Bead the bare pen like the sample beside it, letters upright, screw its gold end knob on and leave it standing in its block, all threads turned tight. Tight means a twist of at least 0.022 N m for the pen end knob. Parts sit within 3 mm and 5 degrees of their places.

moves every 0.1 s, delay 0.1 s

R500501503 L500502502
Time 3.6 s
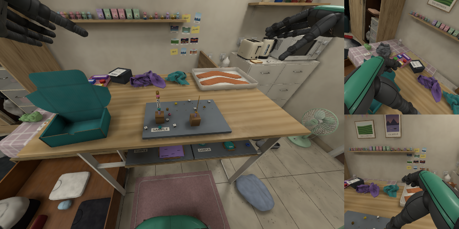C543 R578520348432567530502461592096t515488623i521606624m504606625r487607622l472604602e614568267 L440511330535557574591500458096t515512623i521394624m504394625r487393622l472396602e379525255

Lm500502500
Li498500500m500519499r500511501l500502501
R500500502 L500501502i496500500m500544485r500542494l502524507
Li495500500m501554462r502563467l506554496
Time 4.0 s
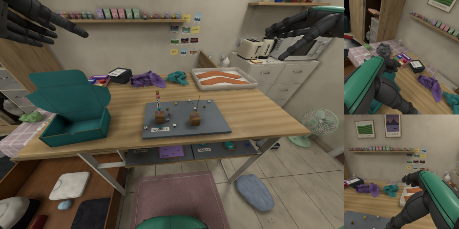C543 R578520349432567530502461592096t515488623i521606624m504606625r487607622l472604602e614568267 L441511330535557575591500458091t515512623i519394624m504418622r487412622l472404606e379525255

Lm502539457r503549448l507560468
Li498500500m502516471r502521458l505536455
Ll501510466
Lm500501494
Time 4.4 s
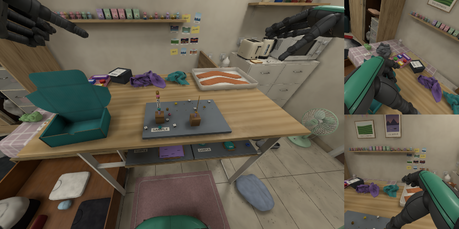C543 R578520348432567530502461592096t515488623i521606624m504606625r487607622l472604602e614568267 L441511330535557575591500458072t515512623i515395624m506456579r490461571l479462566e379525255

Lm500500495r500500498l500498495
Rm500498500 Lr500500498l500499497
Ri498500500m500481499r500489501l500498501 Lr500500498l501500498
Ri496500500m500456485r500458494l502476507 Lr500500498
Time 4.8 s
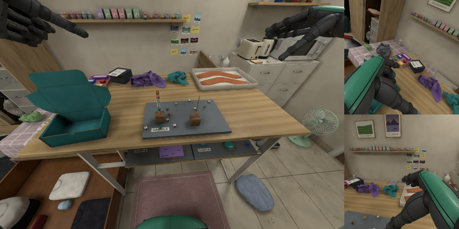C543 R578520348432567530502461592096t515488623i521606624m504600625r487604622l472604603e614568267 L440511330535557575591500458072t515512623i515394624m506456574r490461568l478461560e379525255

Ri495500500m502446462r502437467l506446496
Rm502461457r503451448l507440468
Ri498500500m502484471l505464455 Lr500499499
Rl501490466
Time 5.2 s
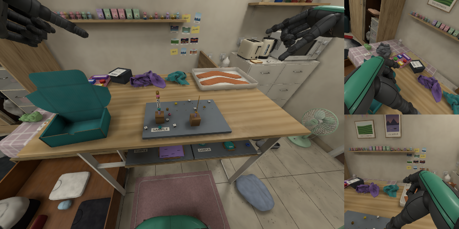C543 R578520348432567530502461592071t515488623i516604624m506544581r490539574l479538576e614568267 L440511330535557575591500458072t515512623i515394624m506456574r490461567l479461560e379525255

Rm500499494l500501485
Ri500499500m500500495r500501495
R498505502t500506501i500494501l500501497 L503507503500504500500t500494502i500505502
R496512501499500500500t500511501i500489501 L507517503500510500500t500489502i500511502
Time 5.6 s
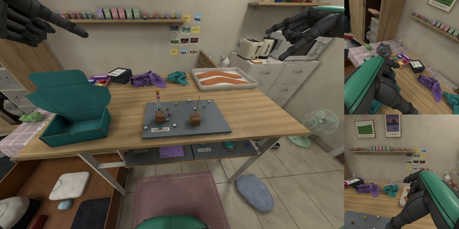C543 R578520348432567530502461592069t515489623i515602624m506544575r490540567l478539560e614569267 L441512330536557574590500456070t515511623i515396624m506456574r490460566l479461560e378526255

R493518500498500501500t500512501i500486498 L510522504500515499500t500489501i500511501
R491519499498500501500t500511499i500486492 L511519506500518499500t500490499i500512496
R491522499497501502500t500511493i500486484 L513513508500519499500t500492495i500510491
R490525499496501502500t500513485i501489486 L515509508500520499500t499490490i500512484
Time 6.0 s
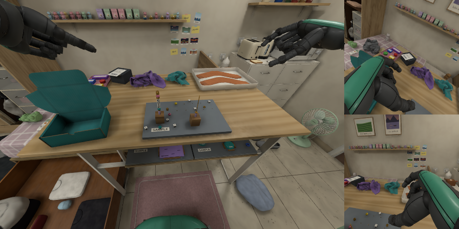C543 R575528347431567528503464593042t515506623i515582616m506544574r490540566l478539560e613574264 L446519331553557563577500436046t515496623i515414621m506456574r490460566l479461560e375530247

R490528499496501502500t500510485i501490492 L516507508501520499500t501488483i501511486
R489529498495500502500t501508489i501497497e492520485 L517507508501520499500t501490487i501510492
R488529498494501502500i500497499 L519507507500520499500t501491492i501503498
R488529498494501503500i500498500 L520506506500520499500t500497498i501503500
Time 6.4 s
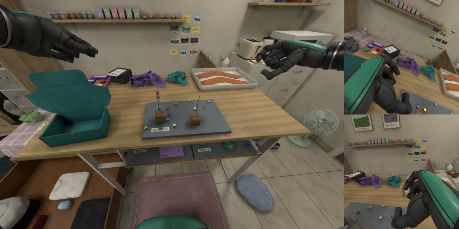C543 R570540345430566525506470595026t516518607i517574607m506544574r490540566l478539560e609581259 L454522333569556546556499417026t516482607i516426608m506456574r490460566l479461560e375532244

R488529498494501503500i500499500 L522507505501520499500t500496499i500502500
R489529498494501503500t500505499i501496499m500500499r500500499l501500499 L523509503501519499500i500504499m500500499r500500499l500500499
R489529498494501503500t500502500i500499500m501500500r499500500l501500500 L524512501500519499500t500499500i500501500m499500500l500499500
R488530498494501503500t500502500i500498500m500500499r500500499e490516481 L524516499500520499500t500499499i500503499m500501500
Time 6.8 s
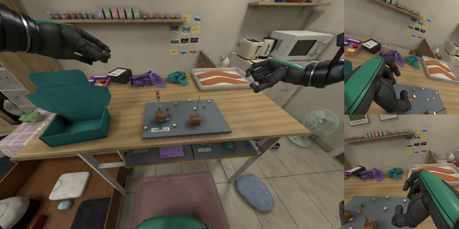C543 R565552343427565521509479597020t516522606i517570607m506544574r490540566l479539559e607587254 L464526332580555525531500405021t516479606i517429607m506456574r490460566l479461559e375534247

R488530498493501503500t501505499i501495499m500500497r500501498l500500498e490516481 L525522496500520499500t500495498i501506498m500500498r500499498l500499498
R488530498493501503500t500501500i500501500m500500501r500500501l500500501e490514480 L526529492500519499500t500499500i500500499m501500500r500500501l500501500
R488530498494501503500t500499501r500500501l500500501e491513479 L525538487500518499500i499497501m500500501r500500501l500501501
R488529498495501502500i499504501m500500502e491512478 L521544484501516499500
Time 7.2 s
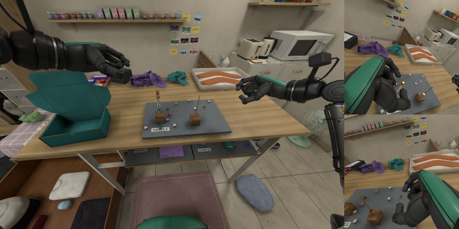C543 R560564341425564516511488599019t517523606i517570607m506544574r490540566l479539560e602592249 L475537327584554503503499400019t516477606i517430607m506457574r490460566l479461559e376537249

R489529498495501502500e491512478 L516549483500513499500
R489527498495501502500e491510477 L512550483500510499500i500499500
R489528498495501502500 L509553483500508499500
R490525499496500502500 L507553484500507500500
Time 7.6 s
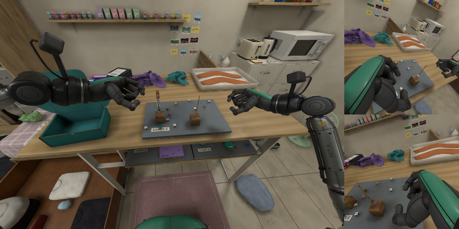C543 R555575339424563513513495599021t517522607i517572608m506544574r490540566l479539560e599596244 L481558319585552490488500401020t516478606i517428607m506457574r490460566l478461560e375541246

R491523499497500502500 L506552486500505500500
R492521499498501501500 L505548488500503500500
R493519499498501501500 L506542491500502500500
R493517500 L506534495
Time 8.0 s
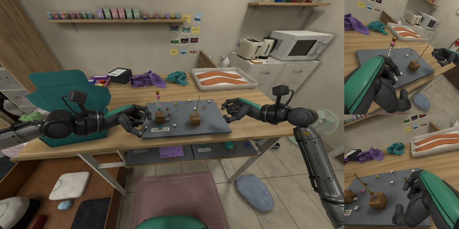C543 R552583337423562511514499599021t517522607i517572608m506544574r490540566l479539560e596599239 L484577313584552485482500402020t516478606i517428607m506457574r490460566l478461560e375545246

R495513501 L504523499
L501511502
R500502502 L498504503
hold
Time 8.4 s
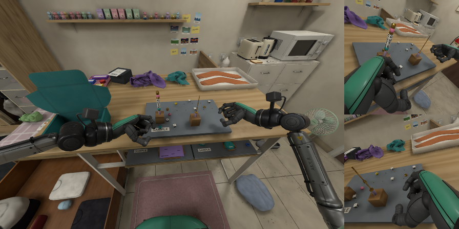C543 R551586337422562511513500599021t517522607i517572608m506544574r490540566l479539560e595599238 L486583312584552485482500402020t516478606i517428607m506457574r490460566l478461560e376547247

hold
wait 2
R500502504 L496502504
hold
hold
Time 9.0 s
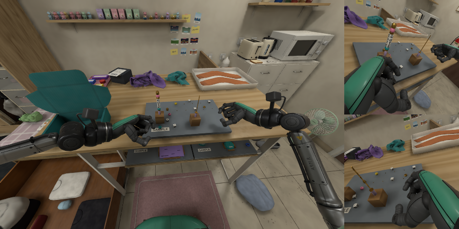C543 R551587337422562511514500599021t517522607i517572608m506544574r490540566l479539560e596599238 L486583312584552485482500402020t516478606i517428607m506457574r490460566l478461560e376547247

hold
R488496504499502500500t500501500i500499500e496503495
R475489506498505498500e495503504
R467476509497508497500e496500517 L497502503
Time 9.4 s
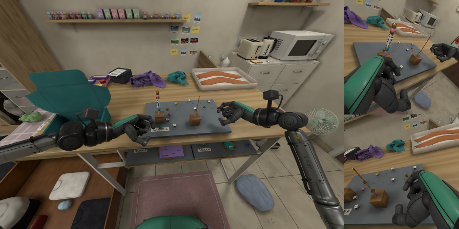C543 R546584338423563512517501599020t517523607i517571608m506544574r490540566l479539560e594600241 L486583312584552485482500402020t516478606i517428607m506457574r490460566l478461560e376547247

R467465510497511496500e498495531
R470458511496512495500e498490545
R474455512496514495500e496483556
R476451512496515494500e499469563
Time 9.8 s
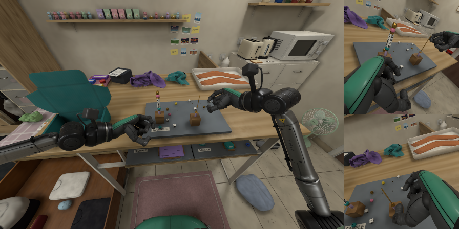C543 R534568342431569522533504594019t517523607i517571608m506544574r490540566l479539560e592595262 L486583312584552485482500402020t516478606i517428607m506457574r490460566l478461560e376547247

R477451511496516494500e504453566
R479454510495516493500e502442563
R481461509495517493500e494441556
R479468506495516493500e487442547
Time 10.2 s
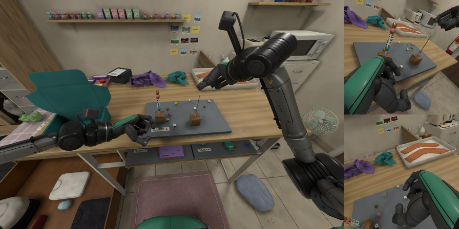C543 R526549346445577532555505583019t517523607i517571608m506544574r490540566l479539560e590575287 L486583312584552485482500402020t516478606i517428607m506457574r490460566l478461560e376547247

R476478503495516494500e496431537
R472495500495516494500e504421527
R471513496495516493500e500420519
R470530493496514494500e489440514 Le496489487
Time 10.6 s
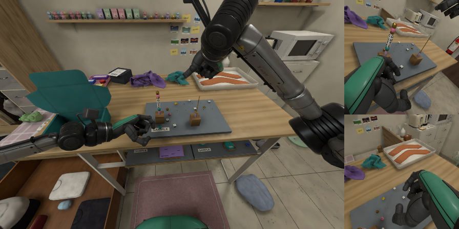C543 R516546346461584538574503568019t517523607i517571608m506544574r490540566l479539560e589546300 L486583312584552485482500402020t516478606i517428607m506457574r490460566l478461560e376547247

R469540491497511496500e480462511
R469546490497508497500e477476510
R470548490497505498500e475480509
R472549490498504499500e474483508
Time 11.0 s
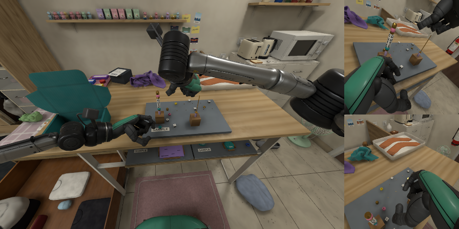C543 R504563341471587540582501557019t517523607i517571608m506544574r490540566l479539560e579535304 L486583312584552485482500402020t516478606i517428607m506457574r490460566l478461560e376546247

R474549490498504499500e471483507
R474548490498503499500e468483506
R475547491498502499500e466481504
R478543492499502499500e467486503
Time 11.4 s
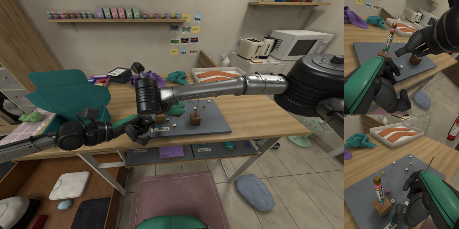C543 R494583337474588540585500553019t517523607i517571608m506544574r490540566l479539560e566530307 L486583312584553485482500402020t516478606i517428607m506457574r490460566l478461560e376546247

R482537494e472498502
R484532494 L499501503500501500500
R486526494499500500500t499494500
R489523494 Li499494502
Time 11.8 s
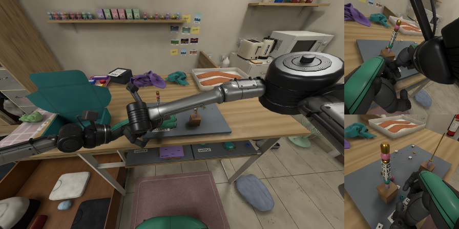C543 R490594336474588540586502551014t518528606i517571608m506544574r490540566l479539560e560532307 L484586312584552485484497401017t516478606i518434606m506457574r490460566l478461560e375546246

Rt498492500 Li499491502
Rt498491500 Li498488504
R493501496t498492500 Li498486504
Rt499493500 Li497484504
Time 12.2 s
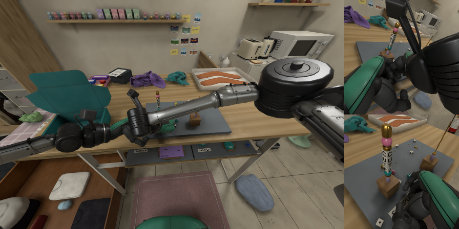C543 R489597335474588539586503552018t517524606i517571608m506544574r490540566l479539560e559533308 L484584312584552486484500401016t516478606i518436605m506457574r490460566l478461560e375546246

R494500496t499493500i500498500 L503500504t500499500i497484504
R501493498t499498500i500495500 L497498502i497483505
R509485501502501498500t499502500 L490495499i497482505
R521481510503503498500t499499500i500498499e514472496 L482494496i498484503
R531483520503505499500t500506498i501492497m500500498r500500498l500500498e522470494 L478492493i500499500
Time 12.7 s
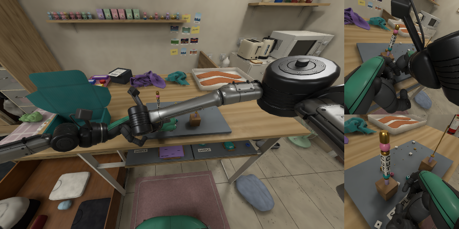C543 R491593336474588540586502551016t517524606i517567608m506544574r490540566l479539560e563529307 L482582311584552485483501402023t516477606i515420610m506457574r490460566l478461560e374544242

R533495523502506500500t500503500i500499500m499500500r500499500l501500500 L475492493i501509498
R530510520501505500500t500502500i500500501m500500501r500500501 L478493495i501510498
R521519515501503500500t500501501i499504502m500500501r500500501l500500501 L483495497i501507498
R512521509501502500500 L488496498
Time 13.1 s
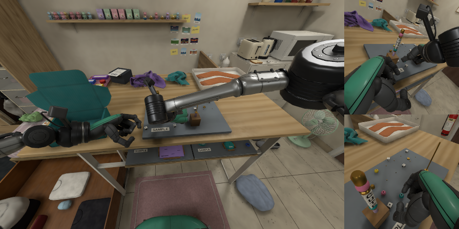C543 R505592344478587544589500545012t517527606i518565607m506544574r490540566l479539559e571527306 L472578308584553485482500402020t516477606i516427608m506457574r490460566l478461560e373539232

R504514505t501501500i500501500
L498500501
R499502501
hold
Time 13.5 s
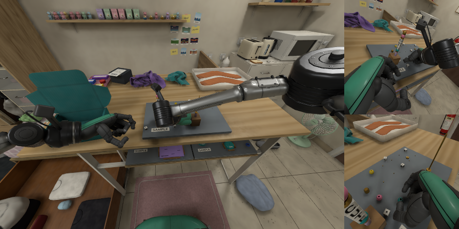C543 R507596345478587545590500544012t518528606i518566608m506544574r490540566l479539560e571529306 L470577307584553484481500402019t516477606i517429608m506457574r490460566l478461560e373538230

hold
R499502502
hold
L500502503
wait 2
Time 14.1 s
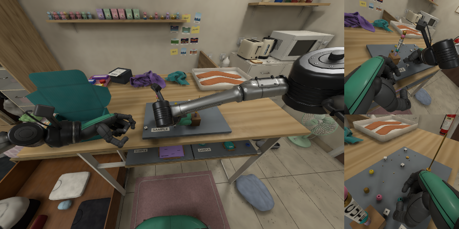C543 R507596345478587545590500544012t518528606i518566608m506544574r490540566l479539560e571529306 L470577307584553484481500402019t516477606i517429608m506457574r490460566l478461560e373539231

hold
R500507503
R501511504
R501513504
R500512503
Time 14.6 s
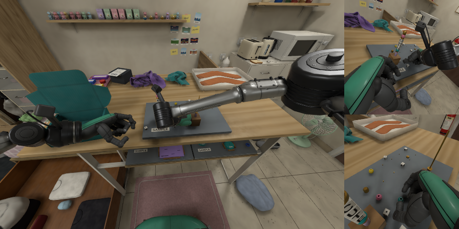C543 R507599346478587545590500544012t518528606i518566608m506544574r490540566l479539560e571530306 L470577307584553484481500402019t516477606i517429608m506457574r490460566l478461560e373539230

R500510503
R499508502
hold
hold
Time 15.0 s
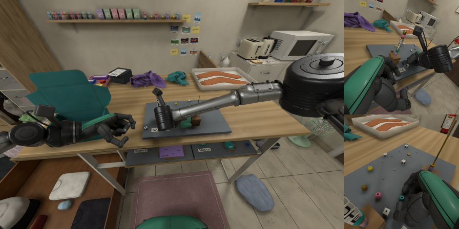C543 R507602346478587545590500544012t518528606i518566608m506544574r490540566l479539560e570531306 L470577307584553484481500402019t516477606i517429608m506457574r490460566l478461560e373539230

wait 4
R499502501
hold
hold
hold
Rt500505500i500495500
hold
Ri501495500
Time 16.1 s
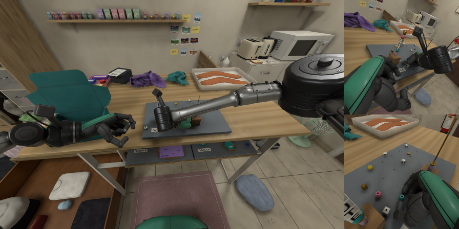C543 R507602346478587545590500544007t518532606i518563608m506543574r490540566l479539560e570531306 L470577307584553484481500402019t516477606i517429608m506457574r490460566l478461560e373539230

Ri501495500
Rt500501500i501495500
Ri500497500
Rt500500499i500499499m500500499r500500499l500500499
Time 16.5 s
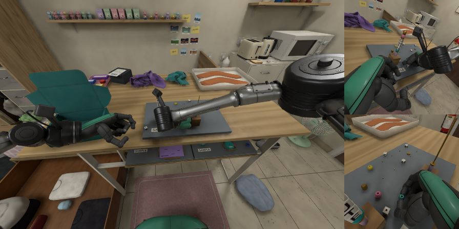C543 R507602346478587545590500544003t518533607i519559608m506543574r490540566l479539560e570531306 L470577307584553484481500402019t516477606i517429608m506457574r490460566l478461560e373539230

Rt500502498i500498498m500500497r500500497l501500497
R499498500
R499490498500499500500t500504499i500496499m500500497r500500497l501500497
R499479494500498500500m500500497r500500497
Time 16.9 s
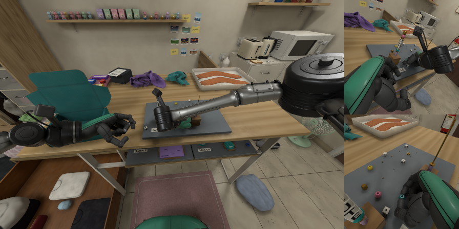C543 R507600345478587545590500544002t517534605i518558608m506543571r490540563l479539557e571530306 L470577307584553484481500402019t516477606i517429608m506457574r490460566l478461560e373539230

R500469489500497500500i501496498m500500497r500500497l500500498
R501462485499497500500i501495498m500500497r500500497l500500498
R502456483499496500500t501504499m500500497l500501498
R503453482500495500500
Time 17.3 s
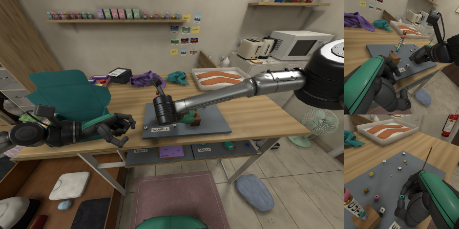C543 R507584339476587544587500549002t517534606i518558608m506544567r490540560l479540554e576522303 L470577307584553484481500402019t516477606i517429608m506457574r490460566l478461560e373539230

R506452482500495500500m500501498r500501499l500501499e521468484
R510453484499494500500e522459477
R515453486499493499500e528460472
R523459493500492499500m500500499r499501499l500501499
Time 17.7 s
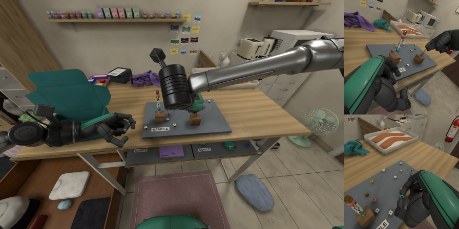C544 R512563331472587541583500556002t517534606i518558608m506545565r490541559l479541553e586509296 L470577307584553484481500402019t516477606i517429608m506457574r490460566l478461560e373539230

R533471503500490500500
R537487514499490500500 L501502502
R534504521499493500500
R526514521500495500500
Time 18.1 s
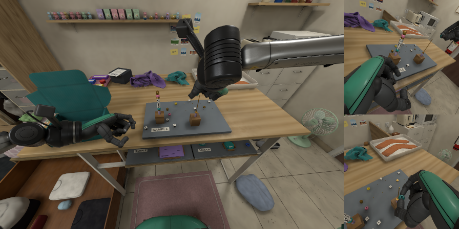C543 R525556335467587537575500566002t517534606i518558608m506544564r490541558l478542552e603512285 L470577307584553484481500402019t516477606i517429608m506457574r490460566l478461560e372539231

R519516517
R512512511500499500500
R506506506
hold
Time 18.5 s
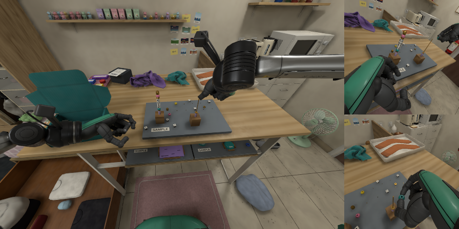C543 R531561339466587536573500568002t517534606i518558608m506544564r490541558l478542552e609516282 L470577307584553484481500402019t516477606i517429608m506457574r490460566l478461560e373539230

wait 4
R499501502
hold
hold
R496501507
R492502511
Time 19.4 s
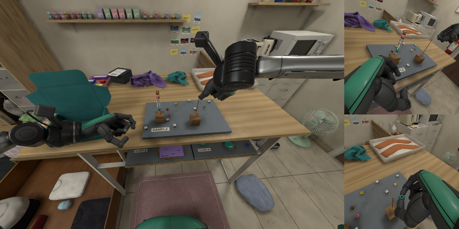C543 R531561339466587537573500568002t517534606i518558608m506544564r490541558l478542552e608516282 L470577307584553484481500402019t516477606i517429608m506457574r490460566l478461560e373539231

R490502513
R491503512
R495503508
R498504504
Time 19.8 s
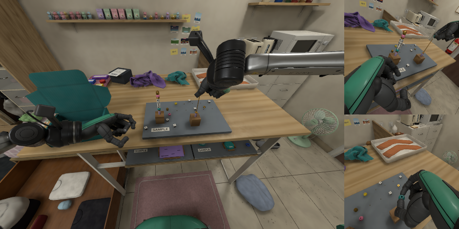C543 R528561344467587536573500568002t517534606i518558608m506544564r490541558l478542552e605516285 L470577307584553484481500402019t516477606i517429608m506457574r490460566l478461560e373539230

R500504502
R500505501
R499506502
R499508502
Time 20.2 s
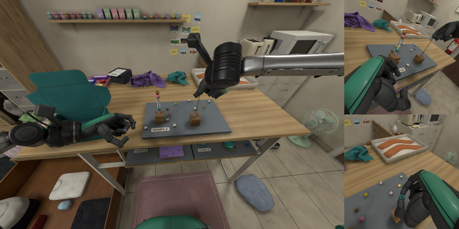C543 R528563344466587537573500568002t517534606i518558608m506544564r490541558l478542552e605516286 L470577307584553484481500402019t516477606i517429608m506457574r490460566l478461560e373539231

R499513502
R499519501
R499527502
R499533502
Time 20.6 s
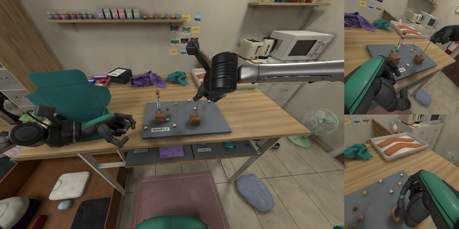C543 R528568344466587537573500568002t517534606i518558608m506544564r490541558l478542552e604519287 L470577307584553484481500402019t516477606i517429608m506457574r490460566l478461560e373539231

R500534502
R499530502
R499523502
R500516502
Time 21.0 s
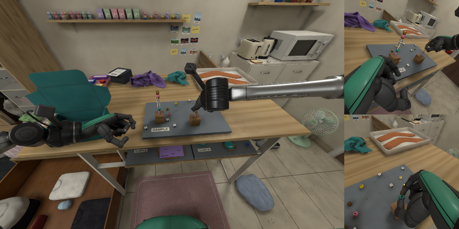C543 R528581344466587536573500568002t517534606i518558608m506544564r490541558l478542552e603524289 L470577307584553484481500402019t516477606i517429608m506457574r490460566l478461560e373539230

R500510502
hold
hold
hold
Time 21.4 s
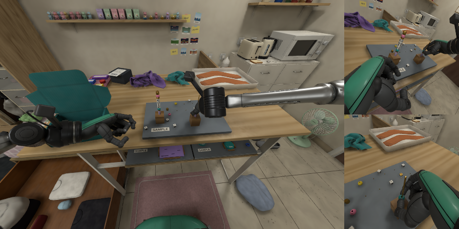C543 R528584344466587537573500568002t517534606i518557608m506544564r490541558l478542552e603525289 L470577307584553484481500402019t516477606i517429608m506457574r490460566l478461560e373539231

Rt500502499i500498498
Rt499500500i500499500
Rt500499500i500501500
Rt500498500i500502500
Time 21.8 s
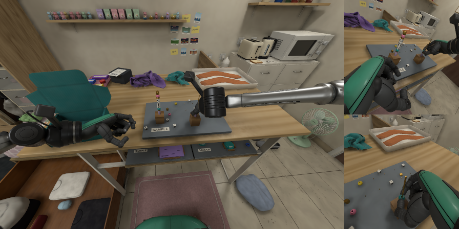C543 R528584344466587537573500568003t517533607i518558609m506544564r490541558l478542552e603525289 L470577307584553484481500402019t516477606i517429608m506457574r490460566l478461560e373539231

Rt501497500i500502500
Rt501497500i500503500
Rt500492501i499509499m500499504r500500502l500499502
Rt499491501i499511499m500500506r500499504l501497503
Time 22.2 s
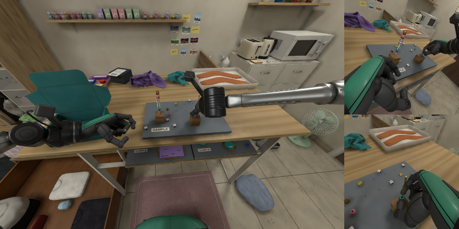C543 R528584344466587537573500568008t518530607i518561609m506544565r490541558l478542552e603525289 L470577307584553484481500402019t516477606i517429608m506457574r490460566l478461560e373539230

Rt499495500i499508499m500500506l501498503
Rm500500505l500500502
Rm500500504r500500502l500500502
Rr500500502
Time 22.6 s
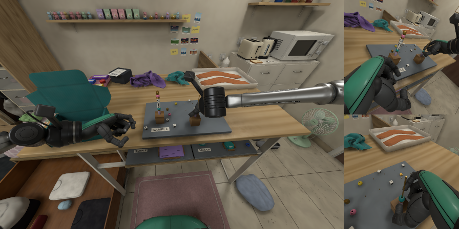C543 R528584344466587537573500568019t517523607i517571607m506544572r490540562l478540556e603525289 L470577307584553484481500402019t516477606i517429608m506457574r490460566l478461560e373539231

Rr500500502l500500502
Rr500500502l501500502
Rr500500502
Rr500500502l501500501
R501498500l500500501
R504492496500501501500
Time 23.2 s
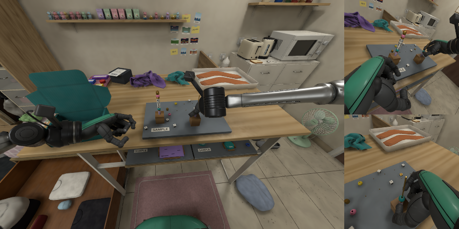C543 R528584344466587536573500568019t517523607i517571607m506544574r490540566l479539559e604525289 L470577307584553484481500402019t516477606i517429608m506457574r490460566l478461560e373539230

R503489489500505501500
R497491479500511500500
R484499477500514500500
R467508482499514500500
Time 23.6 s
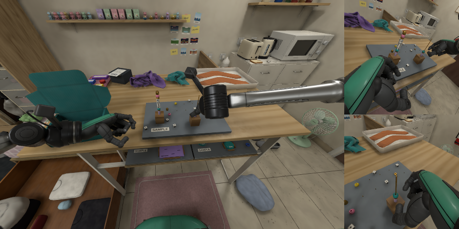C543 R527580336470586541581500558019t517523607i517571607m506544574r490540566l478539560e600523292 L470577307584553484481500402019t516477606i517429608m506457574r490460566l478461560e372539231

R457517491499512500500
R455522500499508500500e443501528
R461525506499505500500e449495519
R470526508e461495512
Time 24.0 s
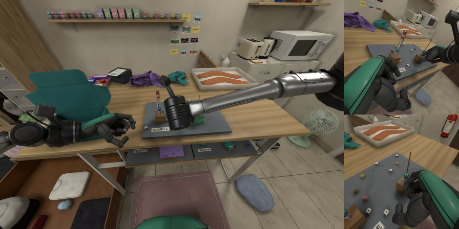C544 R510587334477587544588500547019t517523607i517571607m506544574r490540566l478539560e578524303 L470577307584553484481500402019t516477606i517429608m506457574r490460566l478461560e373539230

R479524507500501500500e473499507
R487523505
R493516505
R497510503
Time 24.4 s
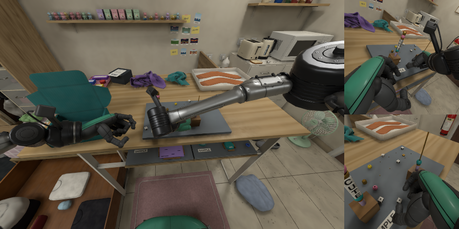C543 R504596337477587544589500546019t517523607i517571607m506544574r490540566l478539560e569527306 L470578307584553484481500402019t516477606i517429608m506457574r490460566l478461560e373539231

hold
R499502501
hold
hold
hold
R500502501
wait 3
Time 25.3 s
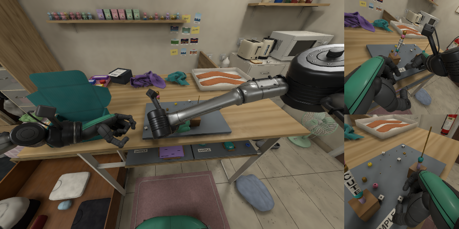C543 R504597337477587544589500546019t517523607i517571607m506544574r490540566l478539560e569528306 L470578307584553484481500402019t516477606i517429608m506457574r490460566l478461560e373539231

R500507504t500505499i500495500
R502512506
R501514505t500500499i500499500
R500513504t500502499i500499499m500500499r500500498l501500499
R499510502t500501500i500499500m500500501r501500500l501500500
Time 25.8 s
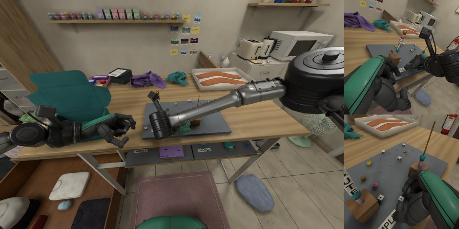C543 R505600338477587544589500546015t517526606i517568607m506544574r490540566l478539559e569530306 L470578307584553484481500402019t516477606i517429608m506457574r490460566l478461560e373539231

R499507502t500499500i500497500m500499500r500500499
Rt501500501i500499501m500500501r500500501
R500503501t501501500i500499500m500500499
Rt500501500i500501500m500500501
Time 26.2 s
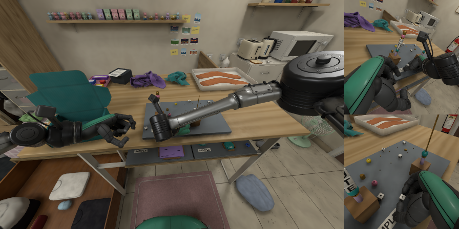C543 R505602338477587544589500546013t517527606i517566608m506544574r490540566l479539559e569530306 L470578307584553484481500402019t516477606i517429608m506457574r490460566l478461560e373539231

hold
R499502502t500502500i500497500
Rt500504500i500495500
hold
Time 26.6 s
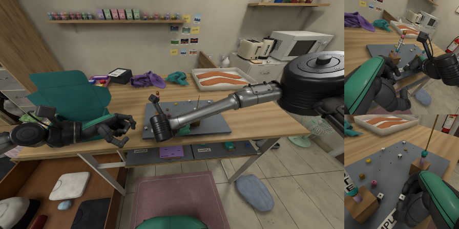C543 R505602338477587544589500546009t517530606i518564608m506543575r490540566l479539559e569530306 L470578307584553484481500402019t516477606i517429608m506457574r490460566l478461560e373539231

Rt500503500i500495500
Ri500495500
Rt500502500i500495500
Rt500502500i500495500
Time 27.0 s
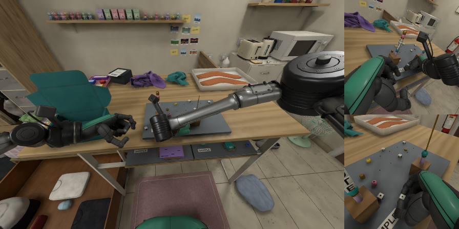C543 R505602338477587544589500546003t517533606i518558608m506543575r490540566l479539559e569530306 L470578307584553484481500402019t516477606i517429608m506457574r490460566l478461560e373539231

Rt500499500i500499499m500500499
Rt501501499i501498498m500500498r500500499l500500499
Rt501504498i501496497m500500497r500500497l500500497
R499500501500499500500m500500497
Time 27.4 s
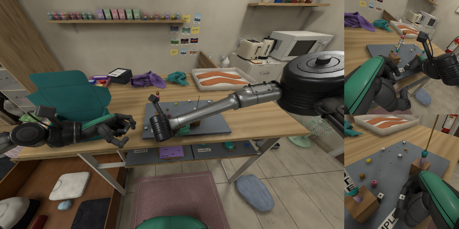C543 R505602338477587544589500546002t518533606i519557607m506543573r490540565l479539558e569530306 L470578307584553484481500402019t516477606i517429608m506457574r490460566l478461560e373539231

R500492501500496500500i500495498m500500497r500500497l501500497
R500482501500492500500t500504499m500500497r500500497
R502472501500487500500i501495498m500500497r500500497l501501498
R503464500500483500500m500500497r500500497l500500498
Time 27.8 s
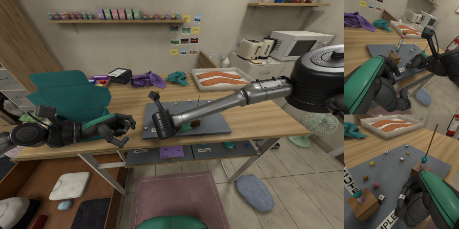C543 R505595338472587542583500556001t518534606i518557608m507543569r490540561l479540555e574525305 L470578307584553484481500402019t516477606i517429608m506457574r490460566l478461560e373539231

R505459500499481500500
R506458500499480500500m500500497r500501497l500500498
R508457501500480500500
R510456501500480500500m500500497l500501498
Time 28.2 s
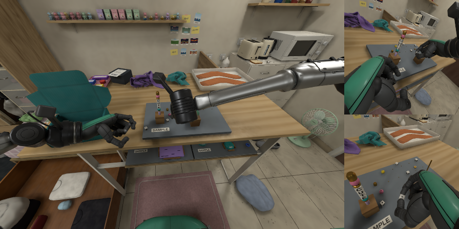C543 R507577337462587532564500577001t518534606i519557608m507544565r491541558l479540553e590516296 L470578307584553484481500402019t516477606i517429608m506457574r490460566l478461560e373539231

R513456502500480500500
R516456503500480500500m500501498r499501499l500501499
R520456504500480500500
R524457505499480500500
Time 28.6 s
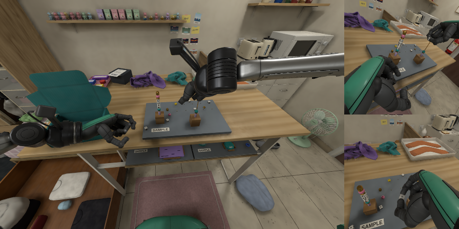C543 R514558337455587520540500592002t518534606i519557608m507544563r490541557l478541551e606515283 L470578307584553484481500402019t516477606i517429608m506457574r490460566l478461560e373539231

R530462508499480500500m500501500r500502499l500501500
R535471511500480500500
R536491514500479500500
R532512516500479500500
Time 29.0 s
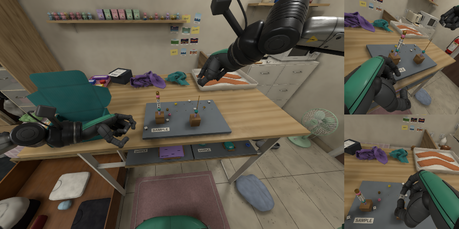C543 R527546340451587506512500599002t518534606i519557608m507545563r490543556l478542551e618520271 L470578307584553484481500402019t516477606i517429608m506457574r490460566l478461560e373539231

R521528516500480500500
R510535514500481500500
R501531510500482500500e506507489
R497522506500484500500e505504492
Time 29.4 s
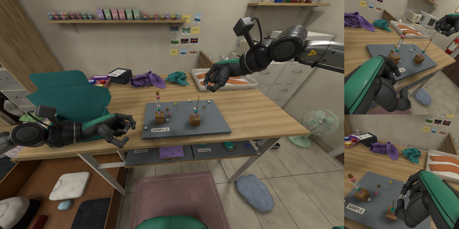C543 R533558344451587492485500599002t518534606i519557608m507545563r490543556l478542551e620526269 L470577307584553484481500402019t516477606i517429608m506457574r490460566l478461560e373539231

R497511504501490500500
hold
hold
hold
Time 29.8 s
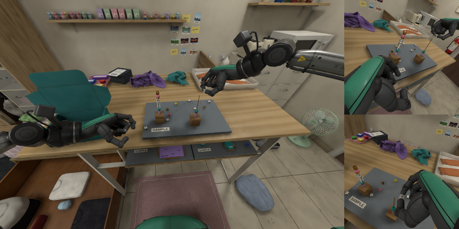C543 R532561344451587489476499597002t518534606i519557608m507545563r490543556l478542551e620526270 L470577307584553484481500402019t516477606i517429608m506457574r490460566l478461560e373539231

hold
hold
R500501502499500500500
R501501502
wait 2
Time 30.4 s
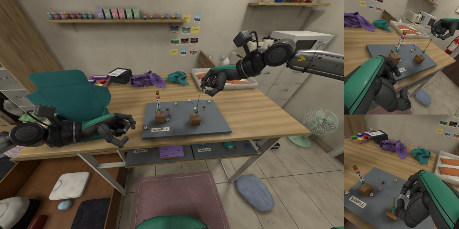C543 R532561344451587488476500597002t518534606i519557608m507545563r490543556l478542551e620526270 L470577307584553484481500402019t516477606i517429608m506457574r490460566l478461560e373539231

hold
R495502502500502500500
R490503501500504500500
R487504500500505500500
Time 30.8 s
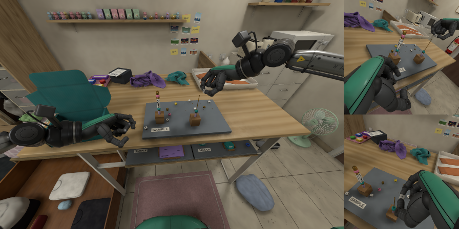C543 R530561344451587490479500598002t518534606i519557608m507545563r490543556l478542551e619526271 L470577307584553484481500402019t516477606i517429608m506457574r490460566l478461560e373539231

R489504501500505500500
R493504502
R498504502
R500505502
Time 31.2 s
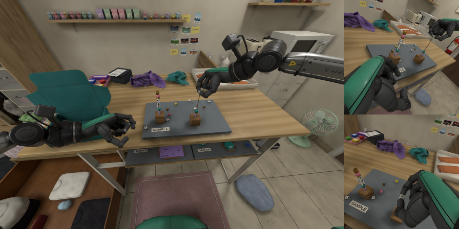C543 R527562344451587492483500599002t518534606i519557608m507545563r490543556l478542551e618526272 L470577307584553484481500402019t516477606i517429608m506457574r490460566l478461560e373539231

R500505502
R500505502
R500506502
R500511502
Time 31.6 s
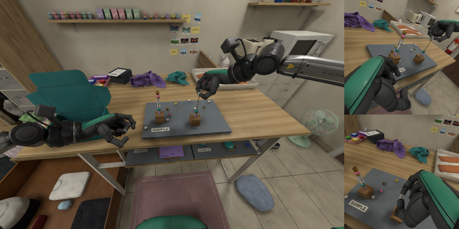C543 R527564344451587492483500599002t518534606i519557608m507545563r490543556l478542551e619526272 L470577307584553484481500402019t516477606i517429608m506457574r490460566l478461560e373539231

R500517502
R500524502
R500528502
R500528502
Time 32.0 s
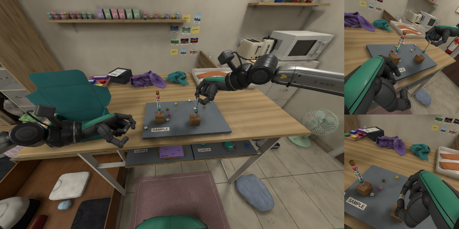C543 R527573343451587492483500599002t518534606i519557608m507545563r490543556l478542551e619529272 L470577307584553484481500402019t516477606i517429608m506457574r490460566l478461560e373539231

R501525502e508501488
R501520502e506501488
R500514502
hold
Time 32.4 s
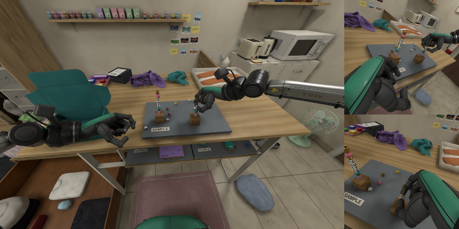C543 R527581343451587492483499599002t518534606i519557608m507545563r490543556l478542551e618530273 L470577307584553484481500402019t516477606i517429608m506457574r490460566l478461560e373539230

hold
hold
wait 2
R501502502499504500500
R501502502499507500500
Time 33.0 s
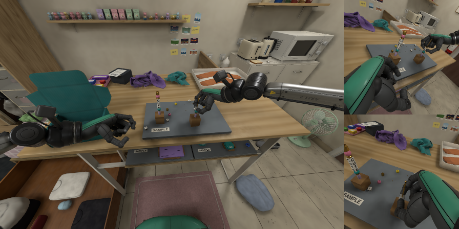C543 R527582343451587493485500599002t518534606i519557608m507545563r490543556l478542551e618530273 L470578307584553484481500402019t516477606i517429608m506457574r490460566l478461560e373539231

hold
R500501502500502500500
hold
hold
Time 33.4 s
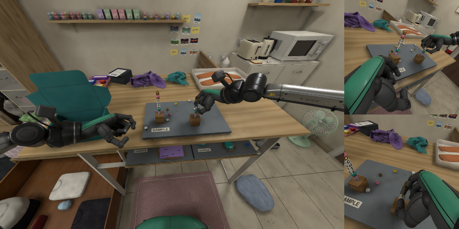C543 R527582343450587495490500600002t518534606i519557608m507545563r490543556l478542551e619530273 L470578307584553484481500402019t516477606i517429608m506457574r490460566l478461560e373539231

Rt500503498i500496498 L501513506500498502500
Rt500501499i500499499 L502524511499495505500
Rt500499500i500501500 L504527515499493507500
R500502503t500498500i500501500 L503522518499492507500
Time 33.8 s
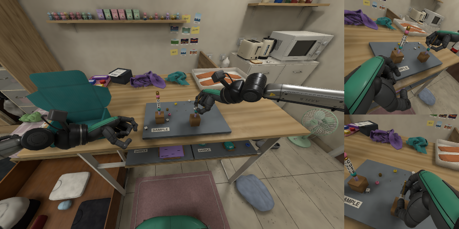C543 R527582343451587495490500600003t518534606i518558608m507545563r490543556l478542551e619530273 L471585310581557488487498401019t516477606i517429608m506457574r490460566l478461560e373541235

Rt500497501i500502500 L503519520499491508500
Rt500497501i500502500 L503519526499489510500
R501501502t500494501i499507500m500499502r500499501l500499501 L505517534500487512500
R508498501500501502500t499491500i498511499m500499505r500500503l500500503 L506513540500486512500
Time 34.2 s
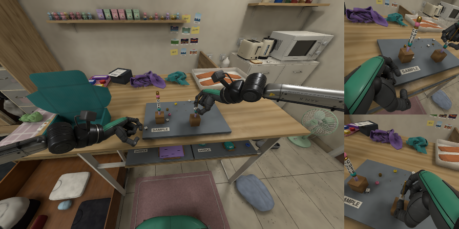C543 R527582344451587495490500600009t517529607i518562608m507545563r490543556l478542551e619530273 L474593320574568499502496400019t516477606i517429608m506457574r490460566l478461560e375547245

R516495500500503505500t499494499i499509499m500500506r500499504l501498505 L506510542499485512500
R525501497500506510500m500500506r500499503l500499503 L505506538499485513500
R531510494500508515500m500500505r500497504l501498503 L505502531500485513500
R534516491500510517500m500499504r500498504l501499503 L502501517499486513500
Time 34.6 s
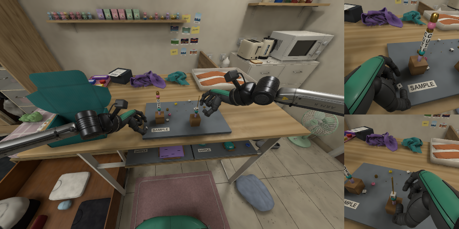C543 R536581342439580500498499600019t517523606i517570607m507544571r490541561l478540556e624534262 L476595335560579512522497403019t516477606i517429608m506457574r490460566l478461560e382553260

R534517491500510517500m500499503r500498503l501499503 L498501504499487512500e505498512
R533515492500509516500r500500502 L496503493499490509500
R532512493500508514500r500500502l500500501 L495507488500494505500
R522507496500505508500 L497507491500498503500
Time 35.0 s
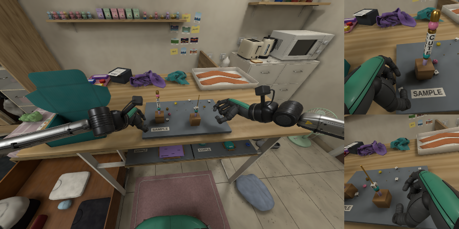C544 R549586338424564509512499599019t517523606i517570607m507543574r490540565l479539559e629539246 L474596333547586519537500407019t516477606i517429608m506457574r490460566l478461560e384554264

R510505500500502503500l500500501
Rr500501501
R500503503 L500503502499500500500
Lt500501500i500502500
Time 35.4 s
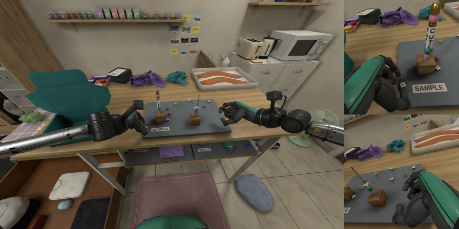C544 R552586337422562511514500599019t517523606i517570607m507543574r490540566l479539560e629540243 L473597332546587519537501407019t516477606i517429608m506457574r490460566l478461560e384554264

L501505503t501498500i501505500
L502510504t501497500
L502513504t500496500
L501512503t500500499
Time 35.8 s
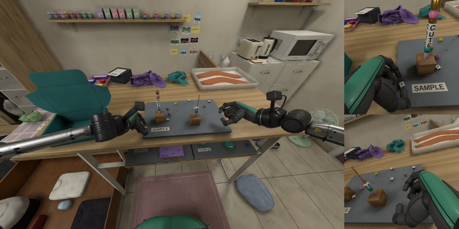C543 R551586337422562511514500599019t517523606i517570607m507543574r490540566l479539560e629540243 L474600333546587519537500407014t517474606i518433608m506457574r490460566l478461560e385555265

L500509502t500497498i500505498m500500498r500500498l501499498
L500507502t501499500i499500500m500499500r500500499l501500500
Lt500498500i500503499m500500499l500500499
Lt500500501i500498501m500500501r500500501l500500501
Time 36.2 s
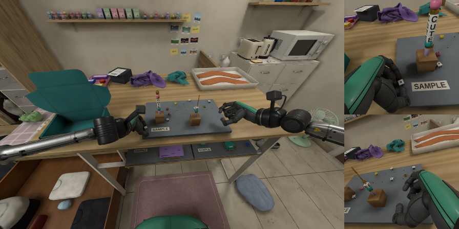C543 R551586337422562511514500599019t517523606i517570607m507543574r490540566l479539560e629540244 L474602333546587519537500407011t517472606i518435607m506456573r490460565l479461559e385556265

hold
hold
Lt500496500i500505500
Li500505500
Lt500496500i500505500
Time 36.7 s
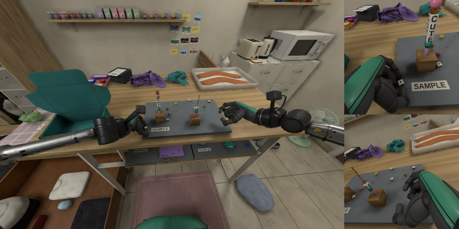C543 R551586337422562511514500599019t517523606i517570607m507543574r490540566l479539560e629540243 L474602333546587519537500407008t517470606i518437608m506457574r490460566l479461560e385556265

Li501505500
Lt500498500i501505500
Lt500498500i501505500
Lt500501500i500501499
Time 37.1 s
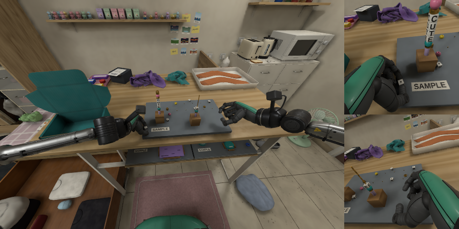C543 R551586337422562511514500599019t517523606i517570607m507543574r490540566l479539560e629540243 L474602333546587519537500407003t517467606i519442608m506457574r490460566l479461560e385556265

Lt500499499i500502498m500500499r500500499l500500499
Lt501497498i501504497m500500497r500500497l500500497
Ll501500497
L501498501t500496499i500505499m500500497r500500497
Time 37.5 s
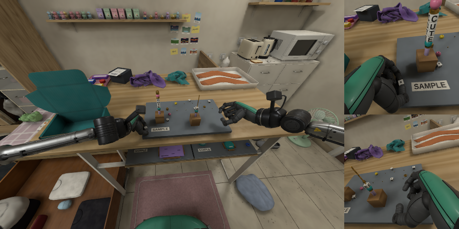C544 R551586337422562511514500599019t517523606i517570607m507543574r490540566l479539560e629540243 L474602333546587519537500407001t518466605i519443607m506457572r490460564l479461558e385556265

L504491500500501500500i500505498m500500497r500500497l501499498
L508481499500502500500m500500497l500500498
L512472498500503500500m500500497r500500497l500500498
L515464496500504500500m500500497l500500498e499483505
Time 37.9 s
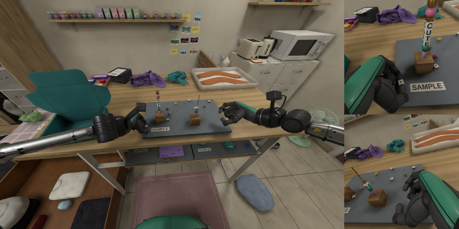C544 R551586337422562511514500599019t517523606i517570607m507543574r490540566l479539560e629540243 L476596332547587518535500406001t518466606i518443608m506457568r490460561l479460555e386554266

L516458495499504500500m500500497r500499497l500499498e501480508
L518454495499504500500e503480511
L518453496500505500500m500499498r500499498l500499498e505480512
L521454499500506500500
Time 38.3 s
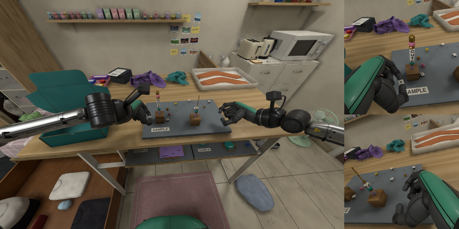C543 R551586337422562511514500599019t517523606i517570607m507543574r490540566l479539560e629540244 L483578330548587515530500405001t518466606i518443608m506457565r490459558l479460553e388548272

L527458504500506500500
L535468510500506500500m500499499r499499499l500499499
L542482516500507500500
L547494521500507500500e535491530
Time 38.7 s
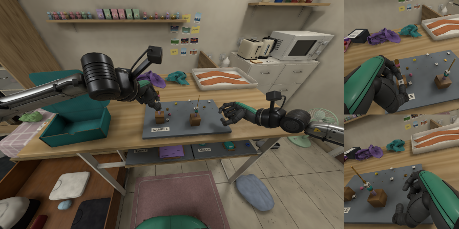C543 R551586337422562511514500599019t517523606i517570607m507543574r490540566l479539560e629540244 L495562331548587511521501402002t518466606i518443608m506455563r490458557l478458551e399544284

L548502522500506500500r500499499e536492527
L545505521500505499500e534494522
L540506519500504499500
L534503516500503500500
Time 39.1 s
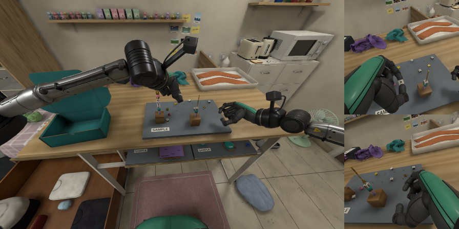C543 R551586337422562511514500599019t517523606i517570607m507543574r490540566l479539560e629540244 L514562339549587506513500401002t518466606i518443608m506455563r490457556l478458551e414543294

L527498512500502500500
L519496508
L509498504501501499500
L502500502
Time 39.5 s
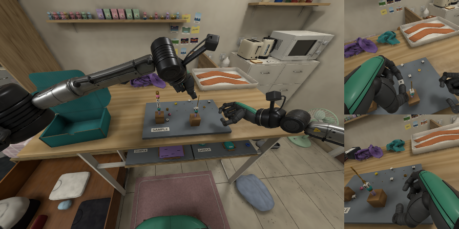C543 R551587337422562511514500599019t517523606i517570607m507543574r490540566l479539560e629540244 L524561342549587505510500401002t518466606i518443608m506455563r490457556l478458551e421543298

hold
hold
L506502503500501500500
L511502504500502500500
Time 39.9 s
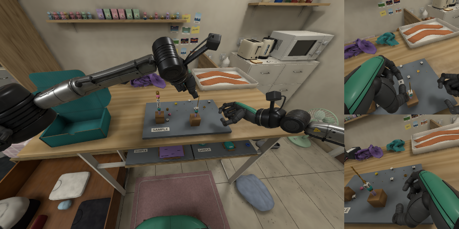C543 R551586337422562511514500599019t517523606i517570607m507543574r490540566l479539560e629540244 L524561342550587505509501400002t518466606i518443608m506455563r490457556l478458551e422543298

L513503504499503500500
L512503503499503500500
L507503503
L503504502
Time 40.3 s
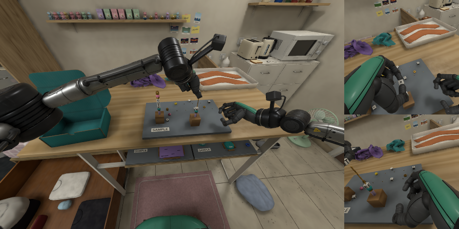C543 R551587337422562511514500599019t517523606i517570607m507543574r490540566l479539560e629540244 L529562343550587503506500400002t518466606i518443608m506455563r490457556l478458551e425543299

L500505502
L500505502
L500505502
L501507502
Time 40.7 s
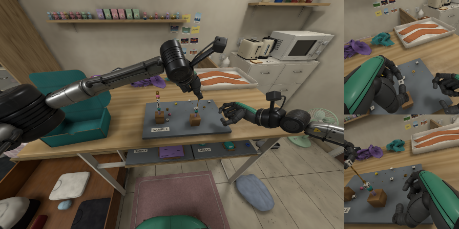C543 R551586337422562511514500599019t517523606i517570607m507543574r490540566l479539560e629540244 L529563343550587503506500400002t518466606i518443608m506455563r490457556l478458551e425544299

L501511502
L501515501e495498499
L501520501
L501523501
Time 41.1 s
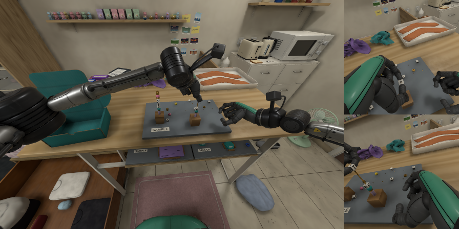C543 R551586337422562511514500599019t517523606i517570607m507543574r490540566l479539560e629540244 L529567343550587503506500400002t518466606i518443608m506455563r490457556l478458551e424546298

L501523501
L501520501
L500516502
L500513502
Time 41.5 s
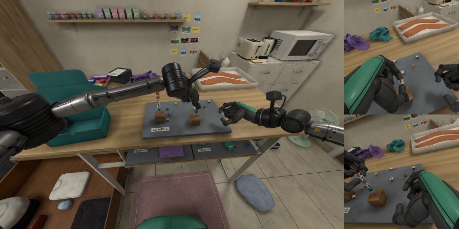C543 R551586337422562511514500599019t517523606i517570607m507543574r490540566l479539560e629540244 L529576343550587503506500400002t518466606i518443608m506455563r490457556l478458551e424550297

hold
hold
L501501502
hold
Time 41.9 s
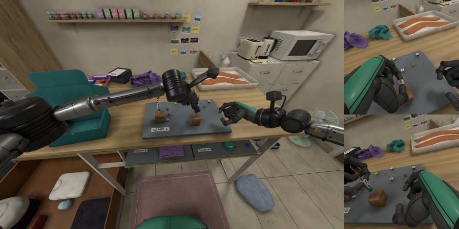C543 R551586337422562511514500599019t517523606i517571607m507543574r490540566l479539560e629540244 L529578343550587503506500400002t518466606i518443608m506455563r490457556l478458551e424550297

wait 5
Rt500499501i499501502
Rt501494509i498508511 L501501502
Rt503482517i498521517
Rt499472516i499527513
Rt500473507i501521505
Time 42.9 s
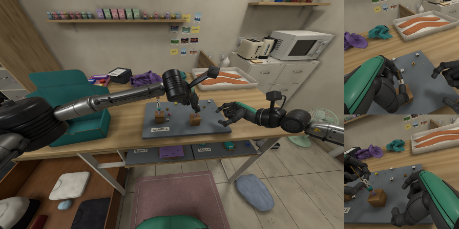C543 R551586337422562511514500599048t518505624i514593625m507543574r490540566l479539560e629540244 L529578343550587503506500400002t518466606i518443608m506455563r490457556l478458551e424550297

Rt498484500i501512499
Rt498493498
Rt498497499i500503499
hold
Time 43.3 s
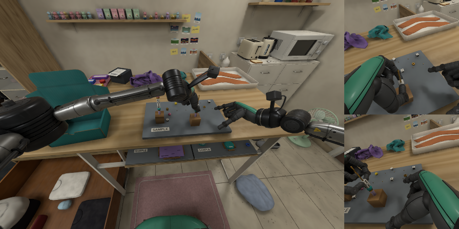C543 R551586337422562511514500599072t515488623i515606624m507543574r490540566l479539560e629540244 L529578343550587503506500400002t518466606i518443608m506455563r490457556l478458551e424550297

hold
Rt500510502i500494502 Lt500498499i500503499
Rt500512502i500489502 Lt499500500i500501500
Rt500511500i500488501 Lt500501500i500499500
Rt500510500i500489500 Lt500502500i500498499
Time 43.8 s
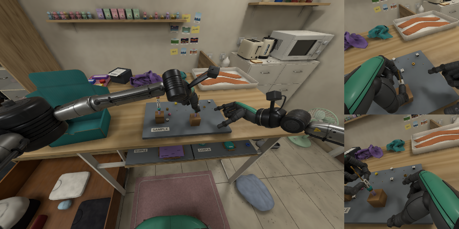C543 R551586337422562511514500599054t515499625i515594626m507543574r490540566l479539560e629540244 L529578343550587503506500400003t517467606i518442609m506455563r490457556l478458551e424550297

Rt500510500i500490500 Lt501503500i500498499
Rt500512500i500489500 Lt500504501i499497500
Rt500510500i500489500 Lt500508500i499491500m500501504r500500503l500501503
Rt500509500i500489500 Lt499509501i499489500m500500506r500501503
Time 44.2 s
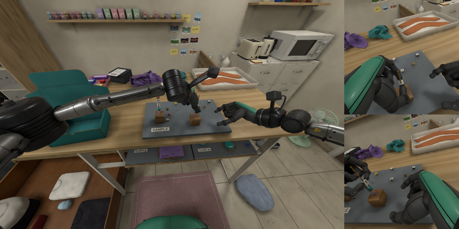C543 R551586337422562511514500599034t515513625i515581626m507543574r490540566l479539560e629540244 L529578343550587503506500400011t517472607i518437608m506455564r490458556l478458551e424550297

Rt500509500i500488500 Lt499505500m500500506r500502507l501502506
Rt500509500i500489500 Lm500500506r500501504l500501503
Rt500509500i500494500 Lm500501505r500500504l500500503
Rt500502499i500495499 Lr500500502l500500502
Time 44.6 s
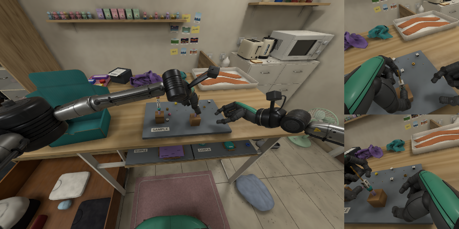C543 R551586337422562511514500599017t515523625i515568626m507543574r490540566l479539560e629540244 L529578343550587503506500400020t516477607i517429608m506456572r490459562l478460556e424550297

Rt500506499i501491498m500500498r500500497l500501498 Lr500500502
Rt500503500i500499500m499500500r500499500l501500500 Lm500500501r500500502
Rt500503500i500498500r499500500l501500500 Ll501500501
Rt499500500i499504500r500500501l500500501 Lr500501501
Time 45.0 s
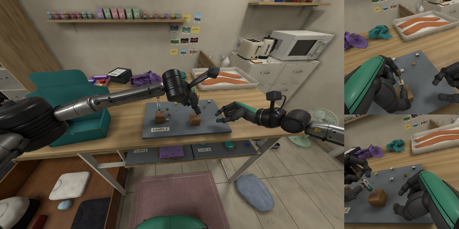C543 R551586337422562511514500599010t516528624i516563625m506543574r490540566l479539559e629540244 L529578343550587503506500400019t516477607i517429608m506456574r490459565l478460559e424550297

Ri499502500m500500501 Lr500501501
Ll500501501
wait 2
R495498503500499499500 L499498501
R486492506500498498500 L494492499500501499500
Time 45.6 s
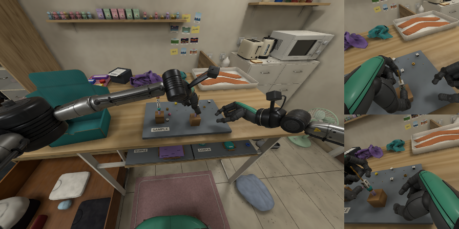C543 R551586337423562511513499599012t515527624i515565625m506543575r490540566l478539560e629539244 L529577343550587503506500400019t516477607i517429608m506456574r490460566l478461560e424550297

R478483509500498497500 L487484496500502497500
R474475511500497496500 L480478492499502496500e473488491
R473468512500496494500 L474474487499503494500e466487487
R473465513500496494500 L470472483499504493500e459489481
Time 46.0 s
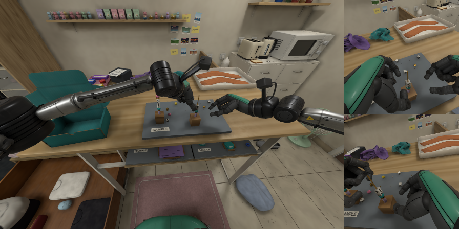C543 R541576341426567508509498600012t515527624i515565625m506543575r490540566l478539560e627537253 L522568339555584502503500400019t516477607i517429608m506456574r490460566l478461560e414548294

R474463512500496494500 L465475480499505491500e453494473
R474460511500496493500e495482513 L462478478499505490500
R474460509500495492500 L460486476498505490500
R473459507500494492500 L458493474498506489500
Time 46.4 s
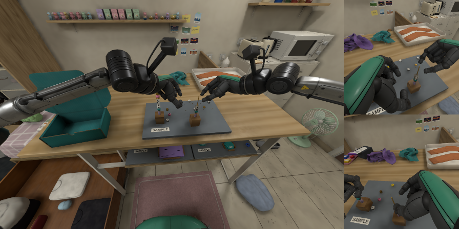C543 R530560345433574503502498600012t515527624i515565625m506543575r490540566l478539560e623530265 L507559329565576498497500400019t516477607i517429608m506456574r490460566l478461560e396548281

R472463505500494491500e489475514 L458506474498507488500
R470464502501493490500 L459515476499507488500
R468475498501492488500 L460523477499506489500
R468491494501491487500 L462529478498506490500
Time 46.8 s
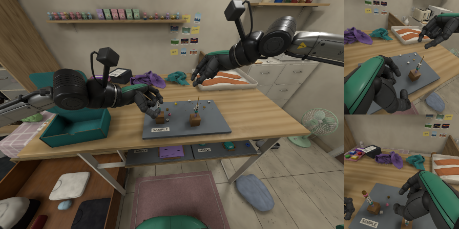C543 R519546345444583498492497600012t515527624i515565625m506543575r490540566l478539560e615520275 L490563318576564491488500401019t516477607i517429608m506456574r490460566l478461560e379548256

R471512493500492488500 L465532480498505491500
R476529495500494490500 L466531482499504492500
R480541499500495493500e493496506 L468526484499503493500
R482545502500496494500 L470519486500502495500
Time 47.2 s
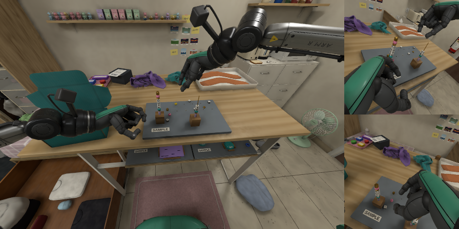C543 R509555342458590494482499598012t515527624i515565625m506543575r490540566l478539560e607517283 L476574309583554485482500402019t516477607i517429608m506456574r490460566l478461560e373541236

R485546504500496495500 L478511491
R486546505500497496500 L489504497500501499500
R488546507500498497500
R489544509500499498500
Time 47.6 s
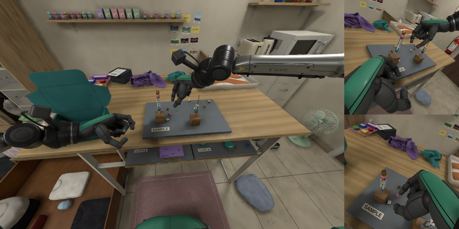C543 R503574343464593492477500597012t515527624i515565625m506543575r490540566l478539560e601520290 L470576305584552484481500402019t516477607i517429608m506456574r490460566l478461560e373537229

R490541509500499498500
R491536508e495505505
R493530507501499499500e496502503
R495525506500499499500e499502501
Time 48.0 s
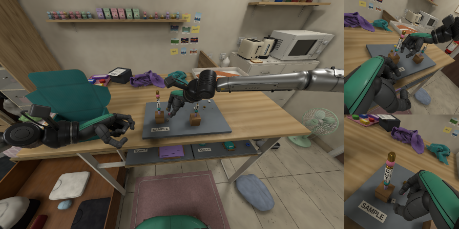C544 R499589345466594492476500597012t515527624i515565625m506543575r490540566l478539560e596525295 L470576305584552484481500402019t516477607i517429608m506456574r490460566l478461560e373537229

R497517505e504503498
Re506500496
hold
R500502502
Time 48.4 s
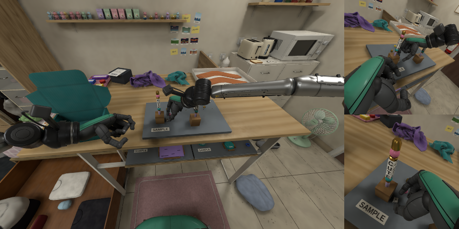C544 R499593346467594491475500597012t515527624i515565625m506543575r490540566l478539560e595527296 L470576305584552484481500402019t516477607i517429608m506456574r490460566l478461560e373537229

hold
R499504503
R496508504
R495512504
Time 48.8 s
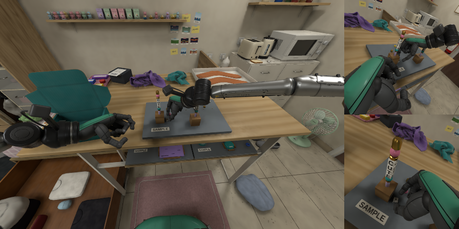C543 R498594346467594492476500597012t515527624i515565625m506543575r490540566l478539560e594527297 L470576305584552484481500402019t516477607i517429608m506456574r490460566l478461560e373537229

R497513504
R499510503
R500508503
R500506502
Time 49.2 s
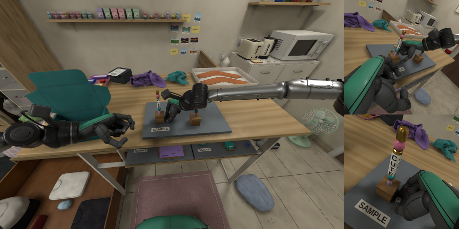C544 R497598346467594492475500597012t515527624i515565625m506543575r490540566l478539560e593529297 L470576305584552484481500402019t516477607i517429608m506456574r490460566l478461560e373537229

hold
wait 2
Rt500504500i500496500
hold
Rt500504500i500496500
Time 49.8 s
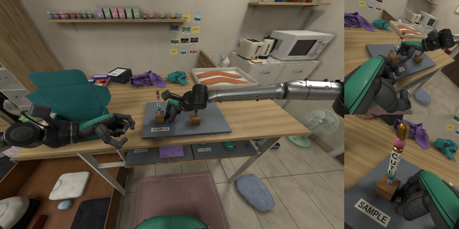C543 R497598346467594491475500597010t515529624i515564625m506543574r490540566l478539560e593529298 L470576305584552484481500402019t516477607i517429608m506456574r490460566l478461560e373537229

Rt500504500i501496500
Rt500504500i501496500
Rt500504500i501496500
Rt500505500i500496500
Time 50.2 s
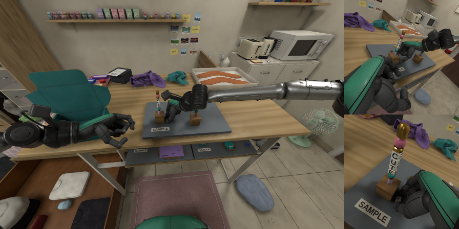C543 R497598346467594491475500597004t515532624i516559625m506543574r490540566l478539560e593529298 L470576305584552484481500402019t516477607i517429608m506456574r490460566l478461560e373537229

Ri500495500
Rt500504499i500497499m500500499
Rt500508497i501493497m500500497r500500498l501500498
R501498502t500509497i501492497r500500497
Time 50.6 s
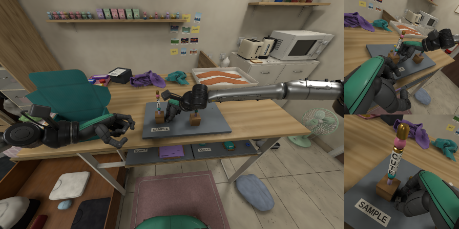C543 R497598346467594492475500597002t516533625i516557626m506543574r490540566l478539560e593529298 L470576305584552484481500402019t516477607i517429608m506456574r490460566l478461560e373537229

R502490502t500510497i501491497m500500497r500500497l501500497
R504477501t500508498i501493498m500500497r500500497
R506466500500501500500t500505499i501495499m500500497r500500497l500500498
R508456499500502500500i501496499m500500497l500500498e517474483
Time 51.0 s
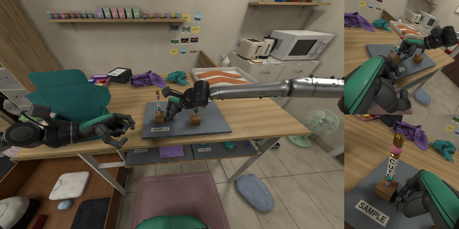C544 R499591346467594492476500597001t515534624i516557626m506544570r490540562l479539556e596526295 L470576305584552484481500402019t516477607i517429608m506456574r490460566l478461560e373537229

R509451499500502499500r500501498l500501498e518472480
R509448498500502499500e517472479
R509447497499502500500t501506498i501494498e515474479
R508447497499502500500t501507498i501493498r499501500
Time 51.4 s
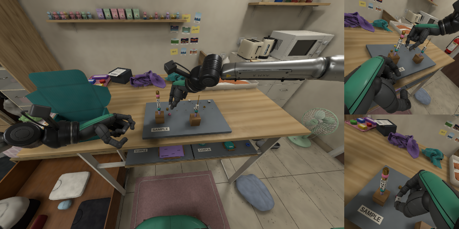C543 R502570345467594494479499598002t515534625i516557626m506544568r491541560l479540554e600517290 L470576306584552484481500402019t516477607i517429608m506456574r490460566l478461560e373537229

R508447497499503500500t501508498m500501498r499501499
R508447497500504500500t501509498i501492497l500501499
R508447497500504500500i501491497m500500497r500501498l500501498
R511449497500506500500t501508498i501492497m500500498r500501498e508477479
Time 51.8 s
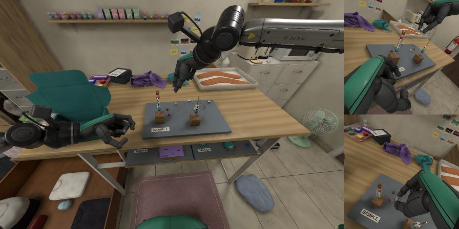C543 R506545343466594495485499599001t515534625i516556626m506545566r490542558l478541553e601510286 L470577306584552484481500402019t516477607i517429608m506456574r490460566l478461560e373537229

R516454497499509500500t501507498i501493498
R522476499499511500500t500505499i500496499m500500501r500500501
R527510503500510500500m500500502l501499501
R530537506500507500500t500506498i501494498
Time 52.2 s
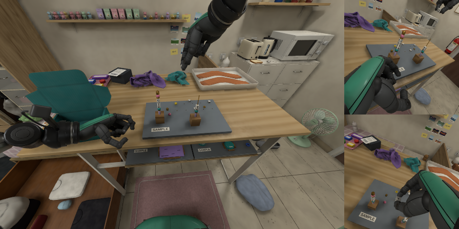C543 R514533342466594499497500600002t515534625i516557626m506544565r490542558l478541552e605507281 L470576306584552484481500402019t516477607i517429608m506456574r490460566l478461560e373537229

R530547508499504500500t500505498i501494498m500500502r500499501l500499502
R528544508499503500500r500499501
R527538505i501495498r500500501e524517476
R525527503e523512473
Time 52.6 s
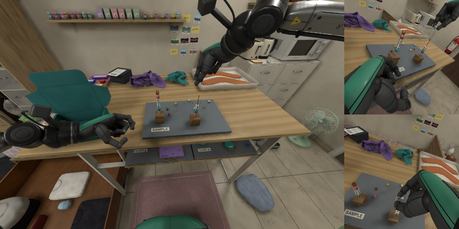C543 R526551343466594501504500600002t515534624i516557626m506544567r490541559l478540554e613516275 L470576305584552484481500402019t516477607i517429608m506456574r490460566l478461560e373537229

R523516500e521512473
R517507500
R508503501
R502501502
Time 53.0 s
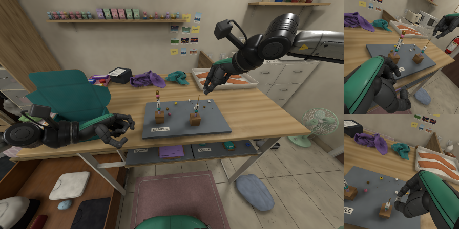C543 R534556343466594501504500600002t515534624i516557625m506544568r490542560l478540554e617519271 L470576305584552484481500402019t516477607i517429608m506456574r490460566l478461560e373537229

hold
hold
R494502503
R488503504500501500500
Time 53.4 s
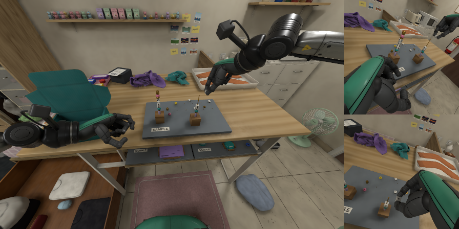C544 R535557343466594501504500600002t515534624i516557625m506544568r490542560l478540554e617519271 L470576305584552484481500402019t516477607i517429608m506456574r490460566l478461560e373537229

R484504504
R485503504
R491503503
R497504502
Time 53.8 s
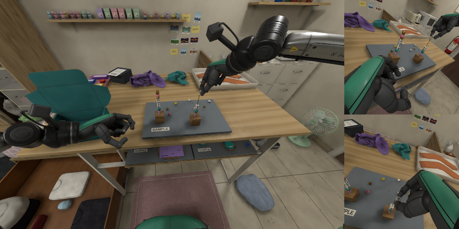C544 R529557344466594502504500600002t515534624i516557625m506544568r490542560l478540554e614517275 L470576305584552484481500402019t516477607i517429608m506456574r490460566l478461560e373537229

R500505502
R500505502
R500505502
R499507502
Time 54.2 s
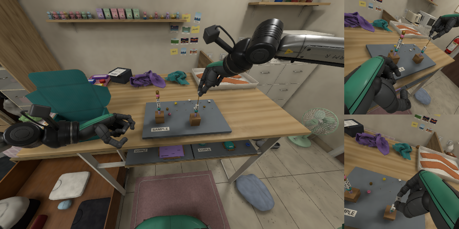C544 R528559344466594502504500600002t515534624i516557625m506544568r490542560l478540554e614518275 L470576305584552484481500402019t516477607i517429608m506456574r490460566l478461560e373537229

R500512502
R500517502
R500520502
R500522501
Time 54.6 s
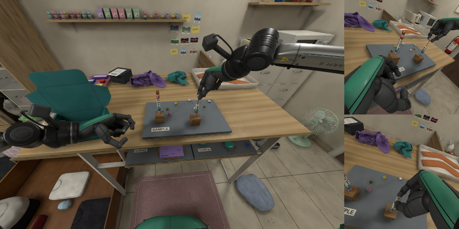C544 R529564344466594502504500600002t515534624i516557625m506544568r490542560l478540554e615520276 L470576305584552484481500402019t516477607i517429608m506456574r490460566l478461560e373537229

R500520501
R500515502
R500508502t501505499
hold
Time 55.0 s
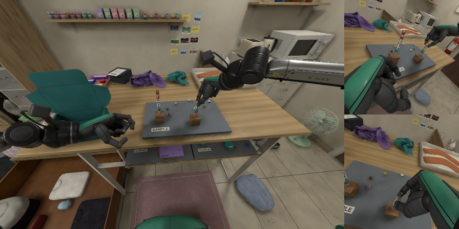C544 R529571343466594502504500600002t515534624i516557625m506544568r490542560l478540554e615522276 L470576305584552484481500402019t516477607i517429608m506456574r490460566l478461560e373537229

hold
hold
hold
hold
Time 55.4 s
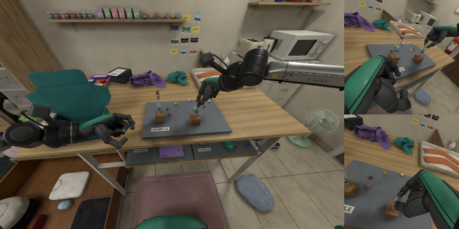C544 R529571343466594502504500600002t515533624i516557625m506544568r490542560l478540554e615522276 L470576305584552484481500402019t516477607i517429608m506456574r490460566l478461560e373537229

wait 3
Rt500503499i500498499 L508499513500498502500
Rt500501500i500499500 L515496524499496504500
Rt500499500i500501500 L518488531499493506500
Rt500498500i500501500 L516480534499490508500
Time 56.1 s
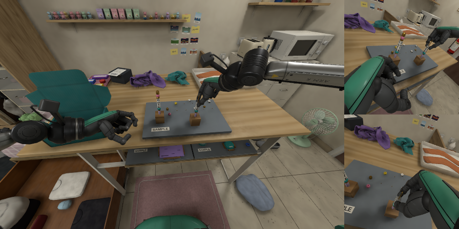C543 R529571343466594502504500600003t515533625i516558626m506544568r490542560l478540554e615522276 L474575311582555486485499401019t516477607i517429608m506456574r490460566l478461560e374543238

Rt500497500i500502500 L515473536499488509500
Rt500497500i500503500 L514467539499487510500e509502535
R503500501500500502500t500492500i499510500m500500502r500500502l500500502 L514464542500486511500e515498544
R510498501500501506500i499511500r500498503 L516465544500486511500e521495550
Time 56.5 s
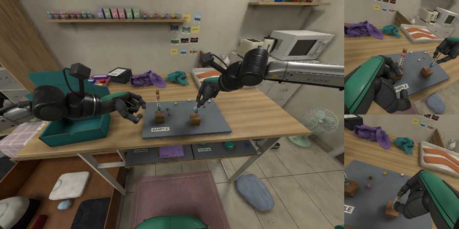C543 R529571343466594502504500600008t515529625i516560625m506544568r490542560l478540555e615522276 L480563326575566498501496400019t516477607i517429608m506456574r490460566l478461560e379548257

R518503498500502510500m500500502r500499505l500500503 L520473546499487510500e528494553
R523512496501502515500m500500502r500499503 L524479548499488509500e533490551
R525521495502502518500m500500502r500500502 L528490548500490508500e537489546
R525524495502503518500m500500502r500500501l501500501 L531502547500491507500e539490540
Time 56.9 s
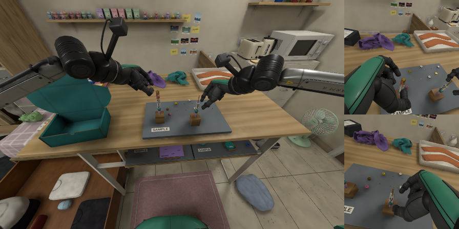C543 R536573342451587504507499600019t515523625i515570625m506544571r490540565l478540558e624530263 L488553345565576510519496402019t516477607i517429608m506456574r490460566l478461560e394546280

R524524496501503518500m500500502r500500501 L533514545499492506500
R523523496501502518500m500500502 L533523542499493505500
R525522496501502518500l500499501 L533531538500494505500
R526521495501502516500m500500501 L533536534500495504500
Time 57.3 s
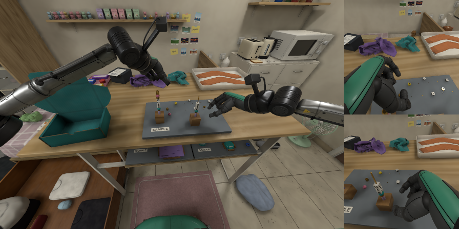C544 R545582339431572508511499599019t515523625i515570626m506544573r490540566l479540559e628538249 L501558362556581515530497404019t516477607i517429608m506456574r490460566l478461560e413546293

R521518496501502511500m500499501 L533540531500496504500
R511510499 L532542529500496503500e533505511
L531544527500496503500e532505508
L529546525499497502500e532507506
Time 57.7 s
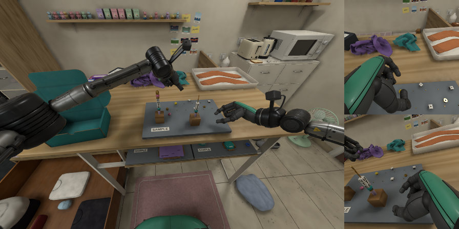C543 R551586337422562511513499599019t515523625i515570626m506543574r490540566l478539559e629540244 L514573374551584519536499407019t516477607i517429608m506456574r490460566l478461560e429549299

L528546522499497502500
L525542519500498502500
R501502502 L520536515500498502500
L515530512499498502500
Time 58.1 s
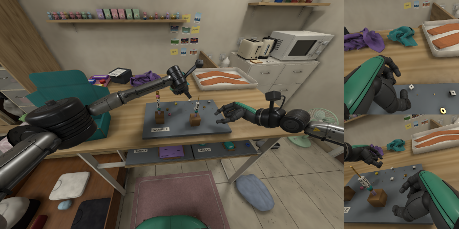C543 R551587337423562510513500599019t515523625i515570626m506543574r490540566l478539559e629540244 L524590382547586520539500408019t516477607i517429608m506456574r490460566l478461560e445554300

L510521508
L505512505
L502506504500500500500
hold
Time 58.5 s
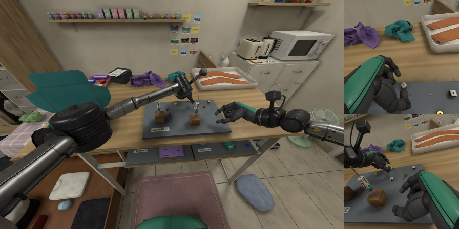C543 R551587337423562510513500599019t515523625i515570626m506543574r490540566l478539559e629540244 L527596384546587521541500409019t516477607i517429608m506456574r490460566l478461560e450555300

hold
L501502503
L501503504t501497500i500503500
L503507505t500498499i500502499
L505512506t500496499i500504499m500500498r500499498l501499498
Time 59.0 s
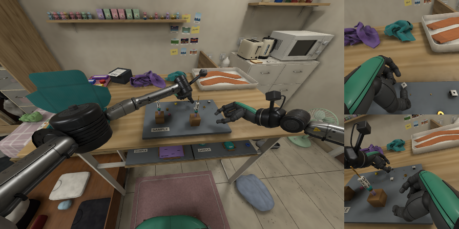C543 R551586337423562510513500599019t515523625i515570626m506543574r490540566l478539559e629540244 L527597384546587521541500409017t517475607i517431608m506456574r490460566l478461560e450556300

L505514506t500497500i500503500m500501500r500499500l501500500
L503513506t500499500i500502500
L502511505m500500501r500500501
L502508504i500501500
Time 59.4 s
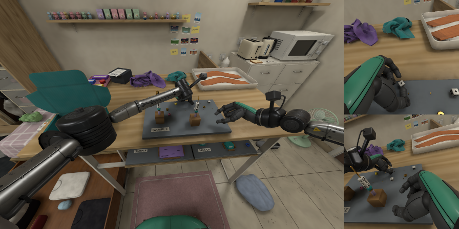C543 R551587337423562510513500599019t515523625i515570626m506543574r490540566l478539559e629540244 L528601385545587521541500409013t517473606i517434607m506457574r490459566l479461560e452557299

L502505504t501498499i501504499m500499498r500500498l500500498
Lt501500500i500501500m500499500r500501500l499500500
Lt501499500i500499500m500500501r500500501l500500501
Lt500500501r500500501l500500501
Lt500498501i500503501
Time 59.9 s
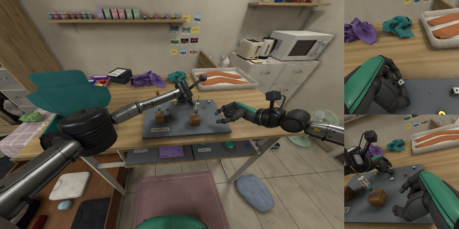C543 R551587337423562510513500599019t515523625i515570626m506543574r490540566l478539559e629540244 L528602385545587521541500409012t518472606i518434607m506456574r490460566l479461560e453558299

Lt500495500i500504500
Li500505500
Li501505500
Lt500498500i501505500
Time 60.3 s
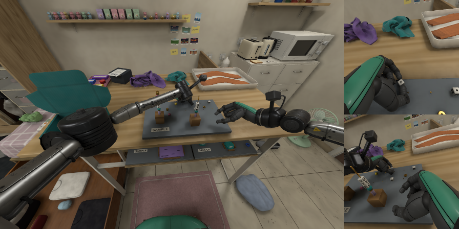C543 R551587337423562510513500599019t515523625i515570626m506543574r490540566l478539559e629540244 L528602385546587521541500409005t518468606i518439608m506456574r490460566l479461560e453558299

Li501505500
Li500503500
Lt500500499i500502499m500500499r500500499
Lt500497498i500503497m500500497r500500497l501500497
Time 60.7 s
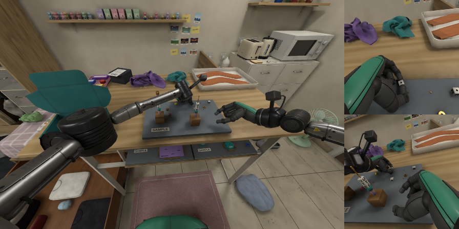C543 R551586337423562510513500599019t515523625i515570626m506543574r490540566l478539559e629540244 L528602385546587521541500409003t518467606i518443608m506456574r490460566l479461560e452558299

hold
L501501503t501495498i501505498m500500497r500500497
L501494501500501500500m500500497r500500497l501500497e481492504
L501484497500503500500m500500497r500500497
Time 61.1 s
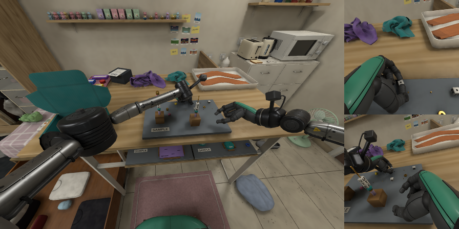C543 R551586337423562510513500599019t515523625i515570626m506543574r490540566l478539559e629540244 L528601384546587521541501409001t518466606i519443608m506456570r490460562l479461556e451557299

L500475489499507500500m500500497r500500497l500500498
R500501502500500501500 L499468482499510500500m500500497r500500497l500500498
L498462475500512500500
L498461470500514500500m500500497r500499498l500499498e458483499
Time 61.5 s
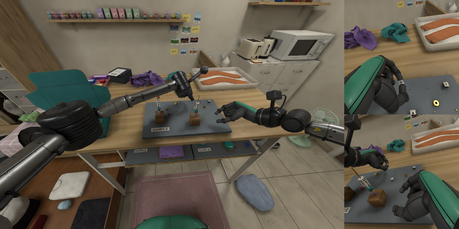C544 R551586337422562511513500599019t515523625i515570626m506543574r490540566l478539559e629540243 L528587376548586515529501404001t518466606i519443608m507456566r491460559l479461553e441553300

L497462466499516500500e459481498
L497465463499518501500
L497470462499520501500m500499498r499499499l500499499
R500502502 L498473462499520500500
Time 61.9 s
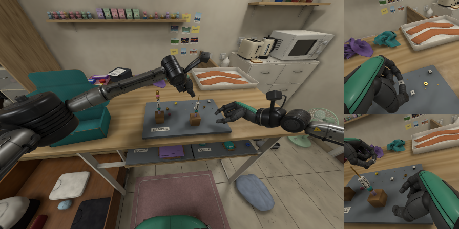C544 R551586337422562511513500599019t515523625i515570626m506543574r490540566l478539559e629540243 L526572360550587504506501400001t518466606i519443608m507456564r490459557l479460552e428548299

L498477463498518500500
L498481466499515500500r500499499l500499499
L498484473499511500500e482488494
L499486481499507500500
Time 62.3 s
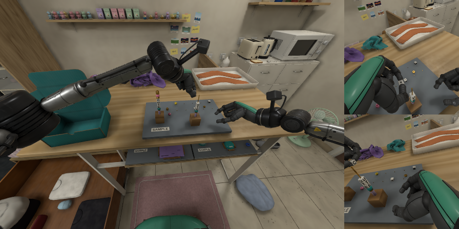C543 R551586337422562511513500599019t515523625i515570626m506543574r490540566l478539559e629540244 L525563345549587493485501401002t518466606i519443608m507455563r490458556l478458551e420546297

L500491490
hold
hold
hold
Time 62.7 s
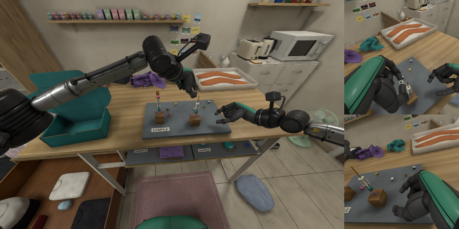C543 R551587338422562511513500599019t515523625i515570626m506543574r490540566l478539559e629540244 L525561342549587491482500402002t518466606i519443608m507455563r490458556l478458551e419545296

hold
L505501503500494500500
L509502503500487500500
L512503503500484500500
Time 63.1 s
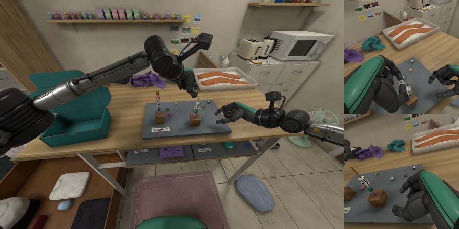C543 R551587338422562511513500599019t515523625i515570626m506543574r490540566l478539559e629540244 L526561343550587496491500400002t518466606i519443608m507455563r490458556l478458551e421545297

L511503503500484500500
L507503503500490500500
L503504503t500497499i501505497r500499500
L501505502
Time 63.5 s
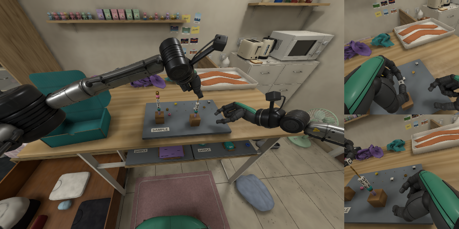C543 R551587338422562511513500599019t515523625i515570626m506543574r490540566l478539559e629540244 L529562343550587503506501400002t518466606i519443608m507455563r490458556l478458550e425544299

L501506502
L501506502
L500506502
L500509502
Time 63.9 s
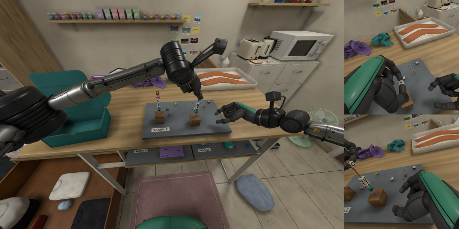C543 R551587338422562511513500599019t515523625i515570626m506543574r490540566l478539559e629540244 L529564343550587503505501400002t518466606i519443608m507455563r490457556l478458550e425545299

L500513502
L501517502e495499499
L501517502
L501515502
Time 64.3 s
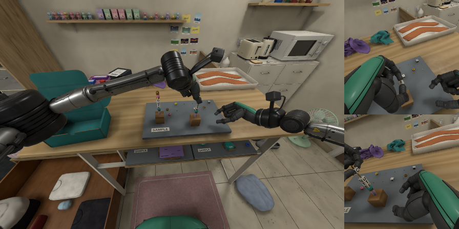C543 R551587337422562511513500599019t515523625i515570626m506543574r490540566l478539559e629540244 L529569343550587503505501400002t518466606i519443608m507455563r490457556l478458550e425547298

L500511502
L500507502
hold
hold
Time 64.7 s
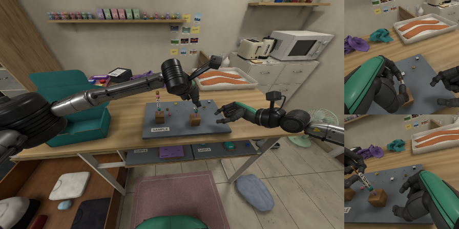C543 R551586337422562511513500599019t515523625i515570626m506543574r490540566l478539559e629540244 L529572343550587503505501400002t518466606i519443608m507455563r490457556l478458550e424548298

hold
hold
hold
hold
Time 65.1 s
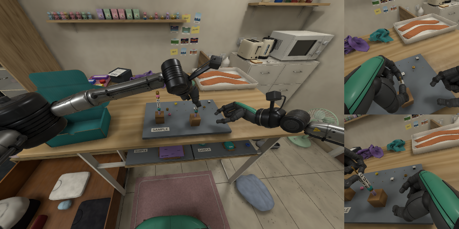C543 R551586337422562511513500599019t515523625i515570626m506543574r490540566l478539559e629540244 L529572343550587503505501400002t518466606i519443608m507455563r490457556l478458550e424548298

hold
hold
hold
hold
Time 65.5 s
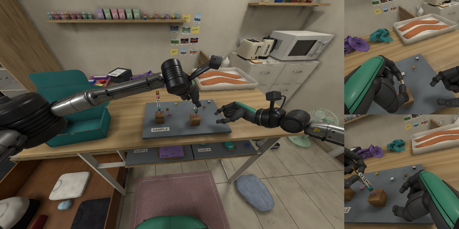C543 R551586337422562511513500599019t515523625i515570626m506543574r490540566l478539559e629540244 L529572343550587503505501400002t518466606i519443608m507455563r490457556l478458550e424548298

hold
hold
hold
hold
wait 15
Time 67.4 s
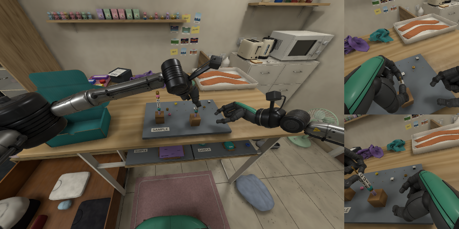C543 R551586337422562511513500599019t515523625i515570626m506543574r490540566l478539559e629540244 L529572343550587503505501400002t518466606i519443608m507455563r490457556l478458550e424548298

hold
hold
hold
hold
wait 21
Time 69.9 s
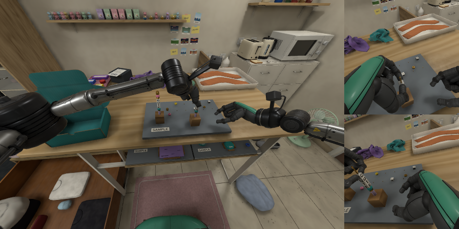C543 R551586337422562511513500599019t515523625i515570626m506543574r490540566l478539559e629540244 L529572343550587503505501400002t518466606i519443608m507455563r490457556l478458550e424548298

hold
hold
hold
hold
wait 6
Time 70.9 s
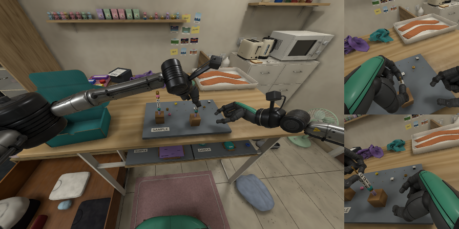C543 R551586337422562511513500599019t515523625i515570626m506543574r490540566l478539559e629540244 L529572343550587503505501400002t518466606i519443608m507455563r490457556l478458550e424548298

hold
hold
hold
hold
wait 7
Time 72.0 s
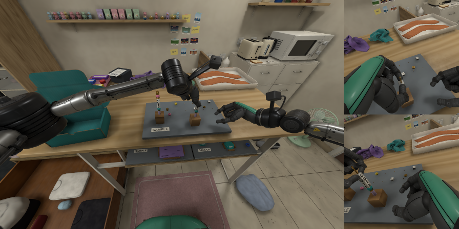C543 R551586337422562511513500599019t515523625i515570626m506543574r490540566l478539559e629540244 L529572343550587503505501400002t518466606i519443608m507455563r490457556l478458550e424548298

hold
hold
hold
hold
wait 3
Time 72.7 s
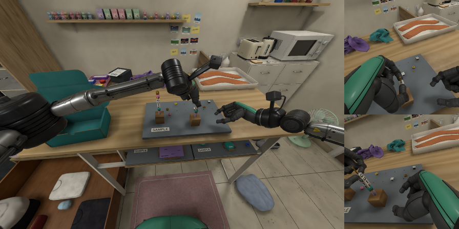C543 R551586337422562511513500599019t515523625i515570626m506543574r490540566l478539559e629540244 L529572343550587503505501400002t518466606i519443608m507455563r490457556l478458550e424548298

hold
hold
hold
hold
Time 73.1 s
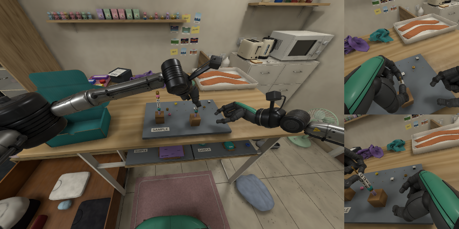C543 R551586337422562511513500599019t515523625i515570626m506543574r490540566l478539559e629540244 L529572343550587503505501400002t518466606i519443608m507455563r490457556l478458550e424548298

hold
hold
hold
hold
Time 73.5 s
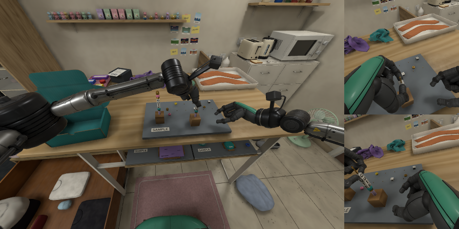C543 R551586337422562511513500599019t515523625i515570626m506543574r490540566l478539559e629540244 L529572343550587503505501400002t518466606i519443608m507455563r490457556l478458550e424548298

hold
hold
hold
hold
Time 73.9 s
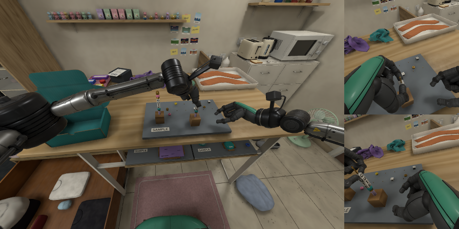C543 R551586337422562511513500599019t515523625i515570626m506543574r490540566l478539559e629540244 L529572343550587503505501400002t518466606i519443608m507455563r490457556l478458550e424548298

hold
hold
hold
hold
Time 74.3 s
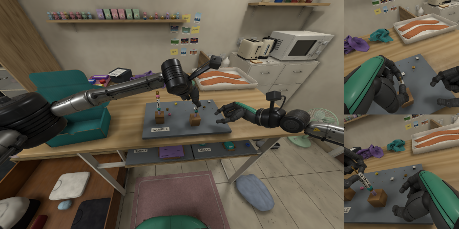C543 R551586337422562511513500599019t515523625i515570626m506543574r490540566l478539559e629540244 L529572343550587503505501400002t518466606i519443608m507455563r490457556l478458550e424548298

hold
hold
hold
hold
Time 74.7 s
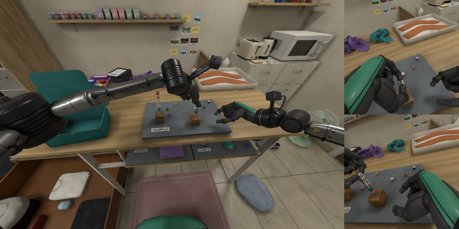C543 R551586337422562511513500599019t515523625i515570626m506543574r490540566l478539559e629540244 L529572343550587503505501400002t518466606i519443608m507455563r490457556l478458550e424548298

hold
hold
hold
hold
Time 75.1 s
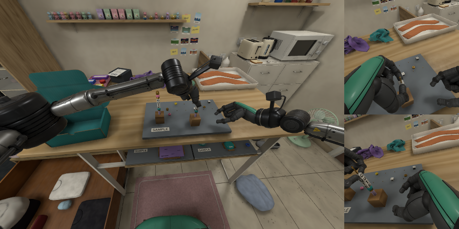C543 R551586337422562511513500599019t515523625i515570626m506543574r490540566l478539559e629540244 L529572343550587503505501400002t518466606i519443608m507455563r490457556l478458550e424548298

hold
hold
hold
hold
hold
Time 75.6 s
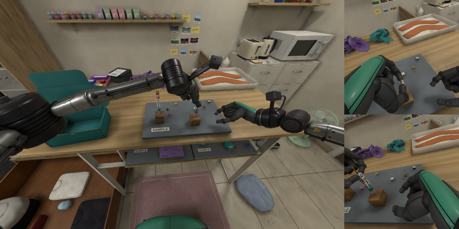C543 R551586337422562511513500599019t515523625i515570626m506543574r490540566l478539559e629540244 L529572343550587503505501400002t518466606i519443608m507455563r490457556l478458550e424548298

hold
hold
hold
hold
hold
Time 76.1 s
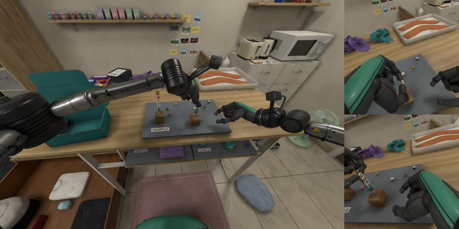C543 R551586337422562511513500599019t515523625i515570626m506543574r490540566l478539559e629540244 L529572343550587503505501400002t518466606i519443608m507455563r490457556l478458550e424548298

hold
Rt500499500i500501500
Rt500494501i499508501
Rt500482502i499520502
Rt500472500i500528500
Rt500473497i501525496 Lt500496497i501504498
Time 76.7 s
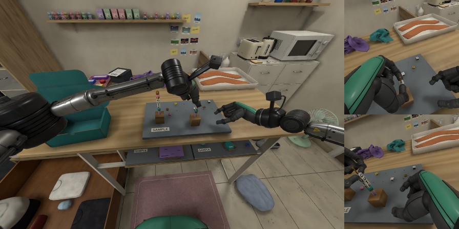C543 R551586337422562511513500599039t515511626i514586628m506543574r490540566l478539559e629540244 L529572343550587503505501400002t518466606i519443608m507455563r490457556l478458550e424548298

Rt500483496
Rt500492498
hold
hold
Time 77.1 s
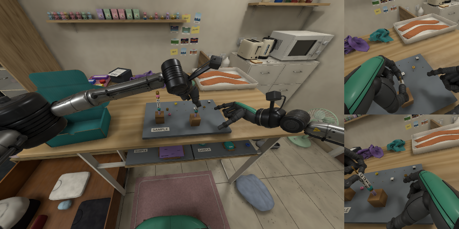C543 R551586337422562511513500599071t515488623i515606623m506543574r490540566l478539559e629540244 L529572343550587503505501400002t518466606i519443608m507455563r490457556l478458550e424548298

hold
hold
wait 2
R500503507499501499500t500504501i500488502 Lt500498499i500503499
R499504511499501498500t500510501i500483499 Lt500499500i500501500
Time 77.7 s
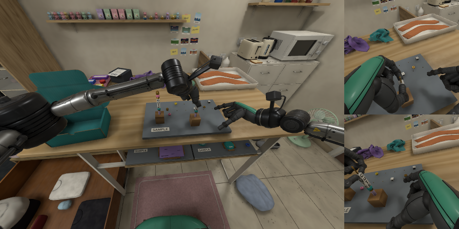C543 R551586338422562511513500599071t515488623i515605624m506543574r490540566l478539559e629540245 L529572343550587503505501400002t518466606i519443608m507455563r490457556l478458550e424548298

R498505514499501498500t500512501i500484495 Lt500501500i500499500
R498506514499501498500t500511499i500487486 L501502503t500502500i500498500
R498506514499501497500t500510494i501488485 Lt500503500i500497499
R499506515499501496500t500512487i501489490 L500501502t500503501i500497500
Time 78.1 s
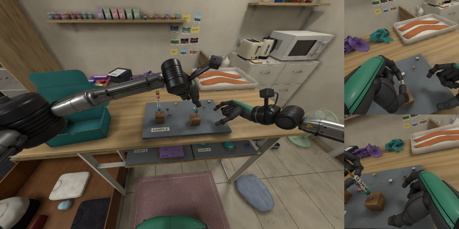C543 R551588342424565511515500599044t515503624i515581614m506543574r490540566l478539559e628538250 L529572343550587503505501400004t518468606i519441608m507455563r490457556l478458550e424548298

R498505517499502495500t501511484i501492496 L495496498499501497500t499508500i499491500m500501504r500502502l500501501
R498505519499503495500t501510488i500497499 L489489492499502495500t499510500i498489500m500501506r500503504l501502505
R497505519499503494500t500507496 L479484486499504492500t499506500m500500506r500502506l500501504
R497504519499503494500t499501500i500496499m500500499r500500499l501500499 L471480481499506489500m500500506l500500504
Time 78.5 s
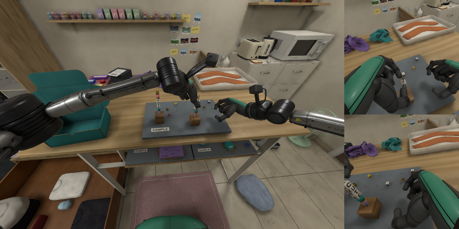C543 R550590349429570512518501598026t516517607i517572607m506543574r490540566l478539559e626537258 L526568341554584502504500400018t517477606i518431608m507456568r490460559l478460554e417549295

R497504519498503494500t500501499i500498500m500500501r500500501l501500500e500494502 L463480479499507487500m500500505l500501504
R497505519498503494500t501502498i500500501m500500501e499493503 L457480478498507486500m500500504r500500502l501501504
R497504519499502494500t501504498i500498500m500500499r500500499 L452486480498507487500r500500502
R497505519498502494500t500501500i500501500m500501500r500501500 L449494481498507488500r500500502e442495442
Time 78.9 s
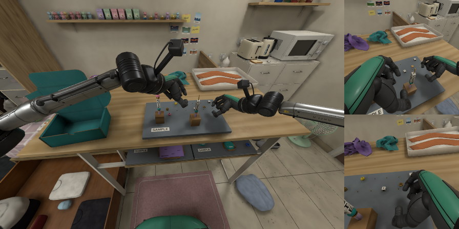C543 R548591356436576513521501598022t516520606i517571608m506543575r490540566l479539559e623534266 L510559331568573496495499400020t517478607i517429608m507456574r490460563l479461558e396551281

R497503519498503494500i500499499 L450505480499506489500r500500502l500500501
R497504518499503494500t500502500i500501500m500500501 L452515479499506490500r500500502
R498505517499502495500 L455524477499505491500
R499504516499502496500 L459528476498504492500
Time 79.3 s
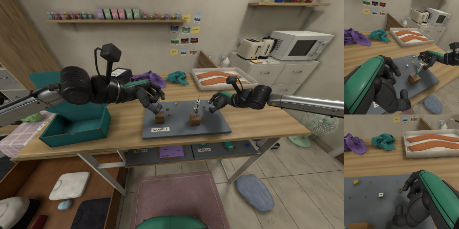C543 R547592363443581514525500597020t516522606i517570607m506544575r490541566l479539559e618532274 L490562322578562490487500401020t517478607i517429608m507456574r490460566l479461560e379549256

R499505515499502496500r500499500 L463531474498504493500
R498505514499502496500 L466531474499504494500
R498506513499501496500 L470526476500502496500
R499506511499501497500 L475519481500501497500
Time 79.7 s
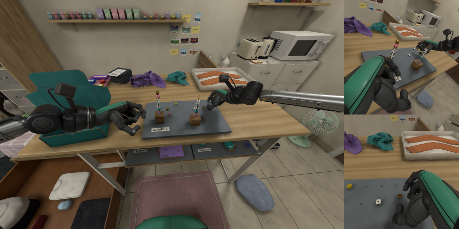C543 R547593368448584515527500596019t516523606i517571607m506544575r490540566l479539559e615531279 L476573310583554485482500402020t517478607i517429608m507456574r490460566l479461560e373541234

R500507509499501498500 L485511490
R500508508499501498500 L495504499500501499500
R500508507499501498500
R500508507499501498500
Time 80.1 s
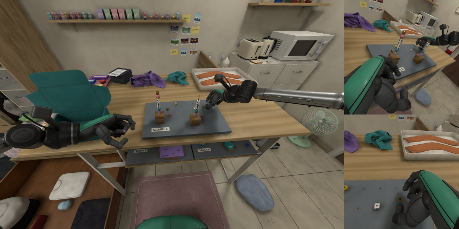C543 R546596371451586514528500596019t516523606i517571607m506544575r490540566l479539559e612531282 L470577306584552485482501402020t517478607i517429608m507456574r490460566l479461560e373537229

hold
hold
hold
R500507504t501504500i500496500
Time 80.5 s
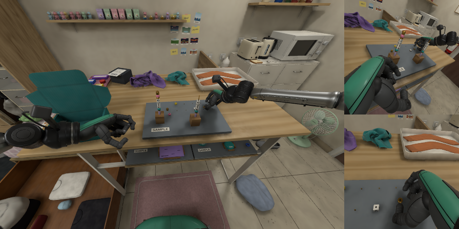C543 R546597371452587514529500596019t516523606i517571607m506544575r490540566l479539559e612532282 L470577306584552484481501402020t517478607i517429608m507456574r490460566l479461560e373537230

R499512506t500502500i500498500m500500499r500500499
R499514506t500501500r500501500
R500513504t500499500i500499500
R500510503t500502499i500497499m500500499r500500499l500500499
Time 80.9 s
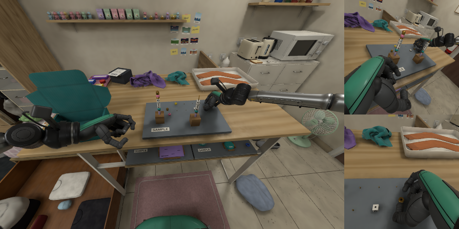C543 R546601372452587514529500596016t517525606i517568607m506544574r490540566l479539559e611533284 L470577306584552484481500402020t517478607i517429608m507456574r490460566l479461560e373537229

R500507502t500501500i500500501m500500501r499500500l500500501 L502501502
R500505502t500502500i500498500m499500500r500500499l500501500
Ri500499501m500500501r500500501l500500501
Ri500498499r500500499
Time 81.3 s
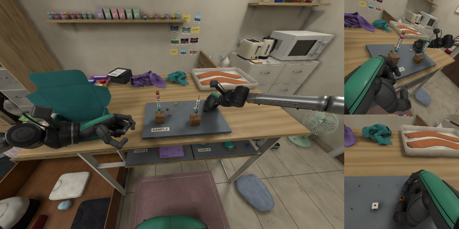C543 R546602372452587514529500596012t517528606i517566607m506543574r490540566l479539560e610534284 L470577306584552484481501402020t517478607i517429608m507456574r490460566l479461560e373537230

R501502503i500499500r500500501
Rt501502501i500497500
Rt501504501i501495501
Ri501495500
Rt500503500i500495500
Rt500503500i500495500
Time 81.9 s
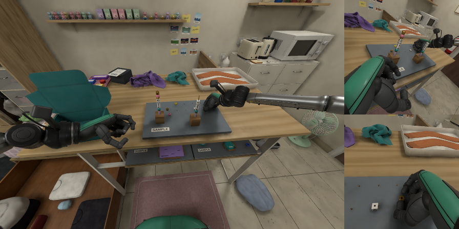C543 R546602373452587514529500596006t518531607i518561608m506543574r490540567l479539560e610534284 L470577306584552484481501402020t517478607i517429608m507456574r490460566l479461560e373537230

Ri501495500
Rt500503500i501494500
Rt500499499i500499499r500500499
Rt500501498i500497498m500500499r500500498l500500499
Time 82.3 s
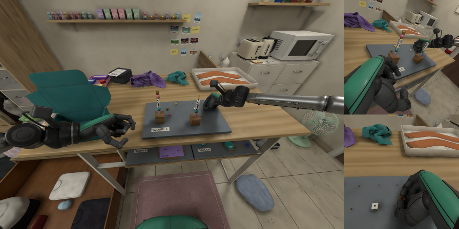C543 R546602373452587515529500596002t517533607i519556609m506543574r490540567l479539560e610534284 L470577306584552484481501402020t517478607i517429608m507456574r490460566l479461560e373537230

Rt501503497i501497497m500500497r500500497l501500497
R501502502r500500497
R502497499t500504498i501496498m500500497r500500497l501500497
R504491494i500495498m500500497r500500497
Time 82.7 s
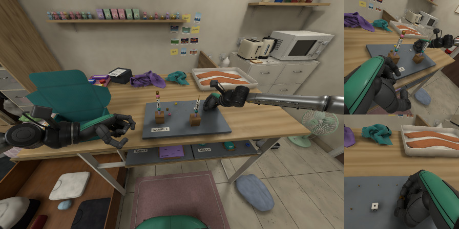C543 R546602372452587514529500596001t518534606i519557608m506544572r490540563l479539557e611534284 L470577306584552484481501402020t517478607i517429608m507456574r490460566l479461560e373537229

R505484485m500500497r500500497l500500498
R505479478m500500497r500500497l500500498
R500471474
R494464474m500500497r500501498l500501498e521488466
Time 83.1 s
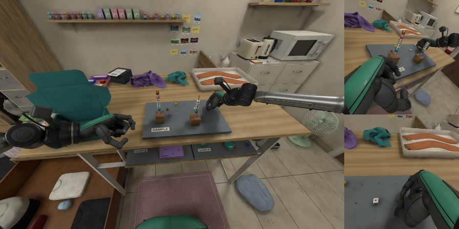C543 R547594365452587515529500596001t518534606i518557609m507544568r491540560l479539554e617531276 L470577306584552484481501402020t517478607i517429608m507456574r490460566l479461560e373537230

R487460477
R482459479
R479459481m500501499r499501499l500501499
R478462480
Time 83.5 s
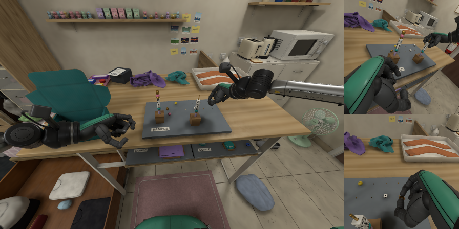C544 R542576354452587515529500596001t518534606i518557609m507544565r491541558l479540553e619526271 L470576305584552484481501402020t517478607i517429608m507456574r490460566l479461560e373537229

R480469478
R484477477
R488483480
R492486485
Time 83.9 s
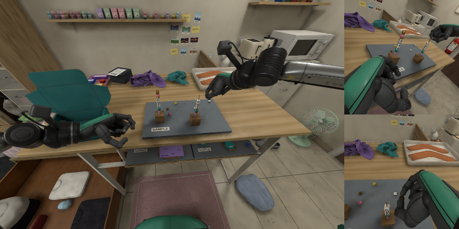C544 R534564345452587515529500596002t518534606i518557609m507545565r490542558l478541552e620523269 L470576305584552484481501402020t517478607i517429608m507456574r490460566l479461560e373537229

R496492492
hold
hold
hold
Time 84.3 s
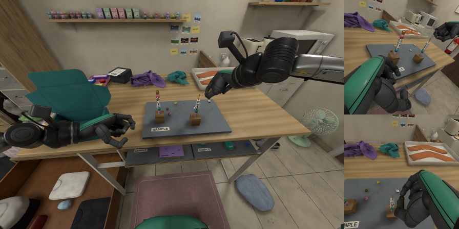C544 R533561341452587515529500596002t518534606i518557609m507545565r490542558l478541552e620523268 L470576305584552484481501402020t517478607i517429608m507456574r490460566l479461560e373537229

hold
R494502505
R488503508t499503499i501494497r500501500
R485503509
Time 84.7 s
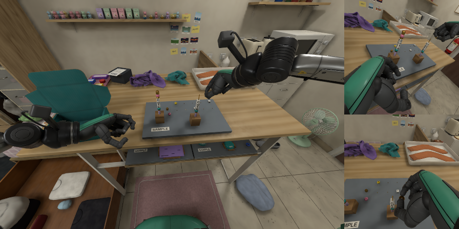C544 R531561342452587514529500596002t518534606i518557609m507545565r490542558l478541552e618522271 L470576305584552484481501402020t517478607i517429608m507456574r490460566l479461560e373537229

R487503509e497492501
R492503506
R497504503
R500505502
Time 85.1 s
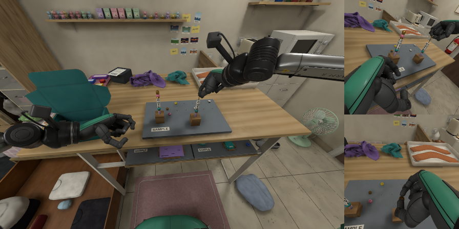C544 R527562344452587514529500596002t517533607i518556608m507545565r490542558l478541552e616520274 L470576305584552484481501402020t517478607i517429608m507456574r490460566l479461560e373537229

R500505502
R499505502
R499506502
R500510502
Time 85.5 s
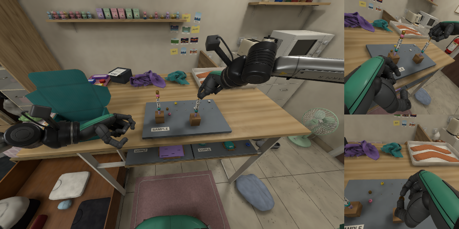C544 R527563344452587514529500596002t517533607i518556608m507545565r490542558l478541552e616520274 L470576305584552484481501402020t517478607i517429608m507456574r490460566l479461560e373537229

R500514502
R500514502
R499511502
R499507502
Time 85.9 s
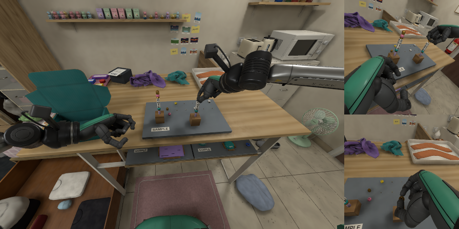C544 R527568344452587514529500596002t517533607i518556608m507545565r490542558l478541552e616522275 L470576305584552484481501402020t517478607i517429608m507456574r490460566l479461560e373537229

hold
hold
hold
Rt501503498i501497498
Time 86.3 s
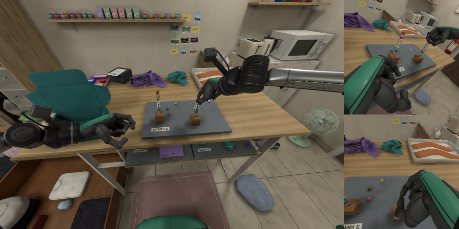C544 R527569344452587514529500596002t517533607i518556608m507545565r490542558l478541552e616522275 L470576305584552484481501402020t517478607i517429608m507456574r490460566l479461560e373537229

Rt500501499i500499499
Rt500499500i500501500
Rt500498500i500501500
Rt500497500i500502500
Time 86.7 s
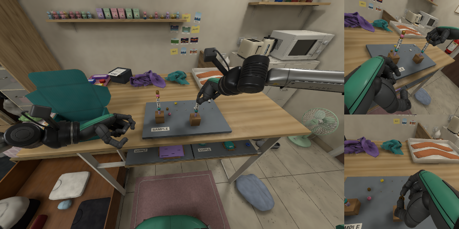C544 R527569344452587514529500596003t517533607i518557608m507545565r490542558l478541552e616522275 L470576305584552484481501402020t517478607i517429608m507456574r490460566l479461560e373537229

R500501502t500494500i499508500m500499504r500500502l500499502
Rt499490500i498513499m500500506r500500504
Ri498511499m500499507r500500504l500499505
Rt499497499m500500505r500501503
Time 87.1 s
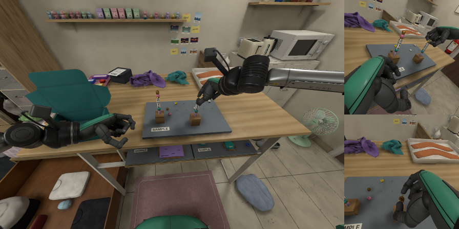C544 R527569344452587514529500596017t517524607i517567608m507544569r490542560l478540554e616522275 L470576305584552484481501402020t517478607i517429608m507456574r490460566l479461560e373537229

Rt500500499i500502500r500500502l501499504
Rm500500502r500500502
hold
Rr500499501l500500501
Rr500499501
R500500502
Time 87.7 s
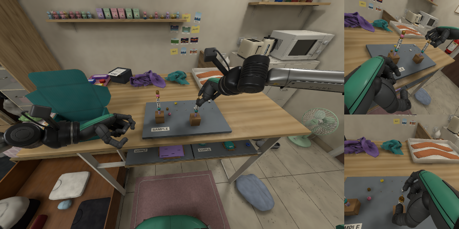C544 R527569344452587514529500596019t517522606i517571608m507543574r490542564l479539559e616522275 L470576305584552484481501402020t517478607i517429608m507456574r490460566l479461560e373537229

R500493502r500499501
R500484502
R497474503r500499501
R493467504500500499500
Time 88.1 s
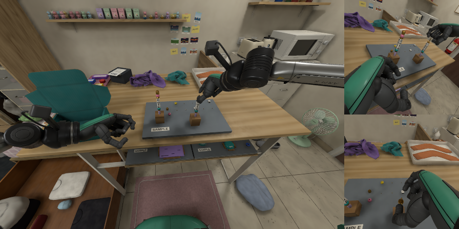C544 R527562344452587515529500596019t517522606i517571608m507543574r490541566l478539560e616520274 L470576305584552484481501402020t517478607i517429608m507456574r490460566l479461560e373537229

R486460507e493476498
R479459509499500499500
R470470513
R463488515499500499500
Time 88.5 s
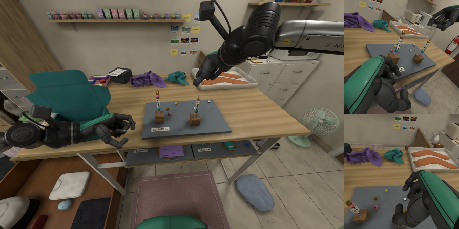C543 R519547347453587514529500596019t517522606i517571608m507543574r490540566l478539560e608512280 L470576306584552484481501402020t517478607i517429608m507456574r490460566l479461560e373537230

R465513515
R472534513
R479547511500500500500
R483550509e491506510
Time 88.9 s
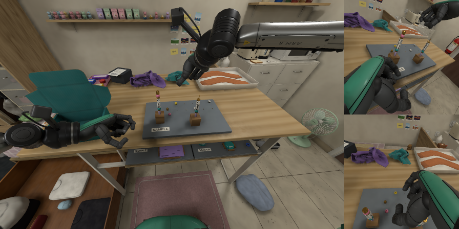C543 R507557352455588514529500596019t517522606i517571608m507543574r490540566l478539560e598512289 L470577305584552484481500402020t517478607i517429608m507456574r490460566l479461560e373537229

R486550507
R487551506500500500500
R489552506
R490549506
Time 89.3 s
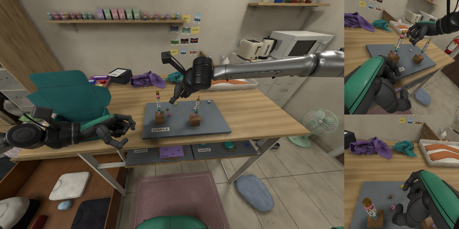C543 R502578354455588514529500596019t517522606i517571608m507543574r490540566l478539560e592519296 L470577306584552484481501402020t517478607i517429608m507456574r490460566l479461560e373537230

R492544505
R494537504e496508504
R496530503
R497524503
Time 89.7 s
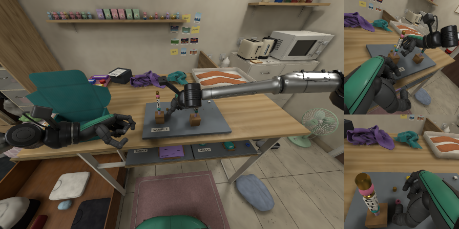C543 R499593355455588514529500596019t517522606i517571608m507543574r490540566l478539560e588526300 L470577305584552484481500402020t517478607i517429608m507456574r490460566l479461560e373537229

R498514503
R499506502
hold
hold
R498506504t500502500i500497500
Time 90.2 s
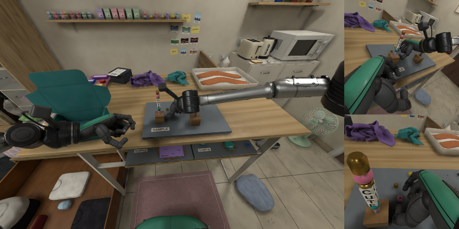C543 R499597355455588514529500596019t517522606i517571608m507543574r490540566l478539560e587527300 L470576305584552484481501402020t517478607i517429608m507456574r490460566l479461560e373537229

R498511506t500505500i500496500
R498513506
R498512504t500501500
R499510503t500502499i500497499m500500497r500500498l501501498
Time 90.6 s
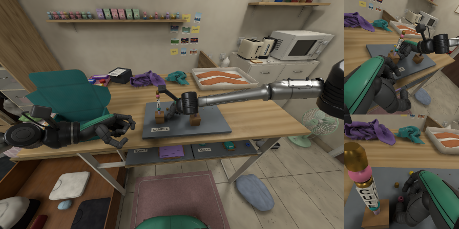C543 R498600356455588514529500596013t517527606i517567608m507543574r490540566l478539560e586530301 L470576305584552484481501402020t517478607i517429608m507456574r490460566l479461560e373537229

R500507502t501501500i500499500m499500500r500500501l501500500
R500505502i500498500r499500500
Ri500501501m500500502r500500501l500500501
hold
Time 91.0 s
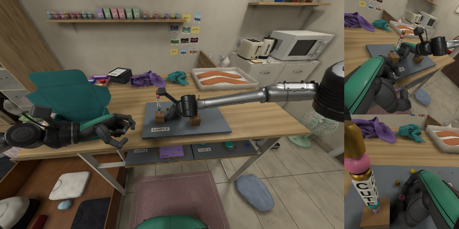C543 R498602356455588514529500596011t518528606i517565608m506543574r490540566l479539559e585531301 L470576305584552484481501402020t517478607i517429608m507456574r490460566l479461560e373537229

Ri500501500
Rt500502500i500497500
Rt500505500i501495500
Ri501495500
Ri501495500
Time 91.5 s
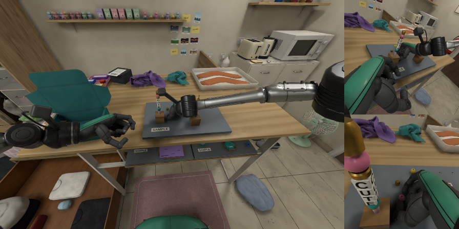C543 R498602356455588514529500596007t518531606i518563608m506543574r490540566l479539560e585531301 L470576305584552484481501402020t517478607i517429608m507456574r490460566l479461560e373537229

Ri500495500
Rt500501500i500495500
Rt500498500i500499499
Rt500501499i500498498m500500498r500500498l500500499
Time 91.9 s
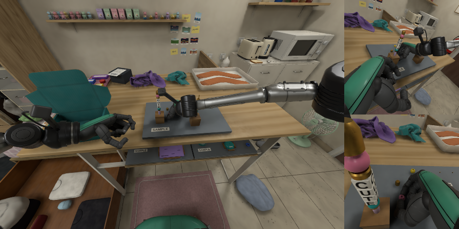C543 R498602356455588514529500596003t518532607i518558609m506543574r490540566l479539560e586531301 L470576305584552484481501402020t517478607i517429608m507456574r490460566l479461560e373537229

R500501502t500502498m500500497r500500497l500500497
R500494501t500504498i500497499m500500497r500500497
R500484500t500503499m500500497r500500497l501501497
R501473499i501496499m500500497r500500497
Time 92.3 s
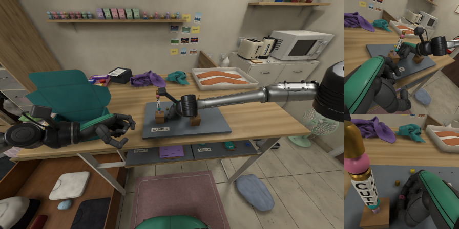C544 R498600356455588514529500596002t518533606i518558608m506543571r490540563l479539557e586529301 L470576305584552484481500402020t517478607i517429608m507456574r490460566l479461560e373537229

R502464496t500503499m500500497r500500497l501501498
R505457494499500499500i501495498m500500497r500500497l500500498e517470485
R508454493m500500497r500501498l500500498e519468481
R510452493m500500497r500501498l500501498e521471479
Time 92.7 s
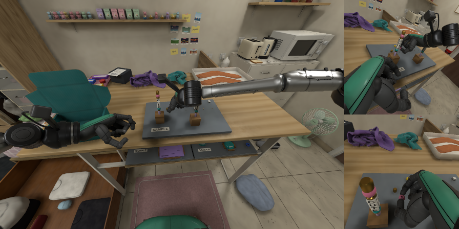C543 R500584354455588514529500596002t518533606i519558608m507544567r490540559l479540554e591520297 L470576305584552484481501402020t517478607i517429608m507456574r490460566l479461560e373537229

R513452493e524474476
R517453494e526476473
R520454494m500501499r499501499
R524456494
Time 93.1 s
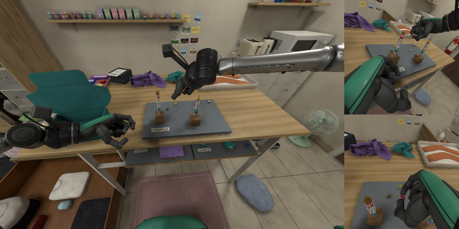C543 R506563350455588514529500596002t518533606i519557608m507544565r490541558l479541552e599512289 L470577306584552484481501402020t517478607i517429608m507456574r490460566l479461560e373537230

R528459493
R535466494
R540476495
R541498497
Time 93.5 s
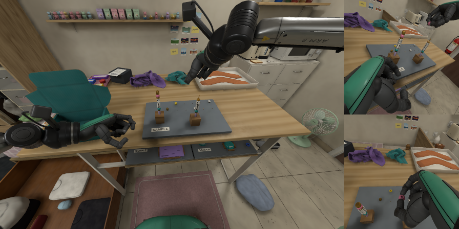C543 R519547347455588514529500596002t518533606i519557608m507544564r490542557l478541552e609512279 L470576306584552484481501402020t517478607i517429608m507456574r490460566l479461560e373537229

R536518498e531518466
R524532498e524517472
R511534497e518513478
R503528494500500500500
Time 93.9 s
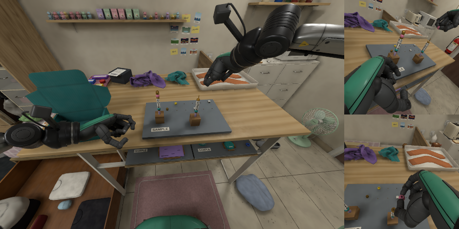C543 R532554345455588513529500596002t518533606i519557608m507544564r490542557l478541552e617519271 L470576305584552484481500402020t517478607i517429608m507456574r490460566l479461560e373537229

R501518492
R500509494
R500504499
hold
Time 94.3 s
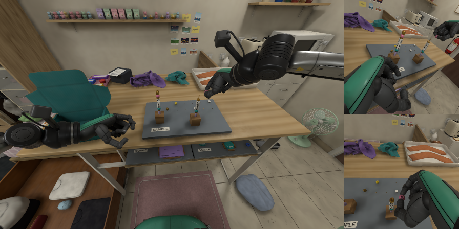C543 R533561341455588514529500596002t518533606i519557608m507544564r490542557l478541552e619521270 L470576305584552484481501402020t517478607i517429608m507456574r490460566l479461560e373537229

hold
hold
hold
R494502504
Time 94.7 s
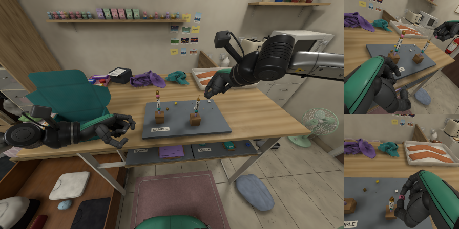C543 R533561342455588514529500596002t518533606i519557608m507544564r490542557l478541552e619521270 L470576305584552484481501402020t517478607i517429608m507456574r490460566l479461560e373537229

R488503506
R485503508
R487503508
R492503505
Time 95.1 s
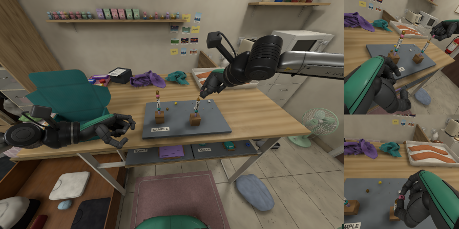C544 R528562344455588513529500596002t518533606i519557608m507544564r490542557l478541552e615519274 L470576305584552484481501402020t517478607i517429608m507456574r490460566l479461560e373537229

R497504503
R500504502
R500505502
R500505502
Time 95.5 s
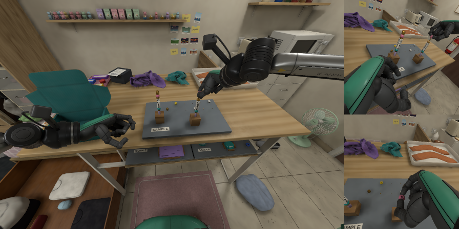C543 R527563344455588514529500596002t518533606i519557608m507544564r490542557l478541552e615519275 L470576305584552484481501402020t517478607i517429608m507456574r490460566l479461560e373537229

R499506502
R500508502
R500510502
R500511502
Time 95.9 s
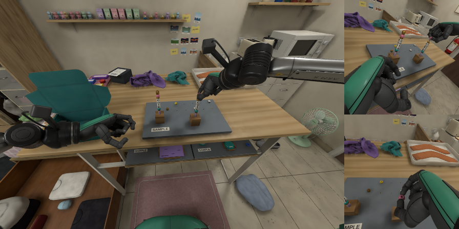C543 R527565344455588514529500596002t518533606i519557608m507544564r490542557l478541552e615520275 L470576305584552484481501402020t517478607i517429608m507456574r490460566l479461560e373537229

R499509502
hold
hold
hold
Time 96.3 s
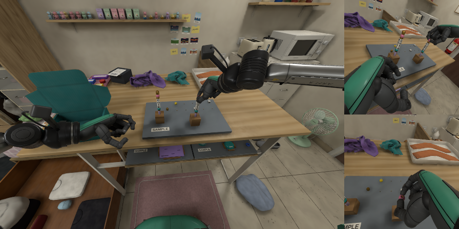C543 R527567344455588514529500596002t518533606i519557608m507544564r490542557l478541552e615521276 L470576305584552484481501402020t517478607i517429608m507456574r490460566l479461560e373537229

hold
R500502502
Rt500500503i499501505m500500501
Rt501489513i497516515m500499503r500500501
Rt499471518i496537517m500500506r500500502l500500502
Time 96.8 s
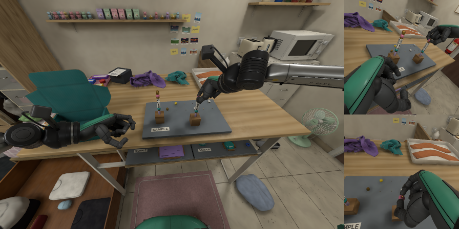C543 R527567344455588514529500596008t518531612i517562616m507544566r490542558l478541552e615521276 L470576305584552484481501402020t517478607i517429608m507456574r490460566l479461560e373537229

Rt499461513i498539509m500499508r500499506l501499504
Rt499470504i500529499m500500506r500500505l501497504
Rt498483498m500500504r500500502l501498505
Rt498493498r500500502
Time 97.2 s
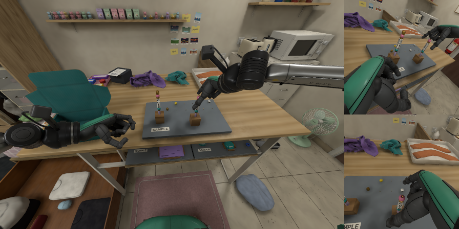C543 R527568344455588514529500596068t517491624i515604624m507544574r490541563l479539557e615521276 L470576305584552484481501402020t517478607i517429608m507456574r490460566l479461560e373537229

Rr500500502
hold
R499500502t499507501i500497501r500499502
R498497503t500513501i500492501
R498493504500501501500t500515501i500489502
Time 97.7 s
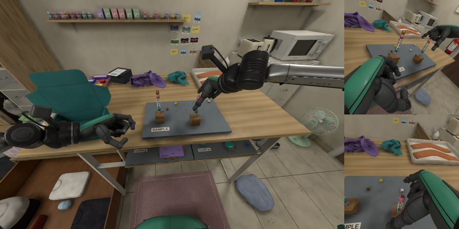C543 R527567344455588514529500596066t515493624i515603624m507544574r490540566l479539559e615521276 L470576305584552484481501402020t517478607i517429608m507456574r490460566l479461560e373537229

R497492505501502502500t500513500i500488500
R495492507501502502500t500513500i500488500
R491493511500502502500t500514500i500489500
R487494516500502502500t500514500i500488500
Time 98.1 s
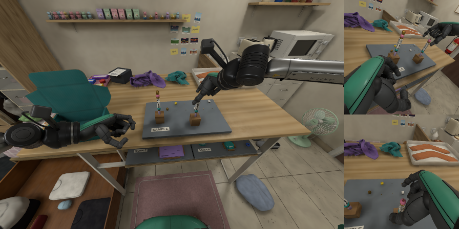C543 R525563346454587516531500595040t515511624i515587625m507544574r490540566l479539559e613519278 L470576305584552484481501402020t517478607i517429608m507456574r490460566l479461560e373537229

R484497519501502502500t500510500i500488500e493490505
R483499520501502503500t500502500i500489500e491490506
R482502520t500501500i500495500
R481506521500501502500
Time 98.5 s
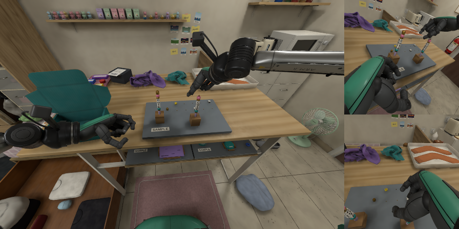C543 R519562353451585518534500594022t515521624i515573626m507544574r490540566l479539559e606516284 L470576305584552484481501402020t517478607i517429608m507456574r490460566l479461560e373537229

R480510521501502502500t500506499i500494499m500500498r500500498l500501499
R480513520501502502500t500500499i500499500m499500500r500501500l500501500
R481516517t500504499i500495499m500500499r500500499
R482519515500501501500t500499500i500501500m500500501r500500501l500500501
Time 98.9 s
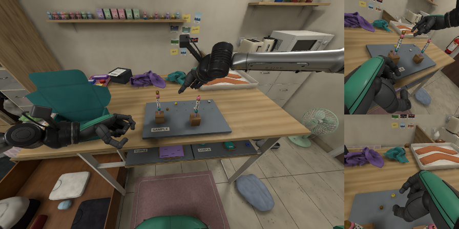C543 R511566360450584519536500593018t515524624i515570625m506544574r490541565l479540559e598518291 L470577305584552484481501402020t517478607i517429608m507456574r490460566l479461560e373537229

R484522512500501502500t500499501
R485524510500501502500
R486525508501501501500
R486525506501501501500
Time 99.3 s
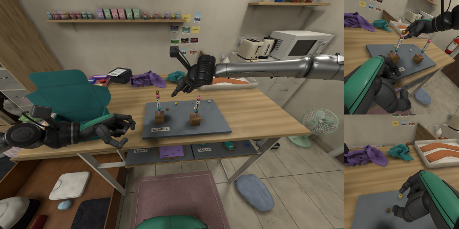C543 R504574364448583520537500593019t515523624i515570625m506544574r490540566l479539560e592522297 L470576305584552484481501402020t517478607i517429608m507456574r490460566l479461560e373537229

R488525504e495502503
R490523502500501501500
R492521502
R494522501
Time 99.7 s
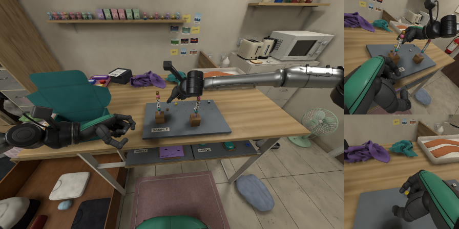C543 R500584365448582522538500593019t515523624i515570625m506544574r490540566l479539560e588526300 L470577306584552484481501402020t517478607i517429608m507456574r490460566l479461560e373537230

R495519501
R496516501500501501500
R497514501
R498512501
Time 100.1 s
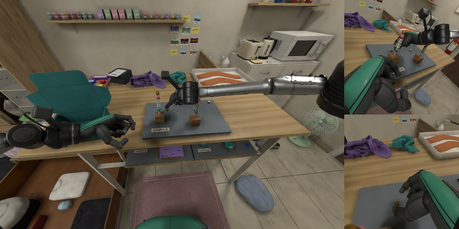C543 R498591365447582522539500592019t515523625i515570625m506544574r490540566l479539560e586530301 L470577306584552484481501402020t517478607i517429608m507456574r490460566l479461560e373537230

R498508501
R499505502
hold
hold
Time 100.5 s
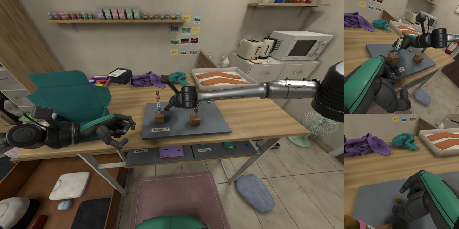C543 R497593365447582522539500592019t515523624i515570625m506544574r490540566l479539560e586530301 L470577306584552484481501402020t517478607i517429608m507456574r490460566l479461560e373537230

R499507505t500504500i500499500
R499512508t500505500i500496500
R499514507
R499512505i500499500
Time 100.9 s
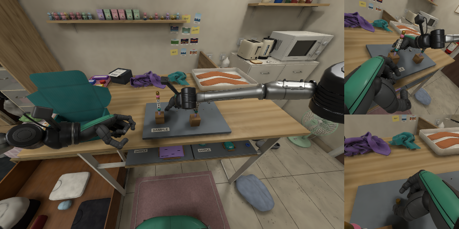C543 R497596366447582522539500592014t515526625i515568625m506544574r490540566l479539560e585532302 L470577306584552484481501402020t517478607i517429608m507456574r490460566l479461560e373537230

R499510503t500506499i500496499m500500498r500500498l500500498
R499508502t500501500i500499500m499500500r500499500l500499500
Rt500504499i500496499m500500499r500500499l500500499
Rt500497500i500501500m500500501r500500501l501500501
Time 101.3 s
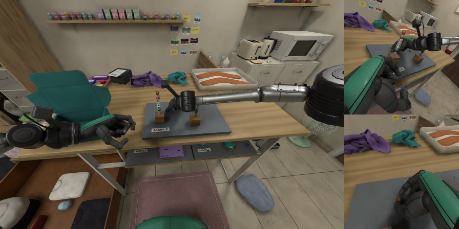C543 R497599366447582522539500592009t515530624i516566625m506543573r490540565l478539559e584534302 L470577306584552484481501402020t517478607i517429608m507456574r490460566l479461560e373537230

Ri500501501
Rt499496501
Rt499496501
hold
Rt499504500i500494500
Rt499505500
Ri500493500
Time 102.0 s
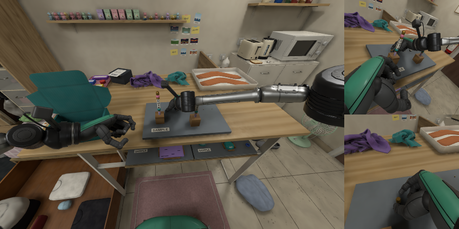C543 R497599366447582522539500592009t516529625i516564626m506543574r490540566l479539560e584534302 L470577306584552484481501402020t517478607i517429608m507456574r490460566l479461560e373537230

Rt499505500i500493500
Rt499505500i500493500
Rt499505500i501493500
Rt500505498i501494498
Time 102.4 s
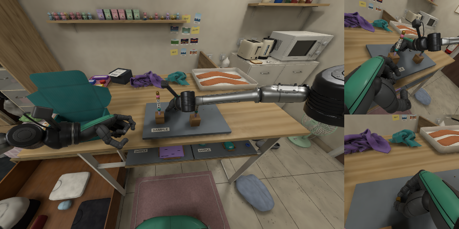C543 R497599366447582522539500592003t516532625i516557627m506543574r490540566l479539560e584534302 L470577306584552484481501402020t517478607i517429608m507456574r490460566l479461560e373537230

Rt500508497i502491496m500500497r500500497l500500497
R500499502
R500491500i501494497m500500497r500500497
R501479498t500507498i500495498m500500497r500500497l501500498
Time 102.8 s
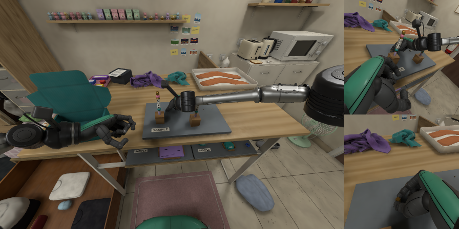C543 R497598366447582522539500592002t515533625i516556626m506544571r490540563l479539557e585533302 L470577306584552484481501402020t517478607i517429608m507456574r490460566l479461560e373537230

R502469496500501500500t501505499i500496499m500500497l500500498e513474491
R505460493m500500497r500501498l500501498
R507455491i501495498
R511452489499501500500
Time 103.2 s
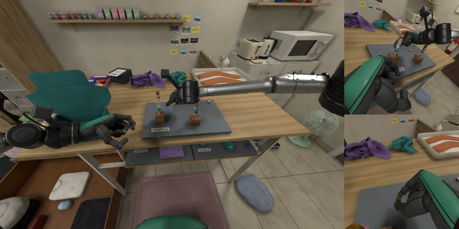C543 R499583363447582523540500592002t515533625i516557626m506544568r490540561l479540555e589524299 L470577306584552484481500402020t517478607i517429608m507456574r490460566l479461560e373537230

R514453488
R518454488500501500500t501506498i501494498
R521455489500501499500r500501499
R525457489t501507498i501493498l500500499e528480470
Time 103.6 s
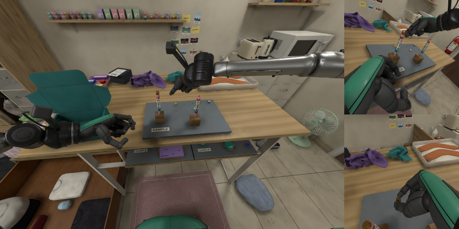C543 R506563358448582524542500591002t516533624i516557626m506544567r490541560l479540555e598516291 L470577306584552484481501402020t517478607i517429608m507456574r490460566l479461560e373537230

R528460488499501500500t501508498i501492498m500501498r500501498e531483466
R534466487l500501498e533490463
R540473487499501500500
R542487488500501500500t501507498m500500499r499501499
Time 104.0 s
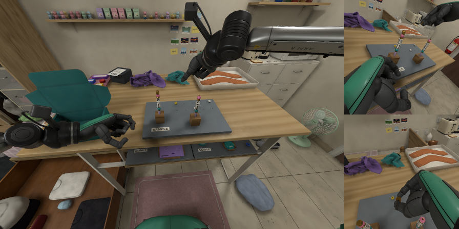C543 R518547352448582525543500590002t516534624i516557626m506545566r490542558l478541553e609513280 L470576305584552484481501402020t517478607i517429608m507456574r490460566l479461560e373537229

R541507488
R533524488499501500500
R520533488499501500500t501505499i501494498
R509529488t501504499i501495498m500499501r500499501l501499501
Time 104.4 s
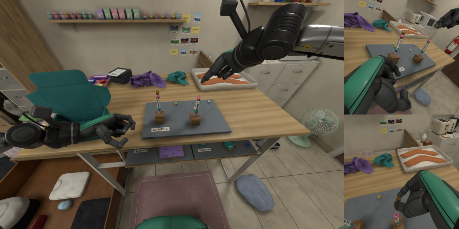C543 R534551346449582525544500590002t516533624i516557626m506545565r490543558l478541552e619521269 L470577306584552484481501402020t517478607i517429608m507456574r490460566l479461560e373537230

R503519486500501500500m500499502r500499502l501499502
R501508489
R500503495m500500502
hold
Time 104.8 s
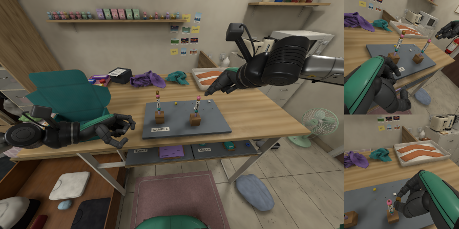C543 R535557340449582526545500589002t516533624i516557626m506544567r490542560l479540554e621524266 L470576306584552484481501402020t517478607i517429608m507456574r490460566l479461560e373537230

R500502502
hold
R496502504
R490502507
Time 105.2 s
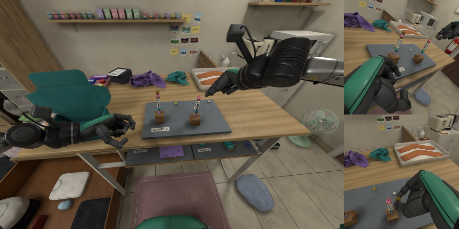C543 R535557340449582526545500589003t516533624i516557626m506544568r490542560l479540554e621524266 L470577306584552484481501402020t517478607i517429608m507456574r490460566l479461560e373537229

R485502510
R484503511e495490505
R488503509
R494503505
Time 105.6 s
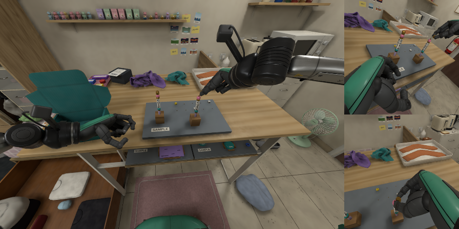C543 R530558343449582526545500589003t516533624i516557626m506544568r490542560l479540554e617521272 L470577306584552484481501402020t517478607i517429608m507456574r490460566l479461560e373537229

R498505502
R500505502
R500505502
R500506502
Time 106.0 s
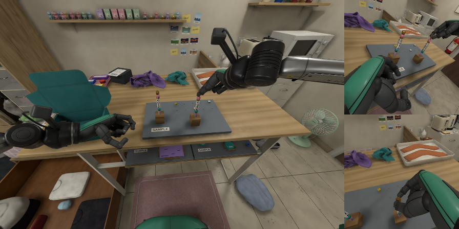C543 R529559343449582526545500589003t516533624i516557626m506544568r490542560l479540554e617521273 L470577306584552484481501402020t517478607i517429608m507456574r490460566l479461560e373537230

R499506502
R499504502
R500503502
R500503502
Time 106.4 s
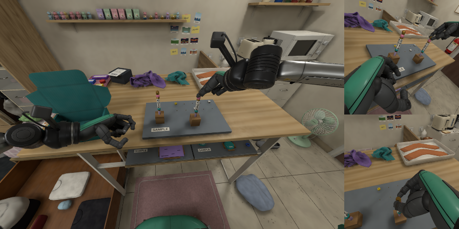C543 R529561343449582526545500589002t516533624i516557626m506544568r490542560l479540554e617522273 L470577306584552484481501402020t517478607i517429608m507456574r490460566l479461560e373537230

hold
hold
Lt500500501i500499502m500500501
Lt501505508i500492510m499499512
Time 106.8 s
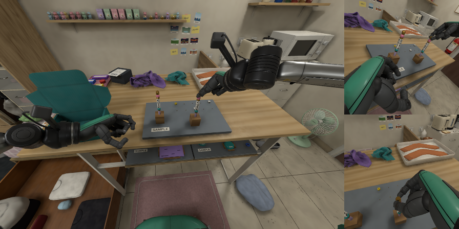C543 R529561343449582526545500589002t517533624i516557626m506544568r490542560l479540554e617522273 L470577306584552484481501402020t517478607i517429608m507456574r490460566l479461560e373537230

Lt502517516i501479516m498486535
Lt499528515i505475513m499463546
Lt500527507i505478505m501443535
Lt498517500i505488500m502455515
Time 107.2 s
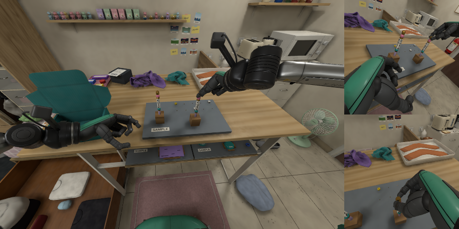C543 R529561343449582526545500589002t517533624i516557626m506544568r490542560l479540554e617522273 L470577306584552484481501402068t517501624i520403625m505432619r490460566l479461560e373537230

Lt498507498i503495499m501473501
hold
Lm500496499
Rt499506499 Lt500501500
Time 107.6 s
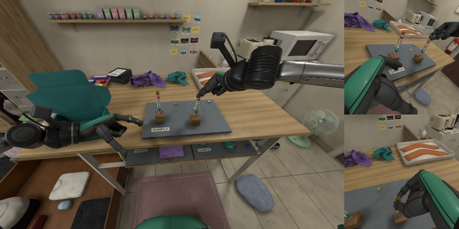C543 R529561343449582526545500589002t517533624i516557626m506544568r490542560l479540554e617522273 L470577306584552484481501402096t515512623i523397625m506394625r490460566l479461560e373537230

Rt499507498i500494498m500500499
Ri501493498r500500499l500500499
Rt500508498m500500498
Ri501494498
Rt499500500i500504501
Rt499484503i499520503m500500502r500500501
Rt499467502i498539501m500500505r500500502l501500502
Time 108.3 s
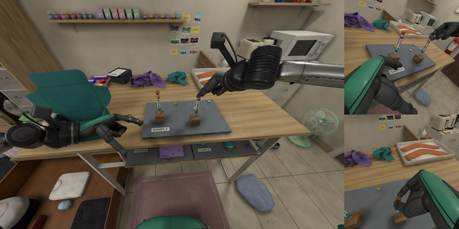C543 R529561343449582526545500589004t516533625i516560626m506544566r490542559l478540553e617522273 L470577306584552484481501402096t515512623i523397625m506394625r490460566l479461560e373537230

Rt500461498i499539497m500500504l501499504
Rt500472496i500525495r500497504l500499503
Rt500484496i501513496m500500504r500498504
Rl500500502
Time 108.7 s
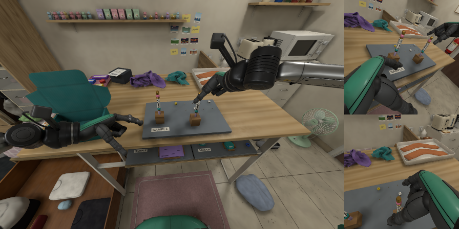C543 R529561343449582526545500589064t515492624i515599626m506544571r490540563l478539557e617522273 L470577306584552484481501402096t515512623i523397625m506394625r490460566l479461560e373537229

Ri500506498
Rr500501502l501500502
hold
hold
Rt500502501i500499500 L503501503t500497501i500499500m500501500
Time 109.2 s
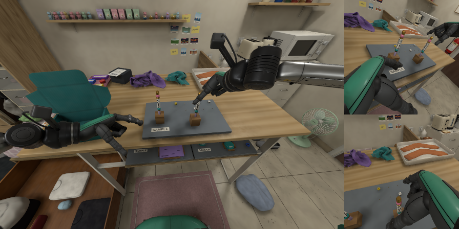C543 R529561343449582526545500589071t515488623i515603625m506544574r490540566l479539559e617522273 L470577306584552484481501402096t515512623i523397625m506394625r490460566l479461560e373537229

R501502501500499501500t500512502i500494501 L510501507500500501500t500489501i500505500m500507500
R502503501500498502500t500516501i500489500 L520500512499500502500t500484501i500511500m500512500
R504504501500497503500t500513498 L528499516499499503500t500486500i500512500m500512500
R504505501501497503500t500509493i500495497 L532499519500498504500t500488500i500511500m500512500
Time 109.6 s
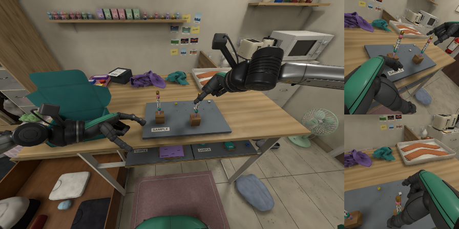C543 R530561343447581525544500590051t516501625i515592627m506544574r490540566l479539559e619523271 L475576308583554484481499402080t515499624i523406625m506403625r490460566l479461560e374543237

R503506501501497503500t500510487i500493490 L533498521500497506500t500487500i500512500m500512500
R502508501501497503500t501510485i501488483 L534496522500496508500t500487500i500512500m500512500
R501512502501496504500t501511489i501490485 L534492523500495510500t500488500i500512500m500512500e515513540
R501515502501495504500i501491492 L534488523500494511500t500492500i500511500m500512500
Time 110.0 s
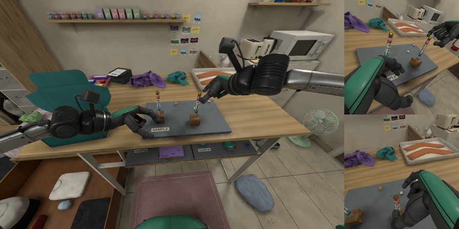C543 R531563343443578524540500592032t517515610i516579612m506544574r490540566l479539559e621526268 L490575316578561486485497401049t515483624i523421625m506418625r490460566l479461560e380554256

R501517503501495504500t499502498i500497498 L533484521500493512500t500498500i500505500m500505500
R501517503501496505500t500504500i500495500 L532482519500493513500t500498500i500503500m500505500
R501518502501496505500t500502499i500499499r500500499 L530480517500493514500i500502500m500501500
R502517502501495505500t500501500i500498500r501500500 L528480516499493514500t500494499i500504499m500503499r500500497l500500498
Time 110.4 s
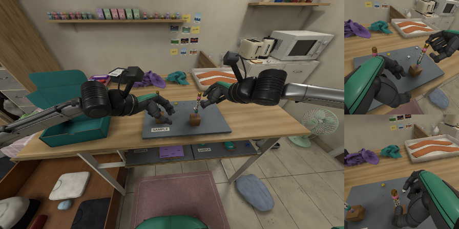C543 R531570343436574522533501594022t516521607i517572608m506544574r490540566l479539559e623530265 L503568324567574493495495400035t515478624i523429625m506428625r490460566l479461560e394556277

R502517503501495505500t500498500i500499500r501500500 L526480514499494514500t500499500i500501500m500501500r499500500l501500500e539475541
R502518503501495505500t500501500i500497500m500500498r500500499l500500499 L525481513499494513500i500499500r500500501e539470536
R502519502501495505500t500501500i500499500m499500500r499500500l500500501 L523483513499494513500l500500501
R502519502501496505500t500504499i500498499m500500499r499500499l500500499 L522485513499494514500
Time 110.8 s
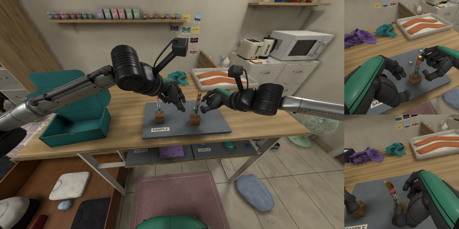C543 R531576343430569518526502597021t516521606i517570607m506544573r491540565l479539559e624533263 L513560329552585497505493400032t515476624i523430625m506429625r490460566l479461559e411547293

R502516503502496504500t501501500i500501500m500500501r500500501l500500501 L521486513500494514500
R502516503502496504500 L520489513500494514500
R502516502501496504500 L518492513499494513500
R502515502501496504500 L517495513499494513500e537464507
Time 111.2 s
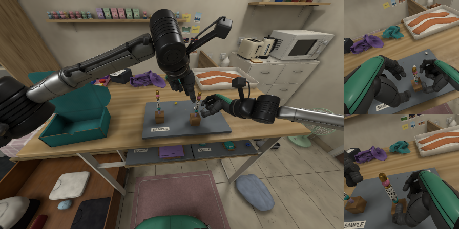C544 R532582343425564515520501598019t517523606i517571607m506544574r490540566l479539560e625536261 L520555334534594500515494401032t515477624i523429625m506429625r490460566l478461560e428536300

R501513503501496504500 L516498513499494513500e535461503
R499512502500497504500 L515500513499494514500e535465500
R498510502500497503500 L514505512499494513500e534471498
R496509502 L512508511500494512500e530474496
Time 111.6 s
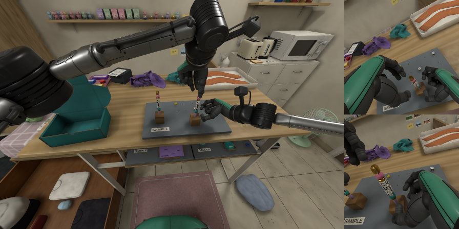C543 R532587343421560512515501599020t517523606i517571607m506544574r490540566l479539560e624537262 L526555339515599500524496403032t515477624i523429625m506429625r490460566l478461560e443525301

R496508503501498502500 L510511510500495510500e528481496
R495506503501498502500 L507512509500496509500e522483495
R497504502 L504509506
L502505503500499502500
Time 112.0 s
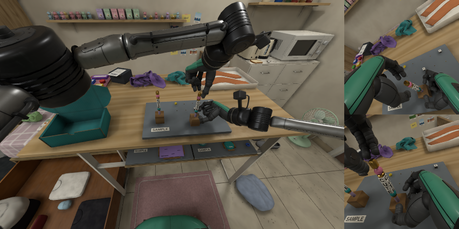C543 R530589343419558510512500599020t517523606i517571607m506544574r490540566l479539560e624538264 L529559342500600500531500405032t515477624i523429625m506429625r490460566l478461560e453520300

hold
R500502502
Rt500503500i500498500 Lt500497500i500502500m500502500
R497504503t500505500i500495500 L501503503t500496500i500504500m500505500
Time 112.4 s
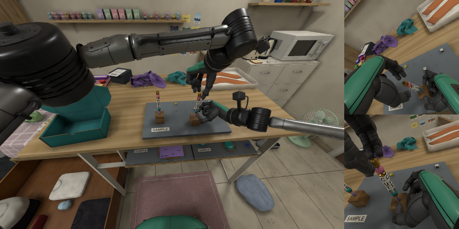C543 R530589343419558510512500599019t517523606i517571607m506544574r490540566l479539560e624538264 L529559342499600501531501405031t515476624i523430625m506429625r490460566l478461560e453520300

R493505503 L501504503499498499500t500499500i500502500m500502500e498488497
R492505503t500503500i500495500 L501504503499488499500t500496499i500502499m500502499r500500499l500500499e508483494
R494503503i500495500 L501502503500478500500t500499500i500502500m500502500r499500500l501500500e519485493
Rt500502500i500495500 L502501502500472500500t500497500i500501500
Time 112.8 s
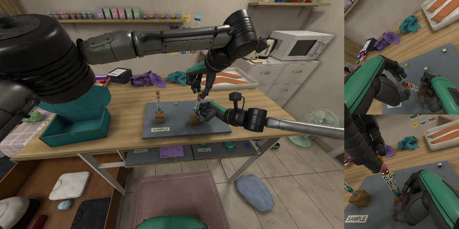C543 R527590343419558510512500599011t517528606i518564608m506544574r490540566l479539560e623539266 L529560342500600500546500411024t515472624i523433625m506433625r490460566l479461559e458518298

R500503502t500502500i500495500 L502501502500473500500t500494499i500502500m500503500r500500498l500500498e525491492
Rt500503500i500495500 L502502502500483500500t499500500i501500500m501500500r501500500l500500501
Rt500503500i500495500 L501501502500493500500m500499500r500500501l500500501
Rt500504500i500495500 Lt500503501r500500501
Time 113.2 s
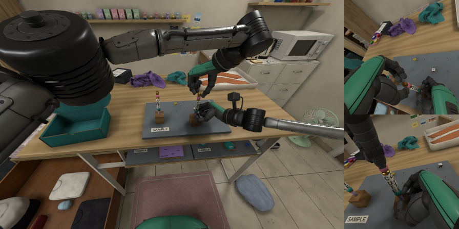C543 R527590343419558510512500599005t517531607i518558608m506544574r490540566l479539560e622539266 L528560342500600500567500426021t515471624i524434625m506434625r490460566l479461560e465518297

Ri500495500
Rt501504500i501495500
Rt500499499i500499499 Li499500500
Rt501502498i501497498m500500499r500500499l500500499
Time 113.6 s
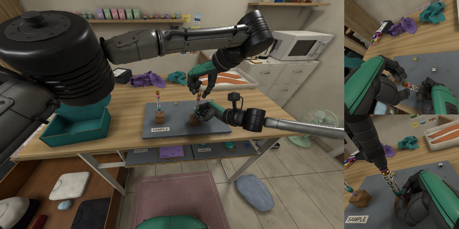C543 R527590343419558510512500599001t517534607i519555609m506544574r490540566l479539560e623539266 L529560342500600500567500426023t515472625i524434625m506434625r490460566l479461560e465518297

Rt501504497i501495496m500500497r500500497l501500497
Rt501506497 Lt500497500i500501500m500502500
Ri501495497m500500497r500500497l501500497 L502502502t500494500i500503500m500504500
Rt500506497i501493497m500500497r500500497 Li500504500m500504500
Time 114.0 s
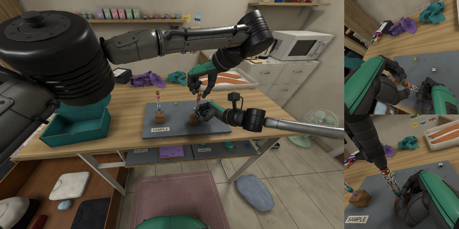C543 R527590343419558510512500599000t518534606i519555608m506544571r490540563l479539557e623539266 L529560342500600500567500426019t515469625i523435625m506436625r490460566l479461560e465518297

Rm500500497r500500497l500500498 L502502501t500495500i500504500m500505500
Rm500500497r500500497l500500498 Lt500495500i500504500m500504500
Lt500495500i500504500m500505500
Rm500500497r500500497l500501498 Lt500495500i500504500m500505500
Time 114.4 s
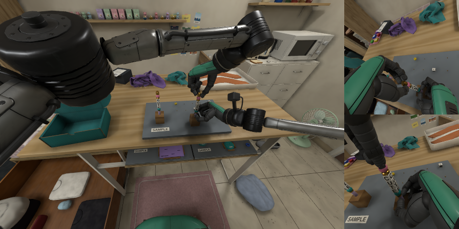C543 R527590343419558510512500599000t517534606i519555608m506544567r491540560l479539554e623539266 L529560342500600500567500426008t515464625i523440625m506441625r490460566l479461560e465518297

Lt500500499i500504500m500502500
Rm500500497r499501498l500501498 L502501503500504500500t500497499i501500500
L501502502500523500500t500492497i500501499m500503498r500500499l500500499
L501503502499544500500t501487497i499503499m500504498r500500497l501500497e453489506
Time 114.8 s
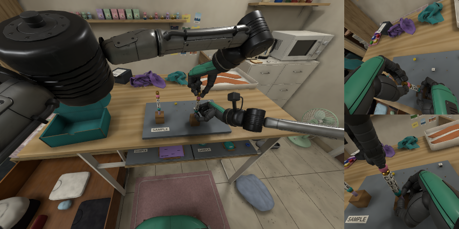C543 R527590343419558510512500599000t518534606i519555609m506544564r490541557l479541552e622539266 L529560342500600501557501418006t515463625i524441625m506442625r490460566l479461560e462517298

Rm500501499r500501499l500501499 L499503501499555500500t501487496i499505499m500505498
L499502501499557500500i499505498m500505498r500500497l501499497e443497502
L500503502499557501500r500500497
Rr500502499 L501503501499558500500t500489496r500500497l500500498
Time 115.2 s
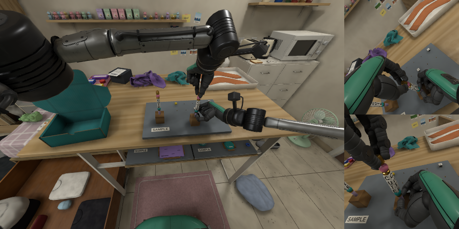C543 R527590343419558510512500599001t517534606i519555609m506545563r490541556l478542551e623539266 L529560342499600500482500402004t516461624i524442625m506443625r490460562l479460556e441519300

L501503501499558500500r500500497l500500498e462514498
L500503502499558500500
L501503503499557500500r500499497l500499498
L501503504499556500500
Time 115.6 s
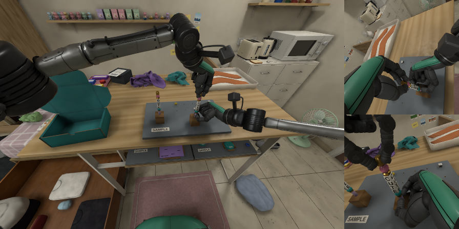C543 R527590343419558510512500599001t517534606i519555608m506545563r490543556l478542551e623540266 L529560341499600500416499446004t516461624i524442625m506443625r490460559l479460554e432529300

L501503504499556500500i499504499l500499498
L501503504499557500500
L502502505499557500500r499499499l500499498
L503502507499555500500e549487499
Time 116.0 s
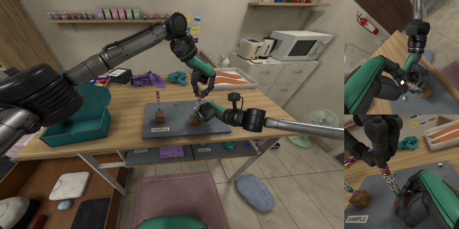C543 R527590343419558510512500599001t517534606i519555608m506545563r490543556l478542551e623540266 L528560342500600501403500523004t516461624i524442625m506443625r490459557l478459551e445535302

L504502506499538500500e536484497
Lr500498499
L502501505
L502501505500501500500
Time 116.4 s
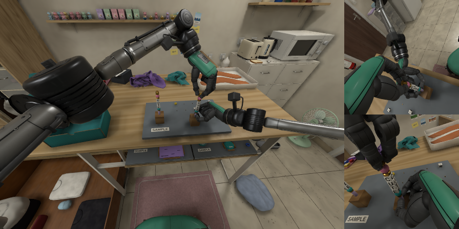C543 R527590343419558510512500599001t517534606i519555608m506545563r490543556l478542551e623539266 L529560342501600500415500553004t516462624i524442625m506443625r490457556l478458551e457531301

hold
L503502506
Lt500491497i499503499m500504498
Lt500496499i500501499m500502499
Lt500501500i500499500m500499500
Lt500501500i500499500
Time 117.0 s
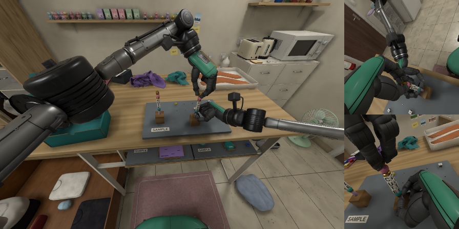C543 R527590343419558510512500599001t517534606i519555608m506545563r490543556l478542551e623539266 L529560342501600501416500554007t516464625i524441625m506442625r490457556l478458550e458531301

Lt500501500i500498500m500498500
L502501506t500502500i500497500m500497500
Lt500506499i500495500m500494500r500501501l500500501
Lt500509499i500494500m500493500r500502504l500502504
Li500496500r500501503l501503504
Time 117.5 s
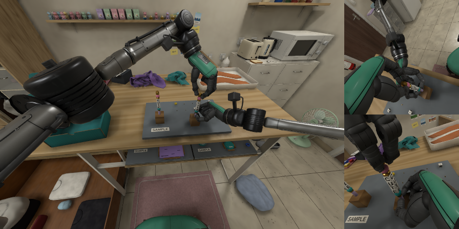C543 R527590343419558510512500599001t517534606i519555609m506545563r490543556l478542551e623539266 L529561342501600500416500554016t515468624i524437625m506438625r490458557l478458551e458532301

Lt500503500r500501506l500501504
R500502502t501505498i502493495 Li500500501l501500502
Ll500500502
L502500506500497500500r500500502
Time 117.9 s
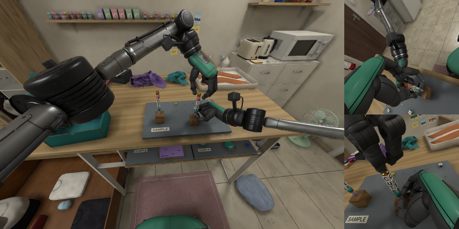C543 R527590343419558510512500599001t518534606i519555608m506545563r490543556l478542551e623539266 L529561342501600500416500554024t515473624i524434625m506434625r490459563l478460556e458532301

L501501505500480500500r500500502l500500502e456497504
L500502503499460500500r500500502e434497503
L499502501499448499500l501500502
L500501501500444499500r500501501
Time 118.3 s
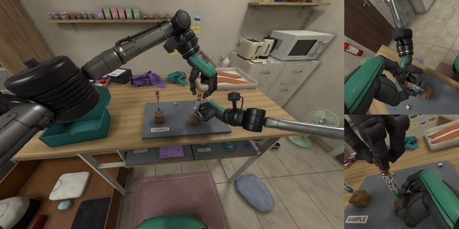C544 R527590343419558510512500599001t518534607i520554608m506545563r490543556l478542551e623539266 L529560342499600500402499519024t515473624i524434626m506434625r490459565l478460558e441531302

L501500501500445498500
L502501501500447498500l500500501e471462488
L502500501500447498500
L501500502500446499500
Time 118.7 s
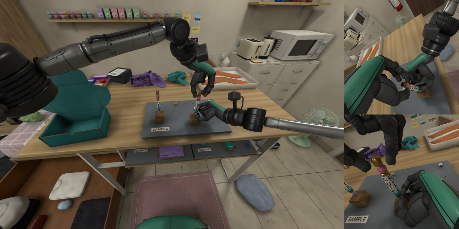C543 R527590343419558510512500599001t518534607i520554608m506545563r490543556l478542551e623539266 L529560341499600500416500445024t515473624i524434626m506434625r490460566l479461559e431521299

L501500502500445499500
L502500503500443499500e531464492
L502500503500442499500
L501500503500442500500
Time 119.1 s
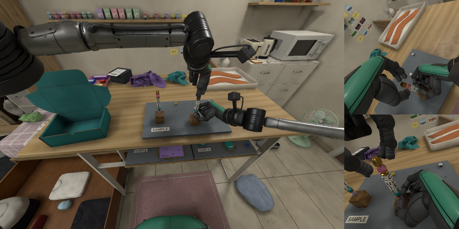C543 R527590343419558510512500599001t518534607i520554608m506545563r490543556l478542551e623539266 L529560341501600500480500402024t515473624i524434626m506434625r490460566l478461560e443511297

L501500503500442500500e551496496
L502500503500442500500
L502501501499454500500
L502501500499476501500
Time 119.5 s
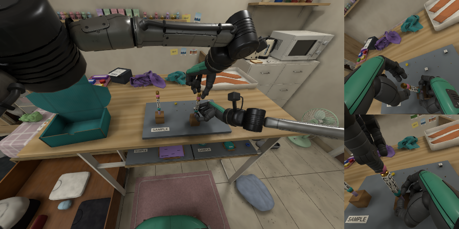C543 R527590343419558510512500599001t518534607i520554608m506545563r490543556l478542551e623539266 L529560342501600501557501418024t515473624i524434626m506434625r490460566l478461560e463513296

L501501501499492501500
hold
hold
L501502501t500496500i500506499m500504500
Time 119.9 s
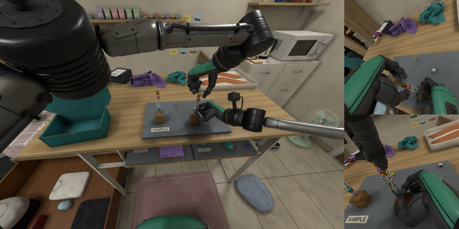C543 R527590343419558510512500599001t518534607i520554608m506545563r490543556l478542551e623539266 L529560342500600501567501426024t515473624i524434626m506434625r490460566l478461560e466514295

L501502500
Lt500496500i500505500m500504500
Rt501506497i500494497 Lt500497500i500504500m500504500
Lt499497500i500504500m500504500
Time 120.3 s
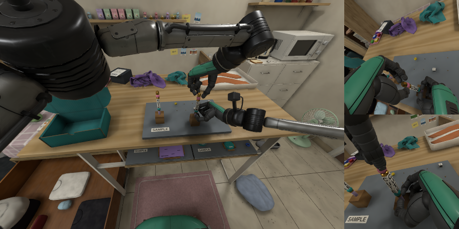C543 R527590343419558510512500599001t518534607i520554608m506545563r490543556l478542551e623539266 L529560341500600501567501426014t516469624i524440625m506438625r490460566l478461560e465514295

Lt499497500i500505500m500504500
Lt500496500i500505500m500504500
L501502502499504500500t500496500i500505500m500504500
L501502502499523500500t500501500i499500500m500505500
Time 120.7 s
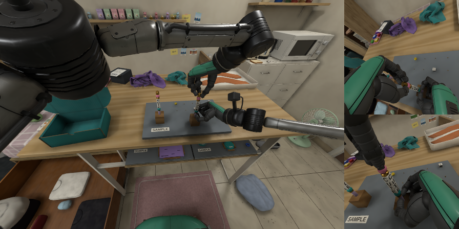C543 R527590343419558510512500599001t518534607i519554608m506545563r490543556l478542551e623539266 L528560341500600500567501425007t515466624i524445626m506443625r490460566l478461560e465514296

L501503502499543500500t501495499i499503499m500502499
L500503501499555500500t501489497i498505498m500503498r500500497l501500498
L500503500499558500500t501484495i498507497m500504497e442497502
L500503500499558500500r500500497l501500497
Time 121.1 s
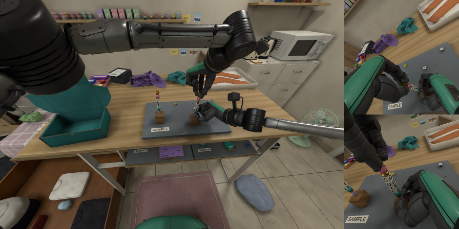C543 R527590343419558510512500599001t518534607i519554608m506545563r490543556l478542551e623539266 L529560341499600500512500401004t516464624i524446626m506444625r490460564l479461558e445514298

L501503501499557500500i499508497m499507497r500500497
L501503502499557500500r500500497l500500498e462516499
L501503502499556500500t500487495r500500497l500500498
L500503502499555499500
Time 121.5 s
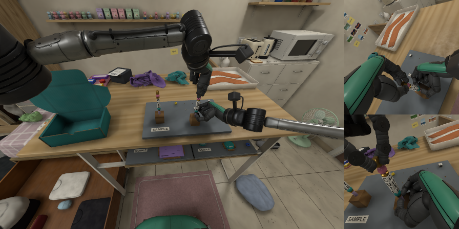C543 R527590343419558510512500599001t518534607i519554608m506545563r490543556l478542551e623539266 L529560341499600500436499423003t516463624i524447625m506444625r490460561l479461556e432523299

L500503503499555499500r500499497l500499498
L501503504499556500500
L502503504499557500500i498506498l500499498
L502502505499557500500e538502504
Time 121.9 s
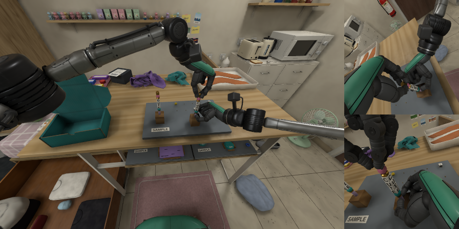C543 R527590343419558510512500599001t518534607i519555608m506545563r490543556l478542551e623540266 L528560341500600501400500491002t515463624i524448625m506444625r490460558l478460553e438534302

L503502507500556500500r500499499l500499498e550492501
L503502506500540500500
hold
L501502505499504501500r499499499
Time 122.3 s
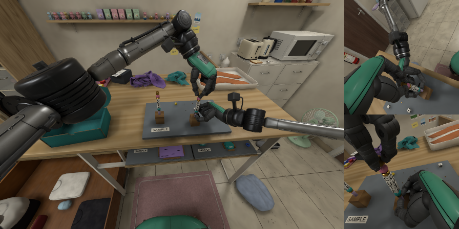C543 R527590343419558510512500599001t518534607i519555608m506545563r490543556l478542551e622540266 L528561341501600501415501553002t515463624i524448625m506444625r490459557l478458551e455532301

hold
hold
Lt500489497i498505498m500505498r500499499
Lt500495499i499502499m500502499r500499500
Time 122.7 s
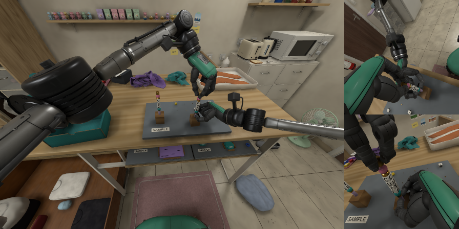C543 R527590343419558510512500599001t518534607i519555608m506545563r490543556l478542551e623540266 L528561341501600500415500553002t515463624i524448625m506444625r490458556l478458551e457532301

Lt500501500i500499500m500499500r500501500
Lr500501500
Lt500501499i500498500m500498500
Lt500502500i500498500m500497500
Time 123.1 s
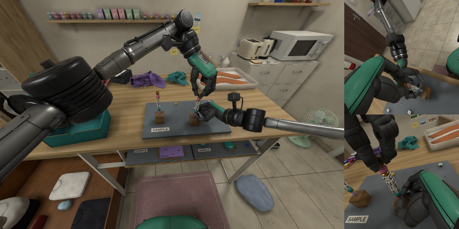C543 R527590343419558510512500599001t518534607i519555608m506545563r490543556l478542551e623539266 L528561341501600500415500553006t515466624i524446625m506443625r490458556l478458551e457532301

Lt500504500i500495500m500495500r500500501
Lt500508500i500489500m500493500r500501504l500501501
L502500505l501502505
Lt500504500r500501507l500501504
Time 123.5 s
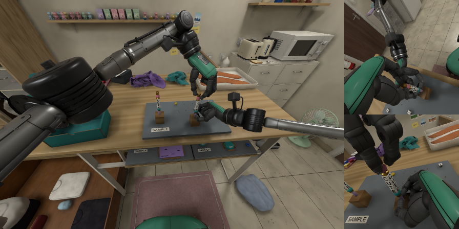C543 R527590343419558510512500599001t518534607i519555608m506545563r490543556l478542551e623539266 L528561341500600500415500553022t515473624i524436625m506436625r490459559l478460553e457532301

Lt500500501m501498500l500501503
Lr500500504l501502503
L502500506500499500500t500498500r500500502l501501503
L501501505500482500500e459497503
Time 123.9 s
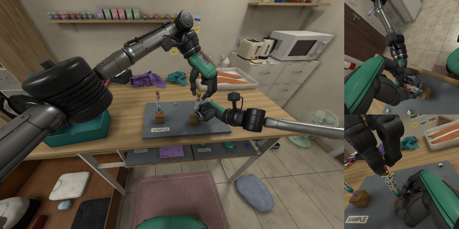C543 R527590343419558510512500599001t518534607i519555608m506545563r490543556l478542551e623539266 L528561341500600500415500553024t515473625i524434625m507434625r490460565l479462557e456532301

L501501503500460500500r500500501e434496502
L499502501500447499500l500500501
L499501500500443498500l500500501
L501501501500444498500e456470489
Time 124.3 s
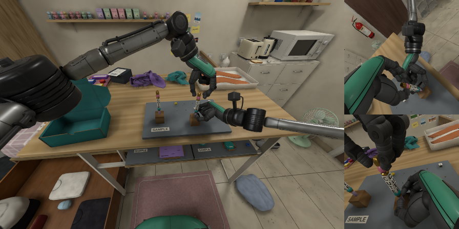C543 R527590343419558510512500599001t518534607i519555608m506545563r490543556l478542551e623539266 L528560341499600501401499489023t515472624i524434625m507434625r490460566l479461559e436530301

L502500501500446498500
L502500502500447498500
L501501502500446499500e505458490
L501500503500445499500
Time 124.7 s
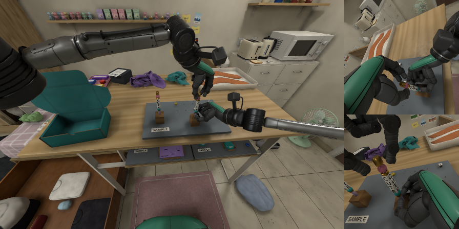C543 R527590344419558510512500599001t518534607i519555608m506545563r490543556l478542551e623539266 L528561341500600500436500423023t515472624i524434625m507434625r490460566l479461559e432518298

L501499503500443499500
L502499503500442499500e542469492
L502500503500442500500
L501500502500442500500e553495496
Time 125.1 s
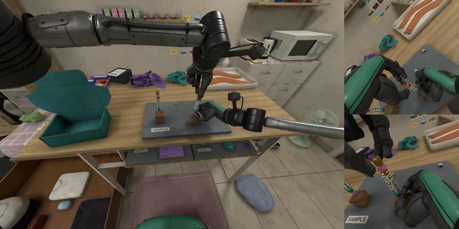C543 R527590343419558510512500599001t518534607i519555608m506545563r490543556l478542551e623539266 L529560341501600500511500401023t515472624i524434625m507434625r490460566l479461559e448509297

L501501502500442500500
L502501501499454500500
L502501501499476501500
hold
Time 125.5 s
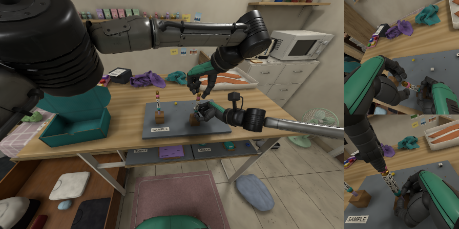C543 R527590343419558510512500599001t518534607i519554608m506545563r490543556l478542551e622539266 L528560341500600501566501425023t515472624i524434625m507434625r490460566l479461559e465513295

L500501501499499500500
hold
hold
L502502503t500496500i500505500m500504500
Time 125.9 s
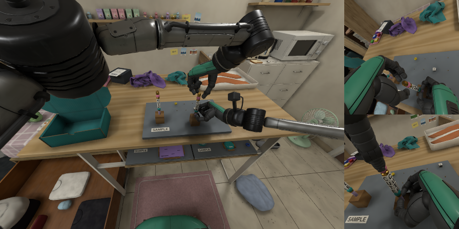C543 R527590343419558510512500599001t518534607i519555608m506545563r490543556l478542551e623539266 L528560341500600500567500426023t515472624i524434625m507434625r490460566l479461559e465513295

L501502504
Lt500496500i500505500m500504500
Lt500496500i500505500m500504500
Lt500496500i500505500m500504500
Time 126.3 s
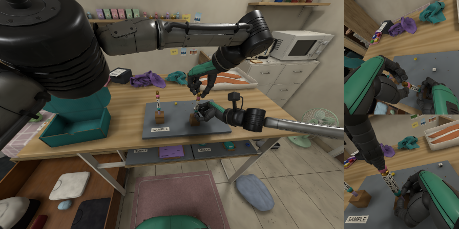C543 R527590343419558510512500599001t518534607i519555608m506545563r490543556l478542551e623539266 L528560342500600500567500426012t515467624i524441625m507439625r490460566l479461559e465513295

Lt500496500i500505500m500504500
Lt500496500i499506500m500504500
L501502502500504500500t500501500i499501500m500504501
L501502502500523500500t500498499i499502499m499500500
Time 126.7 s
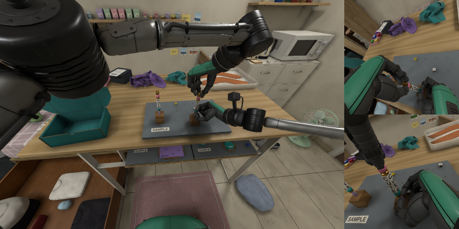C543 R527590343419558510512500599001t518534607i519554608m506545563r490543556l478542551e623539266 L528560342500600500565501424007t515466625i524445626m507443626r490460566l479461559e465513295

L501503502499543500500t501492497i499504498m499501498r500500499
L500503502499555500500t501486496i499507498m500503498r500500497l501499498
L500502501499557500500t502484495i498508497m500505497e441498502
L500502501499558500500t501486496i498508497m500506498r500500497l501499497
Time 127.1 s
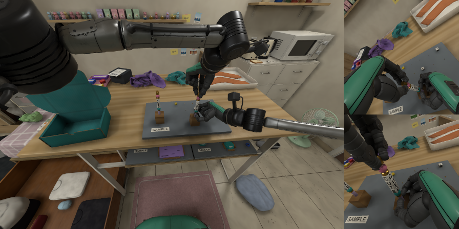C543 R527590343419558510512500599001t518534607i519555608m506545563r490543556l478542551e623539266 L528560342500600500502500400004t515463624i524445626m506443625r490460564l479460557e445514298

L501502501499558500500t501487496r500500497
L500503501500557500500r500500497l500500498e462515499
L500503502500555500500m500506497r500500497l500500498
L500503503499555500500
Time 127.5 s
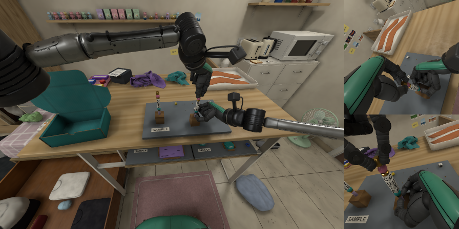C543 R527590343419558510512500599001t518534607i519555608m506545563r490543556l478542551e623539266 L528560341499600501429500429003t515463624i524445626m506443625r490460560l479460555e431523299

L501503503499555500500r500499497l500499498
L501503504499556500500
L501503504499557501500
L502502505499557501500r500499498l500499498e539502504
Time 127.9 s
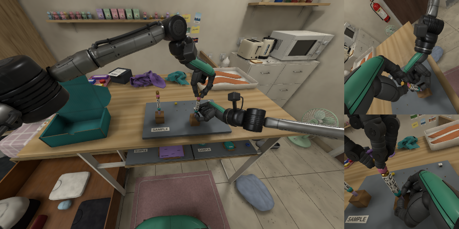C543 R527590343419558510512500599001t518534607i519555608m506545563r490543556l478542551e623539266 L528560341500600501400500501003t515463624i524446625m506444624r490459558l479459553e438533301

L503502507499556500500e550491500
L503502506499540500500e538487498
L503501505499518500500r499498499
hold
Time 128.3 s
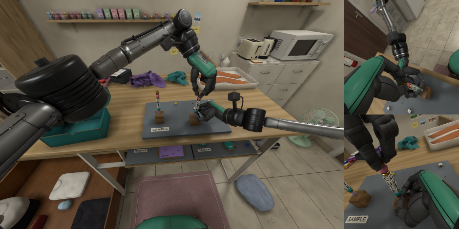C544 R527590343419557510512500599001t518534607i519555608m506545563r490543556l478542551e622539266 L528560341501600500415501553003t515463624i524446625m506444625r490458556l478458551e456530301

hold
L501502506t501491497i499505498m500504498
hold
Lt500495498i499503499m500502499
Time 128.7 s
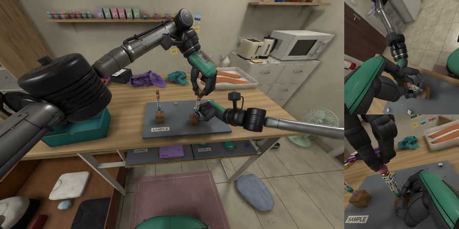C544 R527590343419558510512500599001t518534607i519555608m506545563r490543556l478542551e623539266 L528560341501600500415501553004t515463624i524446625m507443624r490457556l478458551e457530301

Lt500499500i500501500m500501500
Lt500501500i500499500m500499500
Lt500501500i500498500m500499500
Lt500501500i500497500m500498500
Lt500502500i500497500m500497500
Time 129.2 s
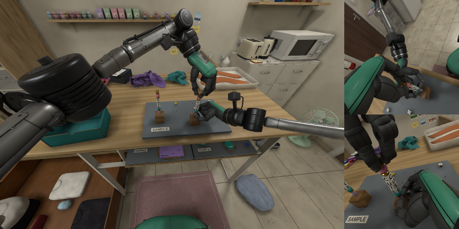C544 R527590343419558510512500599001t518534607i519555608m506545563r490543556l478542551e623539266 L528560341501600500415501553008t514466624i524443626m507442625r490457556l478458551e457531301

Lt501507500i499491500m500492500r500502502l500501502
Lr500501504l500501503
Li500494500m500496501r500503504l501502506
Lr500501505l500501504
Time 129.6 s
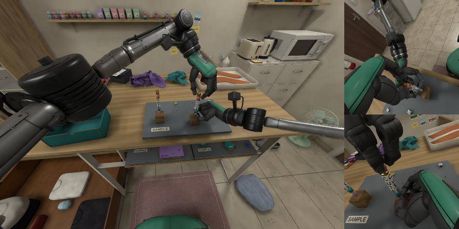C544 R527590343419558510512500599001t518534607i519555608m506545563r490543556l478542551e623539266 L528560341501600500415501553023t515472624i523435625m507434625r490459559l478460554e457531301

Lr500500504l500500503
Lr500500504l500500502
L502500506500492500500r500500502
L501501504500471500500r500500502l501500501
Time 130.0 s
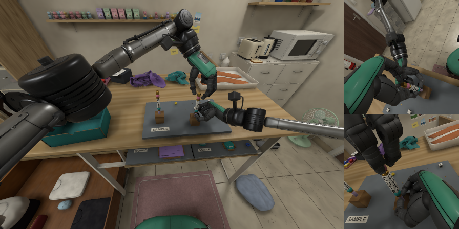C544 R527590343419558510512500599001t518534607i519555608m506545563r490543556l478542551e622539266 L528560342500600500413500550023t515473624i524434625m507434626r490460564l478460558e455531301

L500502502500452500500r500500502l501500501
L499501501500444499500e433486495
L500499501500444498500
L502500501500446498500l500501501
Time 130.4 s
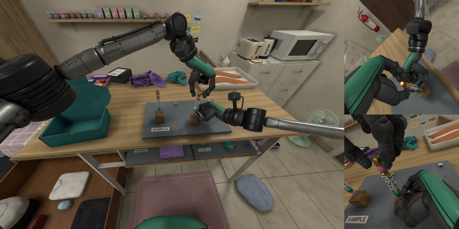C543 R527590343419558510512500599001t518534607i519555608m506545563r490543556l478542551e623539266 L528560342499600500402499479023t515473624i524434625m507434626r490460566l479460559e434529300

L502501501500447498500e479460488
L502500502500446499500
L501500502500445499500
L502500502500444499500e524461491
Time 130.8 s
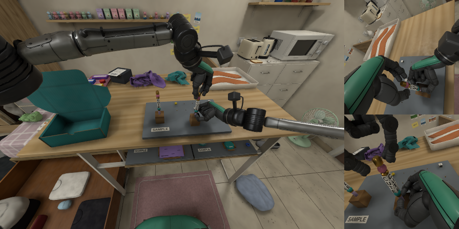C543 R527590343419558510512500599001t518534607i519555608m506545563r490543556l478542551e623539266 L528561341500600500444500417023t515473624i524434625m507434626r490460566l478461560e433516298

L501499503500443499500
L501499503500442500500
L501500503500442500500
L502500503500442500500e554505498
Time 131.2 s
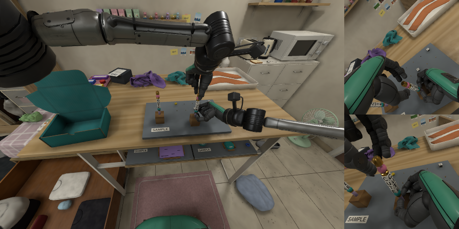C543 R527590343419558510512500599001t518534607i519555608m506545563r490543556l478542551e623539266 L528560342501600500521500402023t515473624i524434625m507434626r490460566l478461560e450509297

L502501502500445500500
L502502501499464501500
hold
L501501500
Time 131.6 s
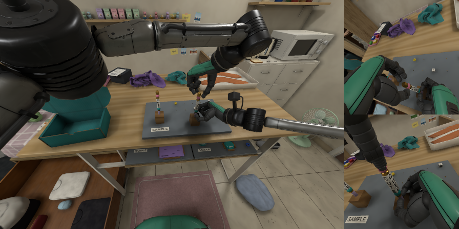C544 R527590343419558510512500599001t518534607i519554608m506545563r490543556l478542551e622539266 L528560342500600501567501426023t515473624i524434625m507434626r490460566l478461560e465514296

hold
hold
hold
L502502502
L502502502
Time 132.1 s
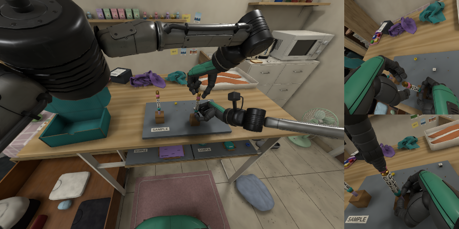C543 R527590343419558510512500599001t518534607i519555608m506545563r490543556l478542551e623539266 L528560341500600500567500425023t515473624i524434625m507434626r490460566l478461560e465514296

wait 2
Lt500495500i500505500m500506500
L502502503
Lt500495500i500506500m500506500
Lt500496500i500506500m500506500
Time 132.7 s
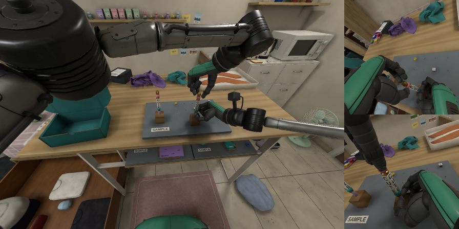C543 R527590343419558510512500599001t518534607i519555608m506545563r490543556l478542551e623539266 L529560342500600500567500425014t515468624i524439626m507439626r490460566l478461560e466515296

Lt500496500i500506500m500506500
Lt500496500i500506500m500506500
Lt499500500i500506500m500501499
Lt500495498i499502499m499503498
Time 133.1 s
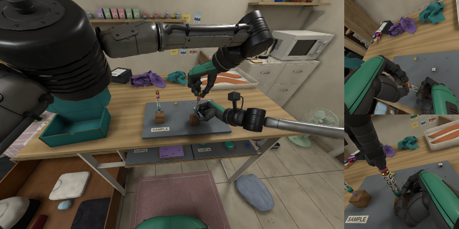C543 R527590343419558510512500599001t518534607i519555608m506545563r490543556l478542551e623539266 L529560342500600500567500425006t515466625i524445626m507444627r490460566l478461560e466515296

Lt501489497i498503498m499505497r500500498l501499498
Lt501488496m499506497r500500497
Li499504498r500500497l501499497
Lr500500497
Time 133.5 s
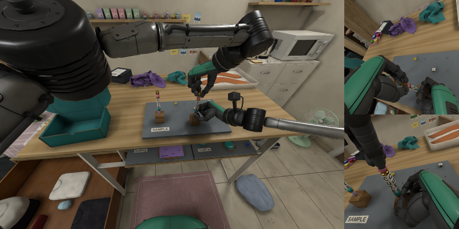C543 R527590343419558510512500599001t518534607i519555608m506545563r490543556l478542551e623539266 L529560342500600500567500425004t515464624i523445626m506445626r490460564l479460558e466515296

Lt501491497r500500497l500500498
Lr500500497l500500498
hold
Lr500499497l500499498
L502501502500512500500
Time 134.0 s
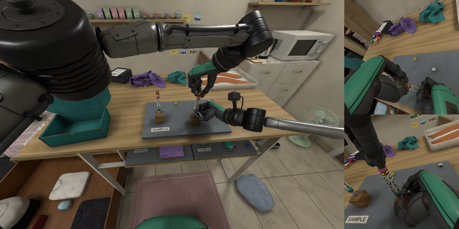C543 R527590343419558510512500599001t518534607i519554608m506545563r490543556l478542551e623539266 L529560342500600500567500425004t515464624i524446625m506445625r490459560l479460554e466515296

L501502502500534500500r500499497l500499498
L500502501499550500500
L499502501499556500500t500490497r500499498l500499498
L500502501499558500500t500489497i499505498m500506498e444500501
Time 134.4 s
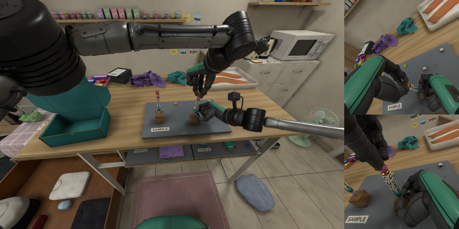C543 R527590343419558510512500599001t518534607i519555608m506545563r490543556l478542551e623539266 L529560342499600500512500401004t516464624i524446625m506445625r490458557l478458552e448515299

L501502501499558500500t500487496i499506498m500507497r500499499
L501502501499557500500
L500503501499556500500i498506498
L500503502499555500500e479518500
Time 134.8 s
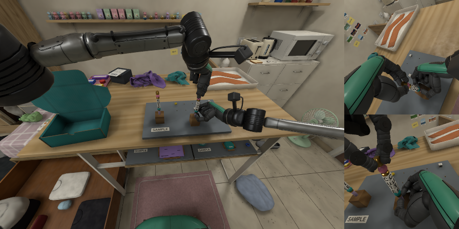C543 R527590343419558510512500599001t518534607i519554608m506545563r490543556l478542551e623539266 L529560341499600500437500423003t516464624i524446625m506445625r490458556l478458551e432523299

L500503503499555500500r499499500
L501503504499556500500
L501502504499557500500
L501502505499557500500
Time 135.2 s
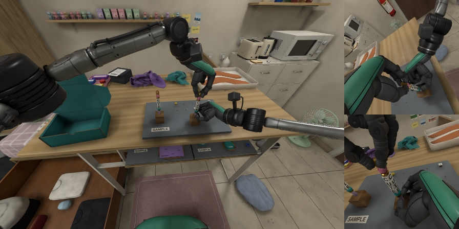C543 R527590343419558510512500599001t518534607i519555608m506545563r490543556l478542551e623539266 L528560341499600501400499490003t516464624i523446625m506445625r489457556l478458551e436533301

L502502506499558500500e546497502
L503502506500550500500e547487499
L504501505500529500500t499487495e525487497
hold
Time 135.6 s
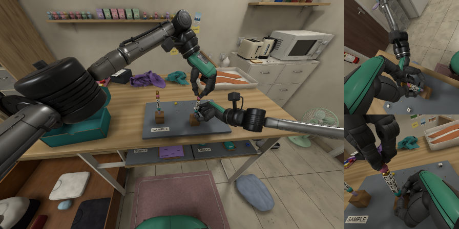C543 R527590343419558510512500599001t518534607i519555608m506545563r490543556l478542551e622539266 L529561342501600501415501553003t516464624i523446625m506445625r489457556l478458551e456531301

Lt499489496i499505498m500506498
Lt499491497i499504498m500504498
Lt499495498i500502499m500503499
L502501506t500499500i499500500m500501500
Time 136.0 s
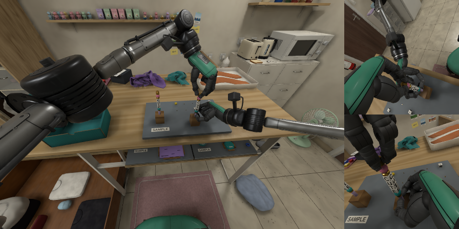C543 R527590343419558510512500599001t518534607i519555608m506545563r490543556l478542551e623539266 L529561341501600501416500554004t515465624i524446625m506445625r489457556l478458551e457531301

Lt501500500i500499500m500499500
Lt500501500i500498500m500499500
Lt500501500i500498500m500498500
Lt500502500i500497500m500497500
Lt500507499i500491500m500490499r500502502l500501502
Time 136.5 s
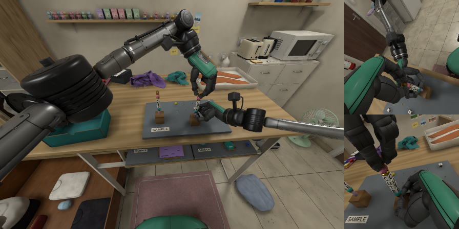C543 R527590343419558510512500599001t518534607i519555608m506545563r490543556l478542551e623539266 L529561342501600501416500554009t515467624i524443625m506443626r489457556l478458551e457531301

Lt500507500i500491500m500491500r500502504l500501503
Rt499506497i501493496 Lm500494500r500502507l501502505
Lt500500501l501501503
Lt500499500r500500504l501502503
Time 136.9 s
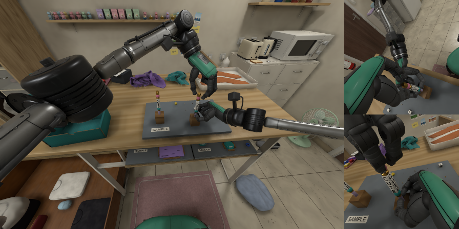C543 R527590343419558510512500599001t517534607i519555608m506545563r490543556l478542551e623539266 L529561342501600501416500554025t515474624i524434625m506434625r490459562l478460555e457531301

Ll501501503
L502501506500492500500r500500502e473495503
L501501504500472500500e447496504
L500502502499455500500r500500501l500500501e432494501
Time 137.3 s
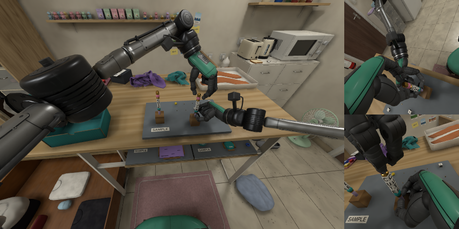C543 R527590343419558510512500599001t517534607i519555608m506545563r490543556l478542551e622539266 L529561342500600501411500546023t515472624i524434625m506434625r490459565l479461559e450531302

L499501501499447499500
L500500501500445498500
L502500502501446498500e462465488
L502500502500448498500
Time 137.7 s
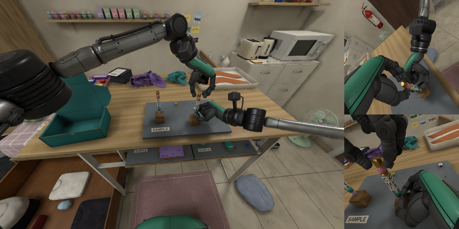C543 R527590343419558510512500599001t517534607i519555608m506545563r490543556l478542551e623539266 L528561342499600500404499473023t515472624i524434625m506434625r490459566l478461559e432525300

L502500502500448498500
L501500502500448499500e507456488
L502500502500446499500
L502500503500444500500
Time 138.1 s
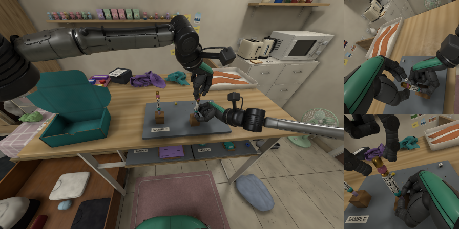C543 R527590343419558510512500599001t517534607i519555608m506545563r490543556l478542551e623539266 L528561342500600500447500415023t515472624i524434625m506434625r490459566l478461559e435512297

L502500503500442500500e544470490
L501499503500442500500
L502499503500442500500e551502497
L502500502500442500500e550519500
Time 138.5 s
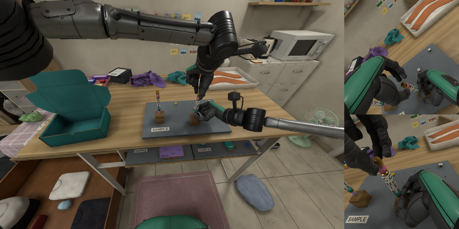C543 R527590343419558510512500599001t517534607i519555608m506545563r490543556l478542551e623539266 L528560342500600501525500403023t515472624i524434625m506434625r490459566l478461559e455509296

L502502501499458500500
L502501501499480501500
hold
hold
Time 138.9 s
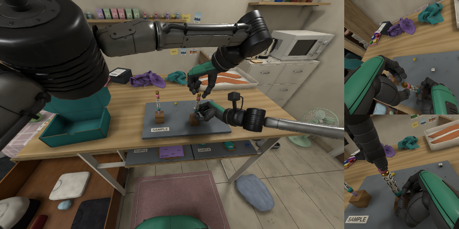C543 R527590343419558510512500599001t517534607i519555608m506545563r490543556l478542551e622539266 L529560342500600501567501426023t515472624i524434625m506434625r490459566l478461559e466514296

hold
hold
L502502501t500497500i500503500m500504500
L501502500t500496500i500504500m500505500
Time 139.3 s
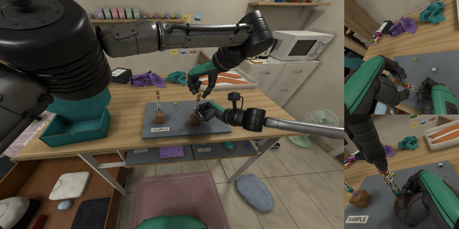C543 R527590343419558510512500599001t517534607i519555608m506545563r490543556l478542551e623539266 L529560342499600500567501426022t515472624i524435625m506435625r490459566l478461559e466514296

Lt500496500i500504500m500505500
Lt500496500i500504500m500505500
Lt500497500i500504500m500505500
Rt501505497 Lt500497500i500504500m500505500
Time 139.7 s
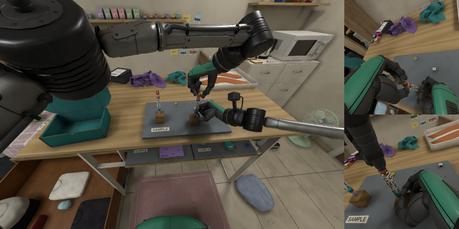C543 R527590343419558510512500599001t517534607i519555608m506545563r490543556l478542551e623539266 L528560341499600500567500426011t515467624i524440625m506442625r490459566l478461559e465514296

Lt500496500i500505500m500505500
L502502502500504500500i500505500m500505500
L502502502500523500500t499501500i500505500m500500499
L501503502499543500500t500495498i499502499m500503498
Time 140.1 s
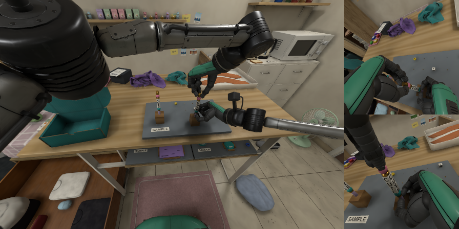C543 R527590343419558510512500599001t517534607i519555608m506545563r490543556l478542551e622539266 L529560341499600501557501418006t515466625i524445626m506445626r490459566l478461559e462514296

L499503501499555500500t501489496i499503498m500505497r500500498l501499498e441492505
L499503501499557500500t502484495i499504498m500507497r500500497
L501503501499558500500i499506497l501500497e446504500
L502503501499558500500t500487496r500500497l500500498
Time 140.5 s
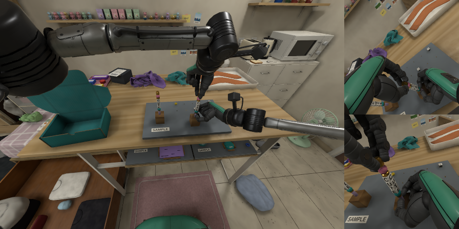C543 R527590343419558510512500599001t517534606i519555608m506545563r490543556l478542551e623539266 L529561341499600500482500402004t517463624i524444625m507446625r490459563l479460557e441516299

L501503501499557500500r500500497l500500498
L500503502499555500500i498506498l500500498e472517499
L500503502499555500500r500499497l501499498
L501503503499555500500
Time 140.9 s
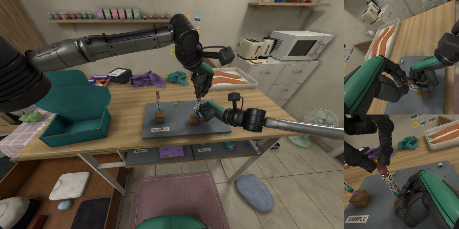C543 R527590343419558510512500599001t517534607i519555608m506545563r490543556l478542551e623539266 L528561341499600501417500444004t516463624i524444625m507445625r490459560l479460554e431526300

L501503503499556500500t500488496r500499497l500499498
L502503504499557500500
L502503505499558501500
L503502506499556501500r500499498l500499499e551491501
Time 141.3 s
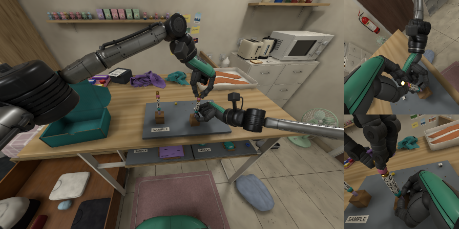C543 R527590343419558510512500599001t517534607i519555608m506545563r490543556l478542551e623539266 L528561341500600501402500521004t516463624i524444625m507446625r490458557l478459552e443534302

L503502505499539500500e536486499
L503502505499518500500
hold
hold
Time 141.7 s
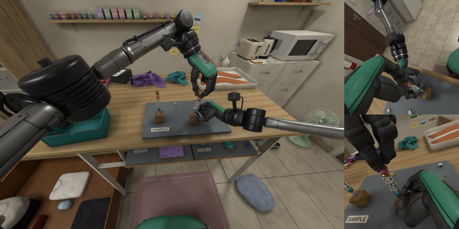C543 R527590343419558510512500599001t517534607i519555608m506545563r490543556l478542551e622539266 L529560341501600501416501554004t516463624i524444625m507446625r490458556l478458551e456531301

Lt499490497i499506498m499505498r500499500
Lt500496499i500502499m500502499
L502502505t500501500i500499500m500499500r500501500
Lr500501500
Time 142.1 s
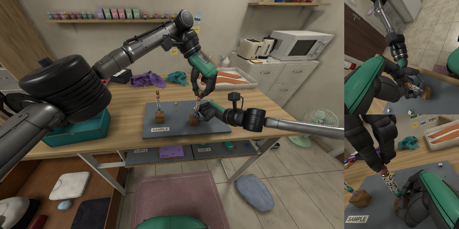C543 R527590343419558510512500599001t517534607i519555608m506545563r490543556l478542551e623539266 L529560341501600501416500553006t516465624i524443625m506445625r490457556l478458551e456531301

Lt500501500i500498500m500498500
Lt500502500i500497500m500497500
Lt500504500i500495500m500494500
Lt500508500i500493500m500490500r500501504l500500503
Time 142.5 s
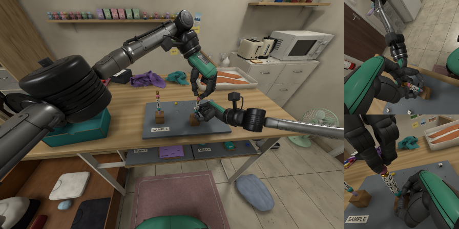C543 R527590343419558510512500599001t517534607i519555608m506545563r490543556l478542551e623539266 L528561341501600500415500553012t516468624i524440625m506441625r490458556l478458551e456531301

Lt499506500m500492500l501502505
Lt499503500m500496500r500501507l500501503
Lt499500500l500502504
Lr500500504l501502503
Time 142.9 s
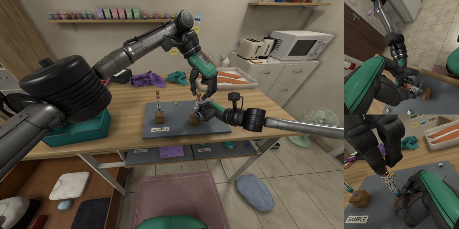C543 R527590343419558510512500599001t517534607i519555608m506545563r490543556l478542551e623539266 L529561341501600500415500553024t515473624i524434625m506434625r490460563l478460556e456531301

L502500506500499500500l501501503
L501501505500482500500r500500502
L500501503500460500500l500500501
L499501502500446499500l500500501e427492497
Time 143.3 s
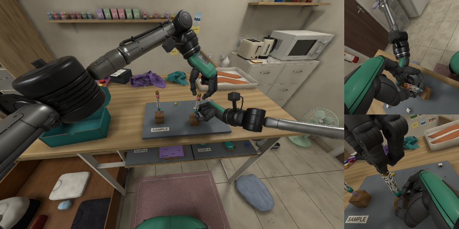C543 R527590343419558510512500599001t517534607i519555608m506545563r490543556l478542551e622539266 L528561341499600501404499530024t515473624i524434625m506434625r490459566l479461559e446532302

L500501501500443498500
L501501501500444498500
L502501501500446498500e474462489
L501500502500447498500
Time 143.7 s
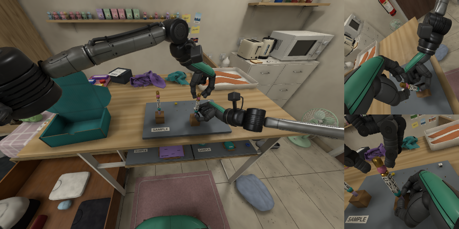C543 R527590343419558510512500599001t517534606i519555608m506545563r490543556l478542551e623539266 L529561341499600500412500453024t515473624i524434625m506434625r490459566l479461560e431525299

L501500502500446499500
L501500503500445499500e519459491
L502499503500443499500
L501499503500442499500
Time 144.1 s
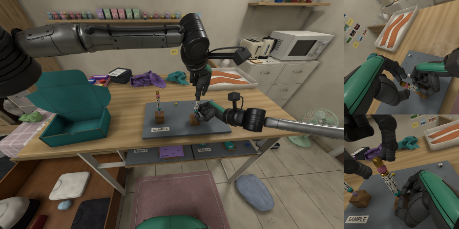C544 R527590343419558510512500599001t517534606i519555608m506545563r490543556l478542551e623539266 L529561341500600500470500404024t515473624i524434625m506434625r490459566l479461560e438512297

L501499503500442500500
L501500503500442500500
L502500502500442500500
L502501501499454500500
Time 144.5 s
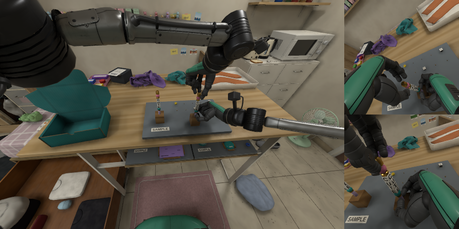C544 R527590343419558510512500599001t517534606i519555608m506545563r490543556l478542551e623539266 L528560341501600501550501413024t515473624i524434625m506434625r490459566l479461560e459510296

L502502501499476501500
hold
hold
L501501501
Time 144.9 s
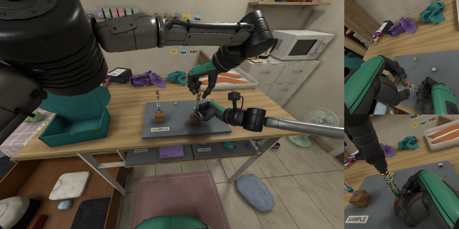C544 R527590343419558510512500599001t517534606i519555608m506545563r490543556l478542551e623539266 L528560341500600501567501426024t515473624i524434625m506434625r490459566l479461560e466512295

hold
L502501502t500497500i500502500m500502500
Lt500495500i500504500m500504500
L501502504t500495500m500504500
Lt500496500i500504500m500505500
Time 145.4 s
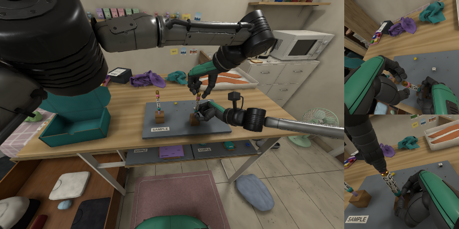C544 R527590343419558510512500599001t517534606i519555608m506545563r490543556l478542551e623539266 L529560341499600500567501425017t515469624i524437625m506437625r490459566l479461560e466512295

Lt500496500i500504500m500505500
Lt500496500i500504500m500505500
Lt500496500i500504500m500505500
Lt500501500i500504500m499500500
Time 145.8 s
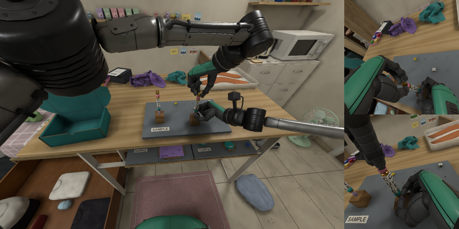C544 R527590343419558510512500599001t517534606i519555608m506545563r490543556l478542551e623539266 L528560341499600500567501425008t515465625i524442625m506442625r490459566l479461560e466512295

Rt501505498i502492495 L502501502500503500500t500501500i500505500m500499500
L501502502499522500500i500505500
L501504501499543500500t500494498i499501499m500502499e449498509
L499503501499555500500t501490497i499501498m500505498r500500498l500500498
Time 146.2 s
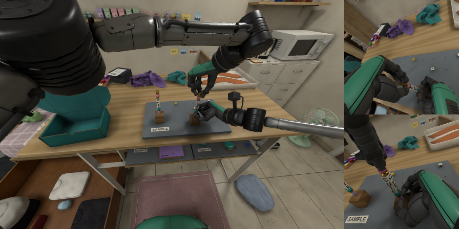C544 R527590343419558510512500599001t518534607i520554608m506545563r490543556l478542551e622539266 L528560341499600500550501413007t515466625i524447626m506442626r490459566l479461560e456513297

L499502501499558500500t501486496i498503498m500507497r500500497l501500497
L500502501500558500500t501487496i499505498m500508497
L501502501500558500500t500488496i499506498r500500497l501499497e452511499
L500502502499557500500r500500497
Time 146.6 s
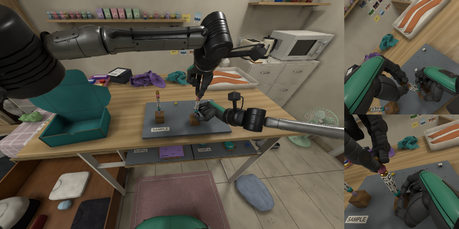C543 R527590343419558510512500599001t518534607i520554608m506545563r490543556l478542551e623539266 L529561341499600501472500404003t516463624i523446624m507442625r490460563l479461557e436519299

L500502502499555500500r500500497l500500498
L500502503499555499500r500500497l500500498
L501502503499555500500
L501502504499556500500t499488496i499504499r500499497l500499498e510514503
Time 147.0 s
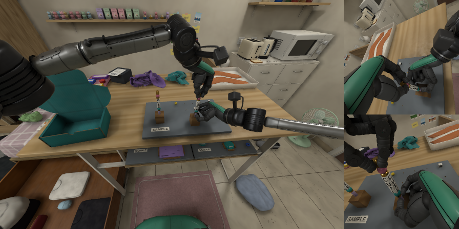C544 R527590343419558510512500599001t518534607i520554608m506545563r490543556l478542551e623539266 L528561341499600500412500453003t516463624i524447624m507443625r491460560l479460554e432530300

L501502504499557500500e522506503
L501502505499557500500e536500503
L502502507500556500500m499508496r499499498l500499499e551495502
L503501506499540500500e539492498
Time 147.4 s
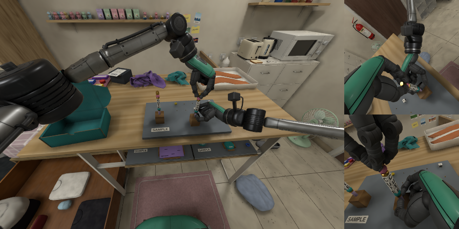C543 R527590343419558510512500599001t518534607i520554608m506545563r490543556l478542551e623539266 L528561341500600501405500530003t516463624i524447625m507443625r491459557l479459552e450533302

L503501505499518500500
hold
hold
Rt501507497 Lt499490496i499503498m500506497r500499500
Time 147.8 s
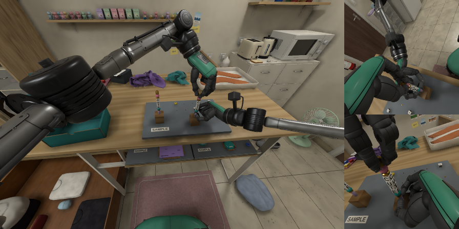C544 R527590343419558510512500599001t518534607i520554608m506545563r490543556l478542551e623539266 L528561341501600500416501554003t516463624i524447625m506443625r490458556l478459551e456531301

Rt502509496i501491494 Lt499496499i500501500m500503499
Lt500501500i500499500m500499500r500501500
Rt501510495i499490493 Lt500501500i500499500m500499500r500501500
Ri497490493 Lt500501500i500498500m500498500
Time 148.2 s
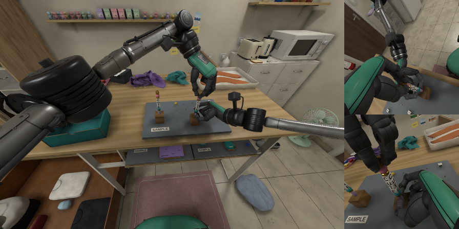C544 R527590343419558510512500599000t519534607i525553608m506545563r490543556l478542551e622539266 L528561341501600500416501553005t516464624i524446625m506442625r490458556l478459551e456531301

Lt500502500i500498500m500498500
Lt500504500i500495500m500495500
Rt502509496i502491495 Lt499508500i500490500m500494500r500501502l500501504
Rt502506497i501493496 Lt499507500r500501506l500501503
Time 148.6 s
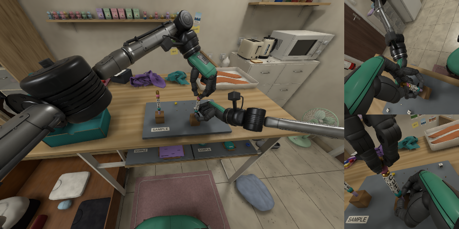C544 R527590343419558510512500599001t518534607i519554608m506545563r490543556l478542551e623539266 L528561341501600500415501553013t516468624i524442625m506438625r490459557l478459551e457531301

Rt502505498i501495497 Lt499503500i500494501r500501505l501503504
Lm500499500l501501504
Rm500500501r500500501 Lr500500502l501501504
L502501506500499501500r500500502
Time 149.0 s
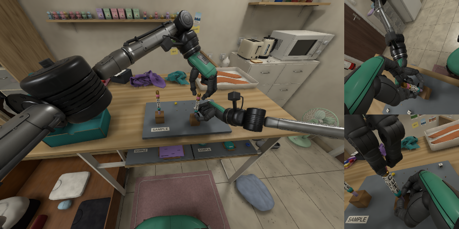C544 R527590343419558510512500599001t518534607i519554608m506545563r490543556l478542551e623539266 L528561341501600500415501553023t515473624i524434626m506434625r490460562l479461557e456531301

L501501504500482501500r500500502
L501501503500460500500r500500502l500500501
L499501502500446499500r500500502e426494497
L499500501500443498500
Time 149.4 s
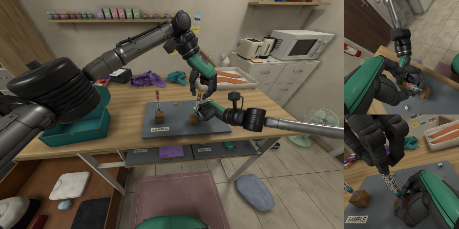C544 R527590343419558510512500599001t518534607i519554608m506545564r490543557l478542551e622539266 L528561341499600500402499520023t515472624i524434626m506434625r490460565l479461559e440532302

L501500501500444498500
Rt501507497i501494497 L502500501500446498500
Ri501493496m500500499r500500499 L502500502500447498500e489458490
L501500502500446499500
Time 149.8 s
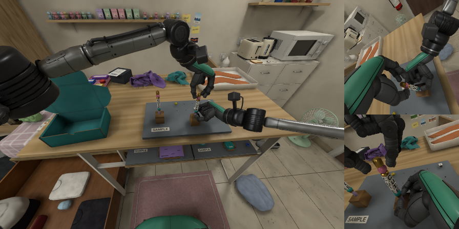C543 R527590343419558510512500599001t518534607i519554608m506545564r490543557l478542551e623539266 L528561341499600500417500445023t515472624i524434626m506434625r490460566l479461559e430523299

L501500502500445499500
L502499503500444499500
L502499503500442499500e542471494
L502499503500442500500
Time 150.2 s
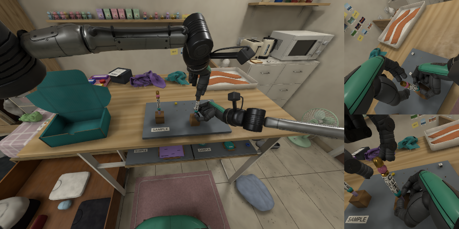C543 R527590343419558510512500599001t518534607i519554608m507545563r490543556l478542551e623539266 L528561341501600500480500402023t515472624i524434626m506434625r490460566l479461559e442513298

L502500503500442500500e553492495
L502501502500442500500
L502501501500454501500
L502500501499476501500
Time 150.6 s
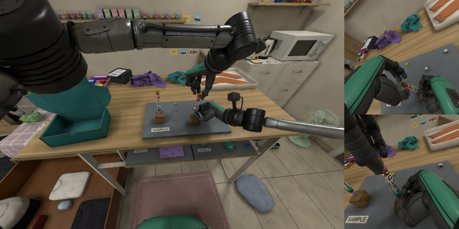C543 R527590343419558510512500599001t518534607i519554608m507545563r490543556l478542551e622539266 L528561342501600501557500418023t515472624i524434626m506434625r490460566l479461559e463514296

hold
L500502501499499500500
hold
hold
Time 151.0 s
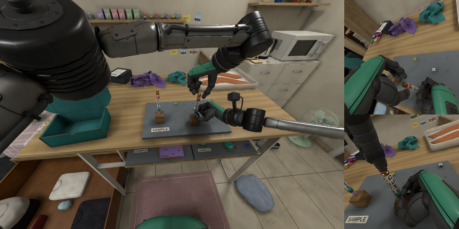C543 R527590343419558510512500599001t518534607i519554608m507545563r490543556l478542551e623539266 L528561342500600501567501425023t515472624i524434626m506434625r490460566l479461559e465514296

Lt500495500i500506500m500505500
L503502502
Lt500495500i500506500m500505500
Lt500496500i500506500m500505500
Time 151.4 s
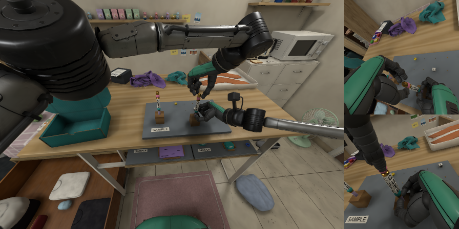C543 R527590343419558510512500599001t518534607i519554608m507545563r490543556l478542551e623539266 L529561342500600500567501425014t515468624i524439626m506439625r490460566l479461559e466515296

Lt500496500i500506500m500505500
Lt500496500i500507499m500505500
L501501502t500499500m500501500
Lt501494498i499503499m500502499r500500499
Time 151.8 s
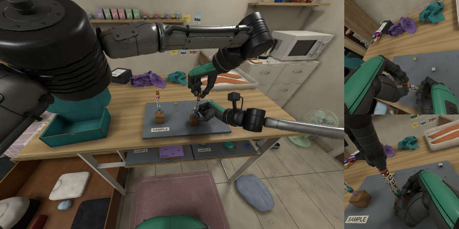C543 R527590343419558510512500599001t518534607i519554608m507545563r490543556l478542551e623539266 L529561342500600500567501425006t515465625i524446626m506443626r490460566l479461559e466515296

Lt501489496i498504498m500504497r500500497l501499498
hold
Lt501491497r500500497l501500497
Lr500500497l500500497
Lr500500497
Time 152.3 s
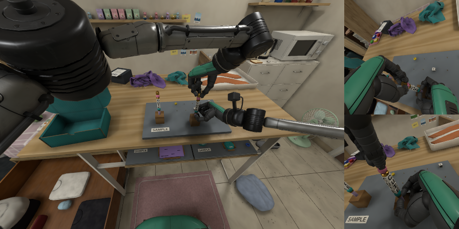C543 R527590343419558510512500599001t518534607i519554608m507545563r490543556l478542551e623539266 L529561341500600500567501425004t515463624i524446625m507443625r490460562l479461557e466515296

Lr500500497l500500498
Rt500507496i501493497 Lr500499497l500499498
hold
L501502502500512500500m499505498r500499498l500499498
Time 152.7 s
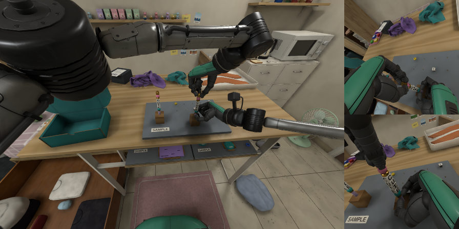C543 R527590343419558510512500599001t518534607i519554608m507545563r490543556l478542551e623539266 L529561341500600500567501425004t515463624i524445625m507443625r490460559l479460554e466515296

L501502502499534500500
Rt501506497i501495497 L500503501499550500500
Rt501507496i501494496 L500503501499556500500t500491497i499505498r499499499l500499499e442493503
Rt501506497i501495497 L501503501499558500500t500489497i499506498m500506498
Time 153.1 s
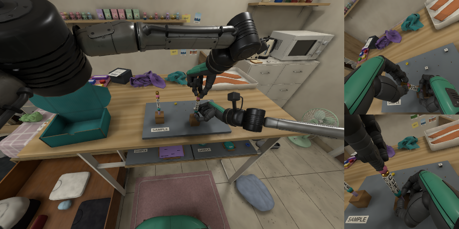C543 R527590344419558510512500599001t517534607i519554608m507545563r490543556l478542551e623539266 L529561342500600500523500403004t515463624i524446625m506443625r490459557l478459552e448514298

L501503501499558500500t501488496m500506497r500499499l500499499
Rm500500501 L501503501499557500500t501488496r500498499e456514499
Rr499500500 L500503502499556500500
L501503502499555500500
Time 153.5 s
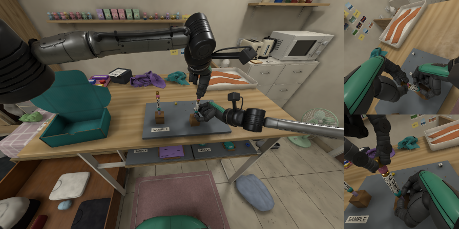C543 R527590343419558510512500599001t517534607i519554608m507545563r490543556l478542551e623539266 L529561341499600500445500417003t515463624i524447625m506443625r490457556l478458551e432522299

Ri501494497 L501503503499554500500
L501504503500554500500e502518503
Rm500500499 L501504504499555500500e515514504
Rt501507497 L501503505499557500500e530509505
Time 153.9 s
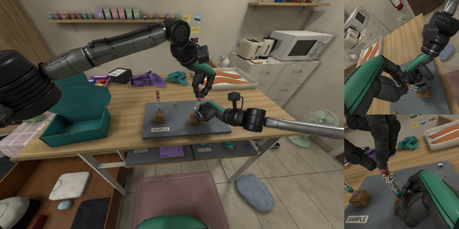C543 R527590343419558510512500599001t517534607i519554608m507545563r489543556l478542551e623539266 L529561341499600501402500479003t515463624i524447625m506443624r490457556l478458551e435532301

L503503506499558501500e546502503
Ri501493496 L504503507499551500500e549491499
Rt501508496i502492496 L504502506499531500500
Rt501509495i502491495 L502502505
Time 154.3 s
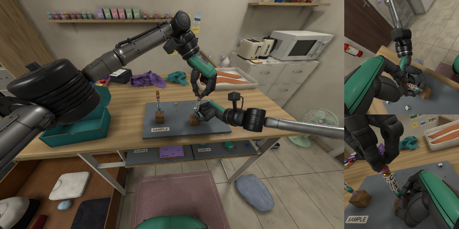C543 R527590343419558510512500599001t517534607i519554608m507545563r489543556l478542551e622539266 L529561341501600500413501550003t515463624i524447625m506443624r490457556l478458551e456531301

Rt501507496i501493496
Rt501506497i500494497
Lt500493498i499503499m500504499
Ri501495497 Lt500498500i500501500m500501500
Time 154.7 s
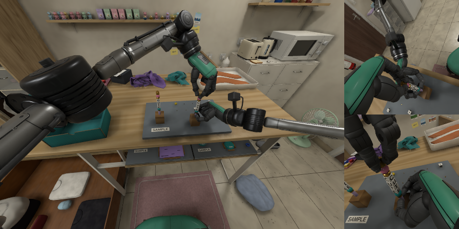C543 R527590343419558510512500599001t517534607i519554608m507545563r489543556l478542551e623539266 L529561341501600501415500553003t515463624i524447625m506443624r490457556l478458551e457531301

Rt501505497 Lt500501500i500499500m500499500
Rm500500501 Lt500501500i500499500m500499500
Rt501505498 Lt500502500i500498500m500498500
Lt500502500i500497500m500497500
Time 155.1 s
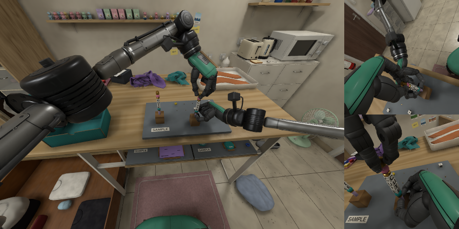C543 R527590343419558510512500599001t517534607i519555608m507545563r489543556l478542551e623539266 L529561341501600500415500553007t515465624i524445625m506441625r490457556l478458551e457531301

Lt500507500i501489500m500492500r500501502l500501501
Lt500507500i500490500r500504504l501502505
Lt500505500m500496500r500501505l500501503
Lr500501503l501502503
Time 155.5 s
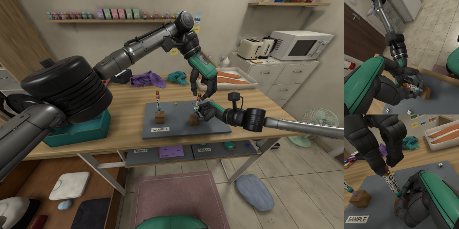C543 R527590343419558510512500599001t517534607i519555608m507545563r489543556l478542551e623539266 L529561341500600500415500553023t515472624i524435625m506434625r490459560l478460554e457531301

Li499499500r500499504l501502503
Lm501500500
L502501506500494500500r500499503e475494502
L501501504500473500500r500500502l500500502e448495503
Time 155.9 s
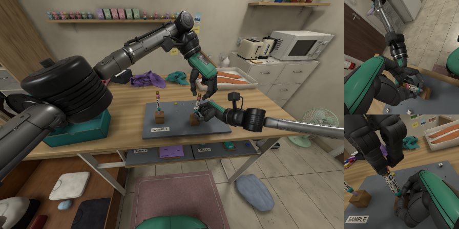C543 R527590343419558510512500599001t517534607i519555608m507545563r489543556l478542551e622539266 L529561341500600500414500551023t515473624i523434625m506434625r490458564l479462557e455531301

L500502503500454500500e431493501
L499501501500446499500r500501501
L500501501500445498500r500501501l500499501
Rt501506497i501494497 L502499501500446498500e464463488
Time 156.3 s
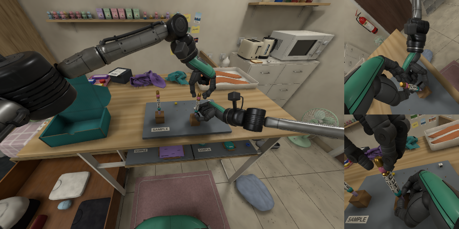C544 R527590343419558510512500599001t518534607i519555608m507545563r489543556l478542551e623539266 L529561341499600501401499483024t515473624i523434625m507434625r490459565l479461559e435528300

L502500501500447498500
L502500502500448498500
Rm500500499 L501500502500448499500e509456488
L501499503500446499500
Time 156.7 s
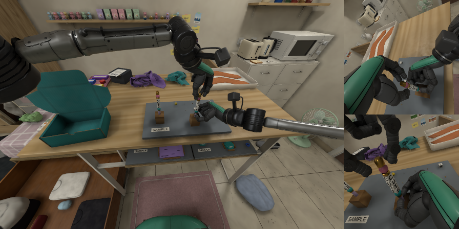C543 R527590343419558510512500599001t518534607i519555608m507545563r489543556l478542551e623539266 L529561341500600500439500421024t515473624i523434625m507434625r490460566l478461560e433515297

L502499503500444499500
L502500502500443500500e545470490
L502500503500442500500
L502500503500441500500e552502497
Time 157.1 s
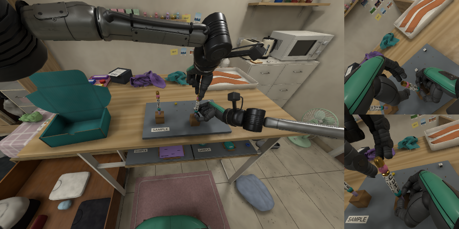C543 R527590343419558510512500599001t518534607i519555608m507545562r489543556l478542551e623539266 L529561342500600500515500401024t515473624i523434625m507434625r490460566l478461560e450506295

L502500502500442500500e551518500
L502501501499458500500
Rt501507497 L502501501499480501500
Ri501493497
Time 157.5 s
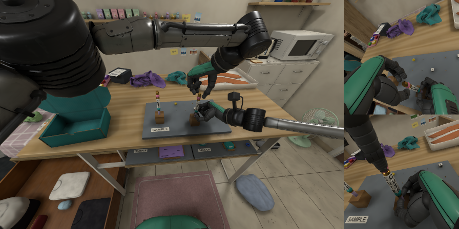C543 R527590343419558510512500599001t518534607i519555608m507545562r489543556l478542551e622539266 L529561342500600501567501426024t515473624i523434625m507434625r490460566l478461560e465513295

hold
hold
Rt501506497i501494496
Rt501505497i501495497 Lt500497500i500504500m500503500
Rm500500501 Lt500496500i500505500m500504500
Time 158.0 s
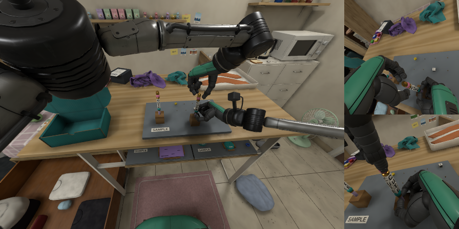C543 R527590343419558510512500599001t518534607i519554608m507545562r489543556l478542551e623539266 L529561341499600500567501426023t515472624i523434625m507434625r490460566l478461560e466514295

Lt500496500i500505500m500504500
Lt500496500i500505500m500504500
Lt500496500i500505500m500504500
Lt500496500i500505500m500504500
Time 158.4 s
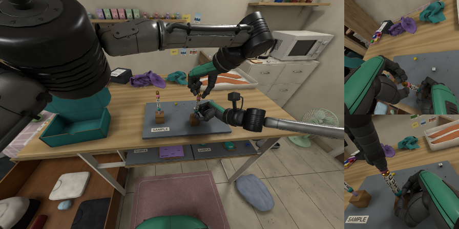C543 R527590343419558510512500599001t518534607i519554608m507545563r489543556l478542551e623539266 L529561341499600500567501426012t515467624i523441626m507440625r490460566l478461560e466514295

Lt500496500i500506500m500504500
Lt500498500m500504500
Li500502499m499500500
Lt500493498i499503498m499502499r500500499l501500499
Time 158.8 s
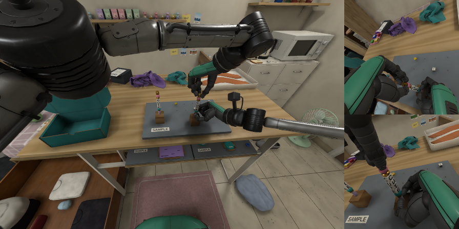C543 R527590343419558510512500599001t518534607i519554608m507545563r489543556l478542551e623539266 L529561341499600500567501426006t515466625i524445626m507443625r490460566l478461560e466514295

Lt501487496i499505498m499504498r500500497l501500497
Lt501486495i498507498m500506497
Li498507497r500500497l501500497
Lt501487496i498508497m500508497r500500497
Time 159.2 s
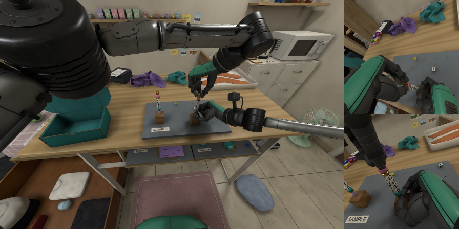C543 R527590343419558510512500599001t518534607i519554608m507545563r489543556l478542551e623539266 L529561341499600500567501426004t515463624i524445625m506443625r490460562l479461556e466514295

Ll500500498
Lr500500497l500500498
hold
Lt501489496i499505498m500505497r500499497l500499498
L502502503500507500500t501491497l500499498
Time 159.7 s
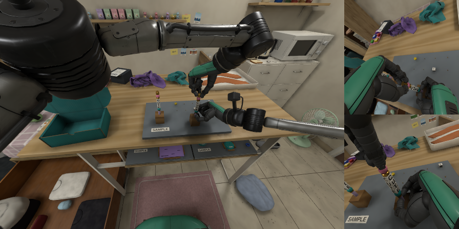C543 R527590343419558510512500599001t518534607i519554608m507545563r489543556l478542551e623539266 L529561341499600500567501426003t515463624i524446625m506444625r491460559l479461554e466514295

L502503502499527500500
L501503502499547500500m499505498r499499499l500499499
L499504501499556500500t500489496r499499499l500499499
L500504501499557500500t500488496i498506498m500505498e443498502
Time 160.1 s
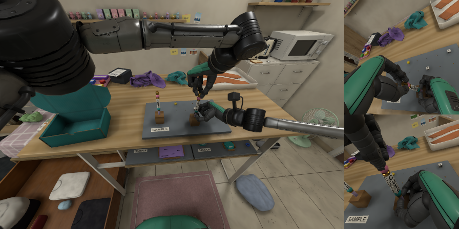C543 R527590343419558510512500599001t518534607i519554608m507545563r489543556l478542551e622539266 L529561342499600500528500404004t516464624i524446625m506444625r490459557l478459552e450513298

L501504501499558500500t501487495i498507497m500506497r500499499l500499499e448504500
L501504501499558500500e453511499
L501504502499557500500r500499499e461518499
L500504503499555500500t500487496e474520500
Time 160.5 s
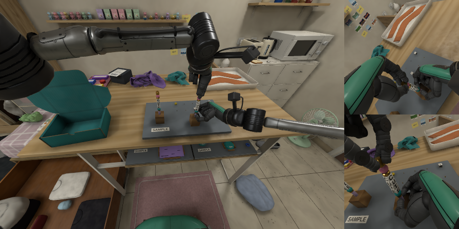C543 R527590343419558510512500599001t518534607i519554608m507545563r489543556l478542551e623539266 L529561341499600500449500414003t516463624i524446625m506444624r490458556l478458551e433520299

L501504503499554500500e487522502
L501504503499553500500e498521503
L501504504499554500500
Ri501494497 L501504505499556501500
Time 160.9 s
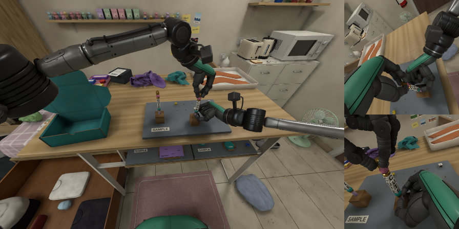C543 R527590343419558510512500599001t518534607i519555608m507545563r489543556l478542551e623539266 L529560341500600501402500482003t516463624i524446625m506444624r490457556l478458551e435531301

L502504506499558501500
L503503507499556501500e552491499
L503503506499538500500e535487497
L503503505t497487495m500505498
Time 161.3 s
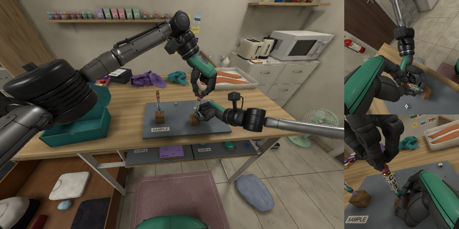C543 R527590343419558510512500599001t518534607i519554608m507545563r489543556l478542551e623539266 L529560342501600501412500548003t518463624i524445625m506445624r490457556l478458551e456531301

hold
hold
Rt500507497i501493496 Lt497490496i499507498m500503499
Rt500510495i502490494 Lt499496499i499503500m500501500
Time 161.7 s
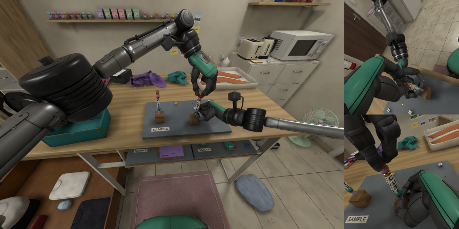C543 R527590343419558510512500599001t518534607i519554608m507545563r489543556l478542551e623539266 L529560342501600501415501553003t518463624i524445625m506446624r490457556l478458551e457530301

Rt501513493i503488492 Lt500501500i499500500m500499500
Lt500501500i500499499
Rt501511494i503489493m500500499 Lt500502500i500498499m500498500
Rt501508496i502492495 Lt500502500i500497500m500497500
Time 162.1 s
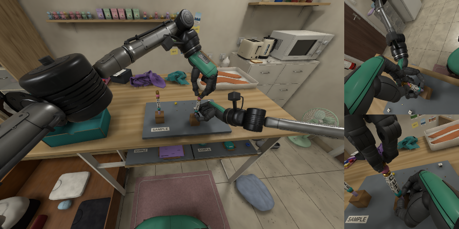C543 R527590343419558510512500599000t518534607i519554608m507545563r489543556l478542551e623539266 L529561342501600501415500553005t518465624i524444625m506445624r490457556l478458551e457530301

Lt499505500i500493500m500493500r500500501l500500501
Lt498508500i500491500m500491501r500501504l500502504
Lt498506500i500494500r500503505l500501503
Lt498502500r500502506l500501504
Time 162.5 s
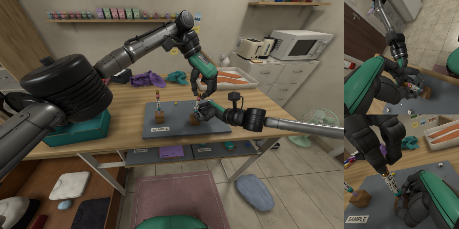C544 R527590343419558510512500599000t518534606i520554608m507545562r489543556l478542551e623539266 L529561341500600500415500553020t517471624i524435625m506436624r490458558l478459553e457531301

Lr500500504l500500503
Lm501499500r500500504l501502504
L502500506500498500500r500500502
L501501505500481500500r500500502l501501503e457495503
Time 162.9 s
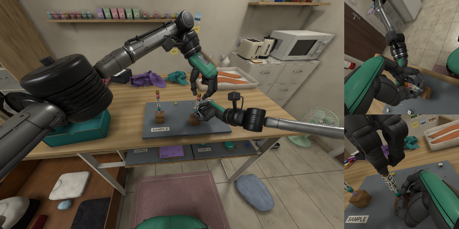C543 R527590343419558510512500599000t518534606i520554608m507545562r489543556l478542551e623539266 L529561341500600500415500553023t515472624i524434625m506434625r490460564l478461558e457531301

L500501504500461500500e434494502
L499501501500449499500r500500501e430488498
L500501500500445498500
L502500501500446498500e456467488
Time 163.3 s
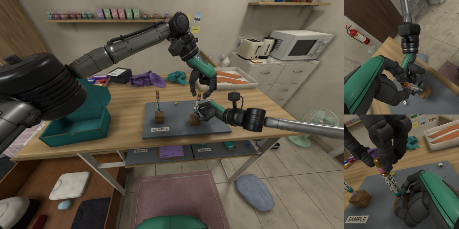C543 R527590343419558510512500599000t518534606i520554608m507545562r489543556l478542551e623539266 L529561342499600501400499501023t515472624i524434625m507434625r490460566l479461560e436528301

L502501501500447498500
L501500502500448498500
L501500502500448498500e502455487
L501500502500447499500
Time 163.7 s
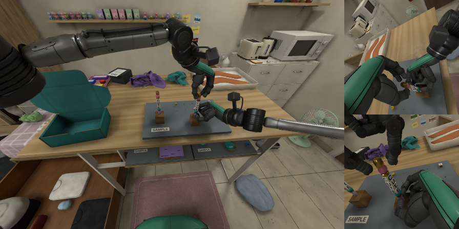C543 R527590343419558510512500599000t518534606i520554608m507545562r489543556l478542551e623539266 L529561341500600500427500432023t515472624i524434625m507434625r490460566l479461560e432515297

L502499502500445500500e531459488
L502499503500443500500
L502499503500442499500
L502500503500441499500e551498497
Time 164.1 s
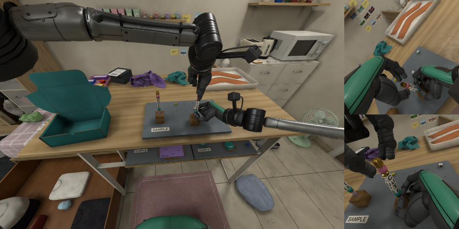C543 R527590343419558510512500599000t518534606i520554608m507545562r489543556l478542551e623539266 L529561342500600500496500400023t515472624i524434625m507434625r490460566l479461560e448506295

L501500503500441500500e550515500
L502501501499450501500
L502501500499472501500
L502501500499490500500
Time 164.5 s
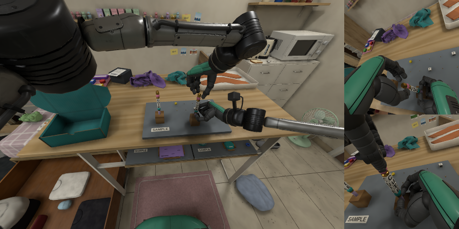C544 R527590343419558510512500599000t518534606i520554608m507545562r489543556l478542551e622539266 L529560342500600501564501424023t515472624i524434625m507434625r490460566l479461560e465513295

hold
L501502502499500500500
hold
hold
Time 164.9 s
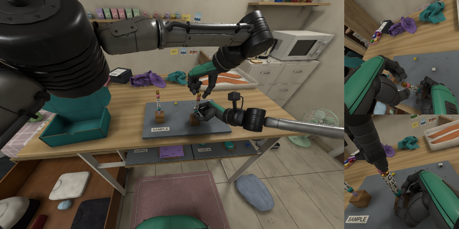C543 R527590343419558510512500599000t518534607i520554608m507545562r489543556l478542551e623539266 L529560341500600500567500426023t515472624i524434625m507434625r490460566l479461560e466513295

L501502501t500496500i500504500m500504500
Li500505500
Lt500496500i500505500m500504500
Lt500496500i500505500m500504500
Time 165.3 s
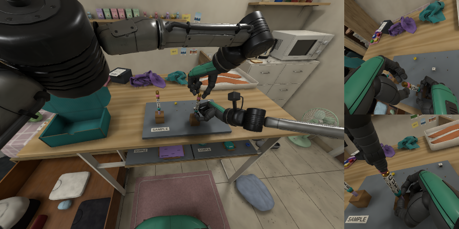C543 R527590343419558510512500599000t518534607i520554608m507545562r489543556l478542551e623539266 L529561341500600500567500426016t515469624i524438625m507437625r490460566l479461560e466513295

Li500505500m500504500
Lt499496500i500505500m500505500
Lt499496500i500505500m500505500
L501502502500504500500t500501500i499506500m500505500
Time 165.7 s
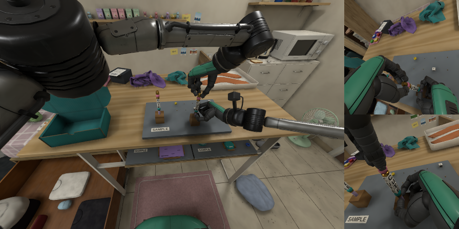C543 R527590343419558510512500599000t518534607i520554608m507545562r489543556l478542551e623539266 L529560341500600500567500426007t515465624i524444626m507442625r490460566l479461560e466513295

L501503502500523500500t500497499i499502499m500501499
L501504502499543500500t501490497i499503498m499503498r500500498l500500498e451496508
Rt502509496i500491495 L499503501499555501500t501483494i499504497m499504497r500500497l501500497e443500508
L499503501499557500500t501484494i498506497m499505497r500500497
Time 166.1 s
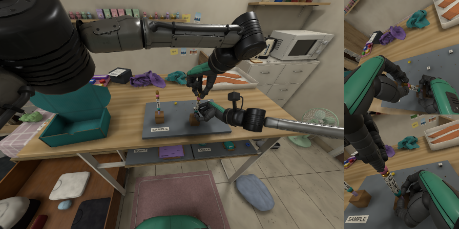C543 R527590343419558510512500599000t518534607i520554608m507545562r489543556l478542551e622539266 L529561341500600500532500405004t516464624i524446625m506444625r490460565l479461559e451514298

L501503501499558500500t499486495i498508497m500506497r500500497l501499497
L501503501499558500500t498488496r500500497
Rt502510494 L501503502500557500500t497488496r500500497l500500498e461514498
Rt501512493i502491495 L500503502500553500500m500505498r500500497l500500498
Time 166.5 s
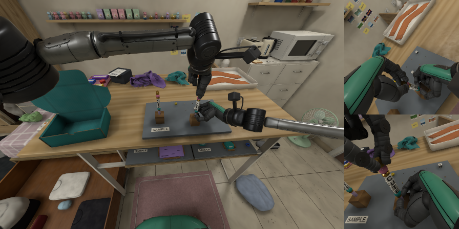C543 R527590343419558510512499599001t519533607i519554608m507545562r489543556l478542551e623539266 L529561341499600500453500412002t518462623i524445625m506445624r490460561l479460555e433522299

Rt501513493i502490495 L500503502500536499500
Rt501514492i502488494 Lt497487495r500499497l500499498
Rt501516491i502487492 L501503502499503500500
Rt501517490i502486491
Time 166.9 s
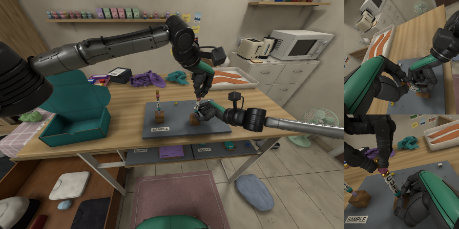C544 R527590343419558510512500599000t519534607i520554608m507545562r489543556l478542551e623539266 L529560341501600501421501438002t517462624i524446625m506444624r490459558l479460553e430526299

Rt502518489 Lt496487495r499499499l500499499
L500503503499502500500
L500503503499520501500
L500503503499540501500r500498499
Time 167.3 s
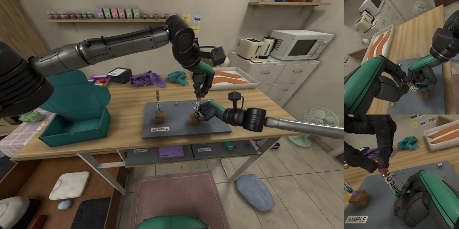C544 R527590343419558510512499599000t519534607i519554608m507545562r489543556l478542551e623539266 L529561341500600501419501441002t517462624i524446625m506444624r490458556l478459552e430527300

L500503503499553501500
L501503503499557501500
L502503504499558501500t495488495e539501504
L503502506499556501500e550489500
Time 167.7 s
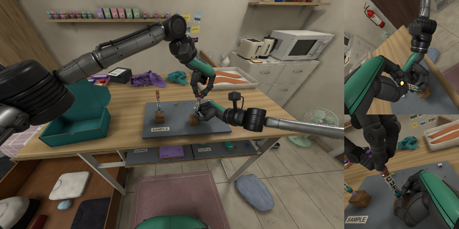C544 R527590343419558510512499599000t519534608i519554608m507545562r489543556l478542551e623539266 L528561341500600501401500511001t518462623i524446625m506445624r490457556l478459551e443534302

L503501506499540500500e539486498
Lt493488496m500504499
hold
L501501504500501500500
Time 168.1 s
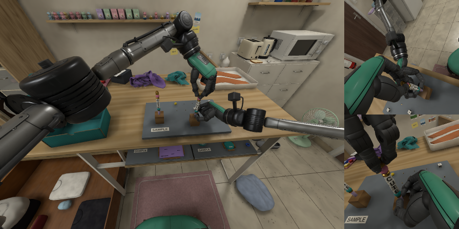C543 R527590343419558510512499599000t519534608i519554608m507545562r489543556l478542551e622539266 L528561341501600500415500553001t518462623i524446625m505445624r490457556l478459551e456531301

Lt492488495
Lt494490496i498506497
Lt497496498i499503499m500501499
Lt500501500i500499500m500499500
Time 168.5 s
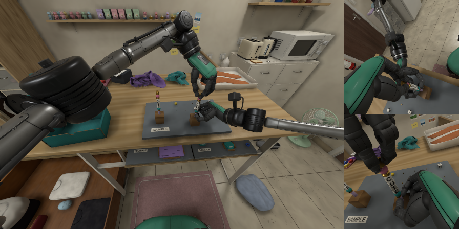C543 R527590343419558510512499599000t519534608i519554608m507545562r489543556l478542551e622539266 L528561341501600501415500553001t518462624i524445625m505445624r490457556l478459551e456532301

hold
Lt499502500i500499500m500497501
Lt499502500i500498500m500496501
Rt501518488 Lt499504500i500495500m500494501
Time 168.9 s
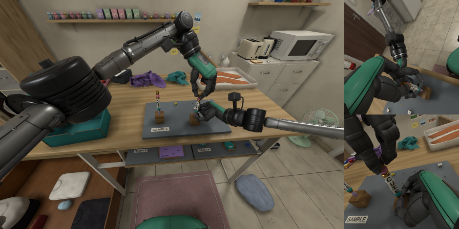C543 R527590343419558510512499599000t519534607i519554608m507545562r489543556l478542551e623539266 L529561341501600501415500553006t519465624i524444625m505444624r490457556l478459551e456532301

L502501506t497508500i500491500m501491500r500500503l500501504
Lt496509500m501493500r500502506l500501503
Lt497506500r500504505l501503504
Lt499501500r500502505l501502503
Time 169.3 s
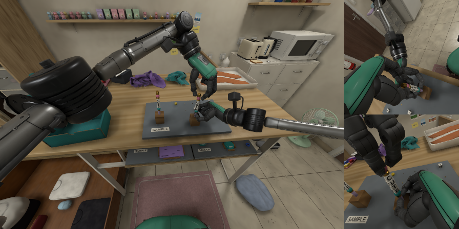C543 R527590343419558510512500599000t518534607i519554609m507545562r489543556l478542551e622539266 L529561341501600501416500554023t516473624i524435625m506435625r490458560l478460554e456532301

Lm500499501r500499503l501501503
L501500506500499500500i499500500r500499503
L501501504500482500500t500499500r500500502l500500502
L500501503499460500500
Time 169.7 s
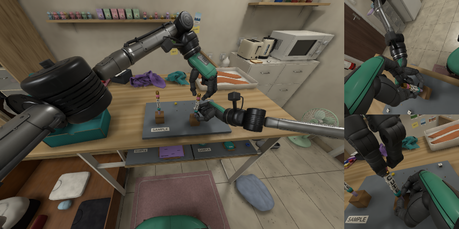C543 R527590343419558510512500599000t518534607i519554609m507545562r489543556l478542551e622539266 L529561341501600501414500551024t515473624i524434625m506434626r490459564l479461558e453532302

L499501502499446499500r500501501e428493497
L499500501500443498500l500499501
L501501500500444498500
L502501501500446498500
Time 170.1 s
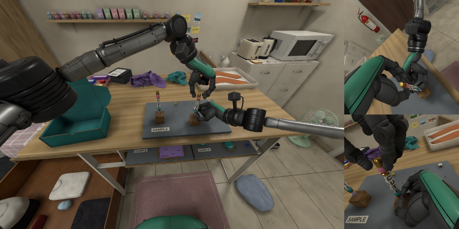C543 R527590343419558510512500599000t518534607i519554609m507545562r489543556l478542551e623539266 L528561341499600501402499479024t516473624i523434625m506434626r490460566l478461559e432529300

L502500502500447499500e490458490
L501499502500446499500
L501500503500445499500
L501500503500443499500e531465493
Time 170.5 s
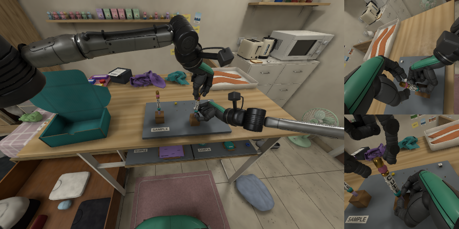C543 R527590343419558510512500599000t518534607i519554609m507545562r489543556l478542551e623539266 L528561341499600500443500417024t516473624i523434625m506434626r490460566l478461560e434516298

L501500503500442499500
L501499503500442499500
L502499503500442500500e553493495
L502500502500442500500
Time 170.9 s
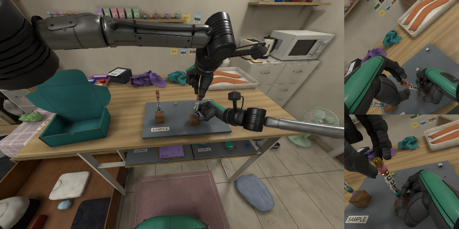C544 R527590343419558510512500599000t518534607i519554609m507545562r489543556l478542551e623539266 L528560341501600501521500402024t516473624i523434625m506434626r490460566l478461560e453511297

L502501501499454500500
L501501501499476501500
hold
hold
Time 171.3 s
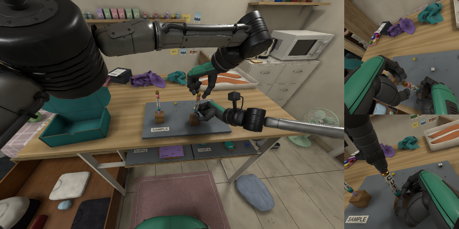C543 R527590343419558510512500599000t518534607i519554609m507545562r489543556l478542551e622539266 L528560341500600501567501425024t516473624i523434625m506434626r490460566l478461560e465514296

hold
hold
L502502503t499499501i500503500m500503500
L502502504t499496501i500505500m500506500
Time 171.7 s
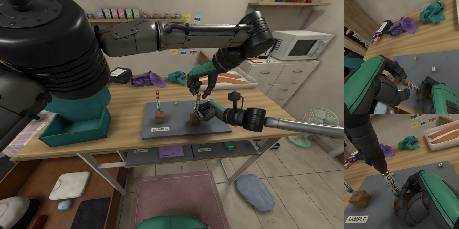C543 R527590343419558510512500599000t518534607i519554609m507545562r489543556l478542551e623539266 L528560341499600500567501425023t515472624i523435625m506434626r490460566l478461560e465514296

Lt500495500i500505500
Lt500494500i500505500m500506500
Lt500494500i500505500m500506500
Lt500495500i500505500m500506500
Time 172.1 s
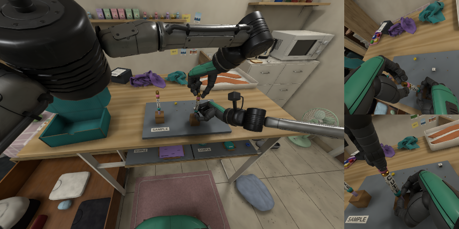C543 R527590343419558510512500599000t518534607i519554609m507545562r489543556l478542551e623539266 L529561342499600500567501425009t515466625i523442626m506442626r490460566l478461560e466514296

Lt500494500i500506500m500501500
L501502502500503499500t500499500i500506500m500500499
L501503502499522500500t500494498i500502499m500504498
L501503502499543500500t501489496i499503498m500508497r500499498l501500498
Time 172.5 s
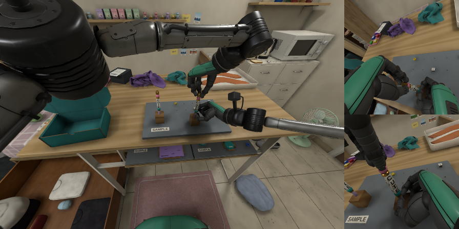C543 R527590343419558510512500599000t518534607i519554609m507545562r489543556l478542551e622539266 L529561342500600500557501418005t515465625i524446626m506443626r490460566l478461560e462514296

L500503502499555500500t501486495i499504497m500509497r500500497e443489504
L500503501499558500500t500486495i498506497r500500497l501500497
L501503501499558500500t498485495i498508497m500508497r500500497
L501503501500554500500i498509497r500500497l501500498e454509499
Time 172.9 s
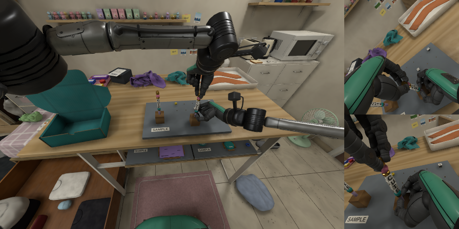C543 R527590343419558510512500599000t518534607i519554608m507545562r489543556l478542551e623539266 L529561342499600500481500402002t520462624i524444626m506447625r490460562l479461557e441516299

L501503502500535499500t495485494m500504497r500500497l500500498
L501503502500514499500t492486494m500503498r500500497l500500498
hold
L501502502t490487495i497510496r500499497l500499498
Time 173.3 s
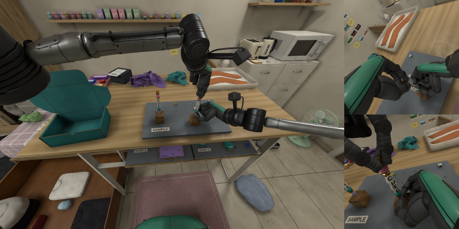C543 R527590343419558510512500599000t518534607i519554608m507545562r489543556l478542551e623539266 L529561342500600501452501412000t522461624i525444626m506448624r490460559l479461554e434519299

L501502502499503500500
L500503502499522500500
L501503502499542501500t489487495r499499499l500499498
L500503503499551501500
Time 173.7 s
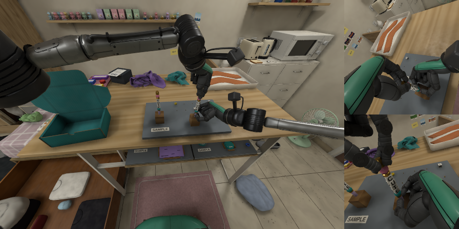C543 R527590344419558510512500599000t519534607i519554608m507545562r489543556l478542551e623539266 L529561341500600501429500430000t522461624i524444626m506449624r490459557l478459552e431523299

L501503503499552500500m500501500r500499499
L501503503499538499500e499510501
L501503503500519499500t489486494m500499501r500498499
L500502503500505500500
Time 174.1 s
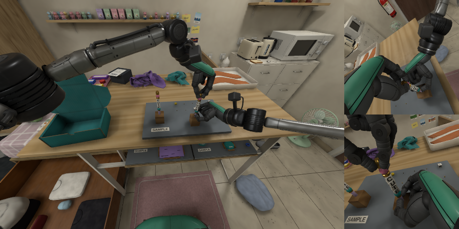C543 R527590343419558510512500599000t519534607i519554608m507545562r489543556l478542551e623539266 L529561342501600501403501475000t520462624i524443626m506451623r490458556l478459551e432530300

Lt490486494i498512495m501497502
L501503502499501501500
L501503503499516501500
L501503504499538501500
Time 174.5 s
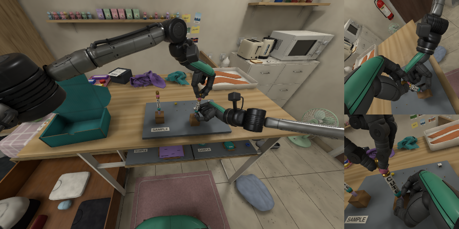C543 R527590344419558510512499599000t519534607i519554608m507545562r489543556l478542551e623539266 L529561342500600501402500482000t516461624i525443626m506450623r490457556l478459551e434531301

L502503505499553501500
L503502506500557501500t500488496m500496503e551493501
L503501505500542501500t508489497i497511497m500503499e540486498
L502500505500520500500t510490497i498507498
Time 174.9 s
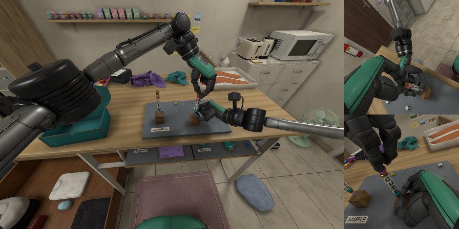C544 R527590343419558510512500599000t519534607i519554608m507545562r489543556l478542551e622539266 L529561341501600500413500550000t508456622i524447625m506447626r490457556l478459551e455531301

Lt509490497m499507496
Lt507489496i498507497m499507496
hold
Lt507493498i498504498m499505497r500501501l500500501
Lt506503501i500497500m500497499r500503503l500500503
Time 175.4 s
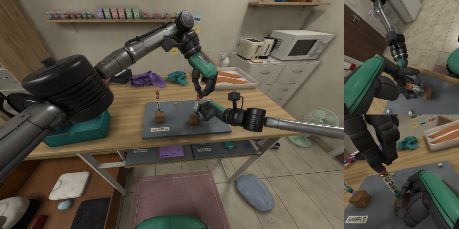C544 R527590343419558510512499599000t519534607i519554608m507545562r489543556l478542551e622539266 L529561341501600500416501554000t509457622i524447625m507447625r490457556l478459551e457531301

Lt506513502i501490500m500489500r500502505l501502507
Rt500518488i503486492 Lt506516502i501489500m500489500r500502509l501502504
Lt507516502i499491500l500501502
Lt505509501r500500504l500500502
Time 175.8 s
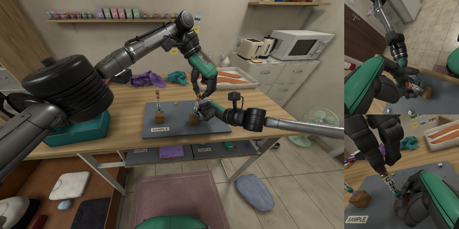C544 R527590343419558510512499599000t518534607i519554609m507545562r489543556l478542551e623539266 L529561341501600500416501554019t514470624i525436625m506436625r490460564l479461556e457531301

Ri503485490 Lt501502500
Lt499498500m500499500
Ll500500501
L502501506500499500500
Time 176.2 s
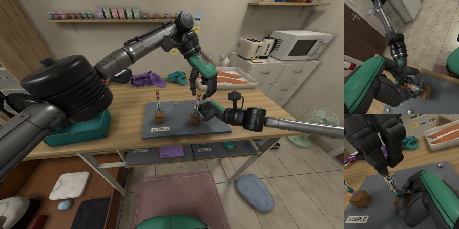C543 R527590343419558510512500599000t517535607i519555609m507545562r489543556l478542551e623539266 L529561342501600500416500554025t516474624i523434625m506434625r490460566l478460558e457531301

L501501506500484500500e461494503
L501501504500464500500l501500501
L499501502499450499500
L500501501499446498500e439481493
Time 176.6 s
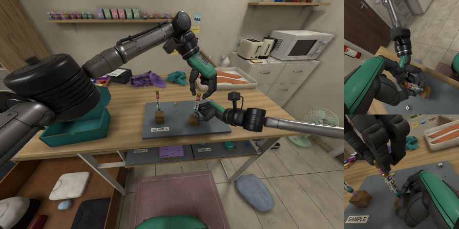C543 R527590343419558510512500599000t517535606i519555609m507545562r489543556l478542551e622539266 L529561342499600501403499524024t515473624i523434625m506434625r490460566l479461559e441531302

L501500501500446498500
L502500501500447499500
Rt502516490i503484489 L502500502500447499500
L501500503500448498500e501453487
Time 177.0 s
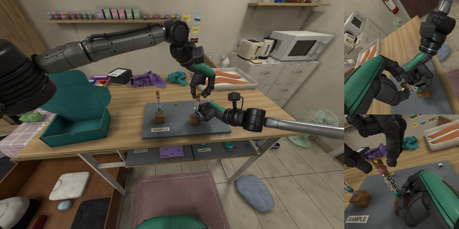C543 R527590343419558510512500599000t517535606i519555609m507545562r489543556l478542551e623539266 L529561342499600500414499450024t515473624i523434625m506434625r490460566l479461560e431520299

L501500503500447498500
L501500503500445499500
L502499503500443500500e539467490
L502499503500442500500
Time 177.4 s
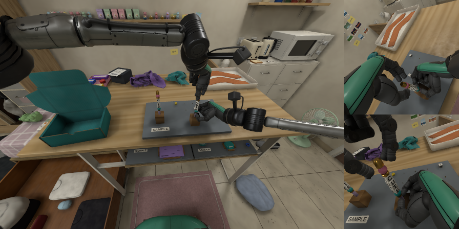C543 R527590343419558510512500599000t517535606i519555609m507545562r489543556l478542551e623539266 L529561341500600500472500404024t515473624i523434625m506434625r490460566l479461560e441508296

L502499504500442500500e551492495
L502500503500442500500e552512500
L502501502500447500500
L502502501499467500500
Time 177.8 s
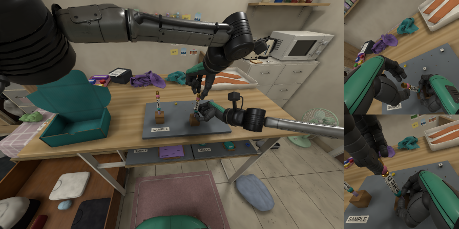C543 R527590343419558510512500599000t517535606i519555609m507545562r489543556l478542551e623539266 L529561342500600501551501414024t515473624i523434625m506434625r490460566l479461560e462512296

L502502501499487500500
hold
hold
Lt500497500i501502500m500503500
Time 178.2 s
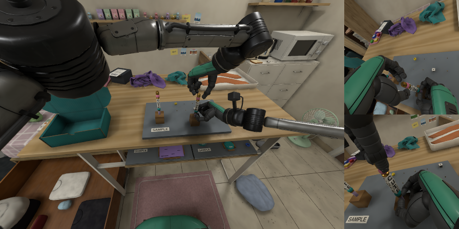C543 R527590343419558510512500599000t517535606i519555609m507545562r489543556l478542551e623539266 L529561342500600501567500426024t515473624i523434625m506434625r490460566l479461560e466513295

L502502502t500495500i501504500m500505500
Lt500495500m500505500
Lt500496500i500504500m500505500
Lt500496500i500504500m500505500
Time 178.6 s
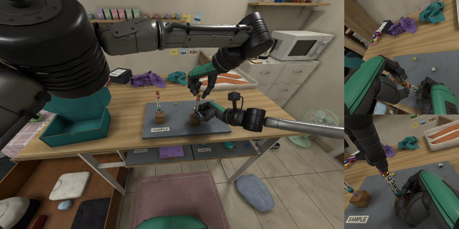C543 R527590343419558510512500599000t517535606i519555609m507545562r489543556l478542551e623539266 L529561342500600501567500426015t515468624i524437625m506439625r490460566l479461560e466513295

Lt500496500i500504500m500505500
Lt500496500i500504500m500500499
L501502502499504500500t499500500i500504500m500499499
L501503502499523500500i500504500
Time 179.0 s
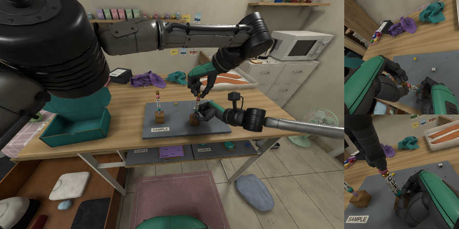C543 R527590343419558510512500599000t517535606i519555609m507545562r489543556l478542551e623539266 L529561342500600500567500425008t516464625i524442625m506441625r490460566l479461560e465513295

L501503502499543501500i499505500e452494507
L500503502500555500500i499505500
L500502502500557500500t500497499i499501500
L500502501499557500500t501491498i499502499m500503499r500500499l500500499
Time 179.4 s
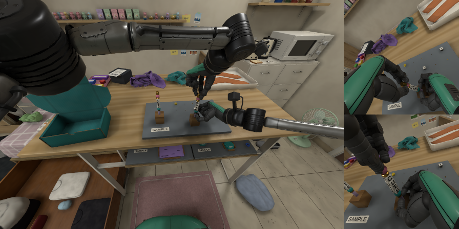C543 R527590343419558510512500599000t517535606i519555609m507545562r489543556l478542551e623539266 L529561342500600500512501401007t515466625i524447626m506440625r490460566l479461560e445515299

L501502501499554500500t501485495i499505497m500506497r500500497l500500497
L500502502500535499500t501485495i499506497m500507497
L501501503500514499500i499506497m499508497r500500497l501500497
Lt498490497i499504499m499507498r500500497
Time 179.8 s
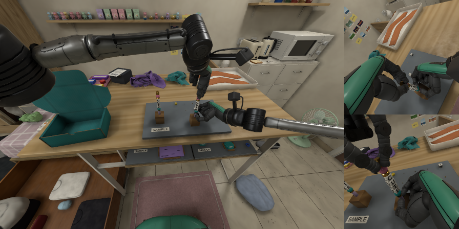C543 R527590343419558510512500599000t517535606i519555609m507545562r489543556l478542551e623539266 L529561341500600501453501412001t517461624i523449624m506441625r490460563l479460557e434521299

Lt497493498i499502500m500506498r500500497l501499498
Rt503516491i504484488 Lt498494498i499501500m500505498l500500498
Lt500498499i500500499m500502499r500500501l500500501
Lt501500500m500499500
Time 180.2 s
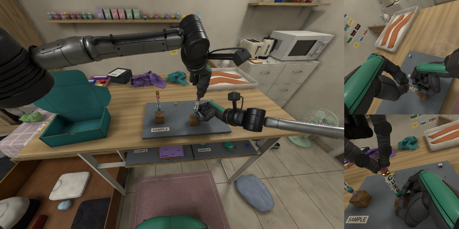C543 R527590344419558510512500599000t517535607i519555609m507545562r489543556l478542551e623539266 L529561341500600501452501412002t517462624i523449625m506441625r490460560l479460554e434521299

Lt501501500i500499500
Lt500501500i500498500m500498500
Lt500502500i500497500m500498500
Lt499506499i501491500m500494499r500500501
Lt499508500i501488501m500494500r500500502l500500502
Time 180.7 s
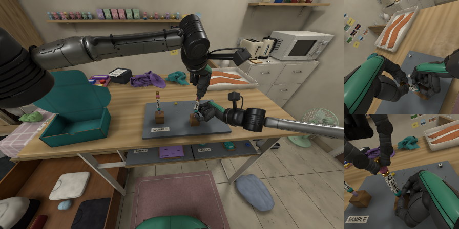C543 R527590344419558510512500599000t517534607i519555609m507545562r489543556l478542551e623539266 L529561341500600501452501412007t517464624i523446624m506438625r490460562l479460556e434521299

Lt499507500m500497500
Lt499504501i500495501r500500502
Lm501501500r500500502l500500502
Lt499501500
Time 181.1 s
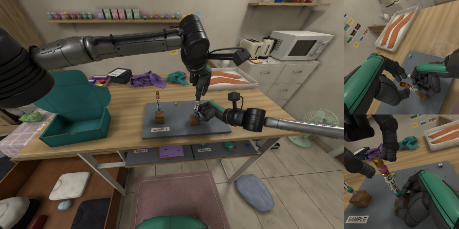C543 R527590343419558510512500599000t517534607i519555609m507545562r489543556l478542551e623539266 L529561341500600501452501412023t516472625i524435625m506434625r490460565l479460558e434521299

L500501502500497500500l500501501
L500501502499478500500
L501501502499456500500
L502500503500445500500e543474495
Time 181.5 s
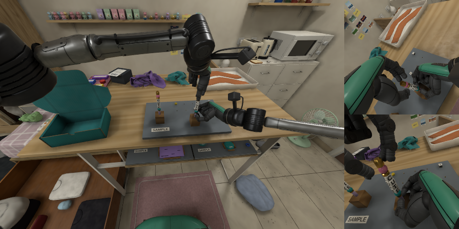C543 R527590344419558510512500599000t517534607i519555609m507545562r489543556l478542551e623539266 L529561341500600499481499402023t515472624i524434625m507434625r490460566l479461559e440519299

L502500504501442500500
L501500503501442500500
L501500503501446500500
L501500502500465501500e534494491
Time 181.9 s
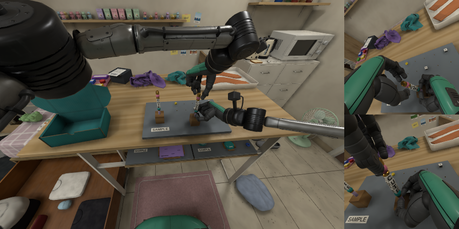C543 R527590343419558510512500599000t517534607i519554609m507545562r489543556l478542551e623539266 L529561341501600500557500418023t515472624i524434625m507434625r490460566l479461559e461516297

L502501502500485501500
L501501502500497500500
hold
hold
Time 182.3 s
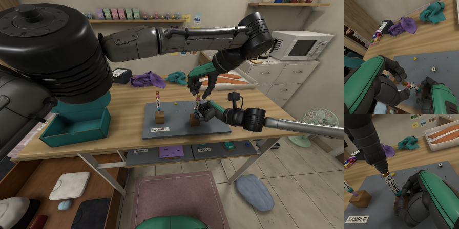C543 R527590344419558510512500599000t517534607i519554609m507545562r489543556l478542551e623539266 L529561341500600501567500426023t515472624i524434625m507434625r490460566l479461559e465516297

Lt500498500i500503500m500502500
L502502503t500495500i500505500m500504500
L501502504i500505500m500504500
Lt500496500i500505500m500504500
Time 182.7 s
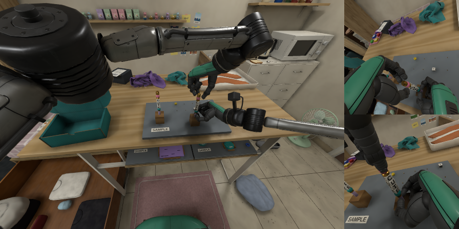C543 R527590344419558510512500599000t517534607i519554609m507545562r489543556l478542551e623539266 L529561342500600500567500426015t515469624i524439625m507438625r490460566l479461559e465516297

Lt500496500i500505500m500504500
Lt500496500i500505500m500505500
Lt500496500i500505500m500505500
Rt502516492i504483487 Lt500498500i500506500m499500500
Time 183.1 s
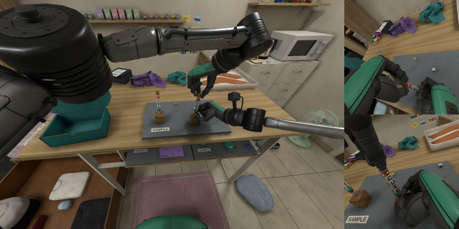C543 R527590343419558510512500599000t517534607i519554609m507545562r489543556l478542551e623539266 L528561342500600501567500426007t515465625i524444626m507442626r490460566l479461559e465516297

Lt500498499i499502499m500501499
Lt501491497i498503498m500504498r500500499l500500499
Lt501488496i498503498m500506498r500500497l501500497
Li499504498
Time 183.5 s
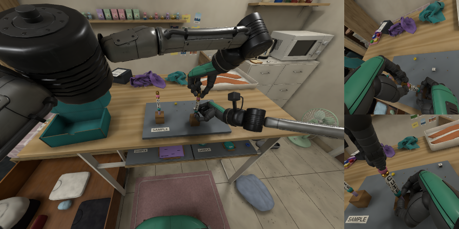C543 R527590343419558510512500599000t517534607i519554609m507545562r489543556l478542551e623539266 L529561342500600500567500426005t515464624i523445625m507443625r490460564l479461558e465517297

Lt501490497i499505498r500500497l501499497
Lr500500497
Ll500500498
Lr500500497l500500498
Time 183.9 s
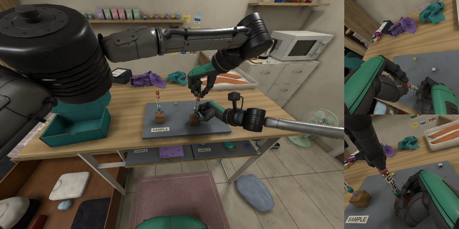C543 R527590343419558510512500599000t517534607i519554609m507545562r489543556l478542551e622539266 L529561342500600500567500426004t515463624i524446625m506443625r491460560l479461554e465517297

hold
Lr499499497l500499498
L501501502499504500500
L501502502499523500500
L501503502499543500500m499506497r500499499l500499499e453488505
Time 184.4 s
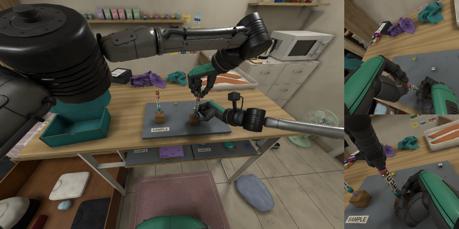C543 R527590343419558510512500599000t518534607i519554609m507545562r489543556l478542551e622539266 L529561342500600500557500418004t516463624i524446625m506443625r490459557l478459552e461516297

L500503502500554500500
L500503501500557500500t499488496i499505498m500506497r500498499l500499499e443497502
L501503501499558500500t498487495i499506498
L501503501499555500500t497486495i498507497
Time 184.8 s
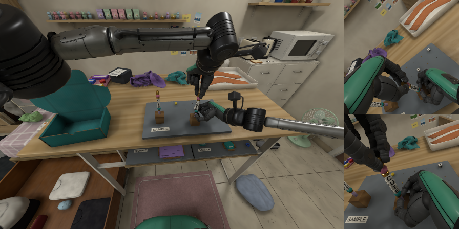C543 R527590344419558510512500599000t519534607i519554608m507545562r489543556l478542551e623539266 L529561341500600500482500402002t519462624i524445625m506445624r490458556l478458551e440517299

L500503502500535500500t495487495e471503497
L500503502500514500500i498508497
L502503502t493489496
hold
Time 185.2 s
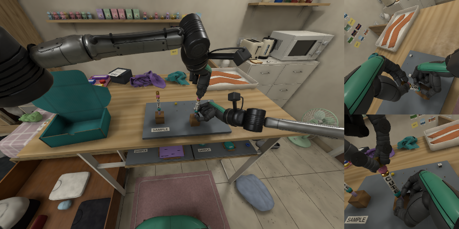C543 R527590344419558510512500599000t519534608i519554608m507545562r489543556l478542551e623539266 L528561342499600501452501412001t520461623i524445625m506445624r490457556l478458551e434521299

Rt500516491i503485490 Lt492488495
Rt500514492i503487491 Lt492487495m500505498
Rt499513493 L500503502499504499500
Rt499512493i502488492 L501503501499522500500t491487495
Ri502489493 L501503502499541501500
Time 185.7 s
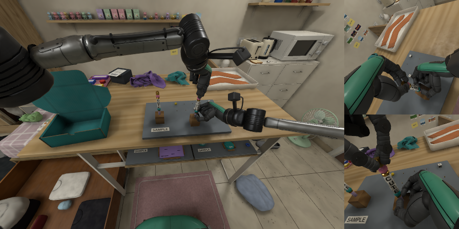C543 R527590344419558510512500599001t519534608i519554608m507545562r489543556l478542551e622539266 L528561342500600501448501415002t519462624i524445625m506445624r490457556l478458551e432522299

L500503503499552501500
Rt499511494i501490494 L500503504499554500500
L501503503499538499500
Ri501490495 L502503502499517499500
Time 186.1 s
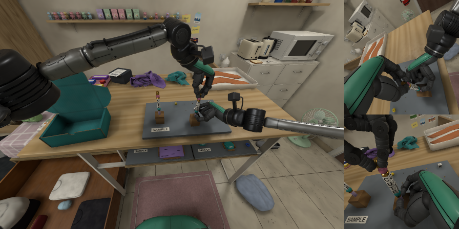C543 R527590344419558510512500599001t519533608i520553607m507545562r489543556l478542551e623539266 L529561342500600501405500468002t518462624i524445625m506445624r490457556l478458551e433532301

hold
Lt493486494i498509497m500503499
Rt500510494i502492496 Lt494488495i498508497
Rt500504498i501497499 Lt498495499i499503499m500501500
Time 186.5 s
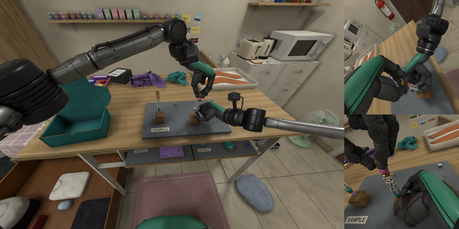C543 R527590344419558510512500599001t518533608i520553607m507545562r489543556l478542551e623539266 L529561341501600501403501475002t515462624i524445626m506445624r490457556l478458551e433533301

Rt500499500i499500500 Lt501500500i500499500m501500500
Ri498501500 Lt501501500i500499500m500499500
Rt500498500i499502500 Lt500502500i500499500m500498500
Rt500497500i499502500 Lt500502500i500498500m500497500
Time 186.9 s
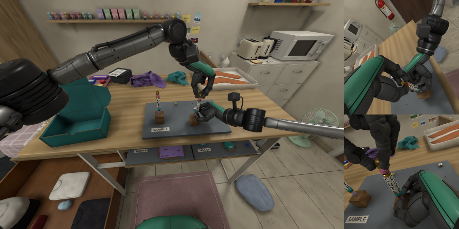C543 R527590343419558510512500599003t518532608i519555607m507545562r489543556l478542551e623539266 L529561341501600500403501475006t516465624i525443626m506445624r490457556l478458551e433533301

Rt500495500i499505500m500500501 Lt500504500i500495500m500494501
Rt499492499i498512500m500499505r500498504l500499501 Lt499510500i499488499m500487501r500502503l500500503
Rt498489500i498515500m500498507r500499504l501498505 Lt499513500i499486500m500485501r500502506l501502505
Rt499493500m500498507r500500505l500499504 Li499490500r500502505l500501503
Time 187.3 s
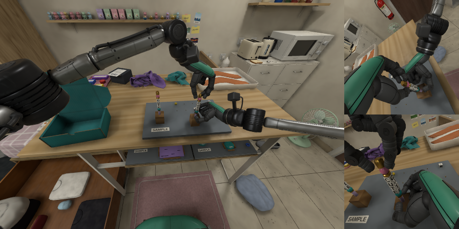C543 R527590343419558510512500599018t517522608i517567608m507543567r490541559l478540553e623539266 L529561341501600500403501475027t515474624i524431625m506432625r490459559l478459554e433533301

Rt499498499i499506500m500500506r500499505 Li500496500l501502504
Rm500501504r500499505l500500502 Lr500500502l501501504
Rm500501503r501499503 Lr500500502l501501503
Rr500500502l501500502 Lr500500502l500500502
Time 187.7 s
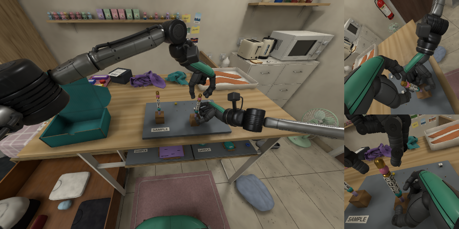C543 R527590343419558510512500599023t516520607i517573608m507543574r490540565l478540557e623539266 L529561341501600500403501475037t515479624i524427625m506427625r490460564l479461559e433533301

Rr500500501 Lr500500502
Rl500500502 Lr500500502
Re507502484 L500500503
R506501501 L500495503500500501500
R513499500 L500487503e494483497
R521495499l501499501 L499477504500499500500e493478496
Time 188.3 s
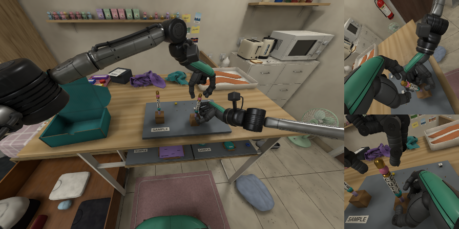C544 R528590343419558510512500599023t516520607i517573608m507543574r490540566l478540559e624539264 L528560341500600500403500475037t515479624i524427625m506427625r490460566l479461559e434531300

R526492498 L496472504500497500500
R530490498 L488473504500492500500
R530487499 L482477503500488500500
R527489498 L476487501500485500500
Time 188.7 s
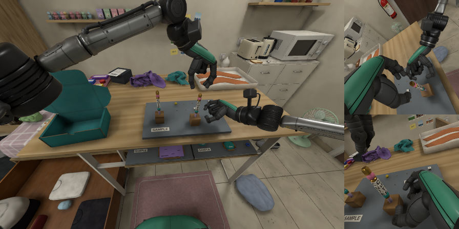C543 R540585342419557511513499599023t516520607i517573608m507543574r490540566l479539560e627536254 L525549342500600501406500467037t515479624i524427625m506427625r490460566l479461559e430525299

R523492498 L473496498500484499500
R516496500 L473501497499484499500
R507499501 L475500497499485500500
L484500499499490500500e478487488
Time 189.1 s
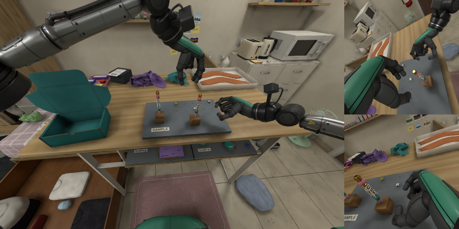C543 R548581341419558510512500599023t516520607i517573608m507543574r490540566l479539560e629538248 L514546340501600500415501447037t515479624i524427625m506427625r490460566l479461559e419523296

hold
hold
R501503503
L501500502
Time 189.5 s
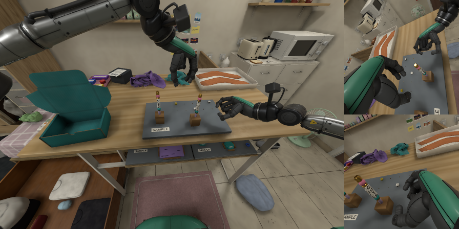C543 R548581341419558510512500599023t516520607i517573608m507543574r490540566l479539560e629538248 L511546340500600500419500442037t515479624i524427625m506427625r490460566l479461559e417522295

hold
hold
L499499502
hold
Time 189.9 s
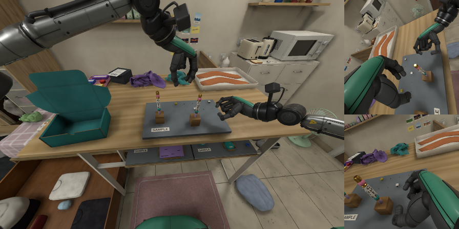C543 R548581341419558510512500599023t516520607i517573608m507543574r490540566l479539560e629538248 L511546340500600500419500442037t515479624i524427625m506427625r490460566l479461559e417522295

hold
hold
hold
hold
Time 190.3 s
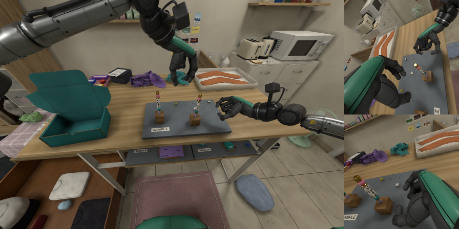C543 R548581341419558510512500599023t516520607i517573608m507543574r490540566l479539560e629538248 L511546340500600500419500442037t515479624i524427625m506427625r490460566l479461559e417522294

hold
hold
hold
hold
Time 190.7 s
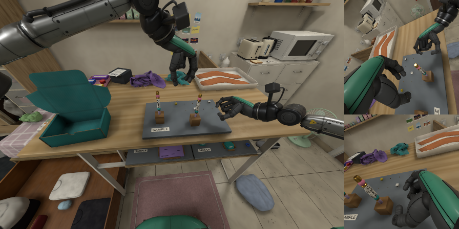C543 R548581341419558510512500599023t516520607i517573608m507543574r490540566l479539560e629538248 L511546340500600500419500442037t515479624i524427625m506427625r490460566l479461559e417522294

hold
hold
hold
hold
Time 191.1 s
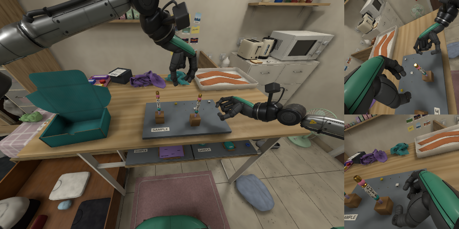C543 R548581341419558510512500599023t516520607i517573608m507543574r490540566l479539560e629538248 L511546340500600500419500442037t515479624i524427625m506427625r490460566l479461559e417522294

done
